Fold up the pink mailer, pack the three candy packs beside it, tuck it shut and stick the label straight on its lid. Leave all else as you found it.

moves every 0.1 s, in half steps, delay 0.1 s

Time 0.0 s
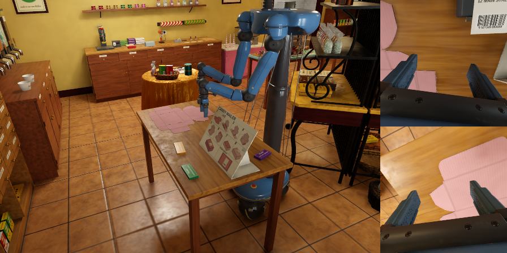C526 R519685801500600500522500402094e588650769 L519689692500600500522500402094e594645668

hold
L500482470499494504500
L498458423501484508500
L496442393502476514500
L495438384502474518500
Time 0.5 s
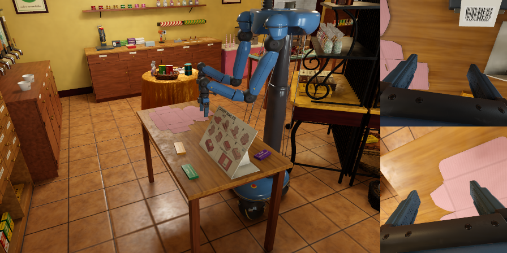C526 R519685801500600500522500402094e588650769 L518683681495600501530502405094e596646666

L496438387501476522500
L500438387499476524500
L508438386497474524500
L516440387495474522500
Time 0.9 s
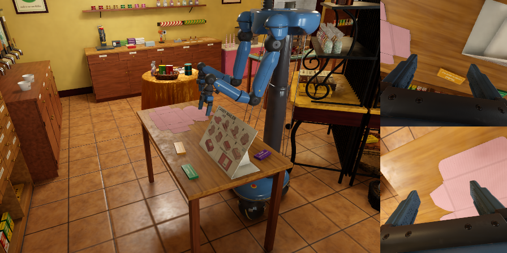C526 R519685801500600500522500402094e588650769 L517669656478598499547510412094e601648659

L525442386493474519500
L535444385492474519500
L545448387490476517500
L552450390488476515500
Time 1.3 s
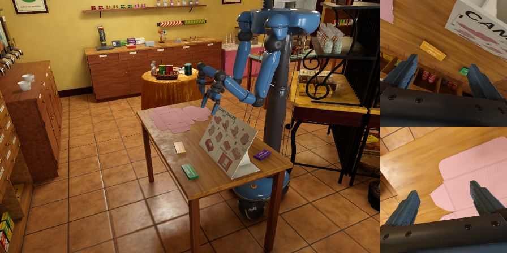C526 R519685801500600500522500402094e588650769 L523656631464593490561515422094e606649654

L560454391488474513500
L568458394487474510500
L576462397487474508500
L583466400487474506500
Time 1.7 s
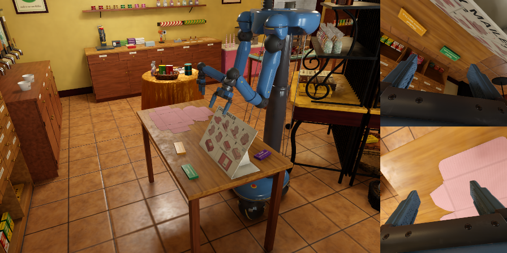C526 R519685801500600500522500402094e588650769 L537646607459588475573515434094e611650651

L591472405488472502500
L598478410488472498500
L605484417490472497500
L611492423492472497500
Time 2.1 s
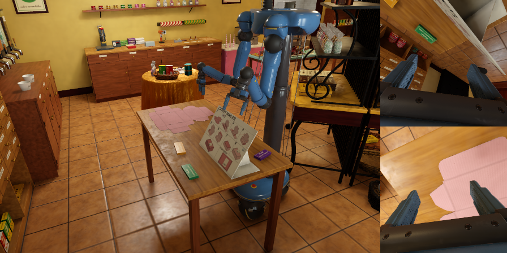C526 R519685801500600500522500402094e588650769 L557641586464584460585512449094e615650649

L616500432495470495500
L618508441499468492500
L621522453503468492500
L623538465509466493500
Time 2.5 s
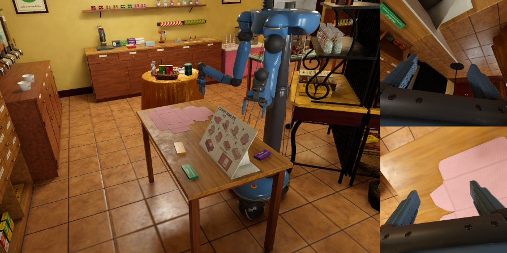C526 R519685801500600500522500402094e588650769 L583641571477584452595508469094e619650648

L617558485517462494500
L602580505525460495500
L577598528533460498500
L548610548536460501500
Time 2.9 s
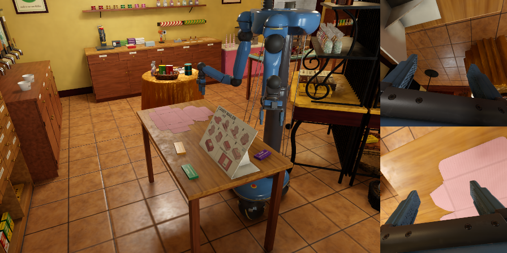C526 R519685801500600500522500402094e588650769 L607656569493592461600507498094e623651653

L518614563538462499500
L493614568538466499500
L471612557530468500500
L455610537518470498500
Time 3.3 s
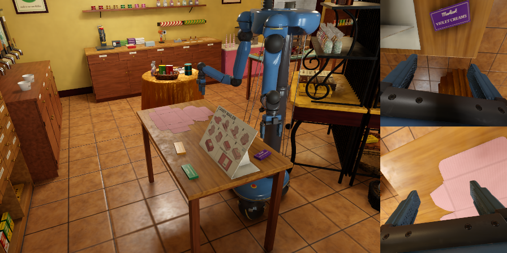C526 R519685801500600500522500402094e588650769 L609682582501599488596503528094e625651662

L461580519508480499500
L483532508502492500500
hold
hold
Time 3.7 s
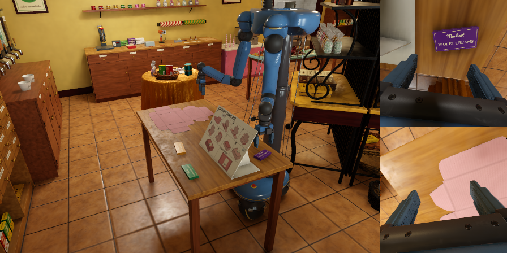C526 R519685801500600500522500402094e588650769 L603695587503600494592500540094e626651665

hold
L500500500500504500500
L501504504502522498500
L505506511506542499500
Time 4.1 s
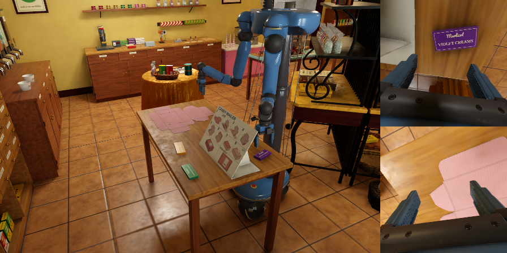C526 R519685801500600500522500402094e588650769 L603695587503600494593500536094e626651665

L506508515508550499500
L506508515508552499500
L506508515508552499500
L506508515508552497500
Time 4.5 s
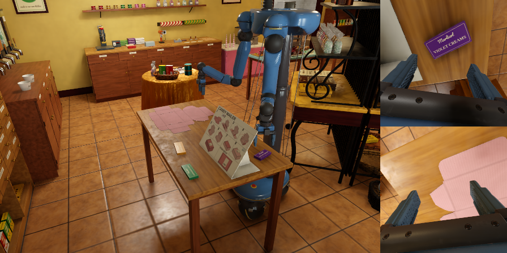C526 R519685801500600500522500402094e588650769 L605697590502600499600498498094e627651666

L506510513508552497500
L504510513508552499500
L506508513508552499500
L506510513508552497500
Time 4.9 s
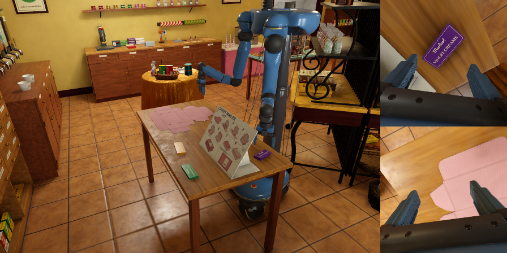C526 R519685801500600500522500402094e588650769 L606699593504600504591497459094e627651666

L506514513508552497500
L505522511508550499490
L499548504506536499500
L494572497502520498480
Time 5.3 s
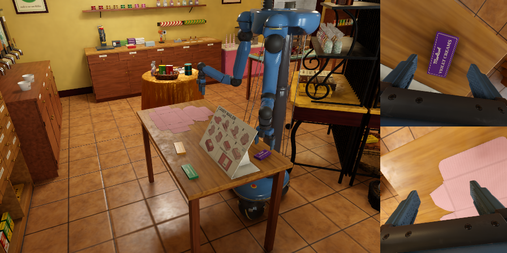C526 R519685801500600500522500402094e588650769 L607704595508599508569500428094e627651667

L494572497
L500558500500502500460
L502530500500500500465
L500508500
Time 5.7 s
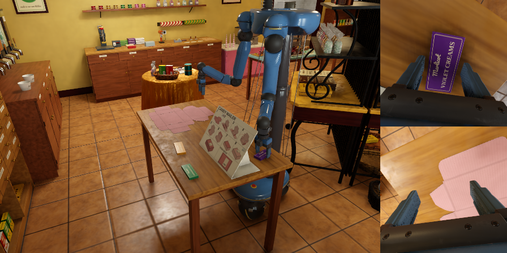C526 R519685801500600500522500402094e588650769 L607719595510599508564500423061e627651665

hold
L500500500500500502495
hold
hold
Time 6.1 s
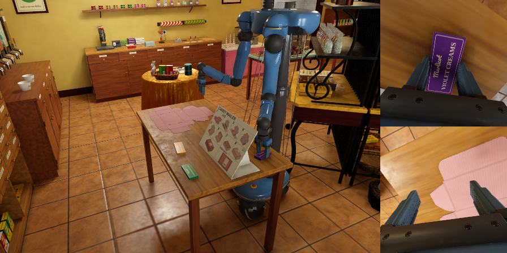C526 R519685801500600500522500402094e588650769 L606719595509599508565500424050e627651665

hold
L502448486496500501500
L504398470489498505500
L506386452485498506500
L510390439479498507500
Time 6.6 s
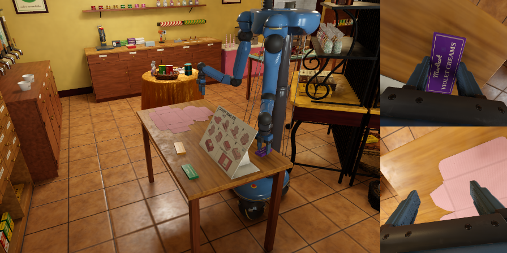C526 R519685801500600500522500402094e588650769 L607708592507600504565498424050e626651665

L512388435475498509500
L514388441475502507500
L511384447473508505500
L506382454471512504500
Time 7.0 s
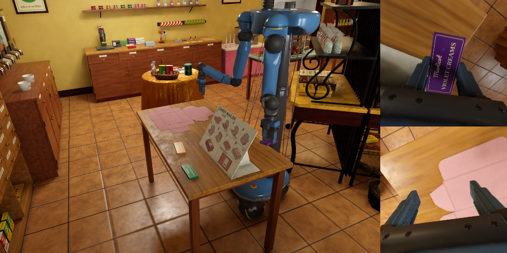C526 R519685801500600500522500402094e588650769 L609683578501599486566489425050e625651660

L491380463467522504500
L470382470466534502500
L438396482466548500500
L412414493468558496500
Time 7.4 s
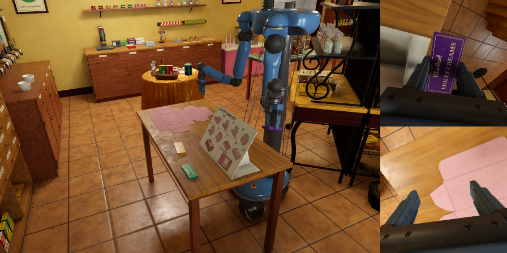C526 R519685801500600500522500402094e588650769 L606656569493593463553472420050e623651652

L393432504470564494500
L381450517474566495500
L379466531479566493500
L378476543483566492500
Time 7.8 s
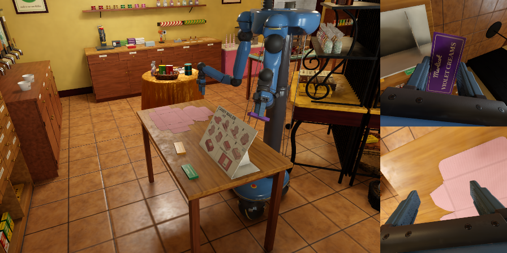C526 R519685801500600500522500402094e588650769 L587641570478584451516454413050e620650649

L382486554485564492500
L385494564487562490500
L392502573489560489500
L399510582490558487500
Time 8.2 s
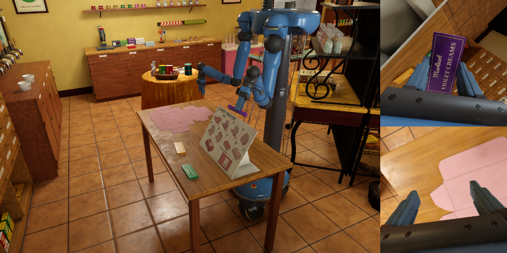C526 R519685801500600500522500402094e588650769 L558636583458580457466442426050e616650648

L408518591492556487500
L417524598494556483500
L427530602494556481500
L436536605495554479500
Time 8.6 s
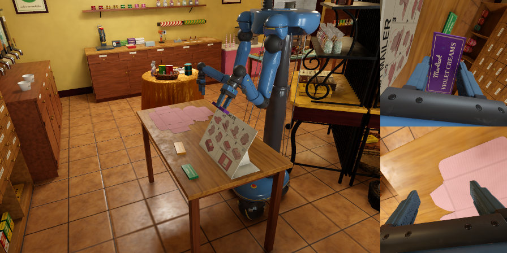C526 R519685801500600500522500402094e588650769 L537640603451582471432443453050e611650650

L444542610495552477500
L452546611495550475500
L460552610493550473500
L466558611493550473500
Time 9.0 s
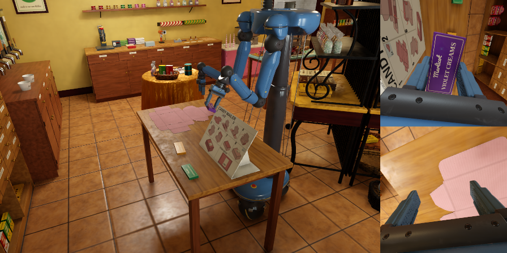C526 R519685801500600500522500402094e588650769 L526647624456588483413453484050e607649653

L472566605493546473500
L475574600491544473500
L476586590491542475500
L476594580493540479500
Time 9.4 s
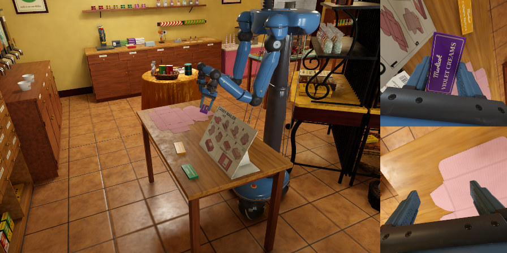C526 R519685801500600500522500402094e588650769 L519660648470595491406472520050e602648658

L478602566494536481500
L481610554494532483500
L485616542496528485500
L490620533496526487500
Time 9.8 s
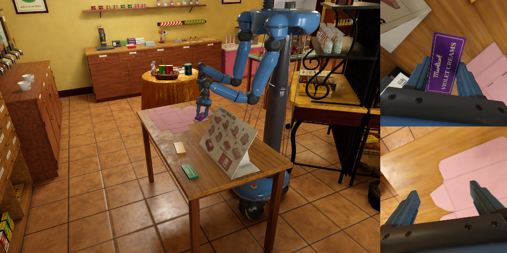C526 R519685801500600500522500402094e588650769 L513685666485598491415491552050e599647662

L499624524497522490500
L504620519499516492500
L505592509501508496500
L506558501500502500516
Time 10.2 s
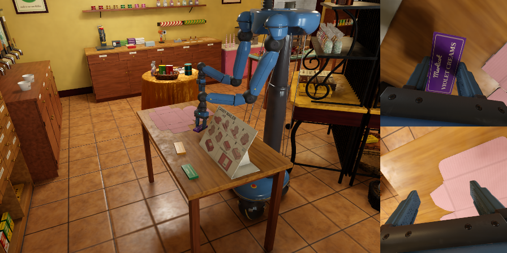C526 R519685801500600500522500402094e588650769 L512708672491599491424499565050e595646664

L504526499
L502508498
hold
hold
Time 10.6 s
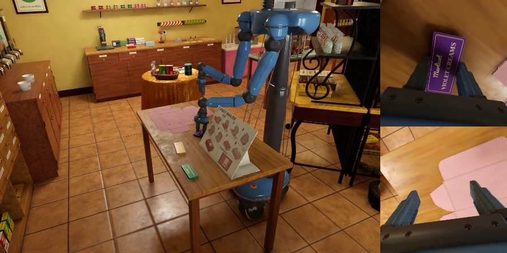C526 R519685801500600500522500402094e588650769 L512719673492599491425500566050e595646664

hold
hold
hold
R494482451504500513500 L504446502502496502500
R491468400507500523500 L509392507503490506511
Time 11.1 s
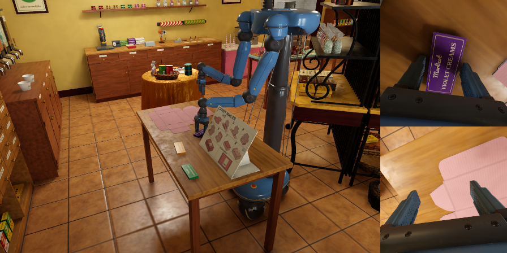C526 R519685801500600500522500402094e588650769 L512719672491599491425500566066e595646664

R503464381505500521500 L517376508508478517500
R513464379500500516500 L523376511513466526519
R517466381496500514500 L525376513517462526500
R517468381495498511500 L524376515521462527511
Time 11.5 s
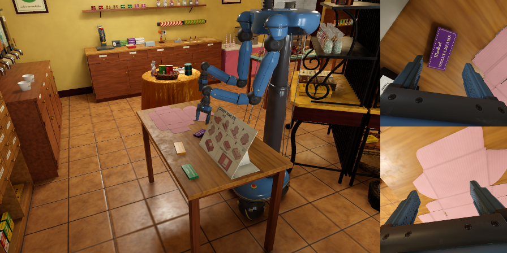C526 R518677777485599504521507403094e600651764 L515693674480598495416486553082e604649662

R517470379493498511500 L522378517523464527500
R517468379489500511500 L522378517523464525500
R514466377486500512500 L524376515527464526500
R513468385486498512500 L524374515529466524500
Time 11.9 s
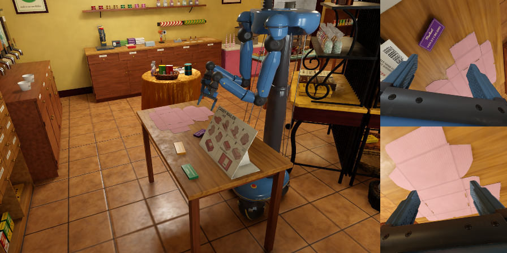C526 R522670750476597500521505402094e605651764 L520666678461592502411462524093e612650661

R509480429491498507500 L525374513529470522500
R501492476 L523384513527472522500
L513430510518482514500
R500500502498500500500 L503476506
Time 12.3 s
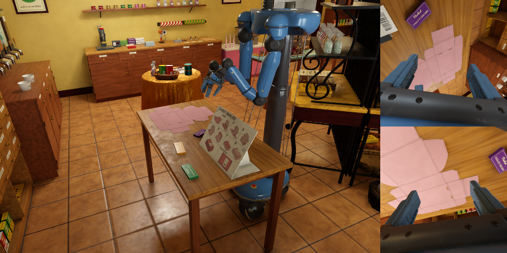C526 R523666734470595494522501402094e604651765 L526639680444582510417444492093e610650662

R500500500
hold
R500500498 L500500498
hold
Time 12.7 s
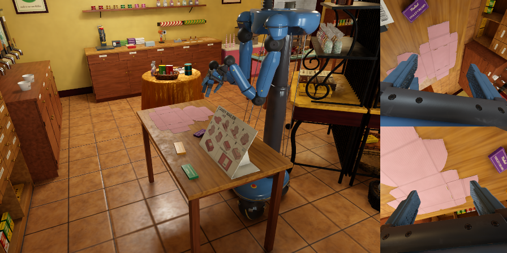C526 R523666735470595493522500402094e604651765 L526636681442581511419443489093e610650662

hold
L500498500
hold
hold
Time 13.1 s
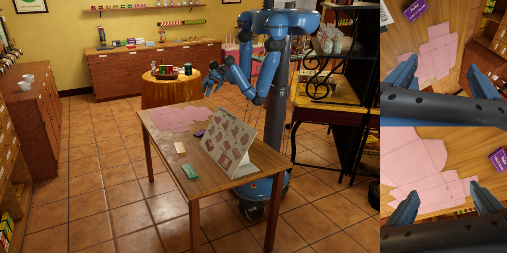C526 R523666734470595493522500402094e604651765 L526636681442581511419443489093e610650662

hold
B499501500
B497503501
B494506502
B491510502
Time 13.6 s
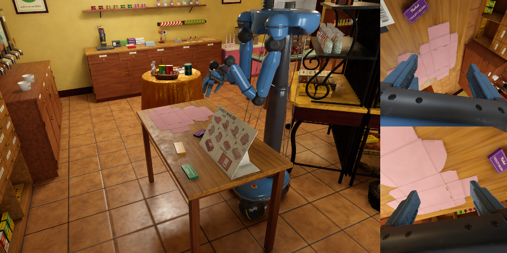C526 R524666734470595493522500402094e604651764 L527636680442581511419443488093e610650662

B488514503
B485517504
B482519505
B479522505
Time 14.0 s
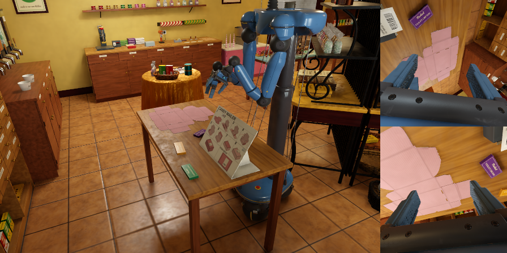C526 R531666727470595493523500403094e610651760 L535636674442581511419443488093e617650657

B477525506
B475527506
B473529507
B470532508
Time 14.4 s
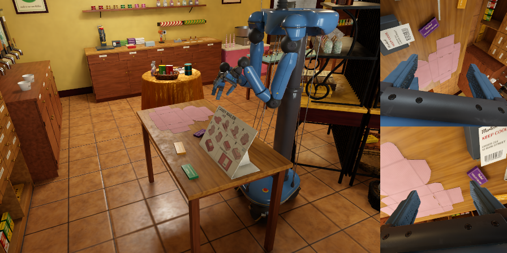C526 R542666718471595492525500403094e622651751 L546636665442581510419443486093e630650648

B468534508
B467536508
B466537509
B464538509
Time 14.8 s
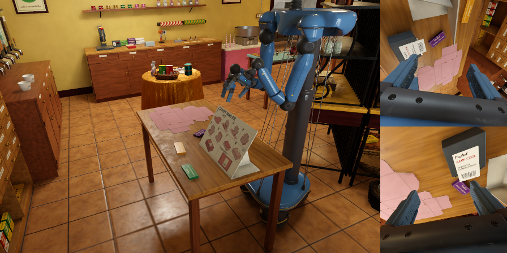C526 R559666704471595492527500404094e638651739 L565636651441581508419443484093e649650637

B463539509
B463540509
B463540510
B462540510
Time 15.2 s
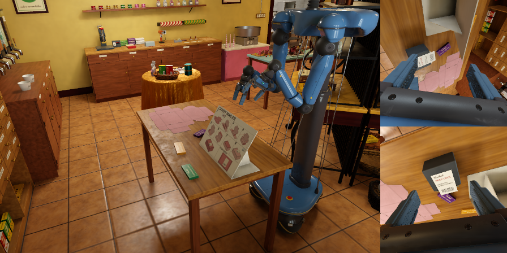C526 R582666687471595491530500405094e657651726 L590635634441581506420443482093e671650624

B462540510
B463540509
B464539509
B465538509
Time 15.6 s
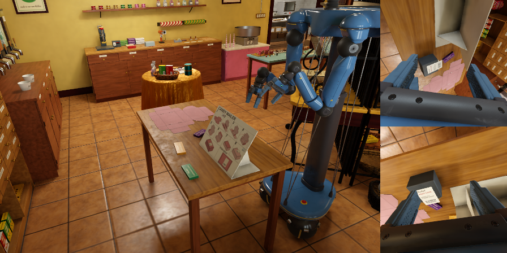C526 R603666672471595490533500406094e677651713 L613635619441581505421443479093e695650611

B466537509
B467535508
B469533508
B471531508
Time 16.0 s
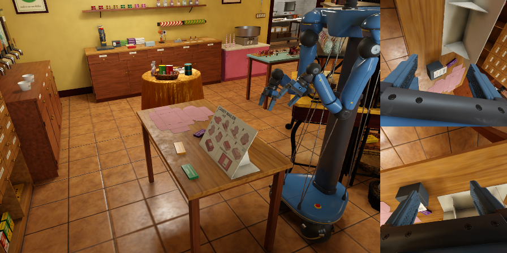C526 R621666660471595489535500406094e696651701 L631635607441581503421443477093e716650600

B473530507
B475527506
B477524506
B480521505
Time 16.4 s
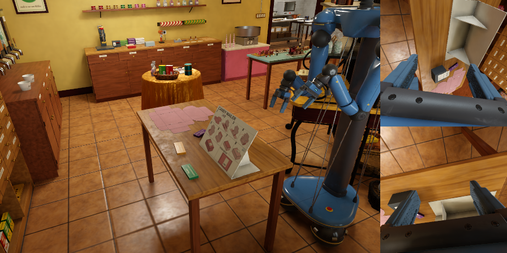C526 R637666649472595489537500407094e712651693 L649635597441581502422443476093e734650592

B483519504
B486516504
B488512503
B491509502
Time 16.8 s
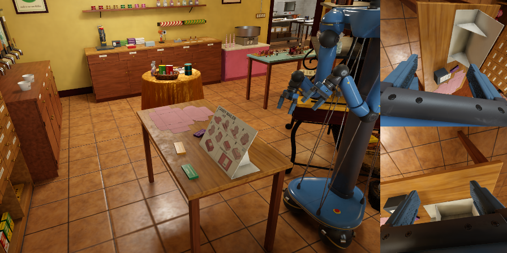C526 R648666643472595488539500408094e722651687 L660635591441581501422443474093e745650587

B495506501
hold
B502503501
B506509501
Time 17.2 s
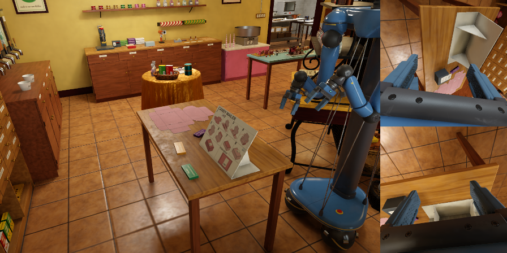C526 R651666641472595488539500408094e725651685 L664635589441580501422443474093e749650585

B511517502
B516525502
L502502488 B521532503
B526537503
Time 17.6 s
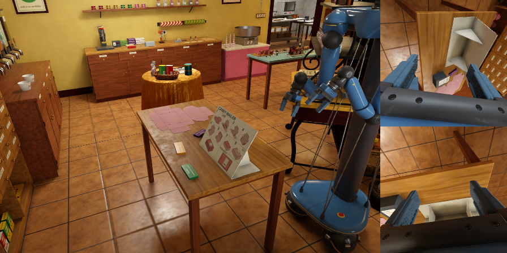C526 R649666631472595487540500408094e723651677 L662635579441581500422443474093e748650577

B530542504
R496502499500500500500 B532546504
R498500500 B534550505
B536553505
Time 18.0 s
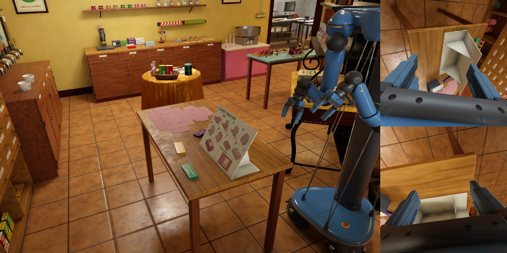C526 R644666606472595487541500409094e718651655 L658636554441581500422443473093e744650555

B538555505
B538555505
B538555505
B537554505
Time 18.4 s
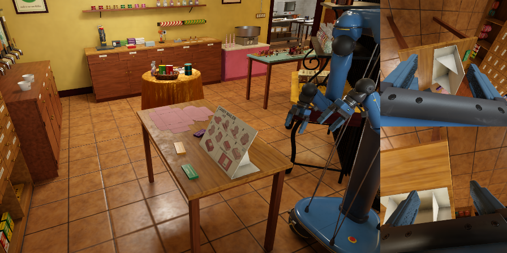C526 R639666574472595487542500409094e712651625 L654636522441581499423443471093e740650526

B536551505
B533548505
B530544504
B527539503
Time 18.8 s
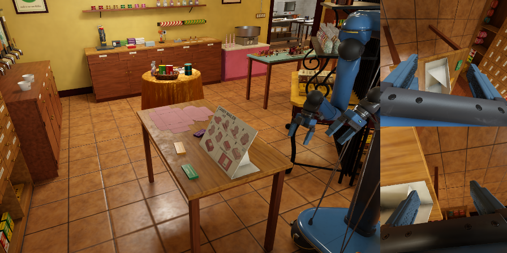C526 R634666545472595487544500410094e707651596 L650636493441581498423443470093e736650497

B523533503
R499500504 B519527503
B514520502
B509513501
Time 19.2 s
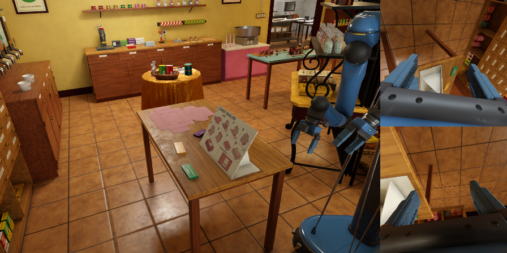C526 R632666528473595487544500410094e704651577 L648636477441581498424443469093e734650479

B504506501
hold
B502499500
B504499499
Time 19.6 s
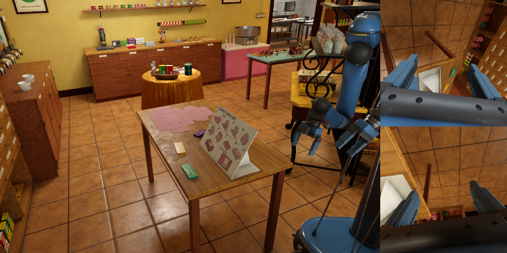C526 R632666524473595486545500411094e703651573 L648636473441581497424443469093e733650475

B507500500
B508501500
B510501500
B512501500
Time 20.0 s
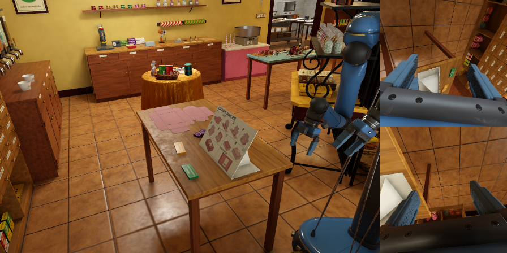C526 R629666524473595486545500410094e701651572 L645635472441581497424443470093e731650474

B514500500
B515500500
B516500500
B518500500
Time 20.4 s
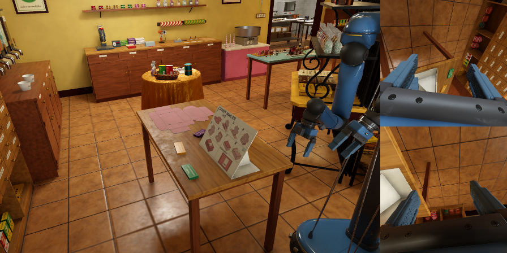C526 R623666520472595486545500410094e695651569 L639635469441581497424443470093e725650471

B520500500
B522500500
B523500500
B525500500
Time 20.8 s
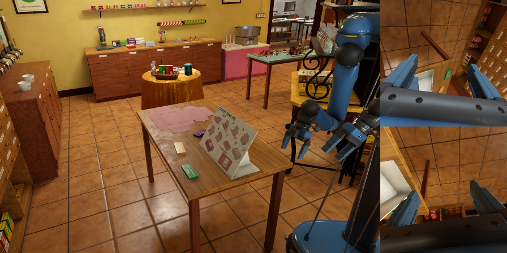C526 R615666516472595486545500410094e687651565 L631636465441581497424443469093e718650467

B526500500
B527500500
B529500500
B531500500
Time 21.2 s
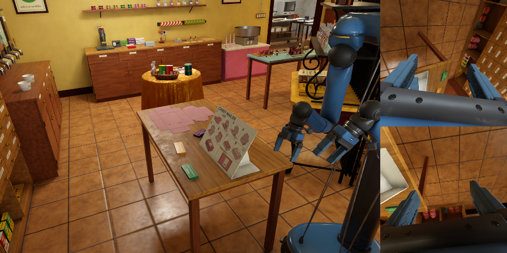C526 R604666511473595486545500410094e677651560 L620636459441581497424443469093e707650462

B532500500
B533500500
B534500500
B535500500
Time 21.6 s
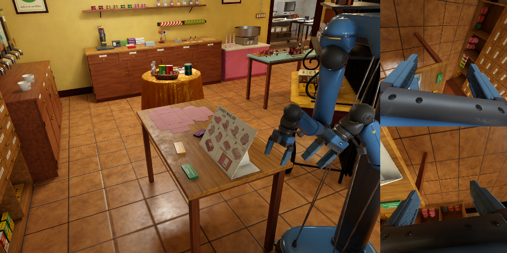C526 R593666505473595486545500410094e664651554 L609636454441581497424443469093e694650455

B536500500
B537500500
B538500500
B539500500
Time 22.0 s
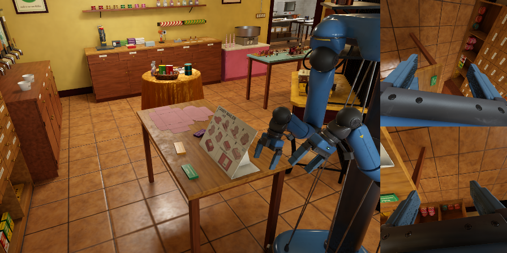C526 R577666497472595486545500410094e650651547 L593635446441581497424443469093e680650448

B540500500
B540500500
B541500500
B541500500
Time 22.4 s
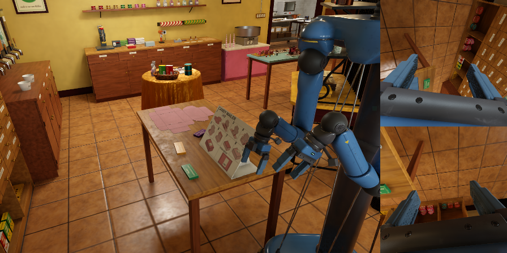C526 R560666489473595486545500410094e634651539 L576636438441581497424443469093e664650440

B542500500
B542500500
B543500500
B543500500
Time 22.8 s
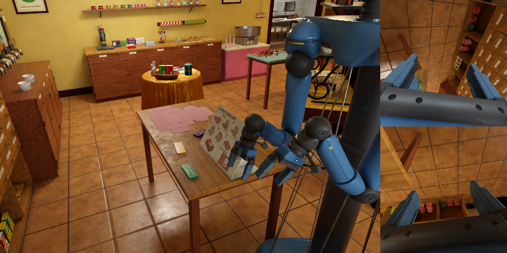C526 R543666480473595486545500410094e617651530 L560636429441581497424443469093e647650432

B543500500
B543500500
B543500500
B543500500
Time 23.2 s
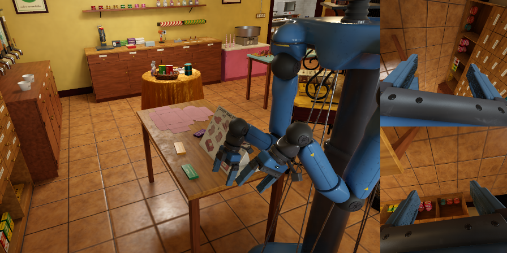C526 R526666472473595486545500410094e600651522 L542636420441581497424443469093e630650423

B543500500
B543500501
B542500501
B542500500
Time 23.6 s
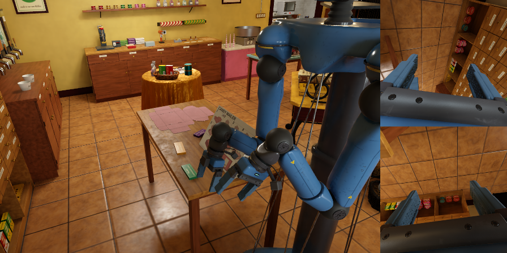C526 R511666464473595486545500411094e582651513 L527636413441581497424443469093e612650414

B542500499
B541500500
B540500500
B540500500
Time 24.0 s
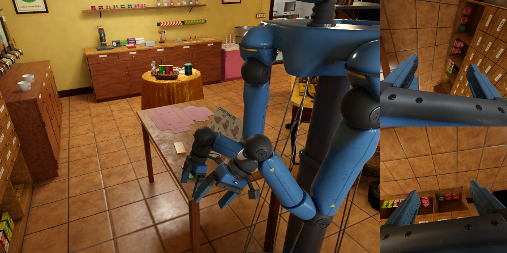C526 R492666455473595486545500411094e565651505 L508636403441581497424443469093e596650406

B539500500
B538500500
B537500500
B536500500
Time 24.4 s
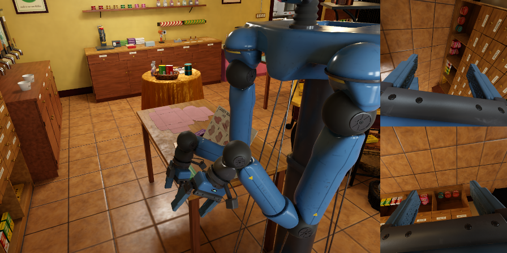C526 R476666447473595486545500411094e550651497 L492636396441581497424443469093e580650398

B535500500
B534500500
B533500500
B532500500
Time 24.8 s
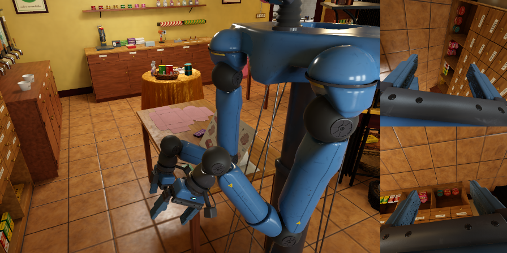C526 R462666440473595486545500411094e535651490 L479636389441581497424443469093e566650391

B530500500
B529500500
B528500500
B526500500
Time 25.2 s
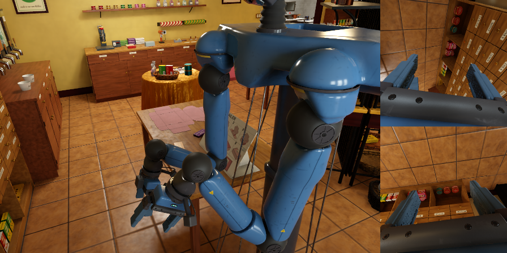C526 R450666434473595486545500411094e523651484 L466636383441581497424443469093e553650385

B524500500
B523500500
B522500500
B520500500
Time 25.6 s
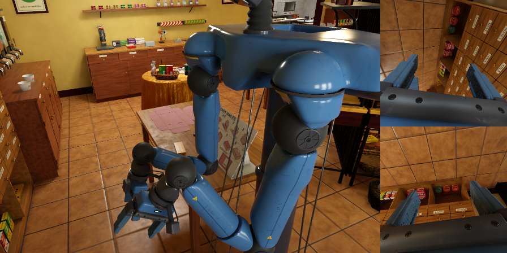C526 R441666429473595486545500411094e513651479 L457636378441581497424443469093e543650380

B519500500
B517500500
B515500500
B513500500
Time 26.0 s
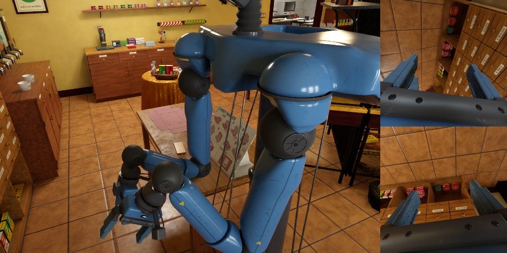C526 R433666425473595486545500411094e505651475 L449636374441581497424443469093e536650376

B511500500
B509500500
B508500500
B506500500
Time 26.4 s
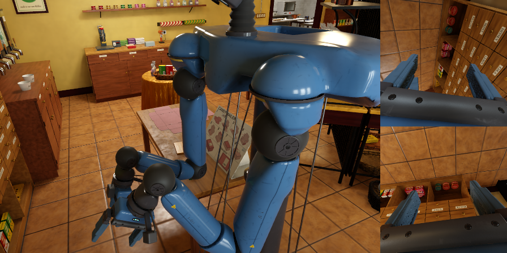C526 R429666423473595486545500411094e501651472 L446636372441581497424443469093e531650374

B504500500
hold
B501500500
B502500498
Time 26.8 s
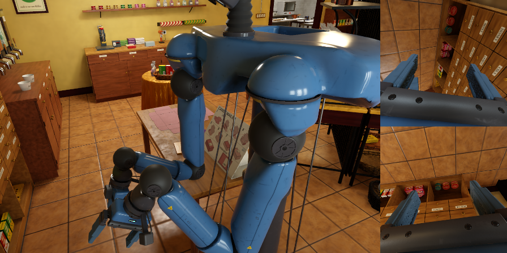C526 R428666422473595486545500411094e499651472 L444636371441581497424443469093e529650373

B504500495
B507500491
B509500488
B512499485
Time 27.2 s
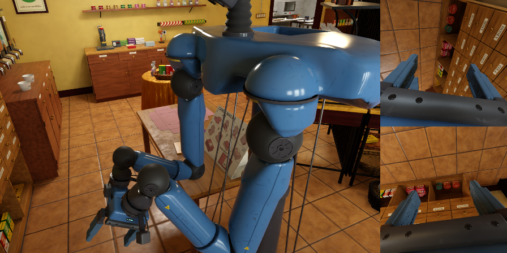C526 R426666424472595487543500410094e498651471 L441635372441581498423443471093e527650372

B514499483
B516499480
B517499476
B519499473
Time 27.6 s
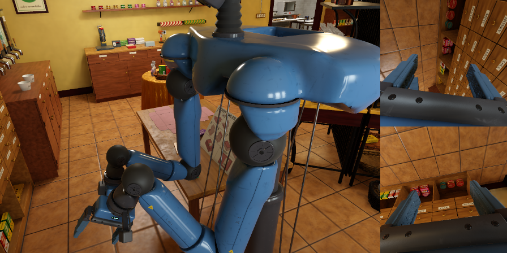C526 R420666428472595488538500407094e495651471 L432636376441581502422443475093e518650371

B522499471
B524499468
B526499465
B528498463
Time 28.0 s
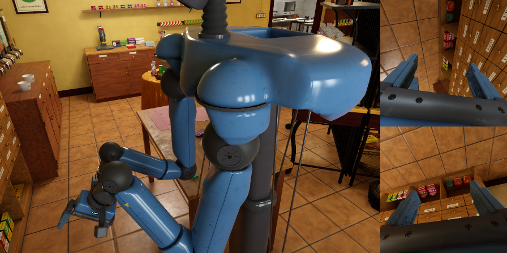C526 R411666435471595491528500404094e490651471 L418635382441581507420443483093e504650369

B529498461
B531498459
B533498457
B534497454
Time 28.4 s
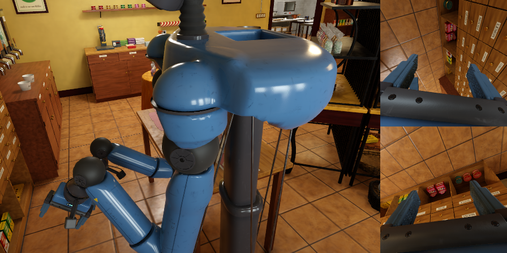C526 R400666446470595495516500401094e483651472 L400635393443581515418443493093e485650369

B535497452
B537497451
B538497450
B538497448
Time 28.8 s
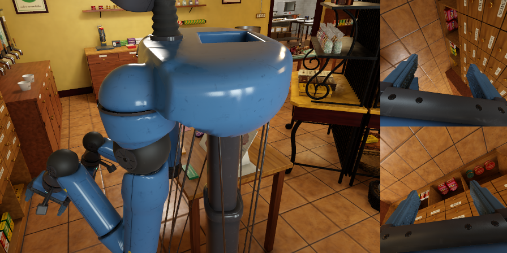C526 R388666461469595500501500400094e475651474 L381636408446581523418443506093e461650372

B539497447
B540497446
B542497445
B542497444
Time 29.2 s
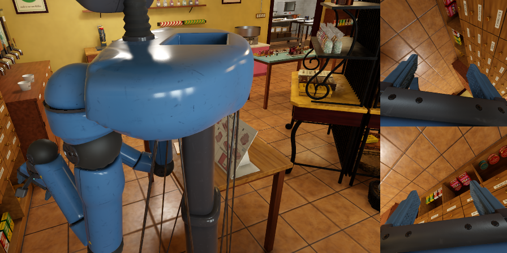C526 R380666477470595504487500401094e467651478 L365636426450581531420443518093e436650379

B542496443
B542496443
B543497443
B543497443
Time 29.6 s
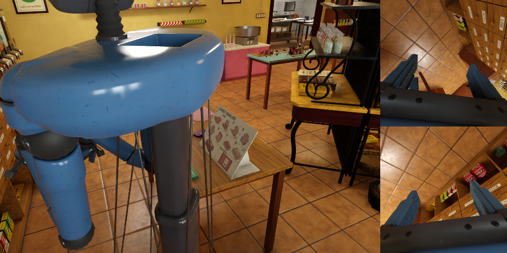C526 R373666498471595509469500405094e458651483 L348636450456581539424443531093e411650392

B542496443
B542496444
B542497444
B542497444
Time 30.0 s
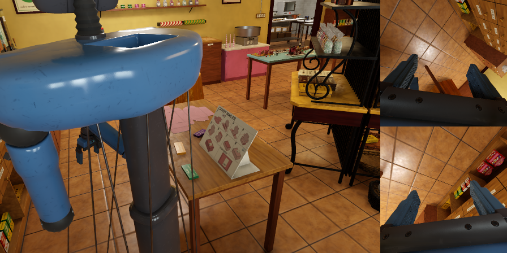C526 R369666522473595515451500413094e451651490 L336636480464581547432443546093e388650408

B541497445
B540497447
B539497447
B538497448
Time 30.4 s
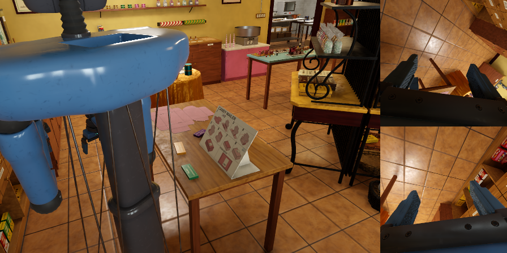C526 R370666541476595519439500421094e445651498 L330636504472581552439443556093e369650428

B537497450
B536497452
B535497454
B533498456
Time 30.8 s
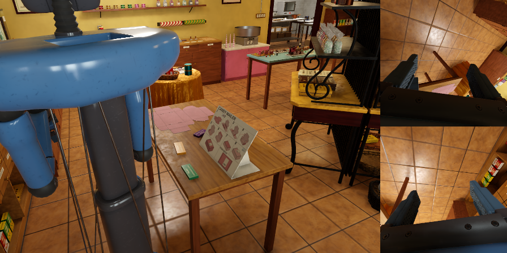C526 R374666563480595523426500433094e441651506 L329636533482581556450443565093e355650449

B532498457
B530498459
B529498462
B527499465
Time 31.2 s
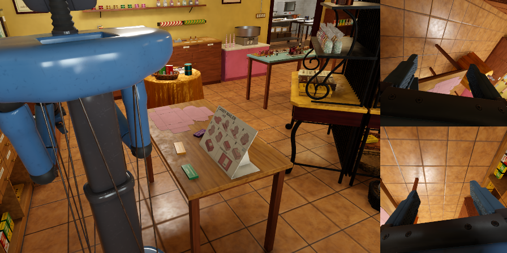C526 R380666578483595525418500443094e439651513 L331636555489581558459443571093e346650468

B525499467
B523499469
B521499472
B518499475
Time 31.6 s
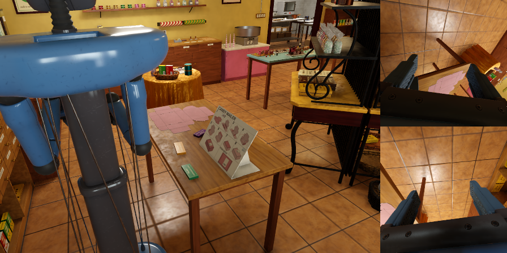C526 R385666589485595527412500452094e437651519 L335636571495581559467443575093e340650484

B516499478
B515499481
B513499484
B510499486
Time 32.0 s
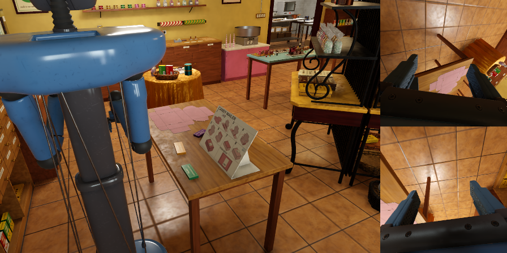C526 R389666595487595528410500457094e437651523 L338636580498581559471443577093e338650495

B507500489
B505500493
B503500497
B501500499
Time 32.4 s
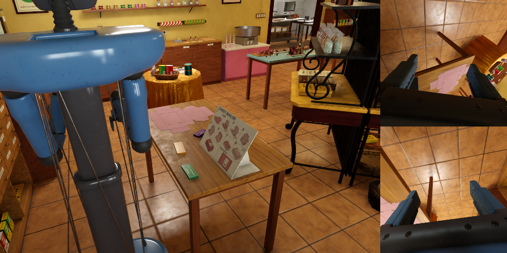C526 R392666599488595528408500461094e437651525 L340636586501581559474443578093e337650500

B502501498
B504502496
B506504493
B508505491
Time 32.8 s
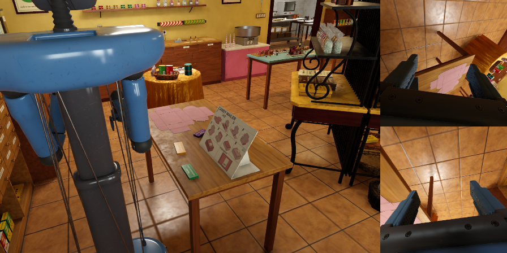C526 R392666600488595528408500462094e436651525 L340635587501581559475443578093e336650501

B511506489
B513507487
B515508484
B517509482
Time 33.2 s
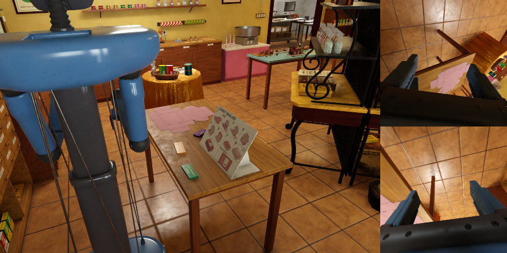C526 R391666603489595529406500465094e433651527 L339636593503581559478443579093e332650507

B519510480
B521511478
B523512476
B525513473
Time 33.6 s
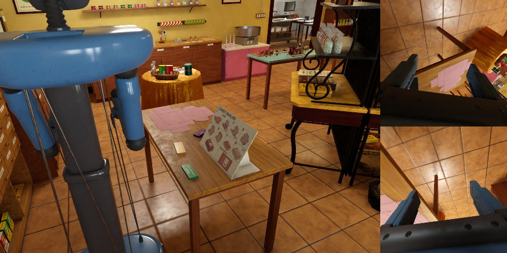C526 R391666609491595529405500470094e428651530 L338635601507581559482443580093e326650516

B527513472
B529514470
B531516468
B532517466
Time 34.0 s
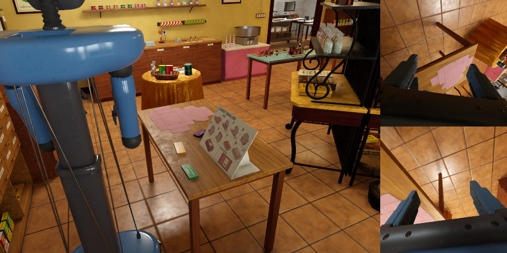C526 R392666618494595530402500480094e422651536 L338635616513581558490443582093e319650531

B533517465
B535517464
B536518463
B537519461
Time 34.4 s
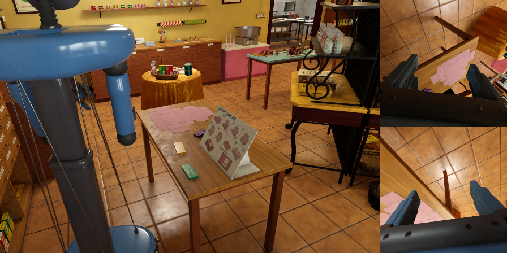C526 R393666629497595531400500491094e414651544 L340635633519581556499443582093e311650550

B538519459
B540520458
B541520458
B541521457
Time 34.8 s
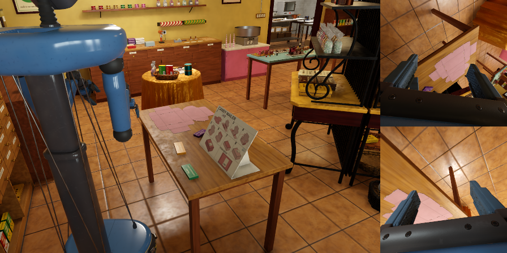C526 R397666641501595531400500504094e407651553 L344635651526581553510443582093e305650573

B542521457
B543521456
B543521455
B543521454
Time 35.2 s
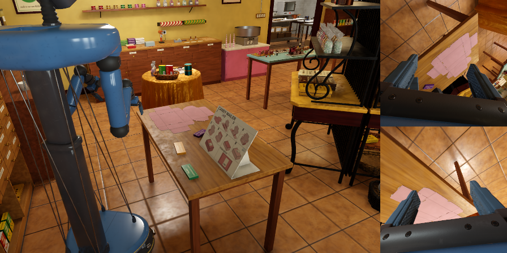C526 R402666653505595530402500517094e400651565 L351636671533581549521443579093e302650598

B543522455
B544522455
B544522455
B544521454
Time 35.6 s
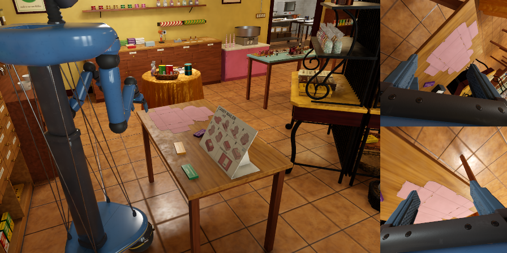C526 R408666663509595529404500530094e394651578 L360636687539581545531443576093e302650624

B543521455
B542521455
B542521456
B542521457
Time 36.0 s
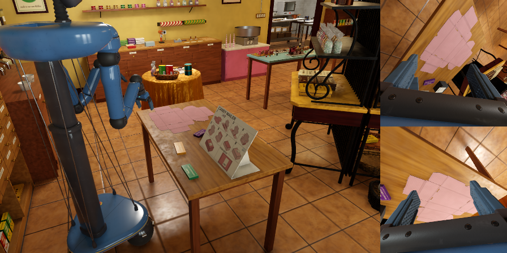C526 R418666675514595527410500544094e391651592 L374636707545581538542443570093e306650650

B541521457
B540520458
B539519459
B538519461
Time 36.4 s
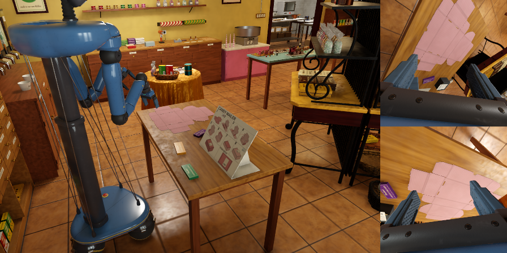C526 R427666684517595525417500556094e389651605 L388636721550581531551443564093e313650674

B536519462
B535518463
B534517464
B533517466
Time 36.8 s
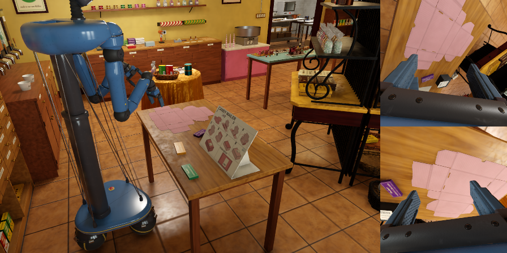C526 R437666691520595523424500565094e390651617 L402636732553581525559443558093e323650695

B531516467
B529515469
B528514471
B526513473
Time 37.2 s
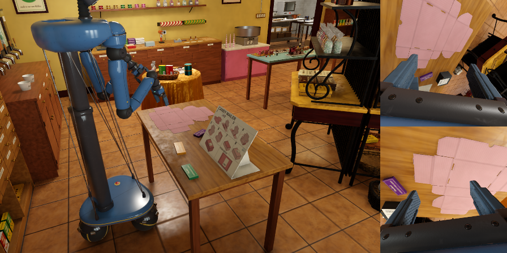C526 R445666696522595521431500573094e391651627 L415636740556581520564443551093e332650712

B524512475
B522512477
B520511479
B518510481
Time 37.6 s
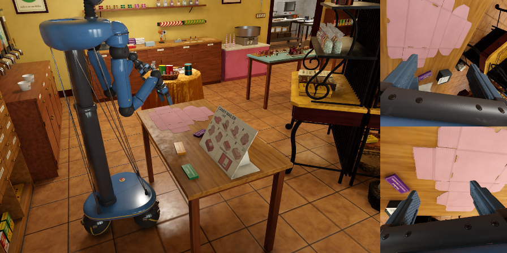C526 R451666698524595519436500577094e393651634 L424636745557581516568443547093e341650724

B516508483
B514507485
B512506487
B509505490
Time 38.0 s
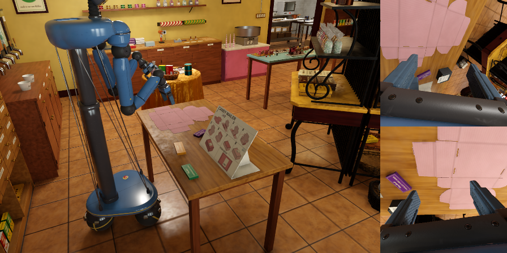C526 R456666700525595518441500581094e394651640 L432636748558581513570443543093e348650731

B507504492
B505503495
B503502497
hold
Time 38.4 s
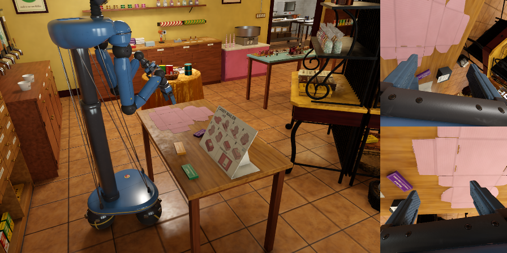C526 R459666701525595517443500582094e395651642 L435636749558581511571443541093e351650735

hold
hold
R500508500e500508500 L500508500e500508500
R500522500e500524500 L500522500e500524500
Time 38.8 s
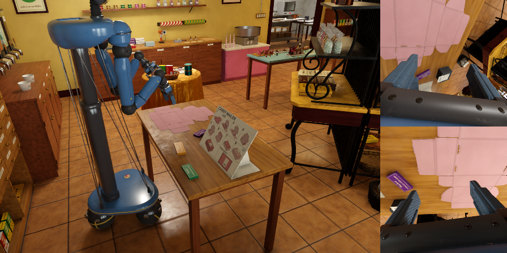C526 R458666701525595518443500582094e395651642 L435636749558581511571443541093e351650735

R500536500e500536500 L500536500e500536500
R500542500e498540500 L500542500e498540500
R500540500e500540500 L500540500e498540500
R500530500e502536502 L500530500e506536501
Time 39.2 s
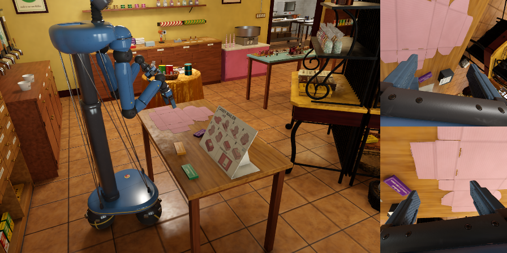C526 R459673701525595517443500582094e395658642 L435643749558581511571443541093e350657735

R500514500e502520502 L500514500e506520501
hold
hold
hold
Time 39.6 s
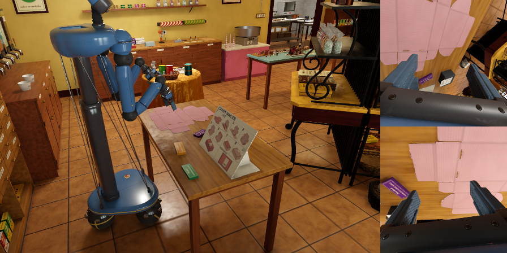C526 R459677701525595518443500582094e395663642 L435647749558581511571443541093e351661735

hold
R508522533498470502500 L488552496496500514500
R516542567496438503500 L475604493494500530500
R518550579497430506500 L470620494494500533500
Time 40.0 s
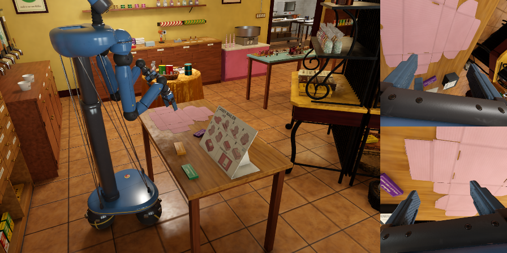C526 R459679704523595519435500576094e396663644 L434652749554583510574447542093e349662735

R518550581499428504500 L472620494494500533500
R518552581504428502500 L471620492493498535500
R518552581508430503500 L471616490494498533500
R519552585510430501500 L471616490492500533500
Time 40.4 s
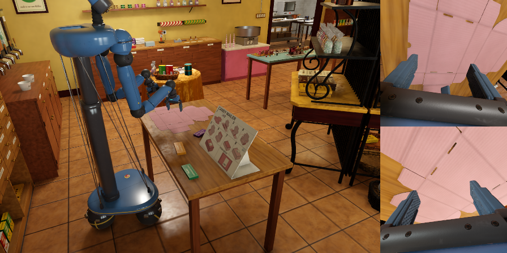C526 R464691722507596527405498531094e406662653 L428679747530595507585470544093e341663734

R521554587514430500500 L471614492492500531500
R521560589518432500500 L478602495495500524500
R520566583518438498500 L486586496498500516500
R511574554514462498500 L492560499499500508500
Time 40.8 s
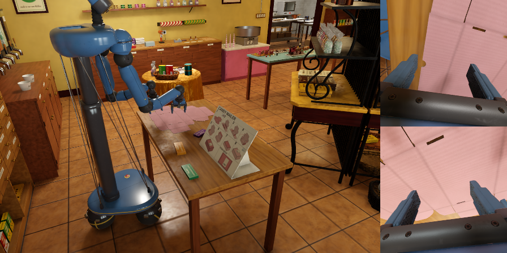C526 R469704741489593535402497478094e418658664 L422704746508600502589492545093e340663734

R505578521508484499500 L498536500
R502564502 L498516498
R500540500
R496530498
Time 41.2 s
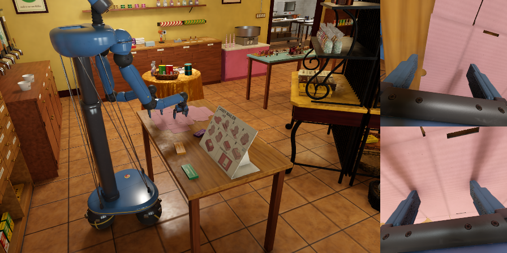C526 R471718748483590539408500460094e424655670 L421714746504600502589495545093e340662734

hold
hold
hold
R496530498 L504500502
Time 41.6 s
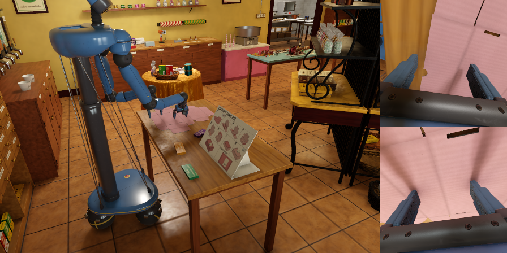C526 R471718748483590540408500460094e424655670 L420714745504600502589495545093e339662734

hold
L505502505
L509502505
hold
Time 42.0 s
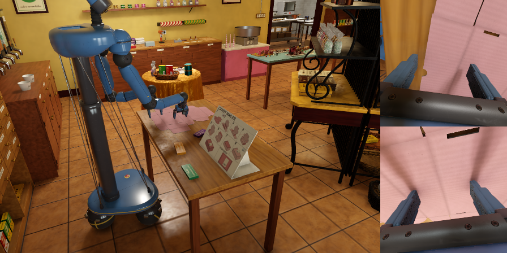C526 R471718748483590540408500460094e424655670 L420714745505600502589495545093e340663734

hold
R496534498 L504514502
R496536498 L504526502
L503530504500498502500
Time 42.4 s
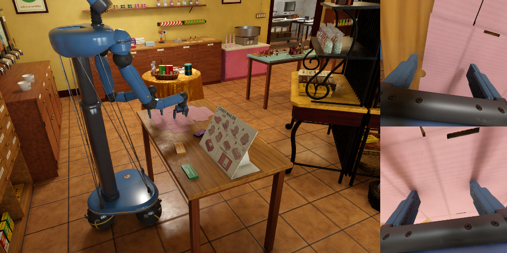C526 R471718748483590540408500460094e424655670 L421716745505600502589495545093e340663734

R496538498 L505528505
L509518505
L513506508
L517502510
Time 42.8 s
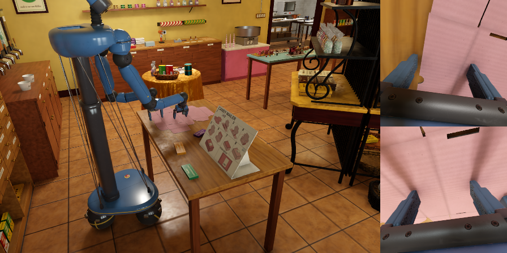C526 R471718748483590540408500460094e424654671 L421720746504600502589496546093e341662734

L517502508498500500500
L513500506487500494500
L513498506477502487500
L515498506481506488500
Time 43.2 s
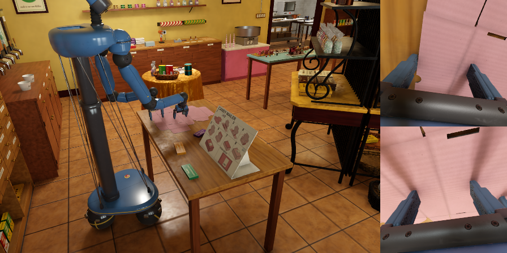C526 R471718748483590540408500460094e425654671 L422720746506600495589497546094e342662734

L516498504487514490500
L516498502491518493500
L516496502493516495500
L518482504495510495500
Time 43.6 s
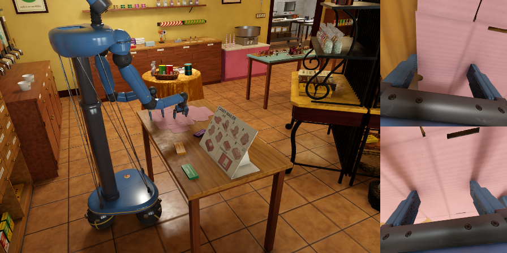C526 R471718748483590540408500461094e425654671 L423719746510598484593497537094e341662735

L521466507
L525458511
L529460512
L534464514
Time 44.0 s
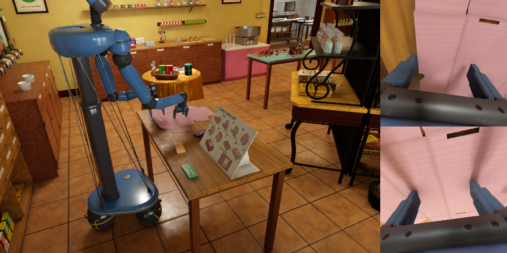C526 R471718748483590540408500461094e425654671 L425712746510598482594497534094e343662735

L540466517
L550472520503500492500
L557480525506500485500
L561484528509500479500
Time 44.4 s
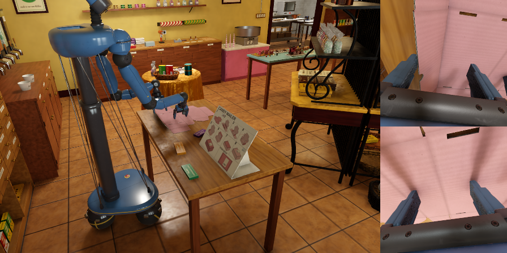C526 R471718748483590540408500461094e425654671 L432705749512598483594494534093e349662737

L561486528509500477500
L561492528511500473500
L561500528514500472500
L555514527514500472500
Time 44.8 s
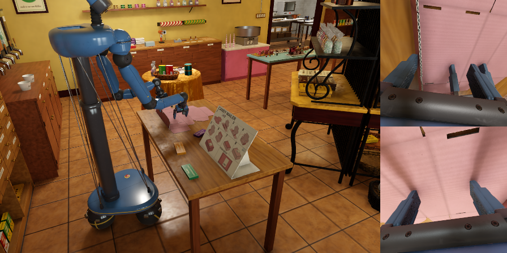C526 R471718748483590540408500461094e425655671 L444702754530595490591475533093e352661738

L551526525512500471500
L540538519509500477500
L528544516506500485500
L525542513505500491500
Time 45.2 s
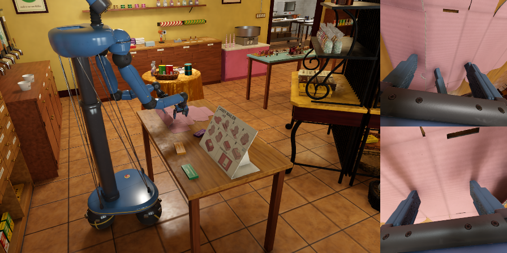C526 R471718748483590540408500461093e425654671 L451706757545589497585458531093e350661737

hold
L519534510
hold
hold
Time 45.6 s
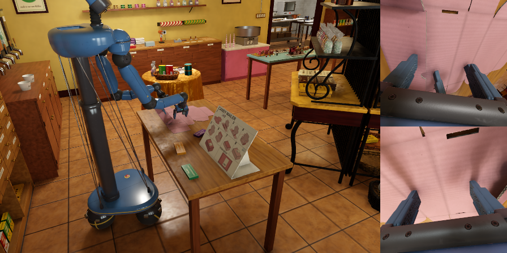C526 R471718748483590540408500461093e425654671 L452708757545589498585458531093e350661737

hold
hold
hold
hold
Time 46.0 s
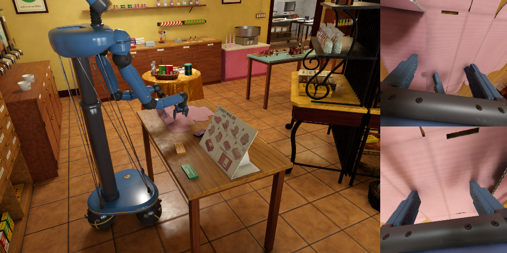C526 R471718748483590540408500461093e425654671 L453709758546589498585457530093e350661737

hold
L511514507501502494500
L505508507501500496460
R494540497 L480476501493490507460
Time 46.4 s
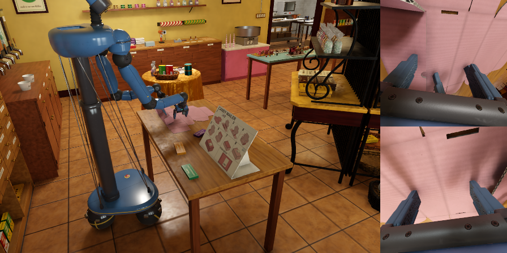C526 R471718748483590540408500461093e425654671 L453709758546589498585456530093e350661737

R494542497 L448446497486478518460
L428446499481462522500
L423462504479448522500
L426476509479442520460
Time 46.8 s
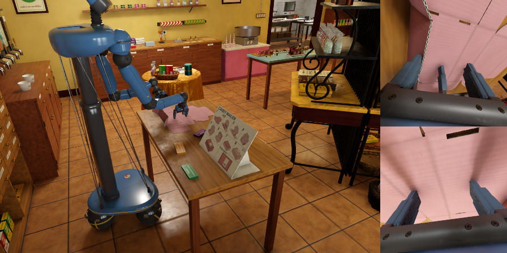C526 R471718748483590540408500461093e425655670 L440698757537593497580470553073e346662736

L428482509479440520460
L436490510482438514460
L446500511487436510463
L454508512491436507500
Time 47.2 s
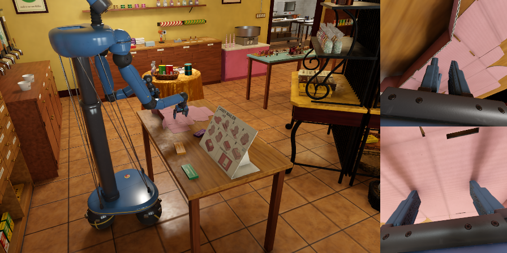C526 R471718748483590540408500461093e424655671 L425694759528596499548487587015e339663734

L460512513494436503500
L466518514496436501500
L468524514498436502500
L468534514500436502500
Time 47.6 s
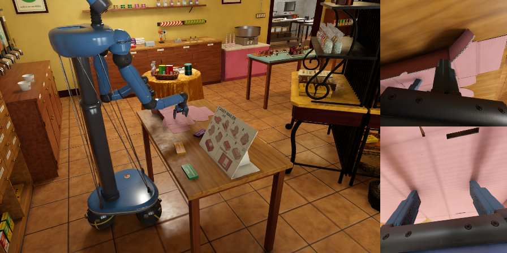C526 R471718748483590540408500461093e425655671 L416696761525597507507491599000e331662731

L470550514500438502500
L480582512500456500500
L492602513498476500500
L500570532496490499500
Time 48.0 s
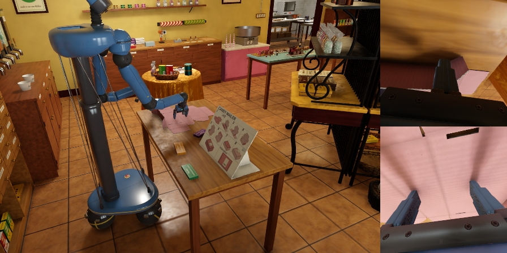C526 R471718748483590540408500461093e425655671 L409708764520597517465491593000e324662729

L507524553492498497500
L520504561490502497500
L535502559488502496500
L548502548483502494500
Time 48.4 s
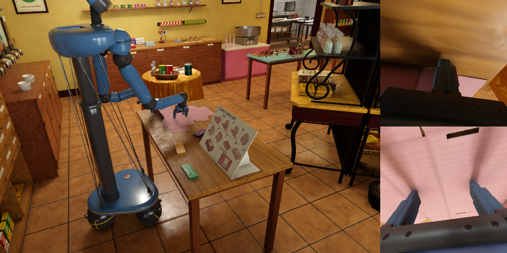C526 R471718748483590540408500461093e425655671 L411716774521597511461498592000e328662729

L558502538479504491500
L564504520476504495500
L566504504476502499500
L564502488481502504500
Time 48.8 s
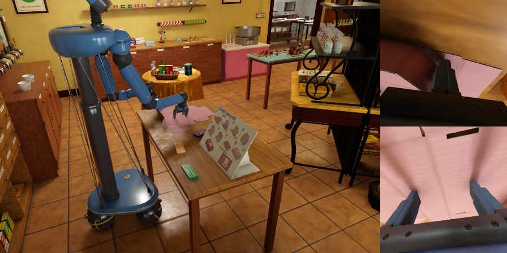C526 R471718748483590540408500461093e424655671 L423716780526597495463515592000e342662737

L560502473489502509500
L551504460492502513500
L541504451496500514500
L523504446506500513500
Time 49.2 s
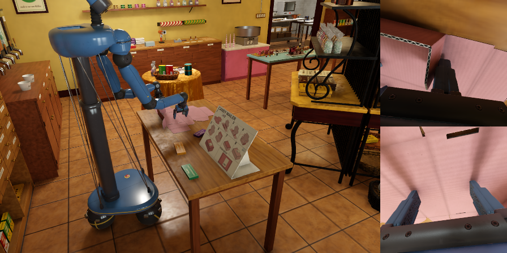C526 R471718748483590540408500461093e424655671 L433716774520597487463520591000e353660743

L507504444517500512500
L491504444517500510500
L482504451515498508500
L487504474
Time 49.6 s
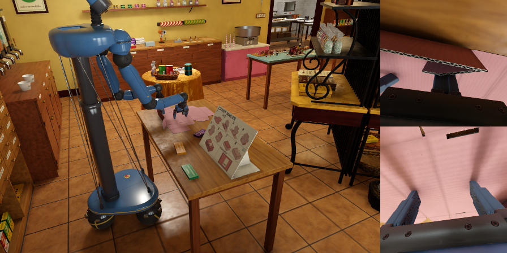C526 R471718748483590540408500461093e424655671 L434716761511599496462508592000e353661739

L499504496502500502500
hold
hold
L513466522494500499500
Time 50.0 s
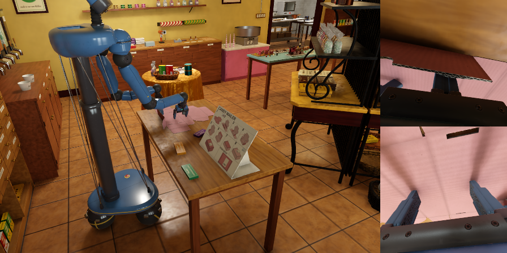C526 R471718748483590540408500461093e424655670 L432716757509600501461503592000e350661737

L519426541492500499511
L509414554500502502500
L498426560507500507528
L519458571507500507500
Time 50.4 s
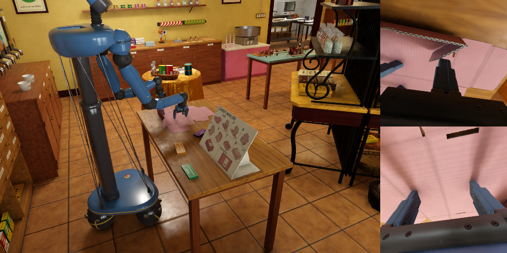C526 R471718748483590540408500461093e424655671 L433700766509600500462504592000e355660740

L550494581503500506540
L568518583499500504535
L572528580498502502523
L569538573492506503500
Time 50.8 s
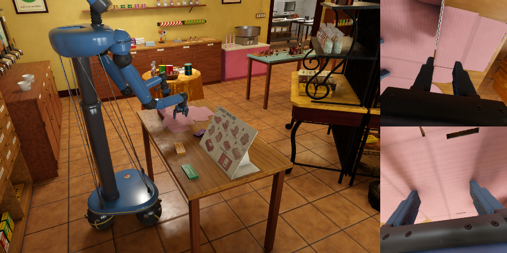C526 R471718748483590540408500461093e424655670 L444699782506600502462501592043e368656747

L564548567488508502500
L550560553488508502500
L537570539490506503500
L525558525494504501500
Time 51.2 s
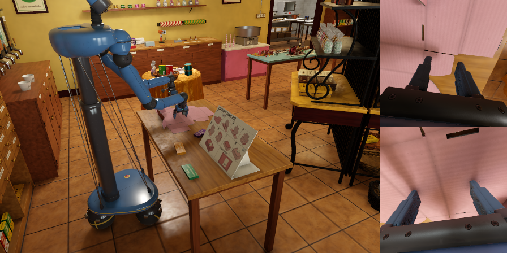C526 R471718748483590540408500461093e424655670 L454708794503600494466507594045e383645759

L515530512
L508512503
hold
hold
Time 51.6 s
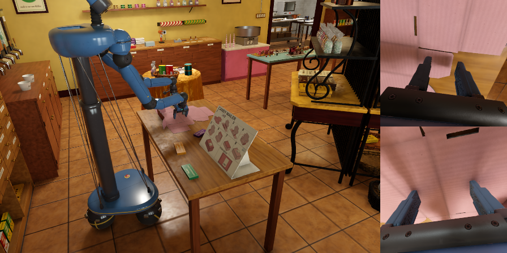C526 R471718748483590540408500461093e424655671 L457714796503600491468509594045e389639763

hold
hold
L506510503
L506512503
hold
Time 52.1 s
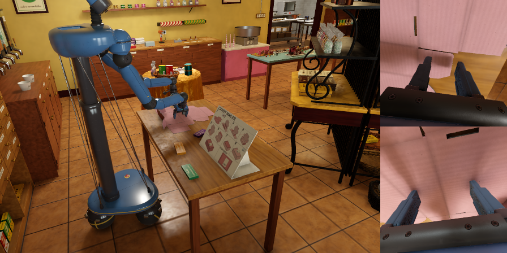C526 R471718748483590540408500461093e425655671 L457715796503600491468509594045e389639763

hold
hold
L505514505
L505522505
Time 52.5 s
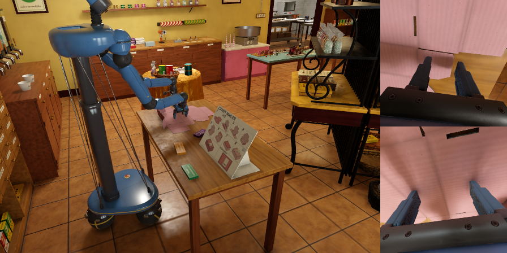C526 R471718748483590540408500461093e424655671 L457715796503600491468509594045e389639763

L505526505
L508524503500502500500
L511514495
L512506487500500498500
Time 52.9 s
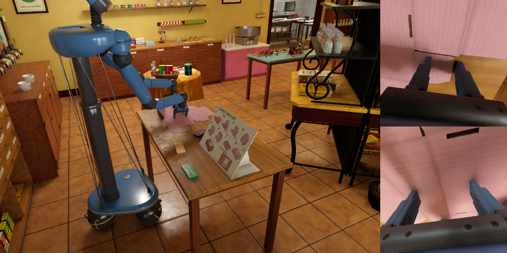C526 R471718748483590540408500461093e424655671 L458720796503600492469509594045e391637764

L509504491504500488500
L507504495507500477500
L507502495505494478500
L509502495502486486500
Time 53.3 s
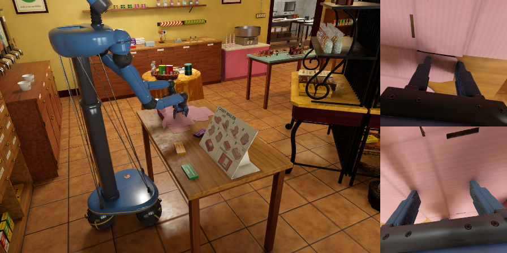C526 R471718748483590540408500461093e424655671 L458719795514599496468508594046e384644760

L511504495501482490500
L511502495501484490500
L511488491501490494500
L512474487
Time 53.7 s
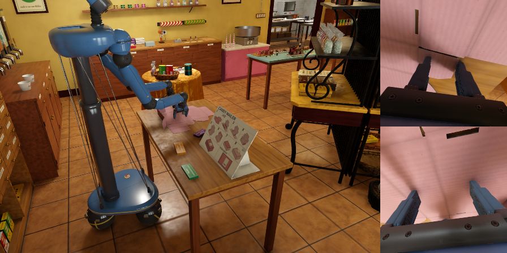C526 R471718748483590540408500461093e424655671 L459719795522598501459508591046e378649757

L514468482
L515470478
L517476474
L520480468494502499500
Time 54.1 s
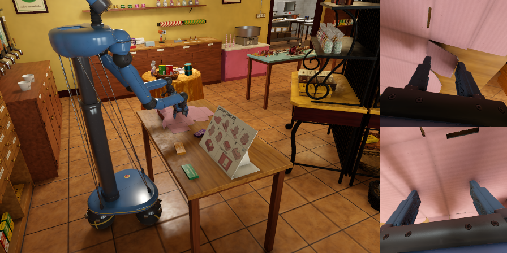C526 R471718748483590540408500461093e425654671 L460710793522597503457507590046e377650755

L525486459488508496500
L531494449481514493500
L533504444475512491500
L536516442473506489500
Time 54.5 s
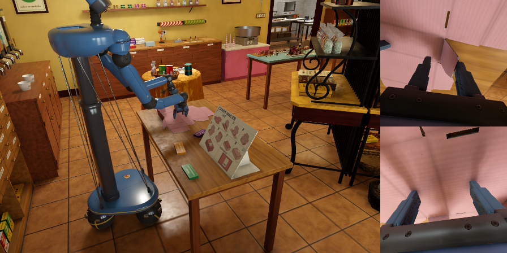C526 R471718748483590540408500461093e425654671 L463702785524597495463514592046e378649754

L536532442471504488500
R494542497 L533548448469504488500
L527562461473504489500
L524552469477504489500
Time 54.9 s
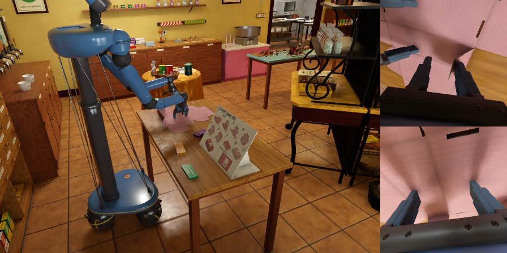C526 R471718748483590541408500461093e425654671 L468706772530593477467533588045e379649753

L517538474481502492500
L513540479485500492500
L509528491491500495500
hold
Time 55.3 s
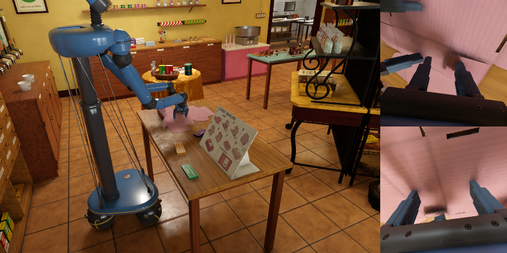C526 R471718748483590540408500461093e425655671 L470714767535587465470546584045e380649754

L508506503
hold
L507502507502500502500
L511478524511500505500
L515454542523498509500
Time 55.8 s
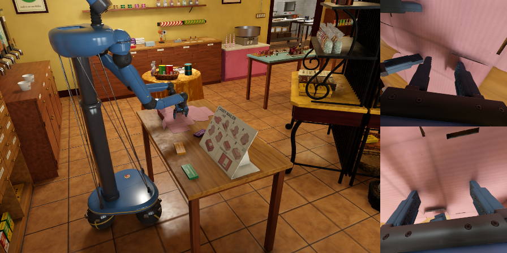C526 R471718748483590540408500461093e425655671 L470714767535587465470546584045e380648754

L521460557529496512500
R494536497 L528480566528496514500
R490508497 L544494568523498511500
R480480499 L552506565519498508475
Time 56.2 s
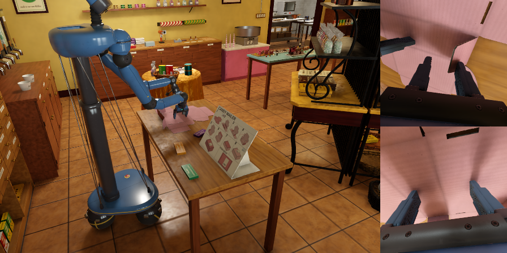C526 R471718748483590540408500461093e424655671 L474705778528595484465526590045e386645755

R453472504 L528516546519498507500
R427480503 L497524526522498505460
R413494501 L482532516524498503460
R419502504500502500500 L482534512522498503500
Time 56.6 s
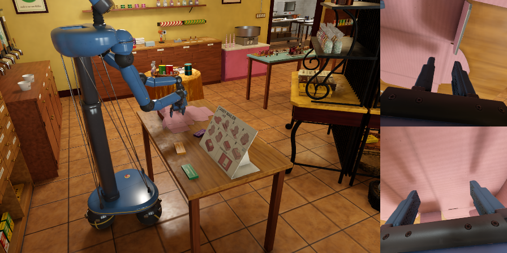C526 R462714749483591539408500461094e417658667 L481709789523597499463510592027e395637758

R447534503 L491526507512498502500
R475560503 L498510504
R494544501 L492484499
R500506502 L502502500
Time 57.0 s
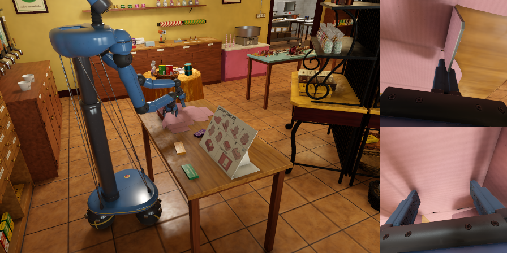C526 R450717750484591539408500462094e411660663 L478713791522597509462500592000e393638756

hold
hold
hold
hold
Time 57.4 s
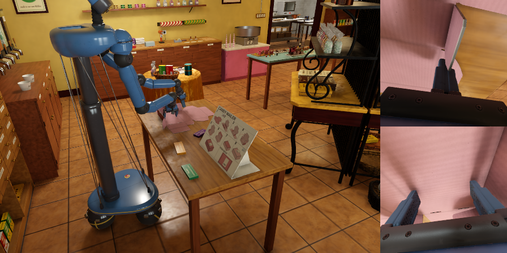C526 R450718750484591539408500462094e411660663 L479713791522597509462500592000e394638756

R500508500 L498502500
R500516500 L496500498
R500522500 L494500497
R500528500 L496498499
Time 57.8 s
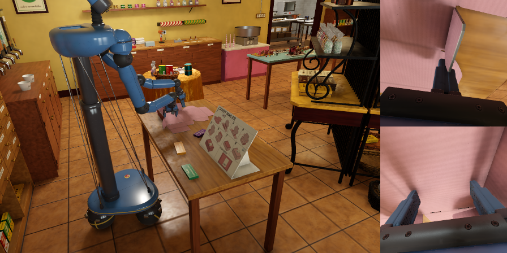C526 R450718750484590540408500462094e412659663 L478713790522597509462500592000e393639756

L490484497
L483466494
L475460491
L467462488
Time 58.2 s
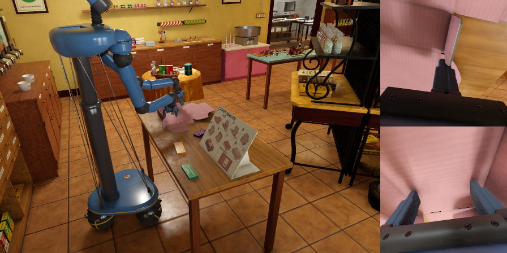C526 R450718750484590540408500462094e412659663 L475707789523597509462500592000e389642754

L456474482
L450484480
R500528500 L446498477
L444508477
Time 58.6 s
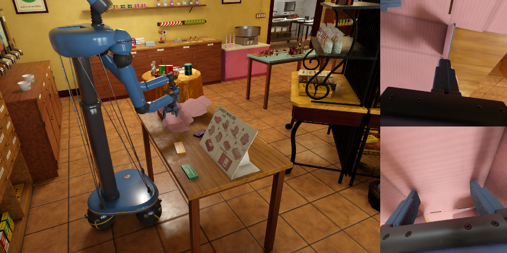C526 R450718750484590540408500462094e412659663 L466698785524596510462500592000e380649751

L444518479
L448528479
L454538482
L464544485
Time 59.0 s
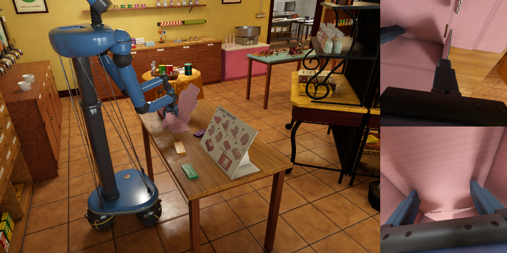C526 R450718750484590540408500462094e412659664 L454698780523597510462500592000e369655746

L481538493
hold
hold
hold
R496480487498500500466
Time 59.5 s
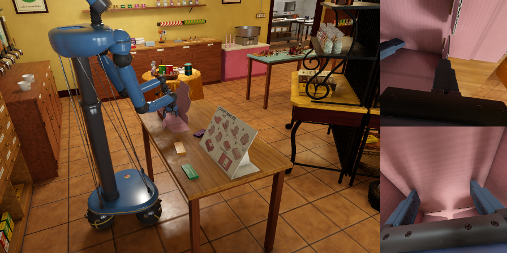C526 R450718750484590540408500462094e412659664 L449701778523597509462500592000e364657744

R494434469500500500460
R515418445510500503460 L505524505
R531438417515500508460
R540452406517500508500
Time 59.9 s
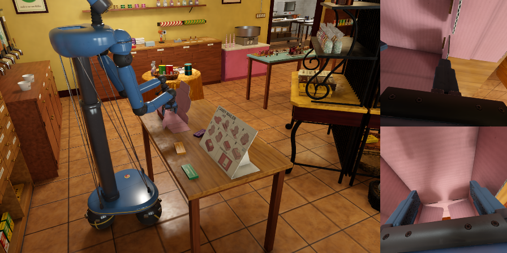C526 R450707742483589542408500462094e408661657 L450701779523597509462500593000e364658744

R544458405519500508460
R544460405519500508462
R548464405519500508500
R567476416519500508500
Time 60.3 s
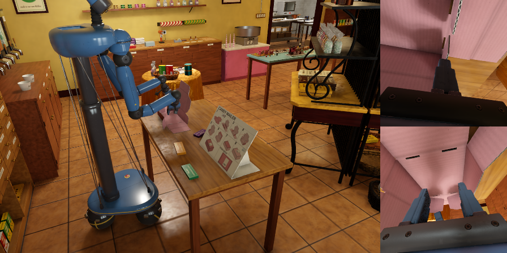C526 R457698723478582553408500462054e403662648 L450701778523597509462500592000e364658744

R588492431519498508500
R604510461517498508500
R606526493515500508500
R579544532511500507500
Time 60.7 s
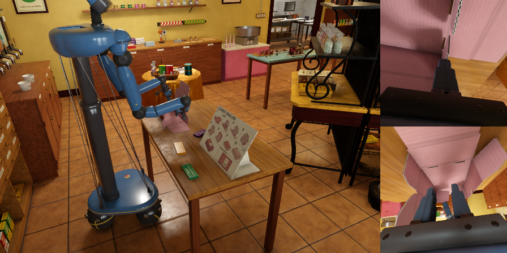C526 R471693705473571565408501461030e414661648 L450701778523597509462500592000e364658744

R543558560508502503500
R510556562504502501500
R491546553
R482546548
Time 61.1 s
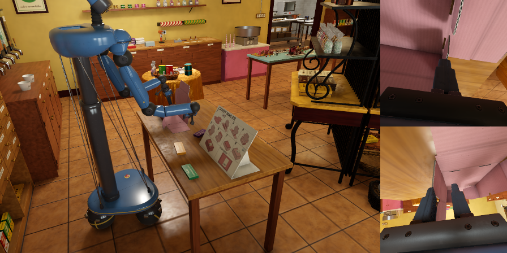C526 R485704714471564571408500461030e426658652 L450701779523597509462500592000e364658744

R474556545498500502470
R473558537495498505500
R474558527
R507508509498500502510 L509508511498500502500 B500500500
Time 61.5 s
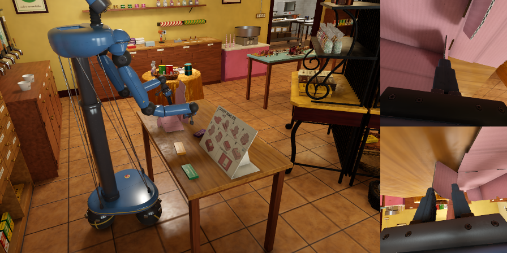C526 R485705719475563573407506463031e426657653 L450701777524597510462500593000e364657744

R503506506498498504508 L509508511
hold
hold
hold
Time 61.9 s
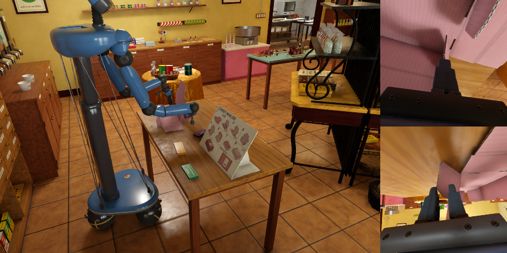C526 R486706721475563573407506463028e425658653 L451701779523597509462500592000e364658744

hold
R502500500
hold
R502502500500500500481
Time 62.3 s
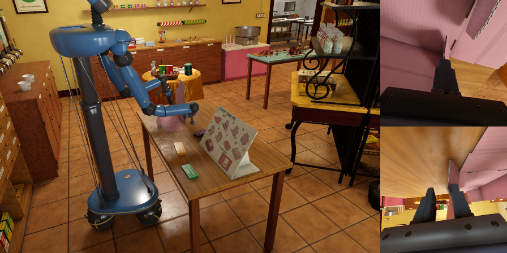C526 R486706720474563573407505463031e425658653 L451701779523597509462500592000e364658744

R496502501498492502500
R488504502498478504508
R483506504497470506500
R481506504495470505520
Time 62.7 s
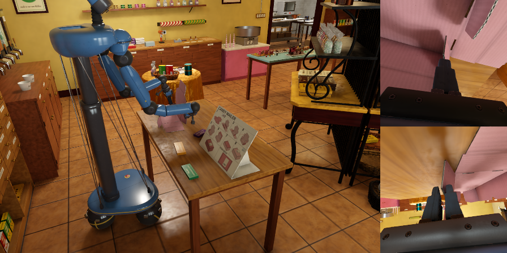C526 R485706720468564570410504456012e429657654 L451701779523597510462500592000e364657744

R479510507496474503500
R476516511496480501500
R476520515498488502500
R478522517
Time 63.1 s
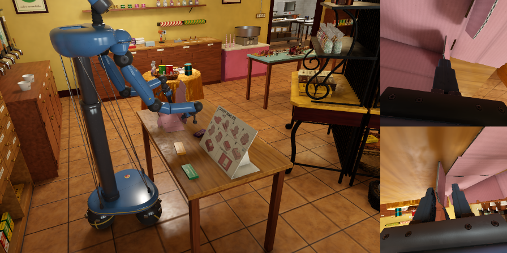C526 R481708722454564561420500440032e435653659 L451701779523597509462500592000e364657744

R486516514
hold
hold
R500500500500500500468
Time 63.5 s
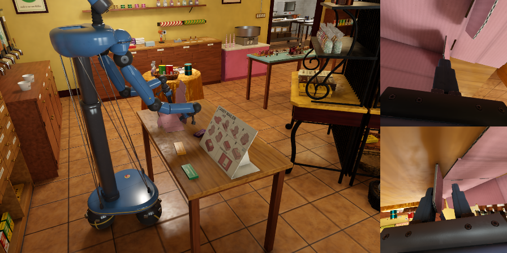C526 R477712725451564559422499437032e434653660 L451701779523597509462500593000e364657744

hold
hold
hold
hold
hold
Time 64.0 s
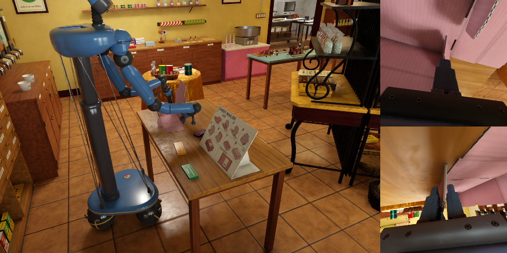C526 R477712725451564559422499437011e434654660 L451701778523597509462500593000e364657744

hold
hold
R504502502
hold
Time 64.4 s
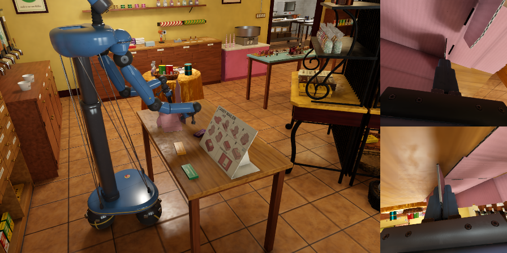C526 R476711725451565558422497437007e434653660 L451702779523597509462500593000e364657744

hold
L480478518490502499500
L457458539480502497500
R512502504502494496500 L439470555474504499500
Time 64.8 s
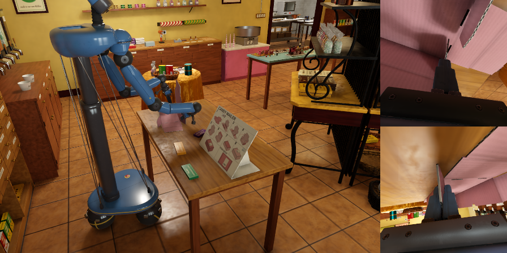C526 R477711725450564559422497437007e435653660 L448698781524597504463505593000e364658745

R520502505501488496500 L427494565468506498500
R524502503500486498500 L436516576468504496500
R524502503500484498500 L451526584470502494500
R524504501500484498500 L463534588472502494500
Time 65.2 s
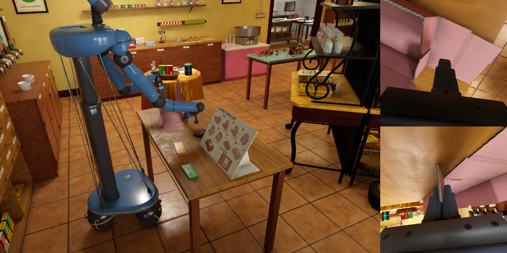C526 R480711725446564554428498430006e442649663 L434698797526595481466528590000e361657754

R520502501502486498500 L470536589476504495500
R512502500500492498500 L473534585478504495500
R506502501500496498500 L473532581480502495500
L481522556486500496500
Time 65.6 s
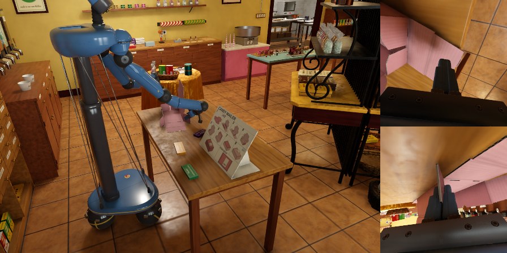C526 R484711725441564549435498424006e451641667 L428706817529588462470546584000e364649771

L491508521
hold
hold
L500502498
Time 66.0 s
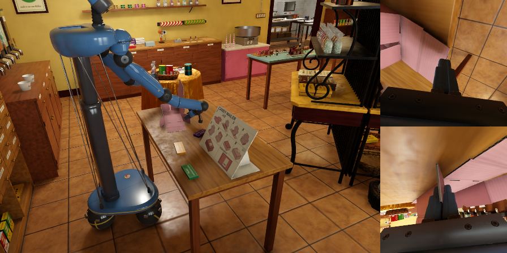C526 R484711725440564549435498424006e452640668 L426708822530586459471550582000e366644780

L500502500
R498502500
R493502495504494497500 L498500500500502500500
R487502490506490497500 L494500497500504500500
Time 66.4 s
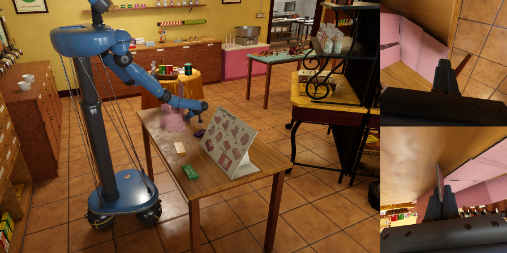C526 R484711725441564549435499424006e452641667 L426708822530586459471550582000e366644780

R483502488506488497500 L494498497500504502500
R481502488506488497500 L494498497500504502500
R481502488506488499500 L494500499500504500500
R485500490506488497500 L494500499
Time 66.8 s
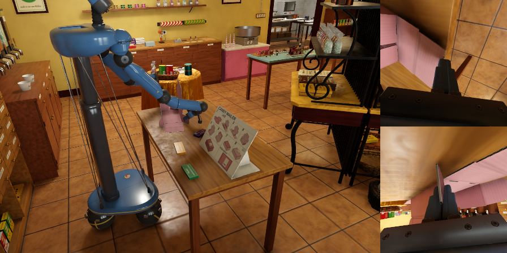C526 R480712723437562547442503418006e450642667 L425708821528586458473549583000e366644780

R491500495504492497500 L496500499500502500500
hold
hold
hold
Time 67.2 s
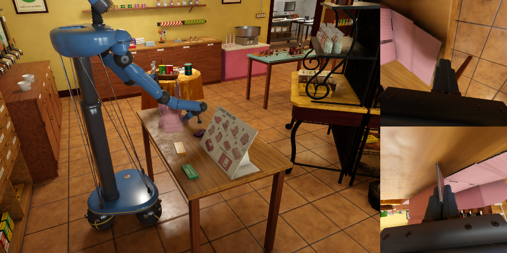C526 R479712722436562545446505416006e449643666 L424708821528586457474550583000e366644780

hold
hold
L498496498
L496494498
L496494498
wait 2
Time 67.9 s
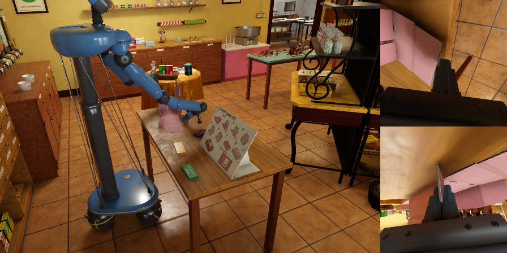C526 R479712722436562545446505416006e449643666 L424707821528586457474549583000e365644779

L519514512504500482500
L539528525508498467500
L545542526508498469500
L542550515507500477500
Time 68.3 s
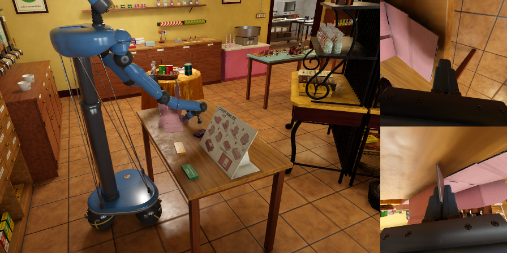C526 R479712722436562545446505416006e449643666 L428710823538583460480550584000e365644780

L538534489504500486500
L535508466
L531488460
R500500500502502498500 L527474463500498500531
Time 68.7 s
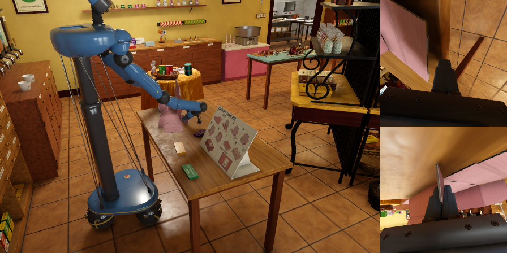C526 R479712722435562545446505416006e449643666 L436717822547579462485550585000e368642781

R498500500498510498500 L518450472498500498500
R496500503494520497500 L509434473494502499540
R494500503492526497500 L511432463492504501540
R494500501494524497500 L513438449492506503540
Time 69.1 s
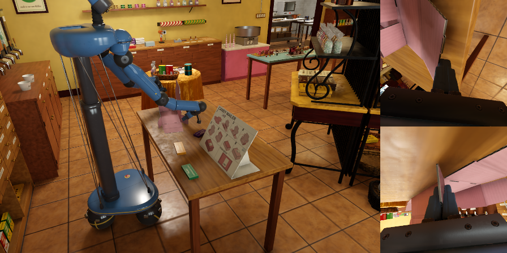C526 R479711721438564546442503419007e445647664 L440709816548579462485550585000e366647774

R496500501498514498500 L514452437491506507540
L517468428491508511540
L520482422491510511528
L518492426493508509500
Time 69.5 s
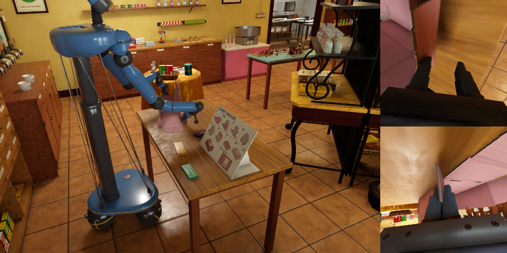C526 R478711721446567551431500427006e439651661 L443696803542579455486555582052e367650768

L512498455495506505500
L504500484
hold
hold
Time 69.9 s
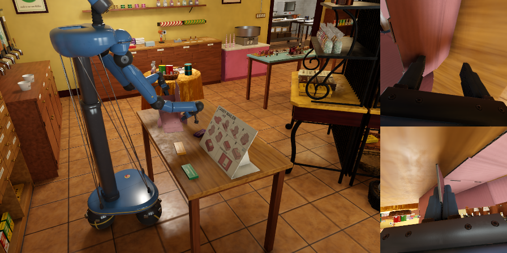C526 R478711721446567551432500427006e439651662 L445695792536579450487557581066e368651765

hold
hold
L506502483499502504500
L511504465499504506500
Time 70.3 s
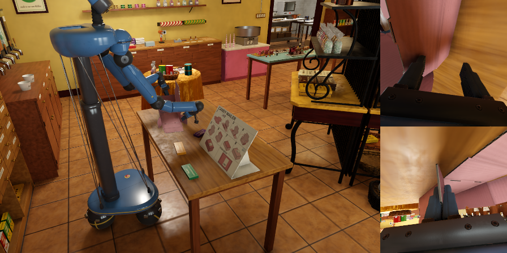C526 R478711721446567551432500427006e439651662 L445695792536579450487557581066e368651765

L513510459499506506500
L511516461499506508500
L509520465499506510500
L508524467499506510494
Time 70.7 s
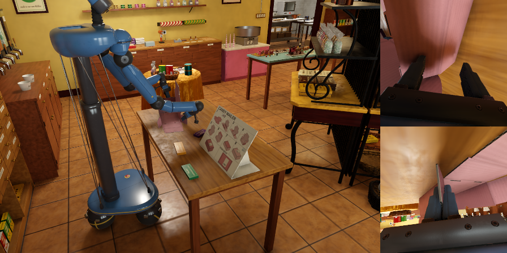C526 R478711721446567551432500427006e439651662 L448697784530580448487557581066e370651762

L509524465501506508500
L509522465505502505487
L506530470512496500500
L502536482521492493485
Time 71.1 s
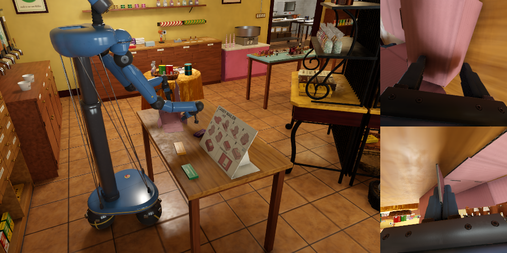C526 R478711721446567551432500427006e439651662 L449702777523582448487556582066e372651760

L501534494528490489500
L499538492530490488494
L499538494532490486496
L499534492532490486497
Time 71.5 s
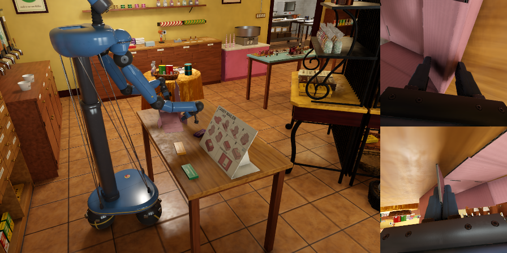C526 R478711721446567551432500427006e439651661 L449708775532589467485539591046e364656751

L501532494532492486500
L500528498532494486494
L500528500532494486500
L501526496530496486500
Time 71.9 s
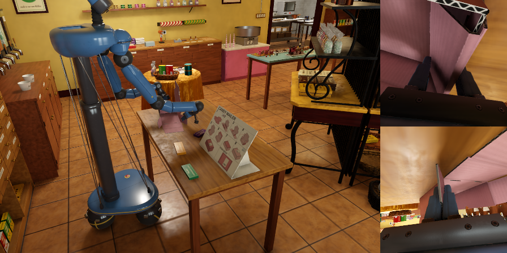C526 R478711721446567551432500427006e439651661 L449713775542590490482519596047e353661742

L501518496517498492500
L500508498504500497490
L499504506506500501490
L499504510510500501490
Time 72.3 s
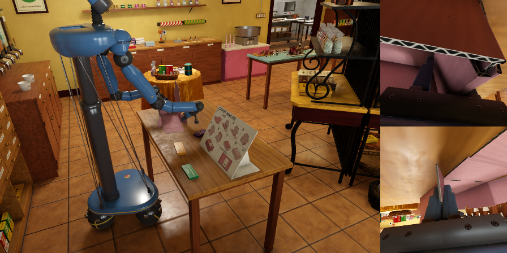C526 R478711721446567551432500427006e439651661 L449716776549587508480503598035e348662738

L496502516512500502490
L496502518514500502490
L498502514508500501490
L501502508500500498490
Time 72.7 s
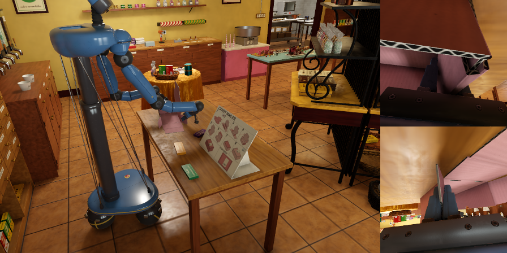C526 R478711721446567551431500427006e439651661 L448716778548587514480496598022e347662738

L501502504498500498490
L500502502498502498492
L500502502500502498493
L500502502500502498494
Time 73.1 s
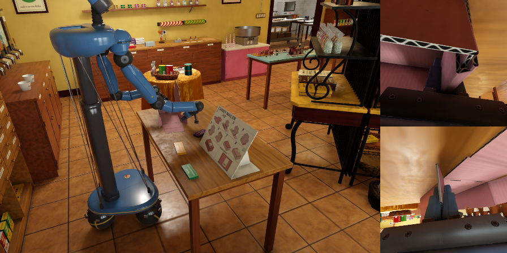C526 R478711721446567551432500427006e439651661 L448716779548587511479499598013e348662739

L500502500500502498494
hold
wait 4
L500512502502502498509
L500528502
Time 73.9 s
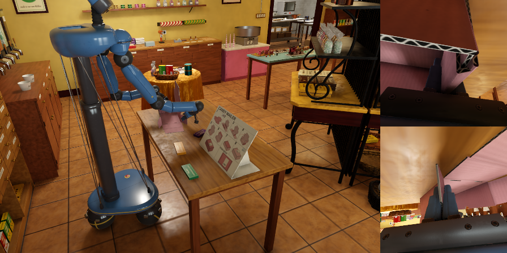C526 R478711721446567551432500427006e439651661 L448716779548587511479499598013e348662739

L500538502500502498500
L500536502500502498506
L500536502500502498508
L500538502500502498507
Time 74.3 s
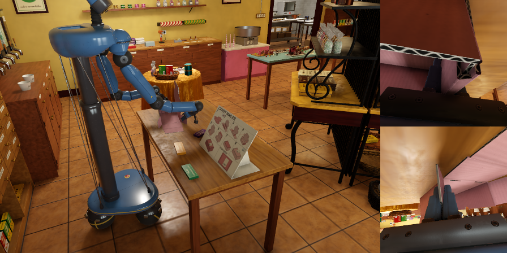C526 R477711721446567551431500427006e438651661 L448717779548587511479499598014e349661739

hold
L502538502
L502538502
hold
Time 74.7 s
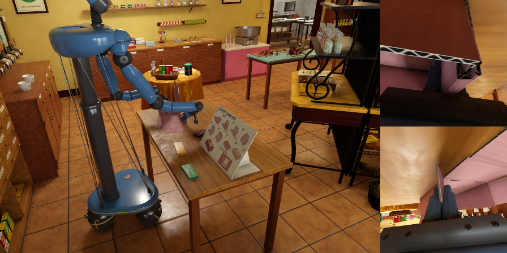C526 R477711721446567551431500427006e438651661 L448717779547588511479499598014e349661739

hold
hold
hold
hold
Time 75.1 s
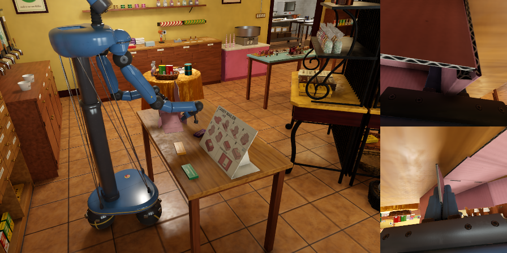C526 R477711721446567551431501427006e438651661 L448717779547588511479498598014e349662739

hold
R503502504502500500524 L502536502501502494490
hold
hold
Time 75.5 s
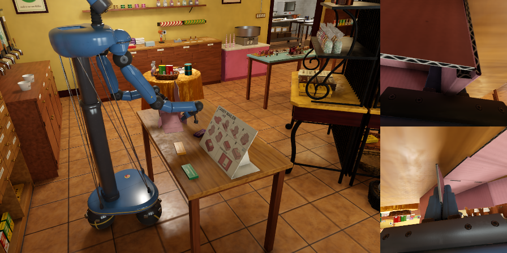C526 R477711721446567551431501427006e438651661 L448717779546588511480499598014e349661739

hold
hold
R503502504
hold
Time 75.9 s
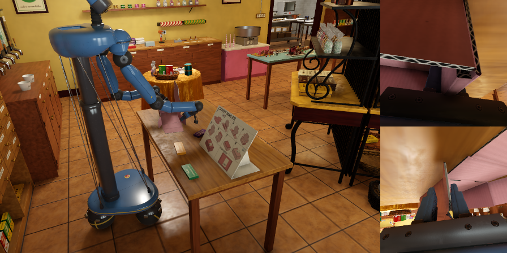C526 R477711721447567552431501427028e438651661 L448717779546588511480498598013e349661739

hold
R501506496500506502500
R497510475499518506500
R492512465501530508500
R489508476501540504500
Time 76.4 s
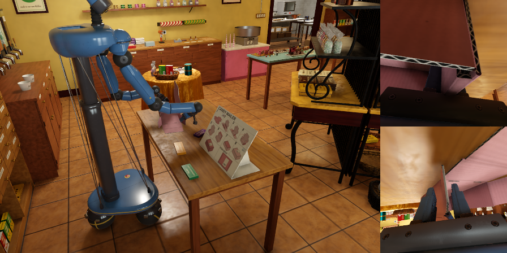C526 R477712718449566555427500432030e435653658 L448717779546588511480499598013e349661739

R489502491500546502500
R490500499500548500500
R488500496498548500503
R488500484496546499500
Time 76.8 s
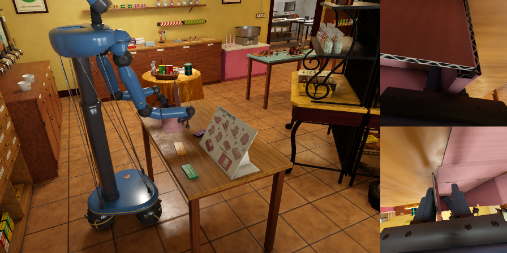C526 R473712714469565570408500460030e417660650 L448717779546588511480499598013e349661739

R482500480492542499509
R472498484484540500500
R467498494478542499503
R465500508478544501500
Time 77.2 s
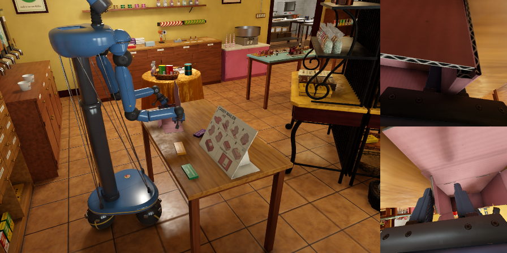C526 R468711709494570571400499493040e396663644 L448717779546588511480499598013e349661739

R465500518479544503500
R471502522481546504500
R474502527483546504505
R478502533485546506500
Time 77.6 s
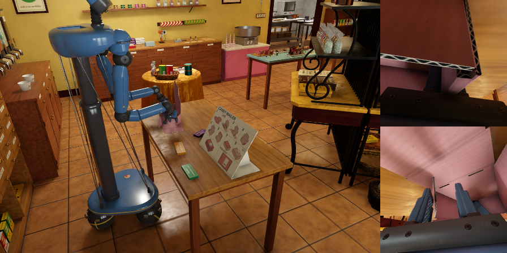C526 R460710712516580557404500528043e384661636 L448717779546588511480499598013e349661739

R481502536487548508500
R487500541489550507500
R492500543491550507500
R498502548493550505500
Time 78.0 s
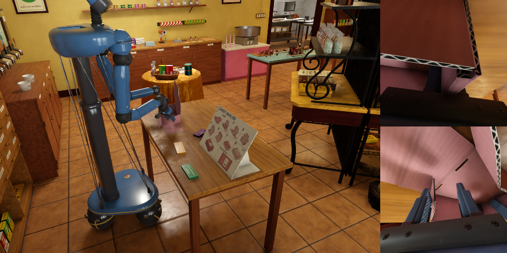C526 R455710719531586540420500561048e389662633 L448717779546588511480499598013e349661739

R502504551495548505503
R508502551499548504500
R515502552500548502500
R525504554500544500500
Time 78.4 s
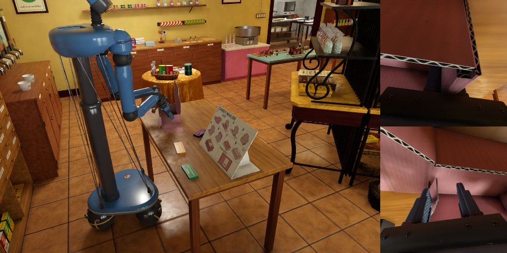C526 R455709729540589524449500586049e397663644 L448717779546588511480499598013e349661739

R536504553500538500500
R545504546500528502500
R544504536500518502500
R526504519500510500500
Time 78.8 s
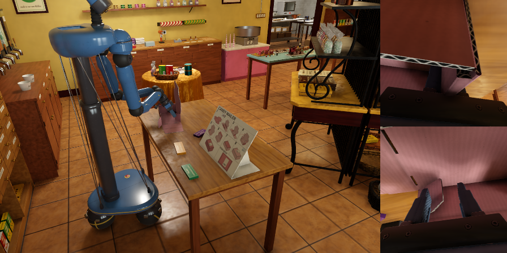C526 R462710739545589511476500597051e404661660 L448717779546588511480499598013e349661739

hold
hold
hold
hold
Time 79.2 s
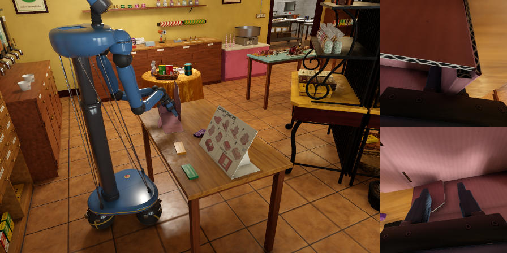C526 R464710741546588509480500598051e406660663 L448717779546588511480499598013e349661739

hold
R507506507
R507508507
R507506507
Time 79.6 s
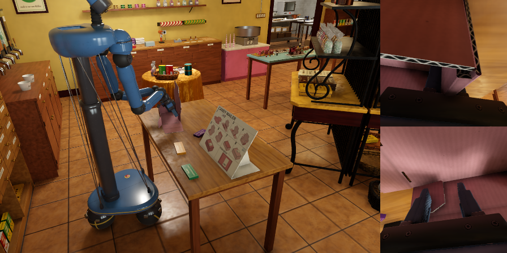C526 R465710741546589509480500598051e406660663 L448717779546588511480499598013e349661739

hold
hold
R498460488498500502480
R486420468497500506468
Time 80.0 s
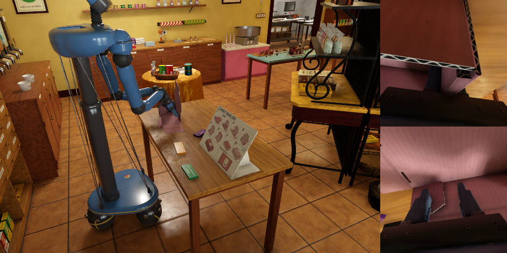C526 R464709741545589509480500598051e406660664 L448717779546588511479499598013e349661739

R461436445496500514500
R437466427495500520460
R426484420493500523469
R419492421493500525475
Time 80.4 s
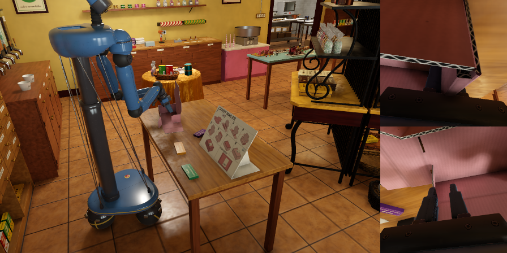C526 R453696727536593507480500598018e402662655 L448717779546588511480499598013e349661739

R414502429491502523500
R411514440488502517500
R412538463487502506500
R419564484488502498500
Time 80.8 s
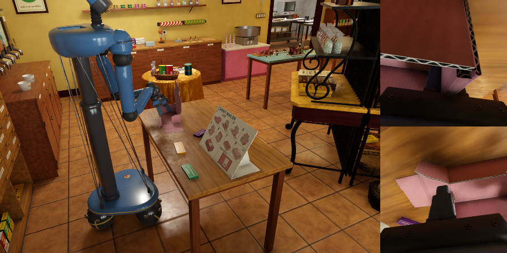C526 R433697712523597501481503598000e396663641 L448717779546588511480499598013e349661739

R450590496490500497500
R484600496
R515568480502500502500
R535524464508500503500
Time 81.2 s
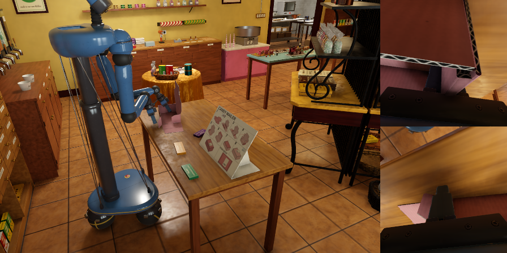C526 R424715710525597496481509598000e396662635 L448717779546588511480499598013e349661739

R549504466510498503500
R557502477512498504500
R563502494518498504500
R565502508521498507500
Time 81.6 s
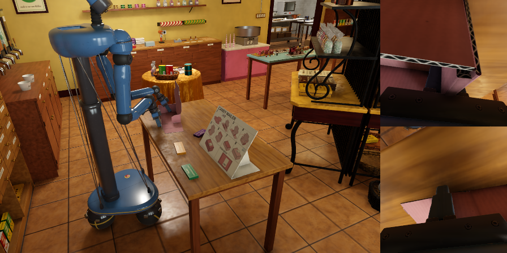C526 R433716703523597504480501598000e391661627 L448717779546588511480499598013e349661739

R561502524523496511500
R555504539521496513500
R544504552511498511500
R531502560502500512500
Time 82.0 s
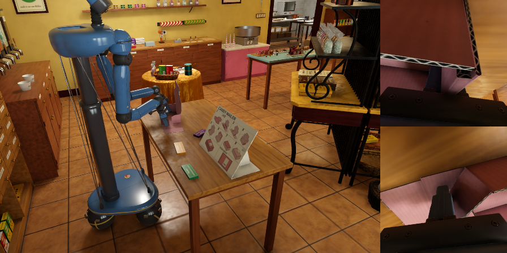C526 R446716707516596521478483596000e388661632 L448717779546588511480499598013e349661739

R514502566498500514500
R500502566492498513500
R486502561485500508500
R473502555480500499500
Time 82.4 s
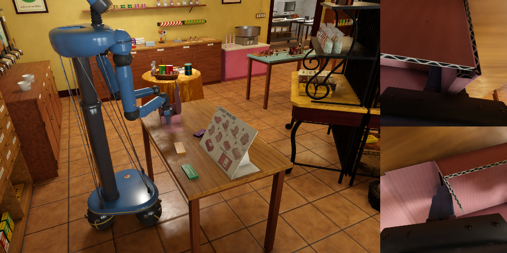C526 R449716721505598519479483596000e398663645 L448717779546588511480499598013e349661739

R458502543480500497500
R454502532482502498500
R471502519
hold
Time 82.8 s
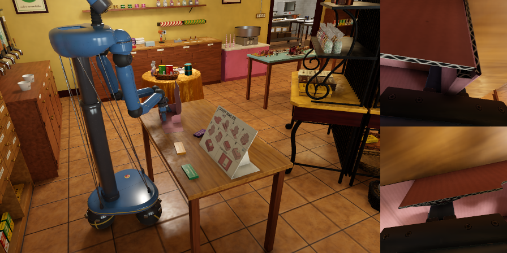C526 R440716730508600505480496598000e402662654 L448717779546588511480499598013e349661739

hold
R504504502
R506496501
R521460493504498501500
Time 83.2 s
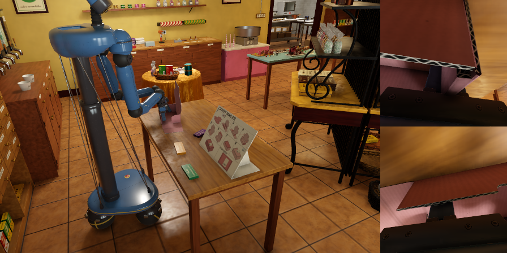C526 R439716730507600505480496598000e402662655 L448717779546588511480499598013e349661739

R539426481508498501500
R540426453512500502500
R535444428516500500500
R531462411516500498500
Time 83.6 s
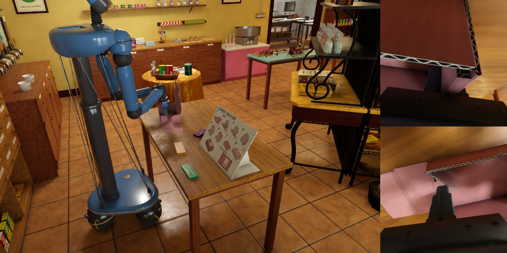C526 R446702721507599513480488597000e401662650 L448717779546588511480499598013e349661739

R532476405516500498500
R542500411520500503500 L502528502495500493500
R553520414522498505500 L502518502489500495500
R559530417522498505500 L500508502487500494500
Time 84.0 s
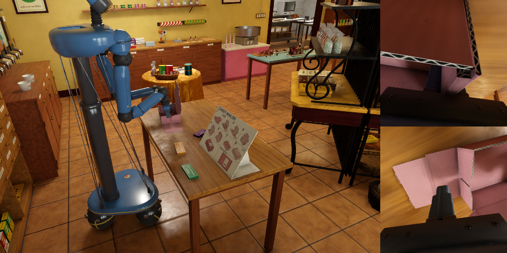C526 R453698700506596529479473594000e389662637 L448717779547588508480501598013e350661739

R559534419522500505500 L500500500486500496500
R555538416522500505500 L500498500
R553542418522498505500
R540564439516498504500
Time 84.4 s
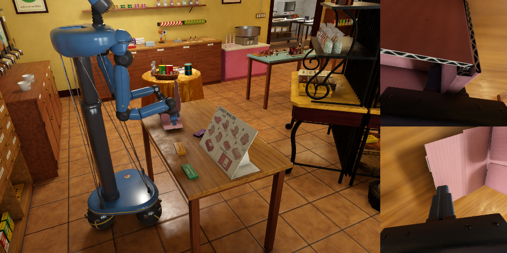C526 R465706681502589545480456588000e385662641 L448717779548588502480509598013e350662740

R524580467508500501500
R505556507
R493518537500500500500
R488490545
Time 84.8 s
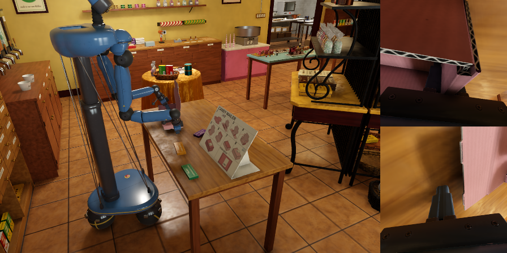C526 R469718678501586551480451585000e389662644 L448717779548588502480508598013e349661740

R491470537500502500531
R494448528502502500500 L500502500504500501500
R495432526506498501540 L501502494508500501500
R493432535508498503540 L503504492510502501500
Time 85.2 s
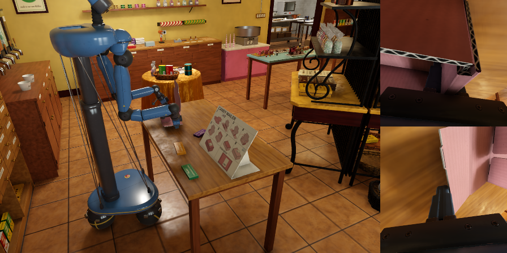C526 R468709685501586551480450584000e388662643 L448717780547588505479505598013e350661740

R492438549508500503540 L503504494510502501500
R488454561506500501540 L501504496506502499500
R485468571506498501532 L500502498
R484482577506498503500
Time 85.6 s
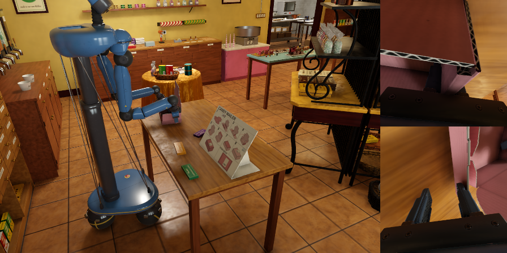C526 R466697697500584555480446582055e390662642 L448717779546588510480499598013e349662739

R484492577506500503500
R486500563
R488506547
R491512539
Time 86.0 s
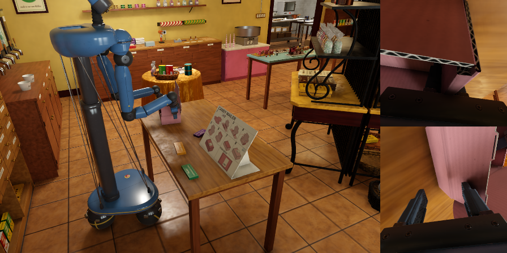C526 R463695712499582557481444580065e393663642 L448717779545589510480499598013e349662739

R491516535
R492520533
R492524533500500500495
R492524533498500498500
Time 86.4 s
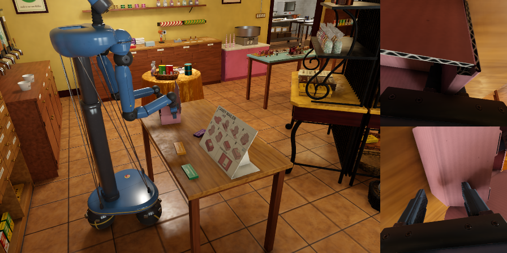C526 R461699720499582558481443580065e395663643 L448717779545589510480499598013e349662739

R492522533494500497488
R493528525489502493500
R496536516484506484500
R499536508481510477500
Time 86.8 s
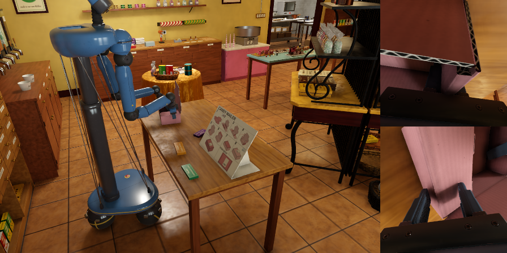C526 R460705726504585553480449584053e397663644 L448717779545589510480499598013e349662739

R498532502479512475490
R498530502477510473494
R497530506477508475490
R499530504477508475500
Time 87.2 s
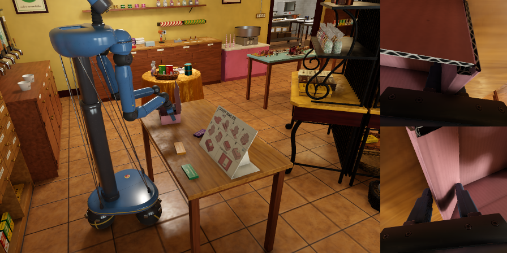C526 R460710726522590538479467592045e396663642 L448717779545589510480499598013e349661739

R500528502477508475496
R500528502477506475500
R499526506479504475506
R499518506488502486500
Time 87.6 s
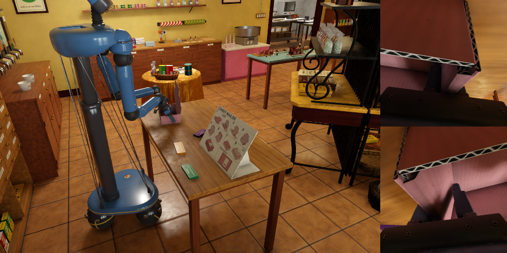C526 R459715726544588516480493598042e397663644 L448717779545589510480499598013e349661739

R502508502497500496478
R503506494496500499500
R504504484490502499490
R507504479486502496490
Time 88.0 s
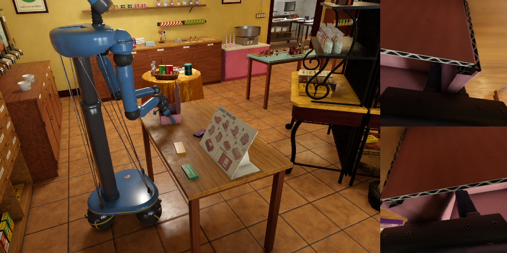C526 R459717725548587509480500598036e398663646 L448717779545589510480499598013e349661739

R507502481486500496490
R506504483488500496490
R505504491496500498490
R503502494502500498466
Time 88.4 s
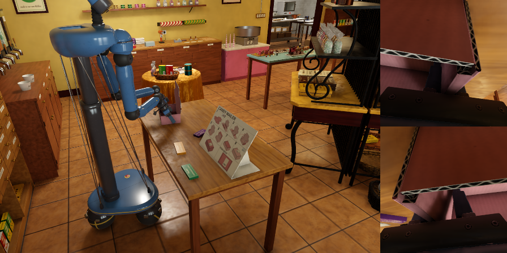C526 R460716723549587507480504598030e398663646 L448717779545589510480500598013e349662739

R503504492502500500500
hold
R503504494498500498500
hold
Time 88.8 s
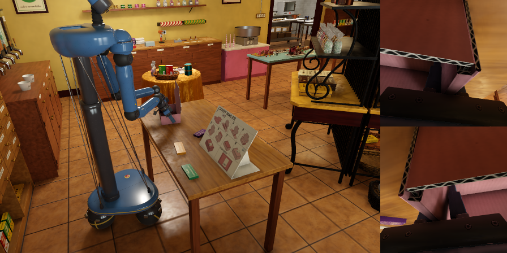C526 R460716722548587509480500598019e398663645 L448717779545589510480499598013e349662739

hold
hold
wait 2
R500514498498500498509
R500530498
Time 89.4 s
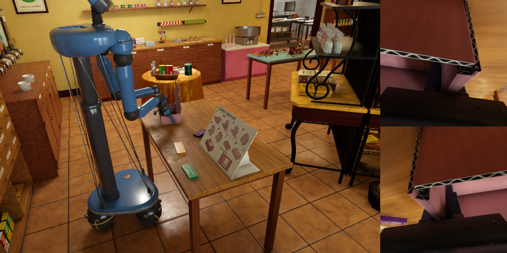C526 R460716722548587509480501598013e397663644 L448717779545589510480499598013e349662739

R500538498
hold
hold
hold
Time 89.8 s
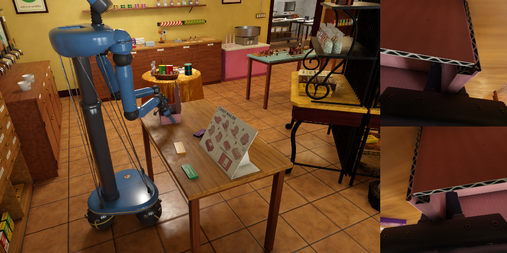C526 R460717722547588509479500598014e398663645 L447717779545589510479499598013e350661739

R504532497499502494507
hold
hold
hold
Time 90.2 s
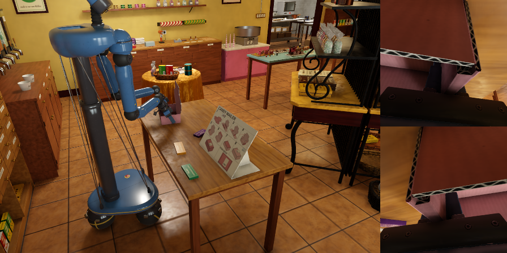C526 R460717722546588509479500598014e398663645 L447717779545589510479499598013e350661739

hold
hold
R504514499 L502500500
R510498499 L504500499502500496500
R536494503499494494500 L519498496502494496500
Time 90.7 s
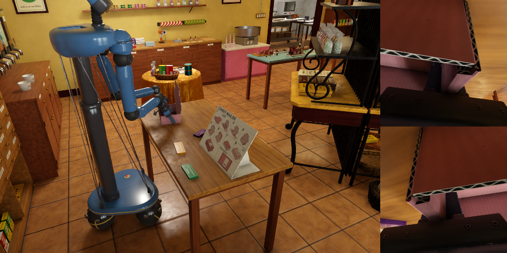C526 R460717722546588509479501598014e398663645 L447717779545589510479499598013e349662739

R564496506499488494500 L531500494500486498500
R574500505501486496500 L539502491500486500500
R576500506500486498500 L542502489500486500500
R576500506498486498500 L542502489500486500500
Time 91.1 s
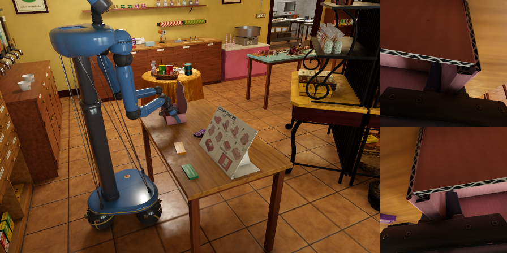C526 R472717722546588514469501595014e400663648 L454717778545588515470499595013e353661740

R576500508498486498500 L542502489500486500500
R574502507500486498500 L542502489500486500500
R574502507500486498500 L542502489500486500500
R574502507501486496500 L542502489500486500500
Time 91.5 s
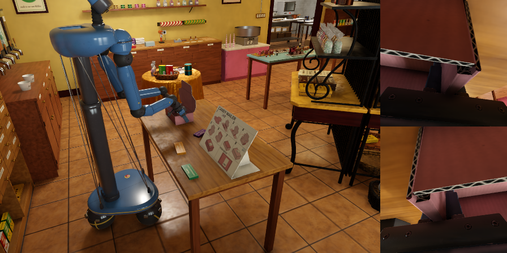C526 R486717723544588519459501591014e406662653 L462717777543588520459499591013e361659741

R570502505501488496520 L540502489500486500521
R546502504500492498500 L525500493
R518502500 L508500497502498500500
hold
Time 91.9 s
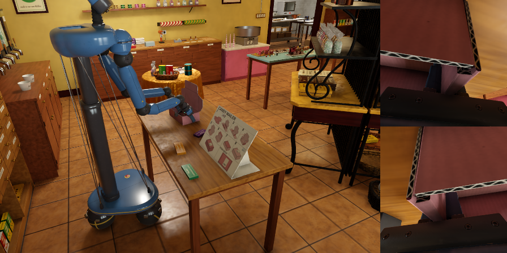C526 R500717724542588524450501587021e414660658 L470717775540589524450499587013e369656741

hold
R502502498500502498500
R502494498 L500496500
R502450500 L500454500
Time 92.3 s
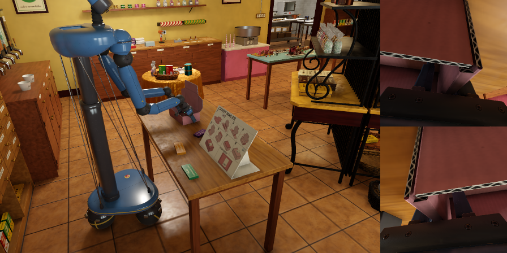C526 R500716724543587523450501587034e414660659 L470717775540588524451498587034e369656741

R502400498500500498505 L500408502
R496388481494496497500 L493390505498500500500
R491404459484488498519 L482396512494498503500
R486448420470476498500 L455428535482498512500
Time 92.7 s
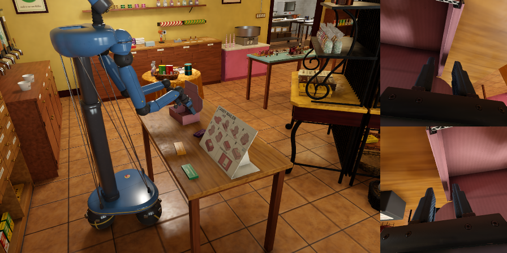C526 R499697721544587521448505585034e414660658 L468698775540589523450499587034e368656741

R480490387460466499528 L426462555473498519500
R476508372455462502500 L413478566467500520500
R474508370455460506515 L415482562467502518500
R472508369458458513500 L447488538481502510500
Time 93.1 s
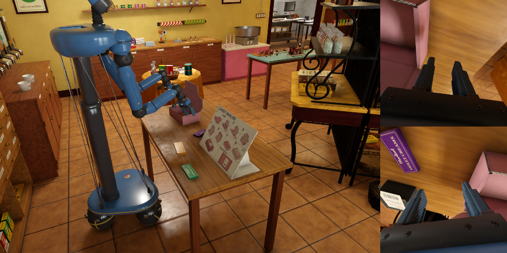C526 R494693697539592506428527565074e408662652 L453689787528596505449511586034e369655748

R472510369460458517512 L482496512
R472512369463458518500
R472512369469458520500 L500500500500500502500
R472512371473460525500 L500500500
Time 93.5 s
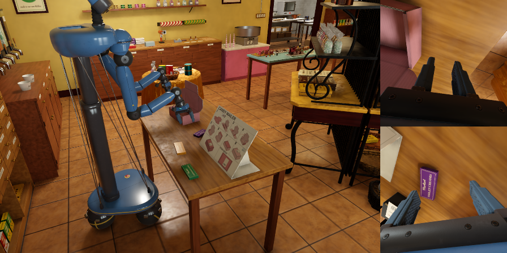C526 R488695669528595490409530530093e401663646 L449688790525597499450514585034e368655752

R472512373477460525500
R470514375481462526500
R470514375485464526500
R472514375489464525500 L500500500
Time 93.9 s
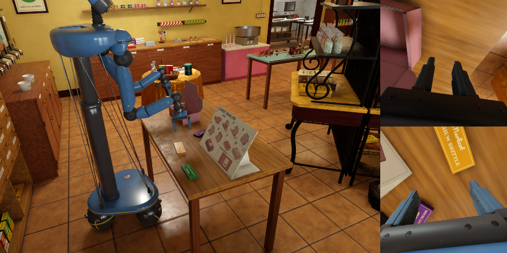C526 R481698642514597482401513497093e396663644 L448688791525597499450514585034e368655752

R473516384491468523500
R481510427494480515500
R493502475
hold
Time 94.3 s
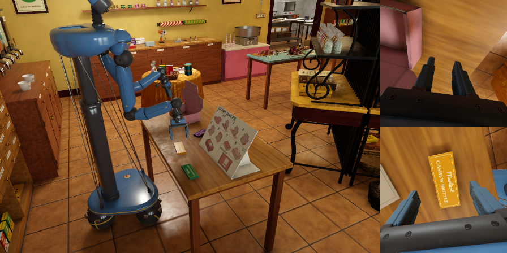C526 R476700622504598480402500478093e397663644 L449688790525597499450514585034e369655752

R500500500
hold
hold
R498500498
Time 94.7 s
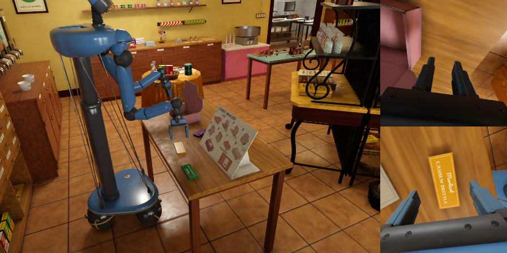C526 R476700622504598479402499478093e397663644 L449688791525597499450514585034e369655752

R497496496
R497496496
R498498498
hold
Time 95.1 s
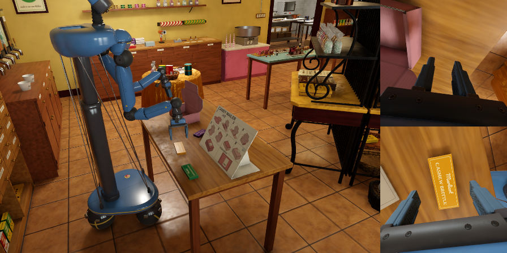C526 R475700621504598479402499478093e396663644 L449688791525597499450514585034e369655752

hold
R500530502
R497560506502500500493
R495570505
R498566502500500498487
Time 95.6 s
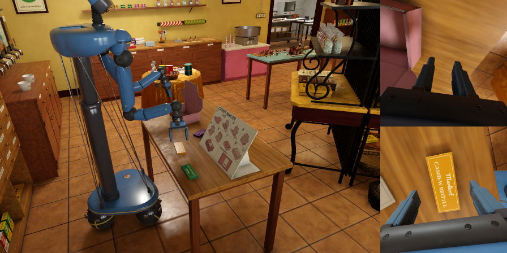C526 R475706622504598480402499478093e395663645 L449688791525597499450514585034e369655752

R500550498
R501534496500500500461
R500516498
hold
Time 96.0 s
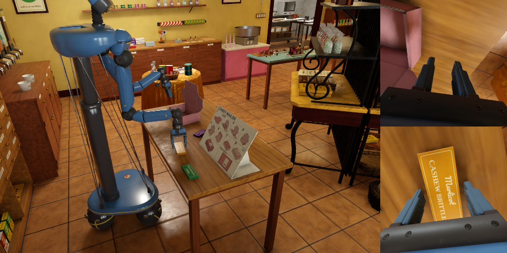C526 R475717622504598480402500478074e393663645 L449688791525597499450514585034e369655752

R500500500500500500494
hold
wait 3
R499492504
R499458520500498500500
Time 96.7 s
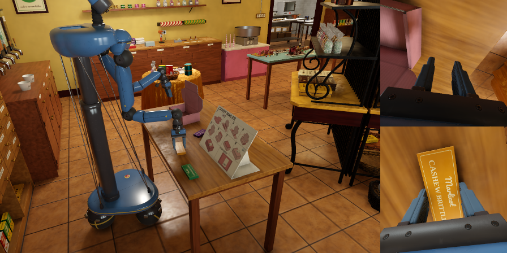C526 R475719622504598480402499478057e394663645 L449688791525597499450514585034e369655752

R498426544500496498500
R496430578502494500500
R497452604502492500500
R497464615502492500500
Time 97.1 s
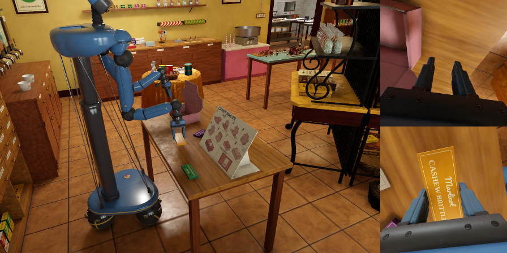C526 R475706635505598480403500475057e393663644 L449688790525597499450514585034e369655752

R499468619504492501500
R505472620504492499500
R511474620505490495500
R515476623507490491500
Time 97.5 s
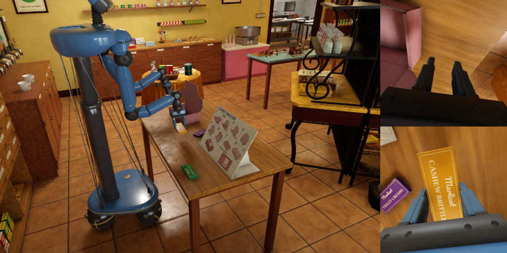C526 R476699661508598482405502468057e398663644 L449688791525597499450514585034e369655752

R517478623507490491500
R513480623507492493500
R509482622507492495500
R506484624506490497500
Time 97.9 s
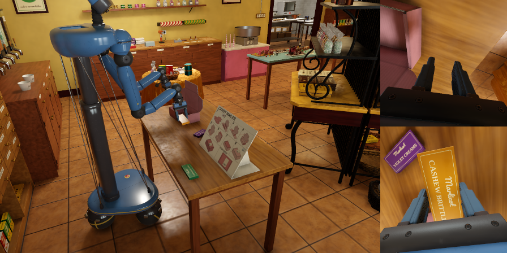C526 R480694688515598487408509462057e407662651 L449688791525597499450514585034e369655752

R502486623504490499500
R496488623502492502500
R492488624499492504500
R490490624497492506500
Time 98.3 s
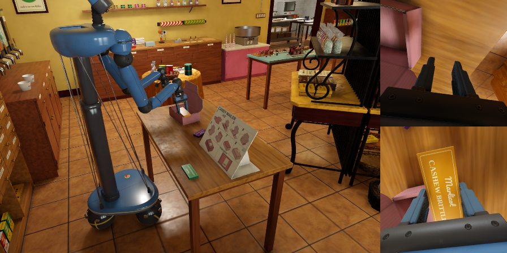C526 R480692715516598489411509456057e417658664 L449688791525597499450514585034e369655752

R487492619493494507500
R487492619491494507500
R488492611491492507500
R491494567
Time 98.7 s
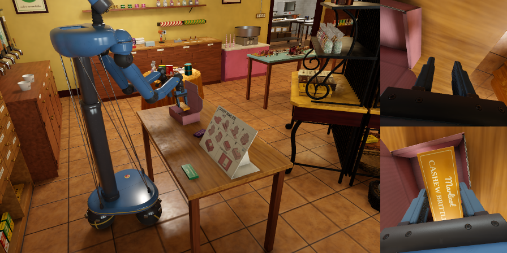C526 R478691738512598485412503452057e426649684 L449688791525597499450514585034e369655752

hold
R500498498500500500500
hold
hold
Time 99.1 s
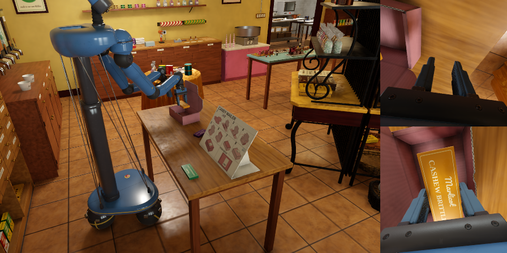C526 R477690747510598482413500450057e428644691 L449688791525597499450514585034e369655752

R502540498
R502582498
R503598494
R503592494
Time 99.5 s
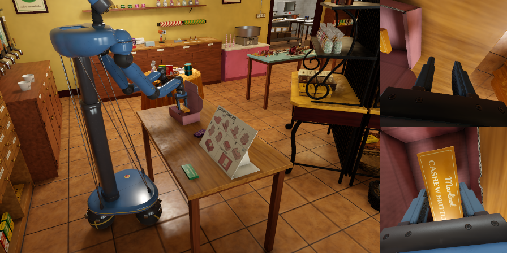C526 R478702747510598482413500450057e428644690 L449688791525597499450514585034e368655752

R503576494
R501556496502500500515
R500530498
hold
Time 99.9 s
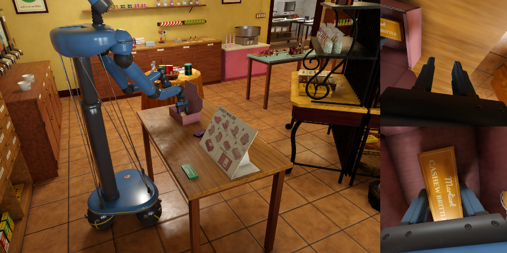C526 R478716746510598482413500450057e429643691 L449688791525597499450514585034e369655752

hold
R498500498
hold
R500490500
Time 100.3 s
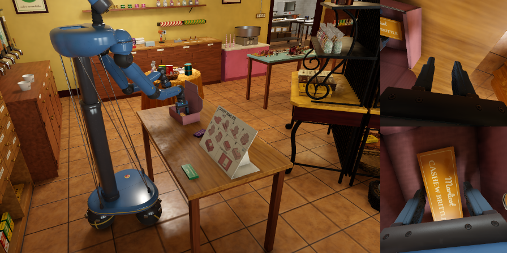C526 R478718745510598482413500450072e429643691 L449688791525597499450514585034e369655752

R498446504
R495398505
R499378496500506498500
R503388478502514496504
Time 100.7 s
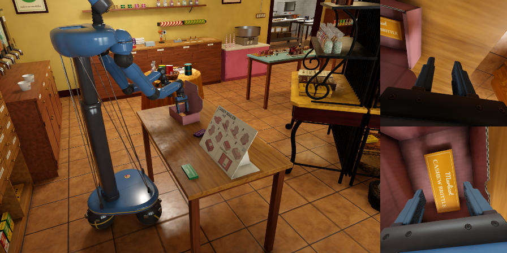C526 R478706746510598483413500450072e428644690 L449688791525597499450514585034e369655752

R512436435507536493500
R521484396513558490507
R528506379515566490500
R526508374513566490507
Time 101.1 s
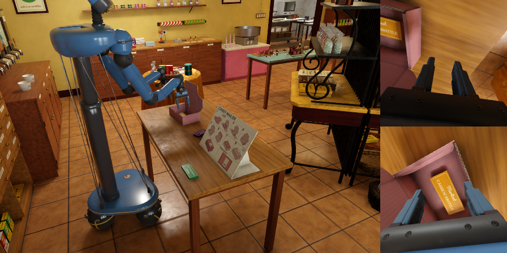C526 R481691730512598487402509481079e425651680 L449688791525597499450514585034e369655752

R522508374511564489500
R518508375509562491500
R514508377507562493500
R512508375507560495505
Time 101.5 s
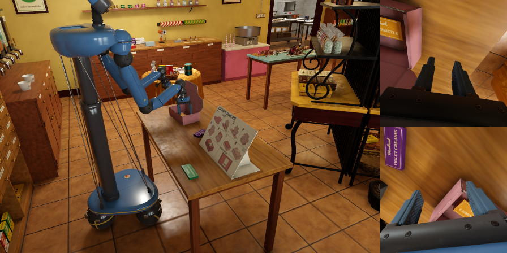C526 R485693702513599490406516530081e419658662 L449688790525597499450514585034e369655752

R510508372505560495500
R506508372502560496500
R502508373502562498500
R500508373502562498505
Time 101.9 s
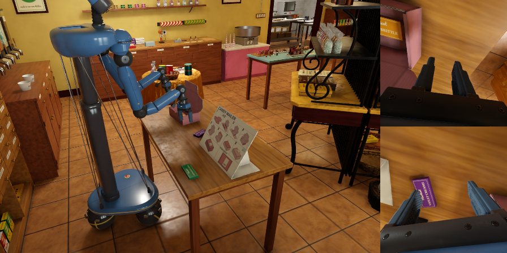C526 R486694677512599489427516566086e411661651 L449688791525597499450514585034e369655752

R500508373502562498500
R500508373502562498500
R504508373503562494500
R508508374503564492500
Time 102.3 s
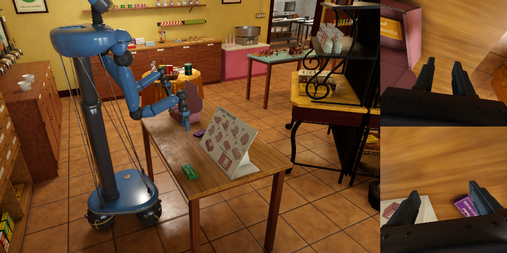C526 R486696646507599487471514595091e406662645 L449688791525597499450514585034e369655752

R512508375501564492500
R514508375501562492500
R514508373501564490500
R514508373501564490500
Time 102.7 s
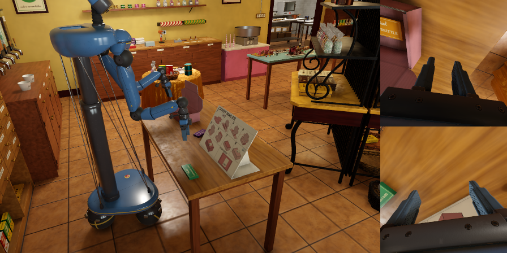C526 R488698618507599487520512597091e408662642 L449688791525597499450514585034e368655752

R514508371502564488500
R514508373502562488500
R514508373499562490500
R514506373499564490500
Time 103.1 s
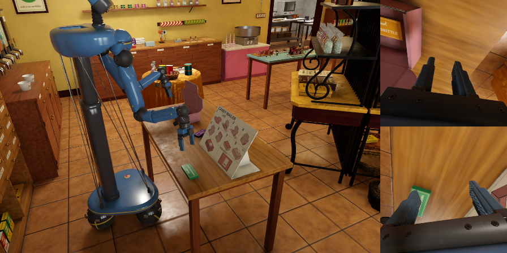C526 R490700589508598485564506576091e415661636 L449688791525597499450514585034e369655752

R514506373499564490500
R513506379499558490500
R508502424499536494500
R503500474
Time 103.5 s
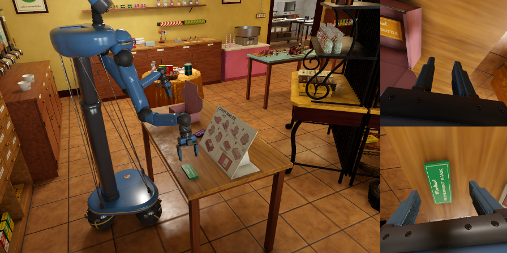C526 R492702566508598482590501543091e424656624 L449688791525597499450514585034e369655752

hold
hold
hold
hold
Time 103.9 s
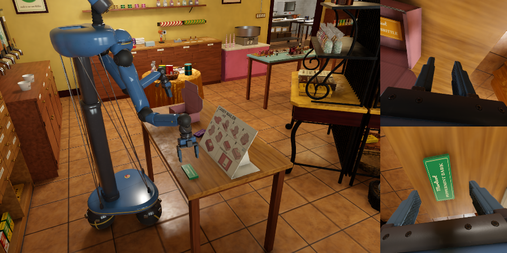C526 R492702562507598481592501539091e425655622 L449688791525597499450514585034e369655752

R502526486500500498500
R501552474500500498492
R501562474
R503560478500500500487
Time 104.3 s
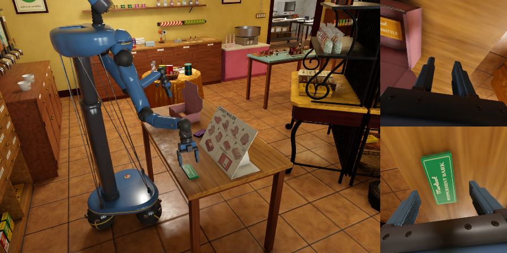C526 R492709559508598481592500539091e426655621 L449688791525597499450514585034e369655752

R502548488
R503530494500500498469
R500514498
hold
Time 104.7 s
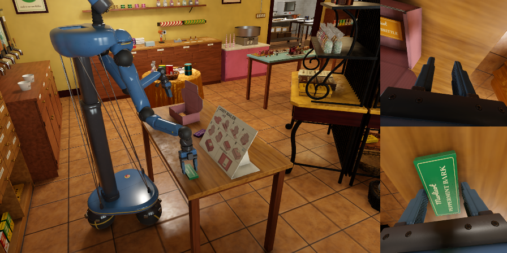C526 R493719556508598481592499539057e427654619 L449688791525597499450514585034e369655752

R498500500498500500494
hold
hold
R499494504500498500500
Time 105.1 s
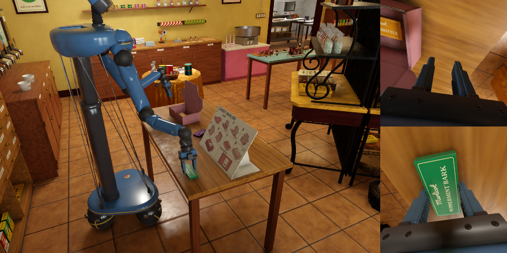C526 R493719556509598481592499539055e427654619 L449688791525597499450514585034e369655752

R499464526500486502500
R497434554502472502500
R493442588502458502500
R492468614501444504500
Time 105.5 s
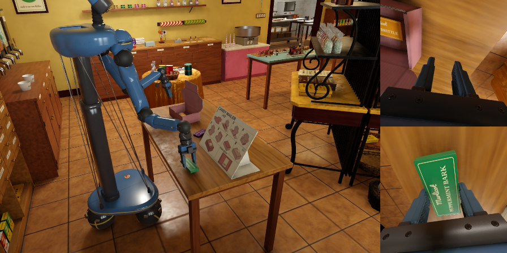C526 R492710564510598483585500552055e424656623 L449688790525597499450514585034e369655752

R492482626503438504500
R494484628503436504500
R492482626503436504500
R492482626504436502500
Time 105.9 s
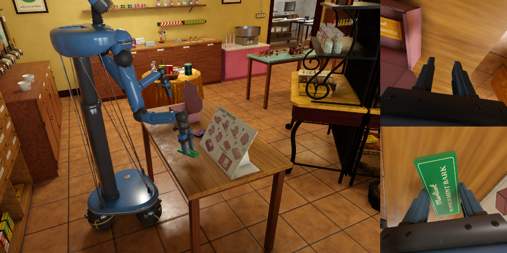C526 R491706589513598489557502582055e415660634 L449688791525597499450514585034e369655752

R492482628502436502500
R492482628502436502500
R492482628504436502500
R492482628504436502500
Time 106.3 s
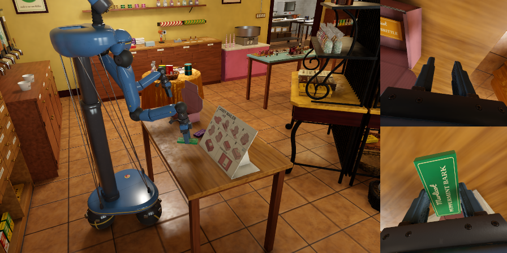C526 R490702620515599498506501600055e407662641 L449688791525597499450514585034e369655752

R492482628502436502500
R492482626502438500500
R490482626504438501500
R488484627504436501500
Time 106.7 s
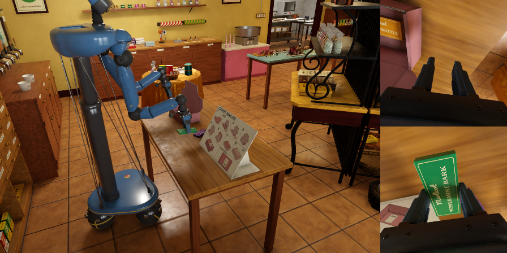C526 R489698648513599505460501591055e404662644 L449688791525597499450514585034e369655752

R490484628502436500500
R490484628502436500500
R488484627504436501500
R488486627504436501500
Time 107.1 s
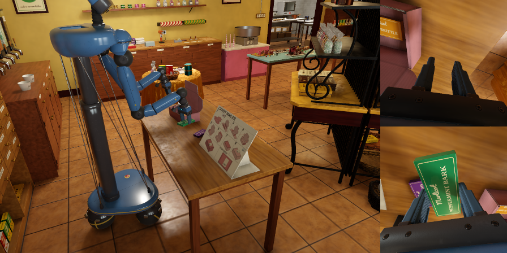C526 R487695673509599511425500566055e408662647 L449688791525597499450514585034e369655752

R486486627504438501500
R486486627504438501500
R484488627504436499500
R484490627504436499500
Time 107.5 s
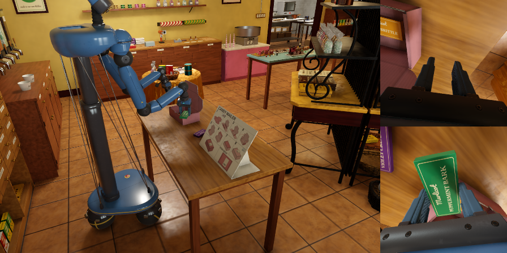C526 R484692704501599516402499518055e417660655 L449688791525597499450514585034e369655752

R484492627504438501500
R482492627506438501500
R480492626506438499500
R483494619506442499500
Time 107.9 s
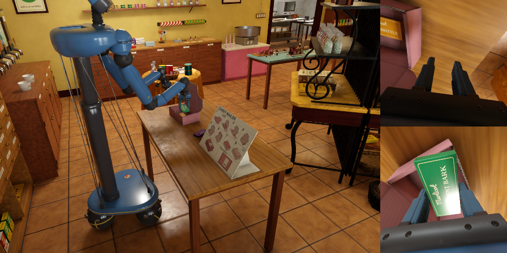C526 R481691732493598518404499471055e426655668 L449688791525597499450514585034e369655752

R489494573504464501500
R495496524
R498498502502498498500
hold
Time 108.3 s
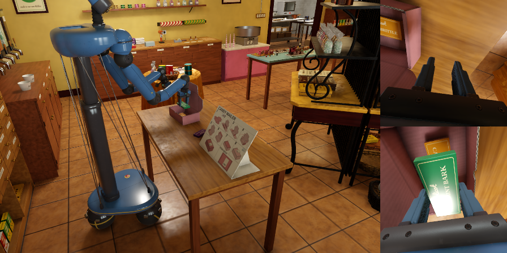C526 R479690745490598517413500451055e430649678 L449688791525597499450514585034e369655752

hold
hold
hold
R502498502
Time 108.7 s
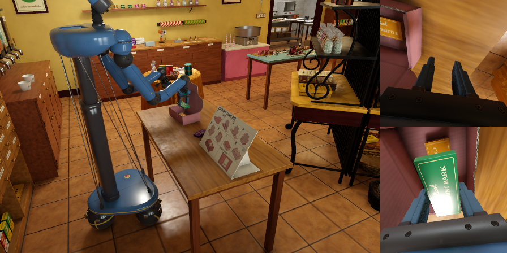C526 R479690745490598518413501450055e430650678 L449688791525597499450514585034e368655752

R502498502
hold
hold
hold
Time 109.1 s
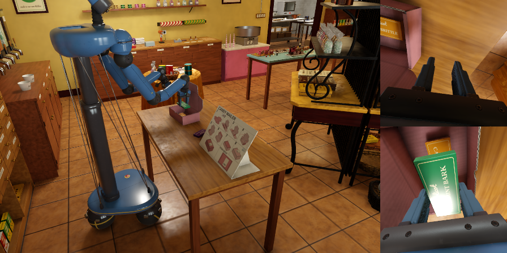C526 R479690745490598518413501450055e430649678 L449688791525597499450514585034e369655752

R498534502
R496572503
R496584503
R498578504
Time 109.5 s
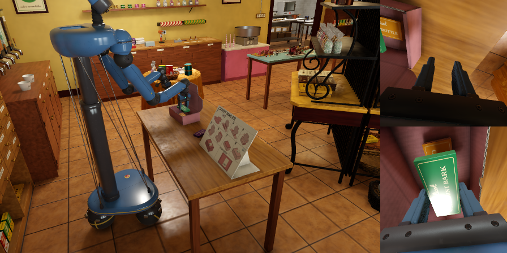C526 R479701746490598518413500450055e430650678 L449688791525597499450514585034e369655752

R498564504
R498548504500500500515
R498524502
hold
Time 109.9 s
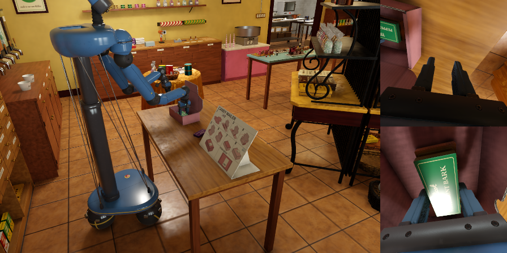C526 R478714746490598518413500450055e429650678 L449688791525597499450514585034e369655752

hold
hold
hold
R500490500
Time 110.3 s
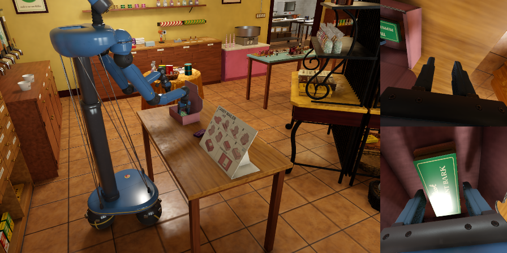C526 R478714746490598518413500450070e429650678 L449688791525597499450514585034e369655752

R502444496
R505398489500502500504
R512394467498510500500
R523420443496522501511
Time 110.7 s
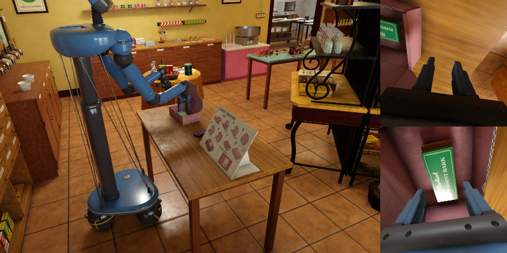C526 R479699745491598518412501452070e429650677 L449688791525597499450514585034e369655752

R535462412492540501500
R544500389490554503517
R550518379488558502500
R552520378488560500506
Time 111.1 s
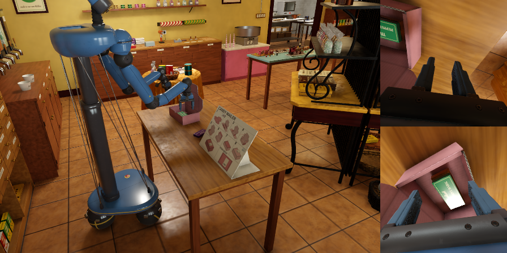C526 R487693724495599515402498483088e429653669 L449688791525597499450514585034e369655752

R552518380488562500500
R551518382488562500500
R555520382488560500500
R557522382490558501500
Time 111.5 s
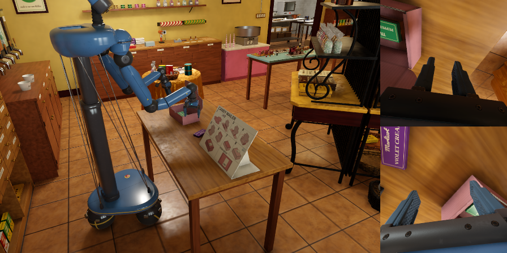C526 R498697697499600508405497530094e428656660 L449688791525597499450514585034e369655752

R557522382490558501500
R554520392490552501500
R534510436494532499500
R511502479
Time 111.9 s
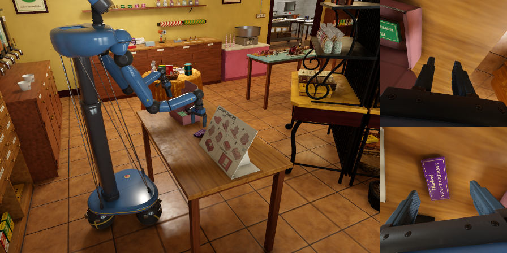C526 R510702673500600501424499565094e432655654 L449688790525597499450514585034e369655752

hold
hold
hold
hold
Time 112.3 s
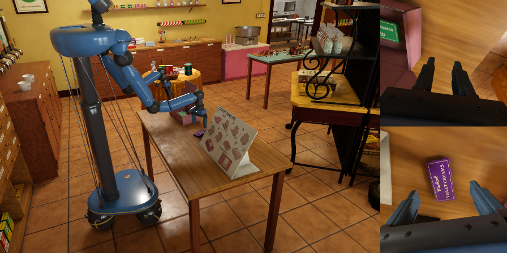C526 R510702672500600500425500566094e433655653 L448688791525597499450514585034e369655752

R508526501498500500495
R514554504498500502486
R512564504
R508562503500500500480
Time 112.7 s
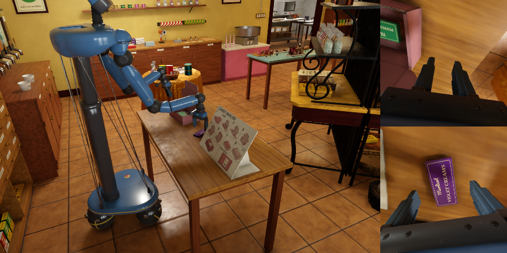C526 R512708672500600499425500566094e434654653 L449688790525597499450514585034e369655752

R504548501
R500530500500500498471
R498512500
R498502500
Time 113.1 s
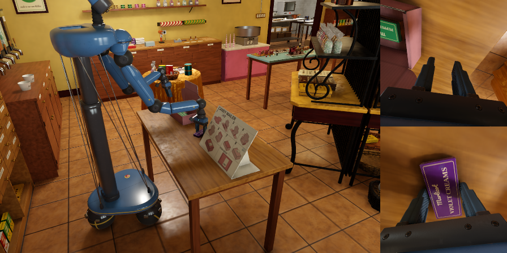C526 R513719673500600499425500566053e436654654 L449688791525597499450514585034e369655752

hold
hold
R500500500500498500495
R500492502
R492454513500492500500
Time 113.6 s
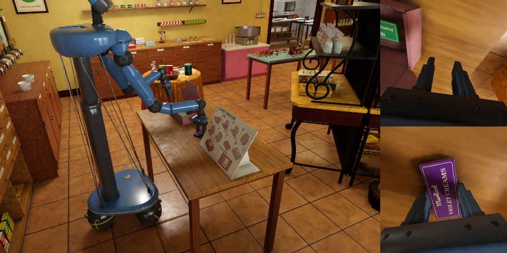C526 R513719673500600499425500566050e435654654 L449688791525597499450514585034e369655752

R480418532500480500500
R462416558500464500500
R449430580500454502500
R444442592500448502500
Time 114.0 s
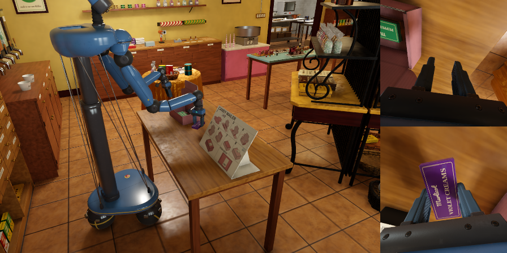C526 R507704682501600499413501550050e432655656 L449688790525597499450514585034e369655752

R445450596500446500500
R449458598502446500500
R453464603502448498500
R452472607502450498500
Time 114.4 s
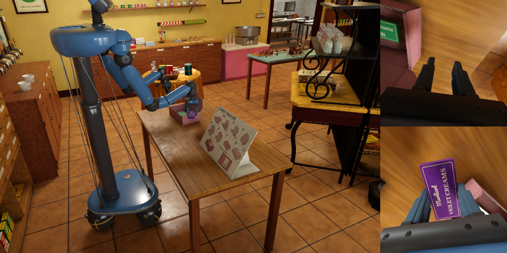C526 R496693704501600500401501511050e429655663 L449688791525597499450514585034e369655752

R450478609502450500500
R450486609500450502500
R448494608498452502500
R450504607500454502500
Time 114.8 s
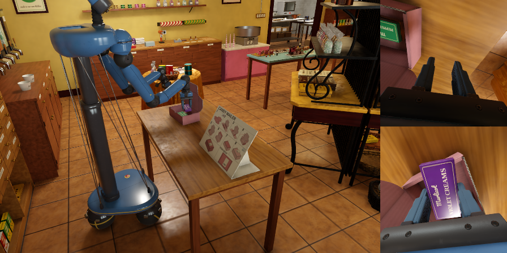C526 R485690729501600500404501472050e429652673 L449688791525597499450514585034e369655752

R457508599500458502500
R476504561500476502500
R493500519
R500500500502500500500
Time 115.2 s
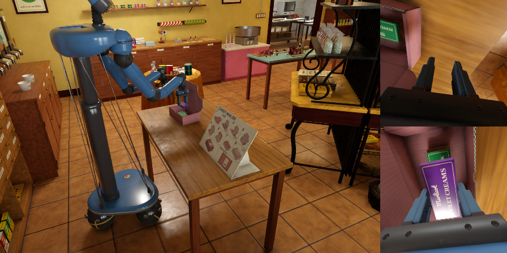C526 R478691746500600499413499450050e429647685 L449688791525597499450514585034e369655752

hold
hold
hold
R500498498
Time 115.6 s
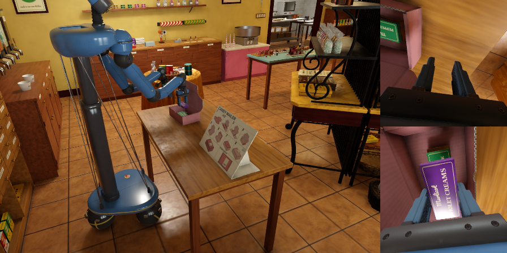C526 R478691746500600500414500450050e429647684 L449688790525597499450514585034e369655752

hold
hold
hold
R498530498 L513490506494530497500
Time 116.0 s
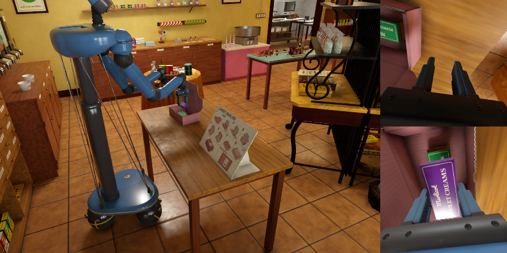C526 R478691746500600499413500450050e429647684 L449688791525597499450514585034e369655752

R498562498 L525480513489562495497
R500574500 L530474518487572488500
R502568500 L530474518486570484500
R500554500 L530472516487568478500
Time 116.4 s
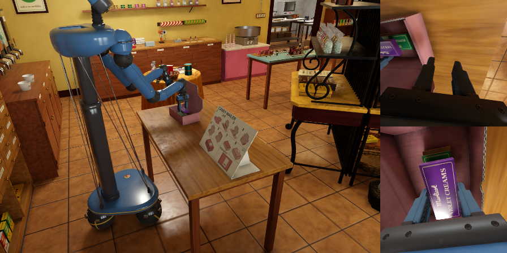C526 R478704745499600499413499450050e429648683 L454684793526594480492523597034e375650759

R500536500500500500516 L528470514487568472500
R498516500 L528470514488564466500
R500494500 L530470518489560462500
R500450500 L532470518491558457500
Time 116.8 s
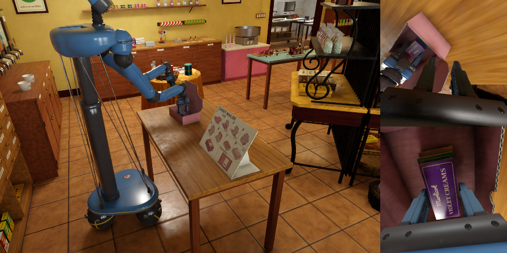C526 R478711745499600499413499450063e429648683 L461677797529585456545528585031e382641771

R502406496502500500496 L534470518492554451500
R509396479508500503500 L532470518495550447500
R518406456513500506488 L530470518497544447500
R533428434521500507500 L517480510498526467500
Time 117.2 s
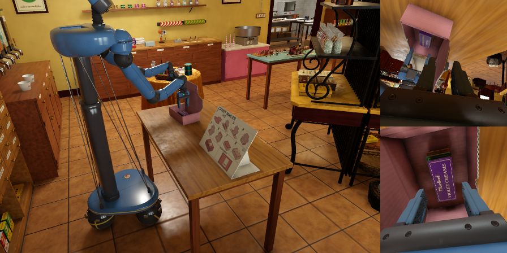C526 R480692742499600504413501450059e429648682 L468671801537568437582508556031e388629781

R548446421529500508492 L504494501499508490500
R559460417533502508500 L501500496
R565468418533504510489
R571474420532504514500 L500500500
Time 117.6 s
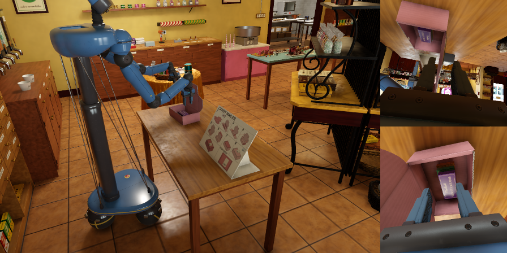C526 R491681725494596526413507452039e432652669 L470669801538564434586500550031e390623785

R574480425532504518495
R581482438535500525500
R585480452536496531500
R575476479531494528500
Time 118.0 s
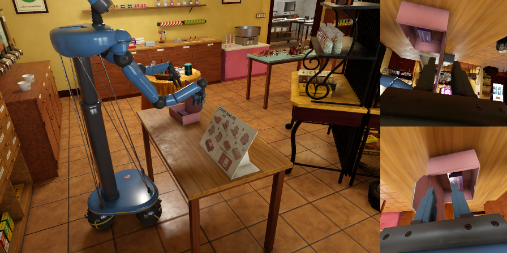C526 R508676710479583551411505454030e443649659 L470669802538564434586500550031e390623785

R560472506525494521500
R552472519522492519500
R538476515516494514500
R517488506509498507500
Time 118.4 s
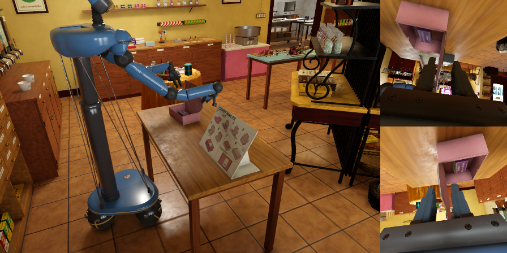C526 R522670710463567565413500450030e463634657 L470669801538564434586500550031e390623785

hold
hold
R498500500
hold
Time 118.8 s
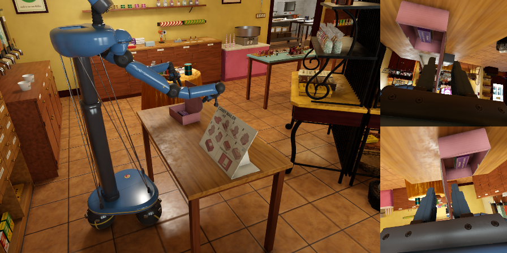C526 R523669710461564566414500450030e467629657 L470669801538564434586500550031e390623785

hold
hold
R498500502
hold
hold
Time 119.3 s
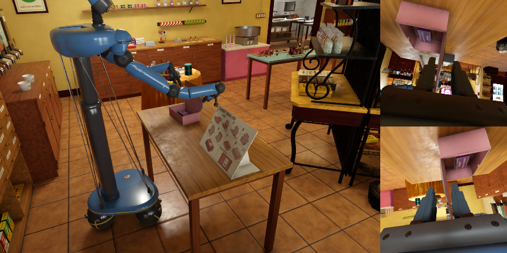C526 R523669711461564566414500450030e466630657 L470669802538564434586500550031e390623785

hold
R490516517 L510516485
R480532534 L518534468
R475538541 L521540462
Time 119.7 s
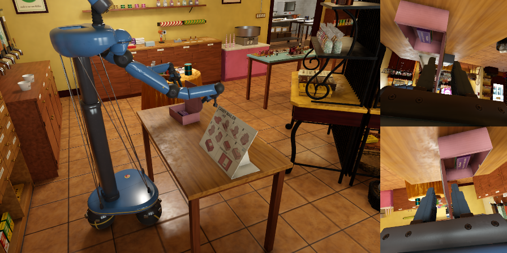C526 R521672713461564566414500450030e466630658 L471672799538564434586500550031e391623785

R475538541 L523538465500500498500
R475538541 L523536463
R477532535500502498476 L518534466500500500475
R485520520 L511520479
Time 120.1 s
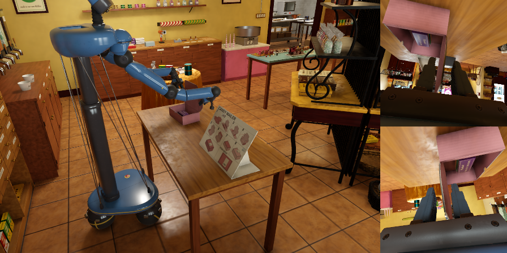C526 R516681723461564566414500450030e462633662 L476680791538564433587500550031e393624781

R495506507 L503506494
hold
hold
hold
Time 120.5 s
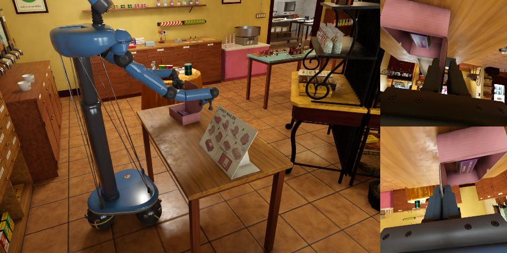C526 R514682725462565566413500450007e460635663 L477682789538564434587500550011e394624780

R500498498500500500497
hold
L498498500500500500497
hold
R498498498500502500500 L500498500502498500500
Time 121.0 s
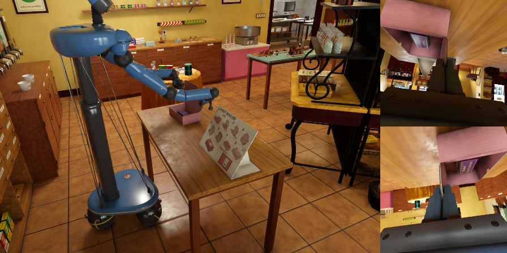C526 R514682725462565566413500450006e460635663 L477682789538564434587500550006e394624780

R496498498500512500500 L496500498502488500500
R492498497500524500500 L493500495502476500500
R489498495500530500500 L489500493504470502500
R485498494500536500500 L489500491504464502500
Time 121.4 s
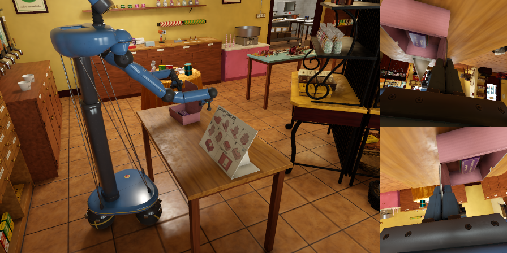C526 R514682724469565570409500459006e455640661 L476682789544565438582500558006e389633775

R484500496500542500500 L489500489503458504500
R482500498500544500500 L490500487503454504500
R482500500500546500500 L490500485503454504500
R482500502500546500500 L492500485503454504500
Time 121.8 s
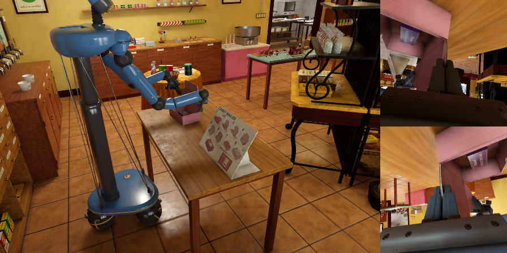C526 R511682723492564576401500489006e439652656 L474682787559568456560500580006e376647764

R481500504500546500500 L494500485503454504500
R483500504500546500500 L494500483503454504500
R483500506500544500500 L496500483501454506500
R483500508500544500500 L498500484501454506500
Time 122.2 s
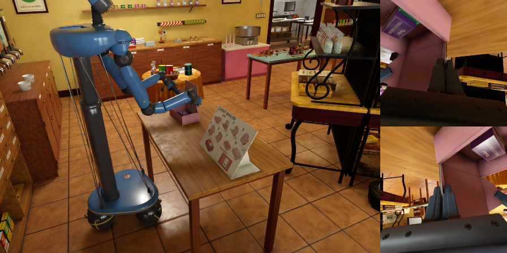C526 R507682723519565574403500525006e422659653 L472683783568570480528500596006e366655752

R485500508500546500500 L500500482501454506500
R485500510500546498500 L502502482499454506500
R487502510500544498500 L502502482499454506500
R488502513500544498500 L504502482499456506500
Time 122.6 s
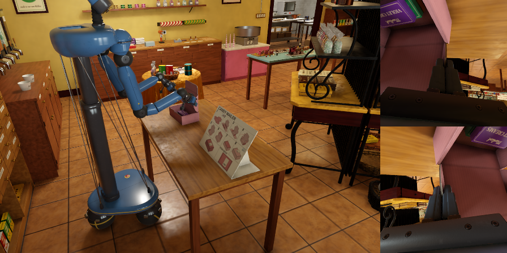C526 R504682725544565562418500557006e410662651 L472683780568573505492500600006e361658744

R488502515500544498500 L504502484499454508500
R488502515500544500500 L506502485497454508500
R490502513500542498500 L506502485498456504500
R485508504508530485500 L498508486505470491500
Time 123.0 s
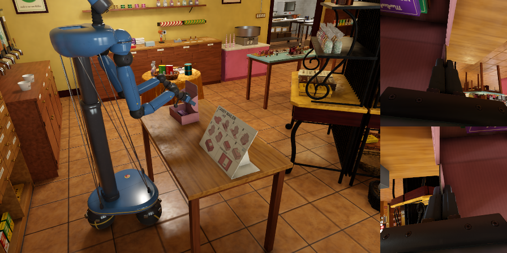C526 R502682727561564547439500579006e405662651 L472683777560576525462500593006e363658740

R480516495518512470500 L488516486515486474500
R475520487521502462500 L477522487520496466500
R478522485523500463500 L475522487523500465500
R483522490520500470500 L483518490520500468500
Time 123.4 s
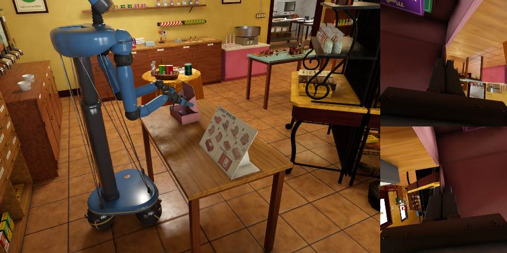C526 R498684726579546540455500589006e397663644 L470686773566562542446501584006e353661736

R489520495513500477500 L491516495513500477500
R493518495510500481500 L494514497512500481500
R491518495512500481500 L492514497512498481500
R493516495510500485500 L492510497510498485500
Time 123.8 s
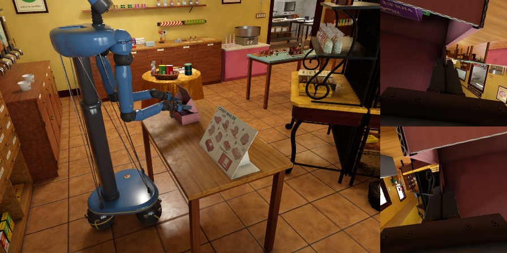C526 R495688725586523545454499589006e392662638 L467689771577542548446502584006e342662734

R494514497507500491500 L494506497507500489500
R497512496505500493500 L496506498505500491500
R496512498505500493500 L498508500505498491500
R495516495507502489500 L496510499508498487500
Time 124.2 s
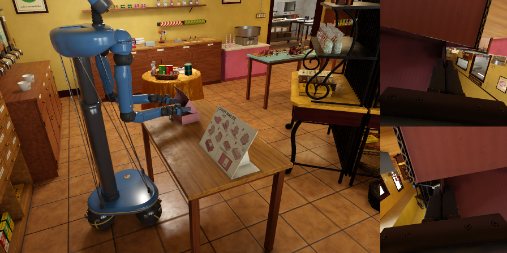C526 R493690724588511546454498589006e392662638 L466692771581531550447503585006e340663733

R495518493510500485500 L494512497510498483500
R495516495507500491500 L496508498507500489500
R498508498504500499500
hold
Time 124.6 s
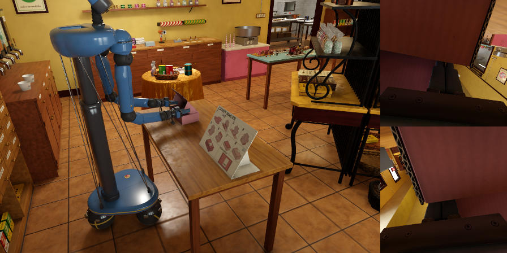C526 R492692724588500547453498588006e393662639 L465694770583520552447504584006e339663733

hold
L500500500
hold
L500500500500500500516
hold
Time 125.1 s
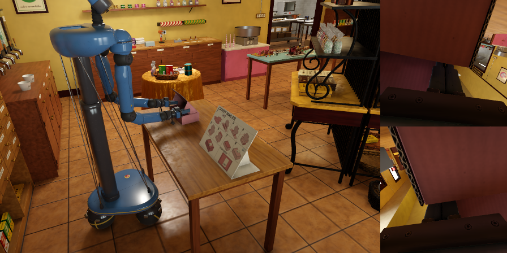C526 R492692724588499547453497588006e393662639 L465694770584519551447504585006e339663733

hold
R500506500500500502500
hold
hold
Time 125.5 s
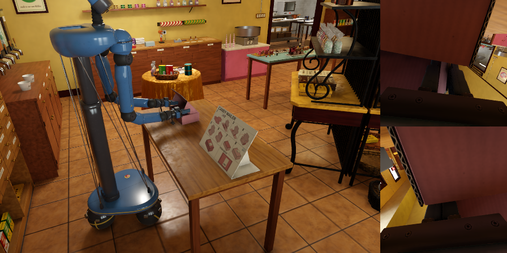C526 R492692724589499547453498588006e393662639 L465694770584519551447504585022e339663733

L495496495500500502500
L478490485497500508500
L463484475494500513500
L455482470492502515500
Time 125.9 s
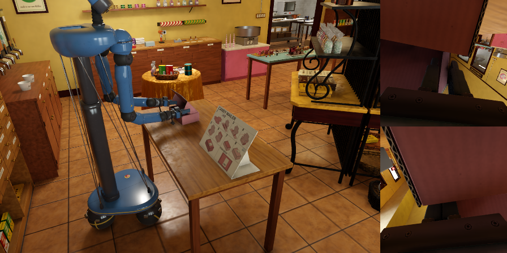C526 R492692724588499547453498588006e393662639 L461692768583523551447503585022e336663733

L457476470496506518507
L463460473503514525500
L467446474510520530515
L473438474516526532500
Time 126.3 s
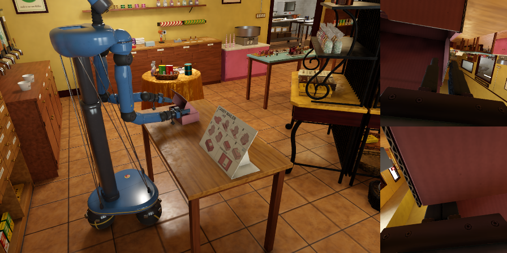C526 R492692724588499547453498588006e393662639 L452685762581537545453495588025e326662733

L481432477522532535512
L489430476525536538500
L497432473525536538507
L505436474525536538500
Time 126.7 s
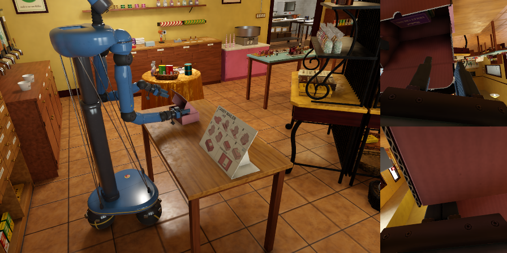C526 R492692724588499547453498588006e393662639 L448671757580550534477473593044e324662732

L515440474525536538503
L525444475525536538500
L533450478525536538500
L541458481525536540500
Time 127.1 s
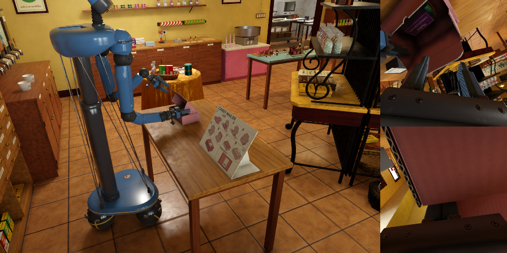C526 R492692724588499547453498588006e393662639 L451656750570567524518451586054e341663733

L550466486525536540500
L558480491523536537500
L565494498523536537500
L570512503524534535500
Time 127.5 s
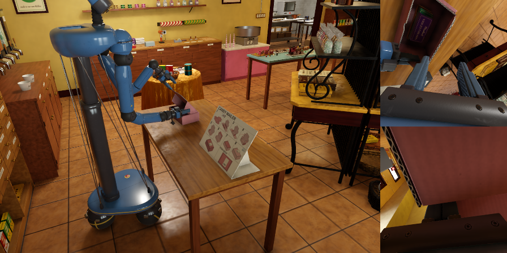C526 R492692724588499547453498588006e393662639 L463651747555581521554447565054e368657734

L570532507524532533500
L542542501515522524500
L503540492505510511500
L479540487499502504500
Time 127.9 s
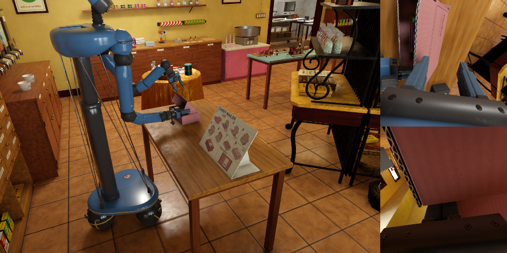C526 R492692724588499547453498588006e393662639 L474657747540589523577454545054e384649733

L477540489498500504500
L485546492497500506500
L492554497497498506500
L498556500495498505500
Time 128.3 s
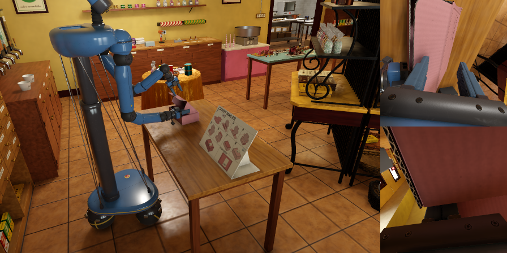C526 R492693724588499547453498588006e393662639 L470666745537590521579457545054e380652733

L500554502495500505500
L505552505497500506500
L509548507497500506500
R502500498 L507536507498500504500
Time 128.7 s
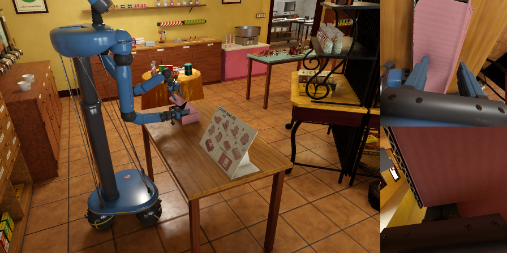C526 R492693724588499547453498588006e393662639 L471675745533592519580462546053e378653733

L503520504
L502508502500498500500
hold
R502500498500500502510
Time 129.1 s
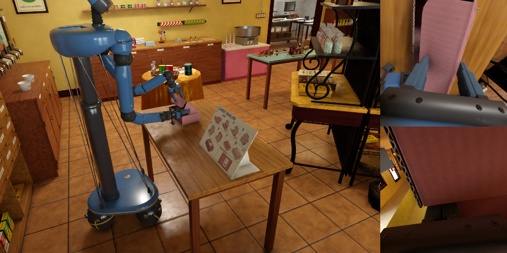C526 R492693724588499547453498588006e393662639 L472679746531593517581465547054e379652734

hold
hold
R500502500
hold
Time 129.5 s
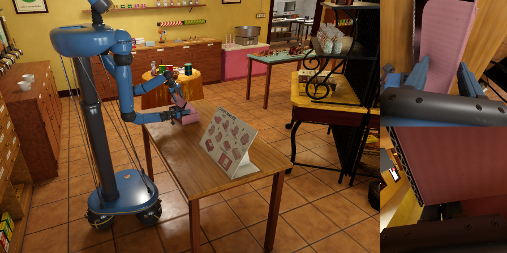C526 R492693723588500547453498588016e393662639 L472679746531593517581465547054e379652734

R472500486
R430500463500500500497
R429500457498500504500
R461498471493498511500
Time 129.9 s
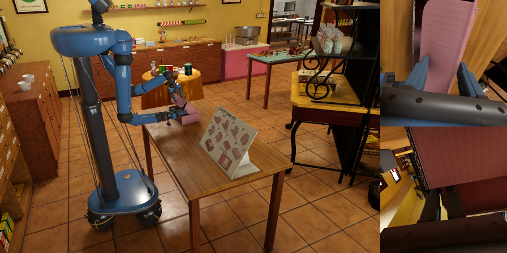C526 R485693720588501547453497588016e389662633 L472679746531594517581465547054e379652734

R484500482490496517500
R492500485488494517496
R497500490488496515500
R502500496490496513500
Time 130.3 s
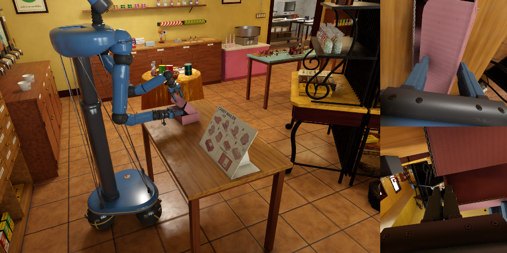C526 R478693714586515549451499587009e383659625 L472679746531594517581465546054e379652734

R504500497490496513500
R506500497491496511500
R508500499493498511500
R508500499492498513503
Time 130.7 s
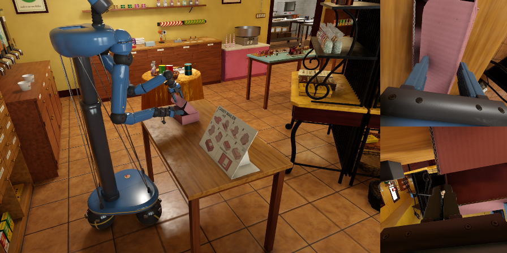C526 R479693713583526550449500586009e381659624 L472679746531594518581465546054e379652734

R508500497490496513503
R506500497491496511491
R514506502488496515500
R523518507483494524500
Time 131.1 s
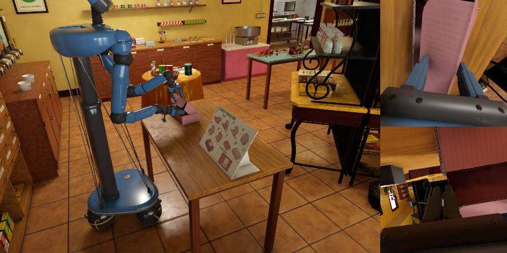C526 R481693713578537549447500585009e380659626 L472679746531594517581465546054e379652734

R527524509483492526500 L502506502500500500500
R515534508490494517500 L505520505495500507500
R502540502 L507534507492498513500
R496526499 L507538507
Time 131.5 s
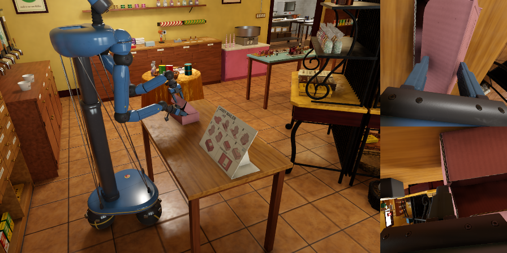C526 R485698714570552549443500582000e385661633 L472681746528595516582468547054e380651734

R496522498 L507540505
R496522498496498503500 L505542505502500496497
L502542502505500493503
L494542497
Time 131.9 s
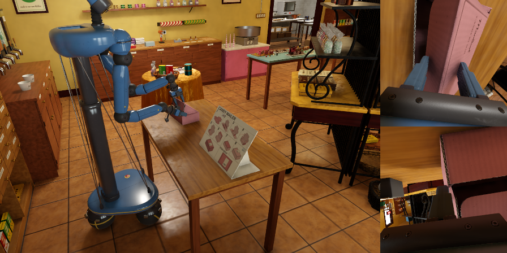C526 R485699714571550550442500582000e385661633 L473689746527595515583469547055e380651735

L489538493500500498504
L479526487
L472514484498498500500
L464512479496498503500
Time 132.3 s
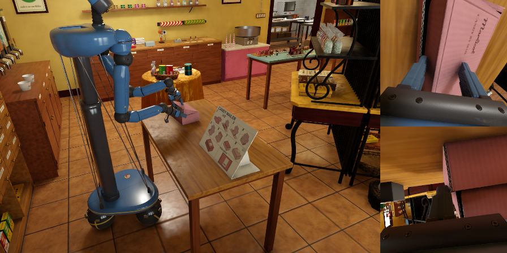C526 R485702714569553549442500582000e384661633 L469695745529594517582467547060e375654734

L464512479495500507500
L472520482495500509500
L479530487493500511500
L485536492493500511500
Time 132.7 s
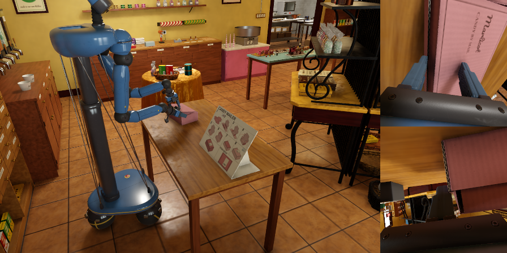C526 R485701714569553549442500582000e384661633 L463698741524596514583472548059e371656733

L492536497495500509500
L496524499
L498508500
hold
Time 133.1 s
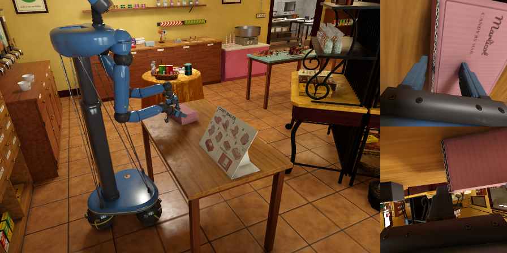C526 R485701714569553549442500582000e384661633 L462703740519598511585478549059e371656733

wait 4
R502500500
hold
hold
R504456484493502493510 L501460504498500504495
R512420467482502484500 L506418517496498503465
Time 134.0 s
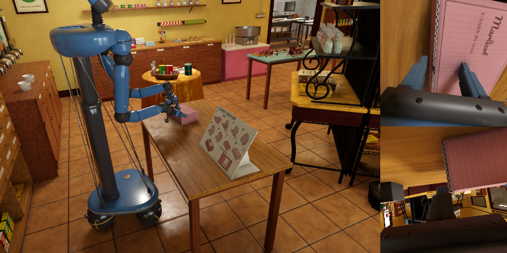C526 R485700714570553548442501582000e385661633 L461703740519598511585478549059e371656733

R540438455466500469500 L522418545490498501500
R569472446453500458518 L535444571486498502460
R584488444445500455500 L543456586484496502460
R588490445441500456507 L545458588484496500463
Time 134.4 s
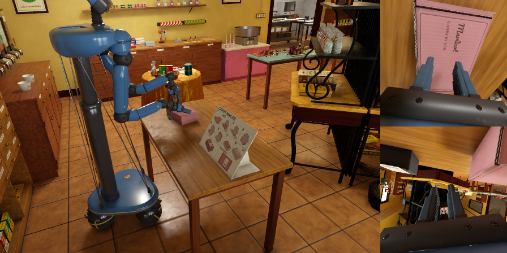C526 R496689703582545534448539576018e384661633 L468687752517598503584484552030e380651738

R584488444439500460500 L545458588484496498500
R582486444438500464500 L540460580484496496500
R580486446436498466500 L522474547
R580488446433498469500 L506490515
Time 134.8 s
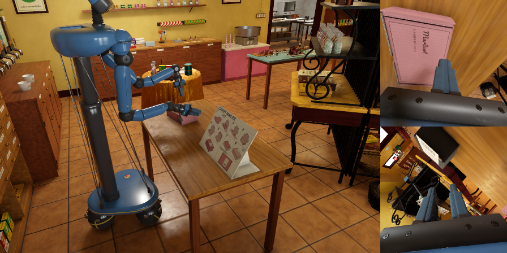C526 R512686692592534518462577551025e389662639 L477679768518598492583489555000e392642750

R578488445433498473500 L500498500500500500500
R573488451436498478500
R544494469459498487500
hold
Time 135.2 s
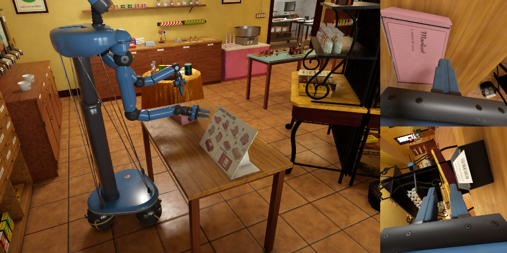C526 R529683680598520506479598505025e398663645 L477678770518598491583490556000e393640752

R500500500
hold
R500504500
R502530496
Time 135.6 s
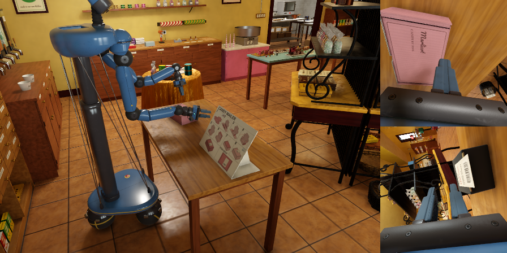C526 R530683679598519505481598499025e399663645 L477678770518598491582489556000e393640751

R507556493
R509568491
R513566492
R531548496
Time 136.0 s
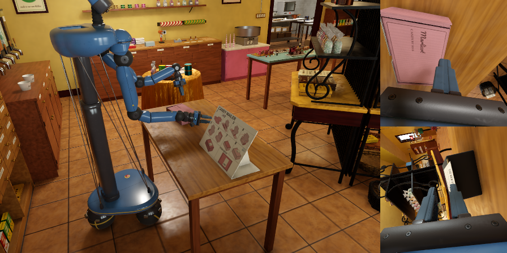C526 R532696677598519505481598499025e402663646 L477678770518598491582490556000e393640751

R548528500
R546512502
R532506502500500500500
R514502500
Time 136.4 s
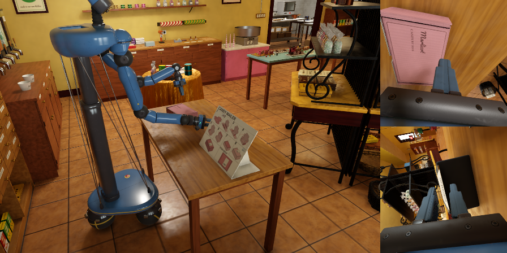C526 R541701677598519505481598499025e412661649 L477678770518598491582490556000e393640751

R502498500
R498498500
R498498500500500500475
R500500500
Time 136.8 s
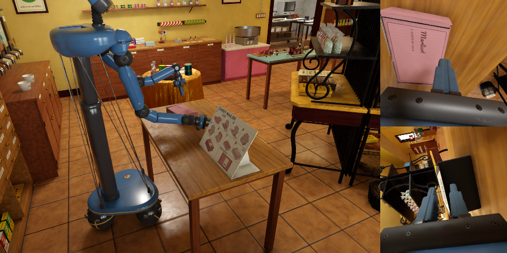C526 R542701677598519505481598499025e414661650 L477678770518598491582489556000e393640751

hold
hold
hold
hold
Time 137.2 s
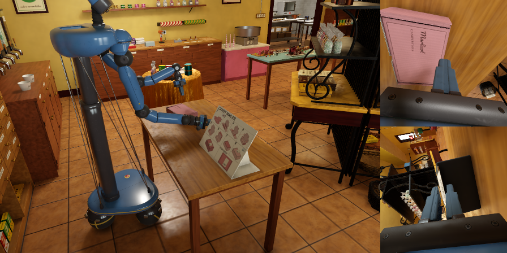C526 R542701677598519505481598499014e414661650 L477678770518598491582490556000e393640751

hold
hold
hold
hold
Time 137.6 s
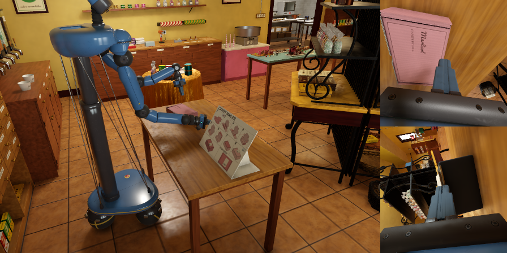C526 R542700677598518505482598499000e414661650 L477678770518598491582489556000e393640751

R494504499
R474490497
R452470496
R452448496
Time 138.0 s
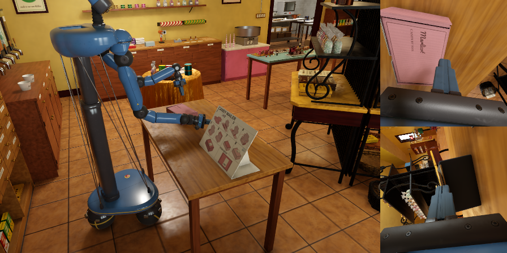C526 R539699677598519505481598499000e411662649 L478679770518598491583490556000e393640751

R460438497
R466436498
R472442498
R484466500
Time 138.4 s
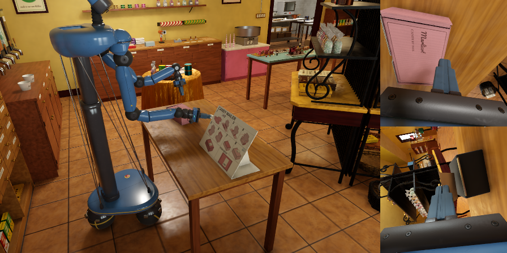C526 R530685676598519505481598499000e399663645 L477678770518598491582489556000e393640751

R496490499
hold
hold
R461492537499496504500
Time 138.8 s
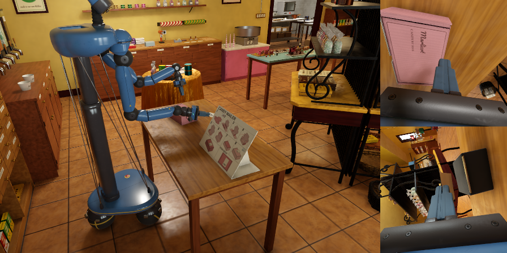C526 R528683676598519505481598499000e397663644 L477678770518598491582490556000e393640751

R422486577497492508500
R406488589497492508500
R406490587497492506500
R406494587498492504500
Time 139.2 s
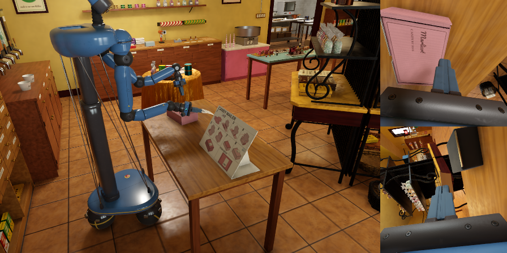C526 R512680692597524510476597496000e392662640 L477678770518598491582490556000e393640751

R408498587498492502500
R412500588500494500500
R412502590500494498500
R411504594501494496500
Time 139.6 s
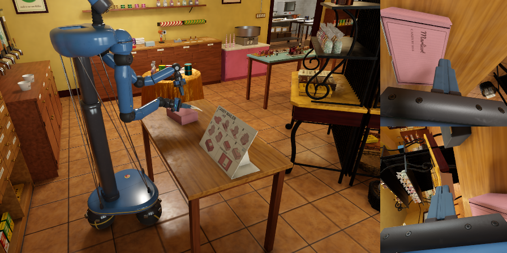C526 R493680712596525514476597494000e392662636 L477678770518598491583490556000e393640751

R415506596503494494500
R419508599505494493500
R428510592507494493500
R456506557
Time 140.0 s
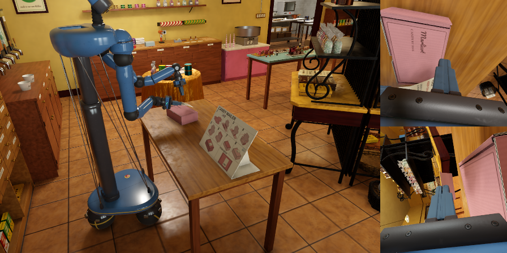C526 R474682733596520519481598495000e397663644 L477678770518598491582490556000e393640751

R485502520
hold
R500498498
R498502498 L501502494
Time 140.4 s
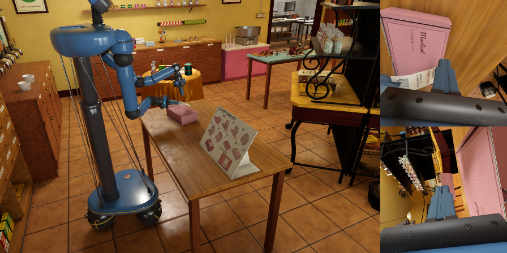C526 R471682738596519520482598496000e398663649 L477678770518598491582490556000e393640751

R496522498 L510520469
R492542497 L518540442
R493550495 L521550430
R493550495 L523552430500498500500
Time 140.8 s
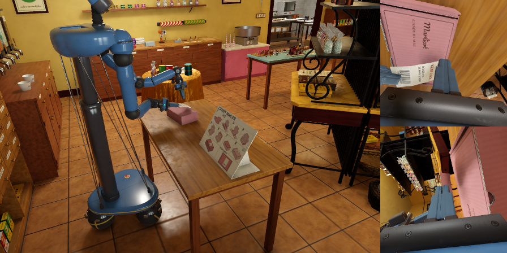C526 R470689738596519520482598496000e398663648 L480684762518598491582490556000e393641748

R492542497 L524556437
R492534499 L525554447
R496518499 L514534470
hold
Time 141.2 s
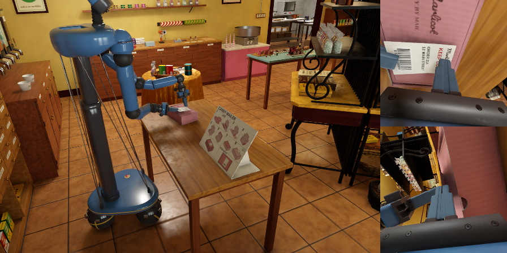C526 R468697737596519520482598496000e398662650 L485696748518598491582490556000e395641742

hold
R498500500 L500498500
hold
hold
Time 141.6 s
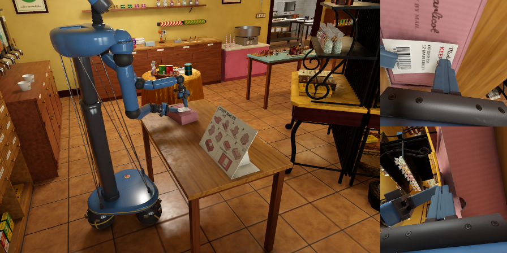C526 R468697737596519520482598496000e398662650 L485697748518598491582490556000e395640742

hold
L500510500
L500520500
L498522500
L500520500
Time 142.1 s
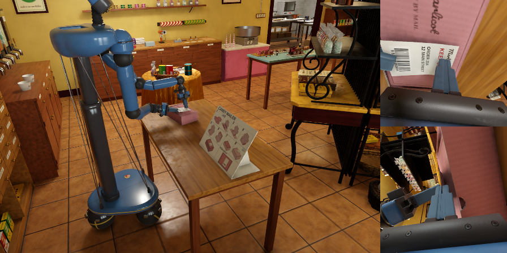C526 R468698737596519520482598496000e398662650 L485699748518598491582490556000e395640742

R500496500 L500512500
R500496500500500500514
L500512500
hold
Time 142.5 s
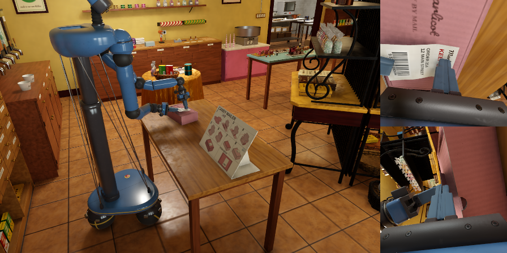C526 R468697737596518520482598495000e399662650 L485700748518598491582489556000e395640742

hold
hold
L500510500
R496500498
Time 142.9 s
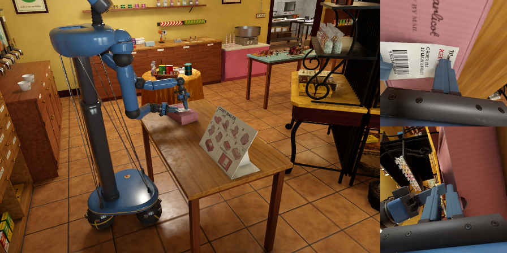C526 R468697737596518520482598496014e398662650 L485701748518598492582490556000e396640742

R477498493
R455498490502500502503
R443496489
R443496487500500500513 L500506500
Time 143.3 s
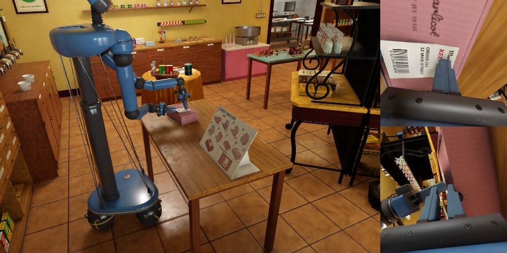C526 R462696736596519520481598496017e398663648 L485701748518598492582489556000e395640742

R445496487 L498492500
R449494489 L491480495
R469494494 L471482478
L452498466
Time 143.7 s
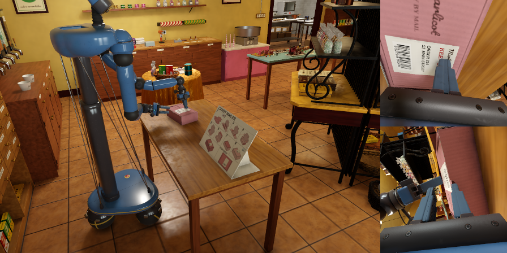C526 R450695733596519520481598496030e397663644 L484699748518598491582490556000e394641741

R498498498 L463516475
L485526490
L498520498
L500506500
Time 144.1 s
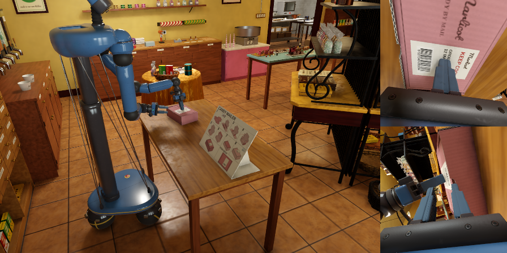C526 R448695733596519520481598496030e397663644 L477701743519598492582489556000e387647739

L498492498
L493478493
L472480480
L452496468
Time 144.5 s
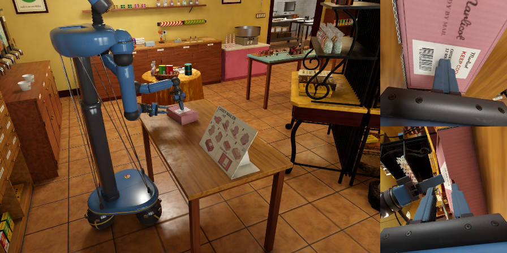C526 R449695733596519520481598496030e397663644 L476699742518598491582490556000e386647739

L461518475
L485528490
L498522498
hold
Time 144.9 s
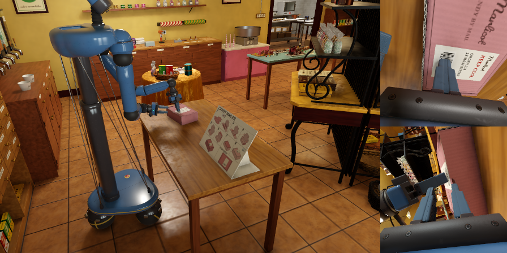C526 R448695733596519520481598496030e397663644 L469701738519598492582489556000e379652736

hold
hold
R507486448500500500523 L502472500500500500510
R511472395500500500530 L502436500500500500540
R512466375 L502414496500500500540
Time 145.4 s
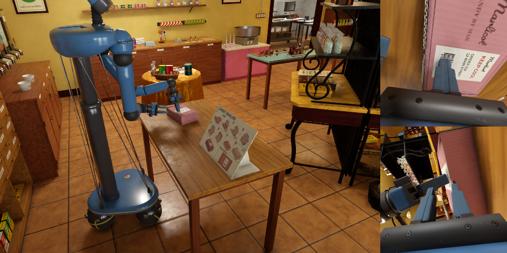C526 R448694732596519520481598497030e398663639 L469701738518598492582490556000e379652736

R509466382 L499418496500500500540
R505478426 L498450498500500500540
R501492478 L500486502500500500538
hold
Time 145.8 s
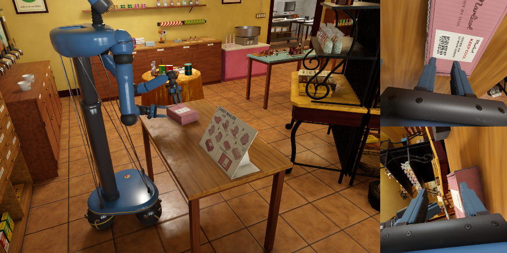C526 R450688706596520520481598496060e399658616 L469684737519598492582489556029e382650737

hold
L500500500
hold
hold
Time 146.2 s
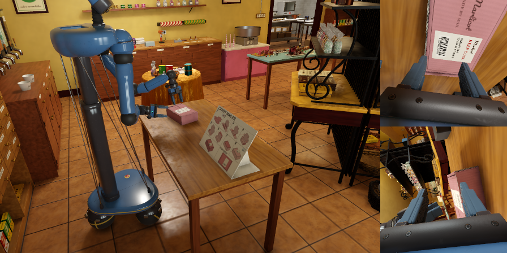C526 R450688706596519520481598496060e399658616 L469684738519598492582489556060e382650737

hold
R500500500
hold
hold
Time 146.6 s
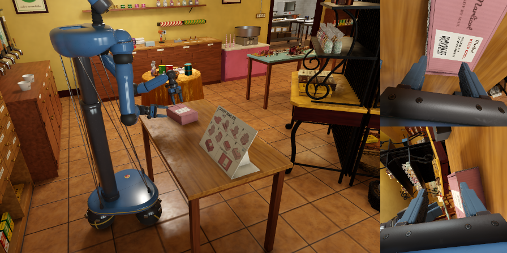C526 R450687705596519520481598497060e399658616 L469683737519598492582489556060e382650737

hold
hold
hold
hold
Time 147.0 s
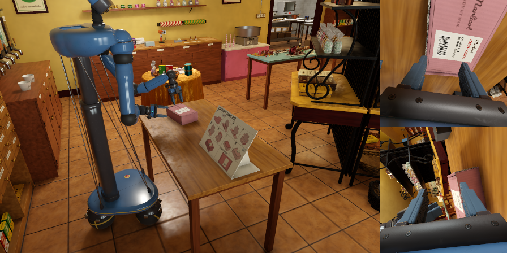C526 R450687705596519520481598497060e399658616 L469683738519598492582489556060e382650737

hold
hold
hold
hold
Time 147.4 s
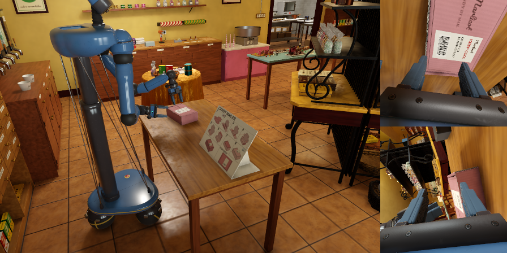C526 R450687705596519520481598496060e399658616 L469683738519598492582489556060e382650737

hold
hold
hold
hold
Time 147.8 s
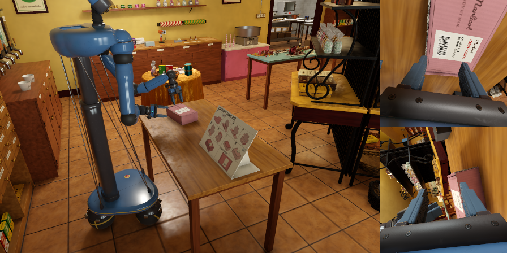C526 R450687705596519520481598496060e399658616 L469683738519598492582489556060e382650737

done
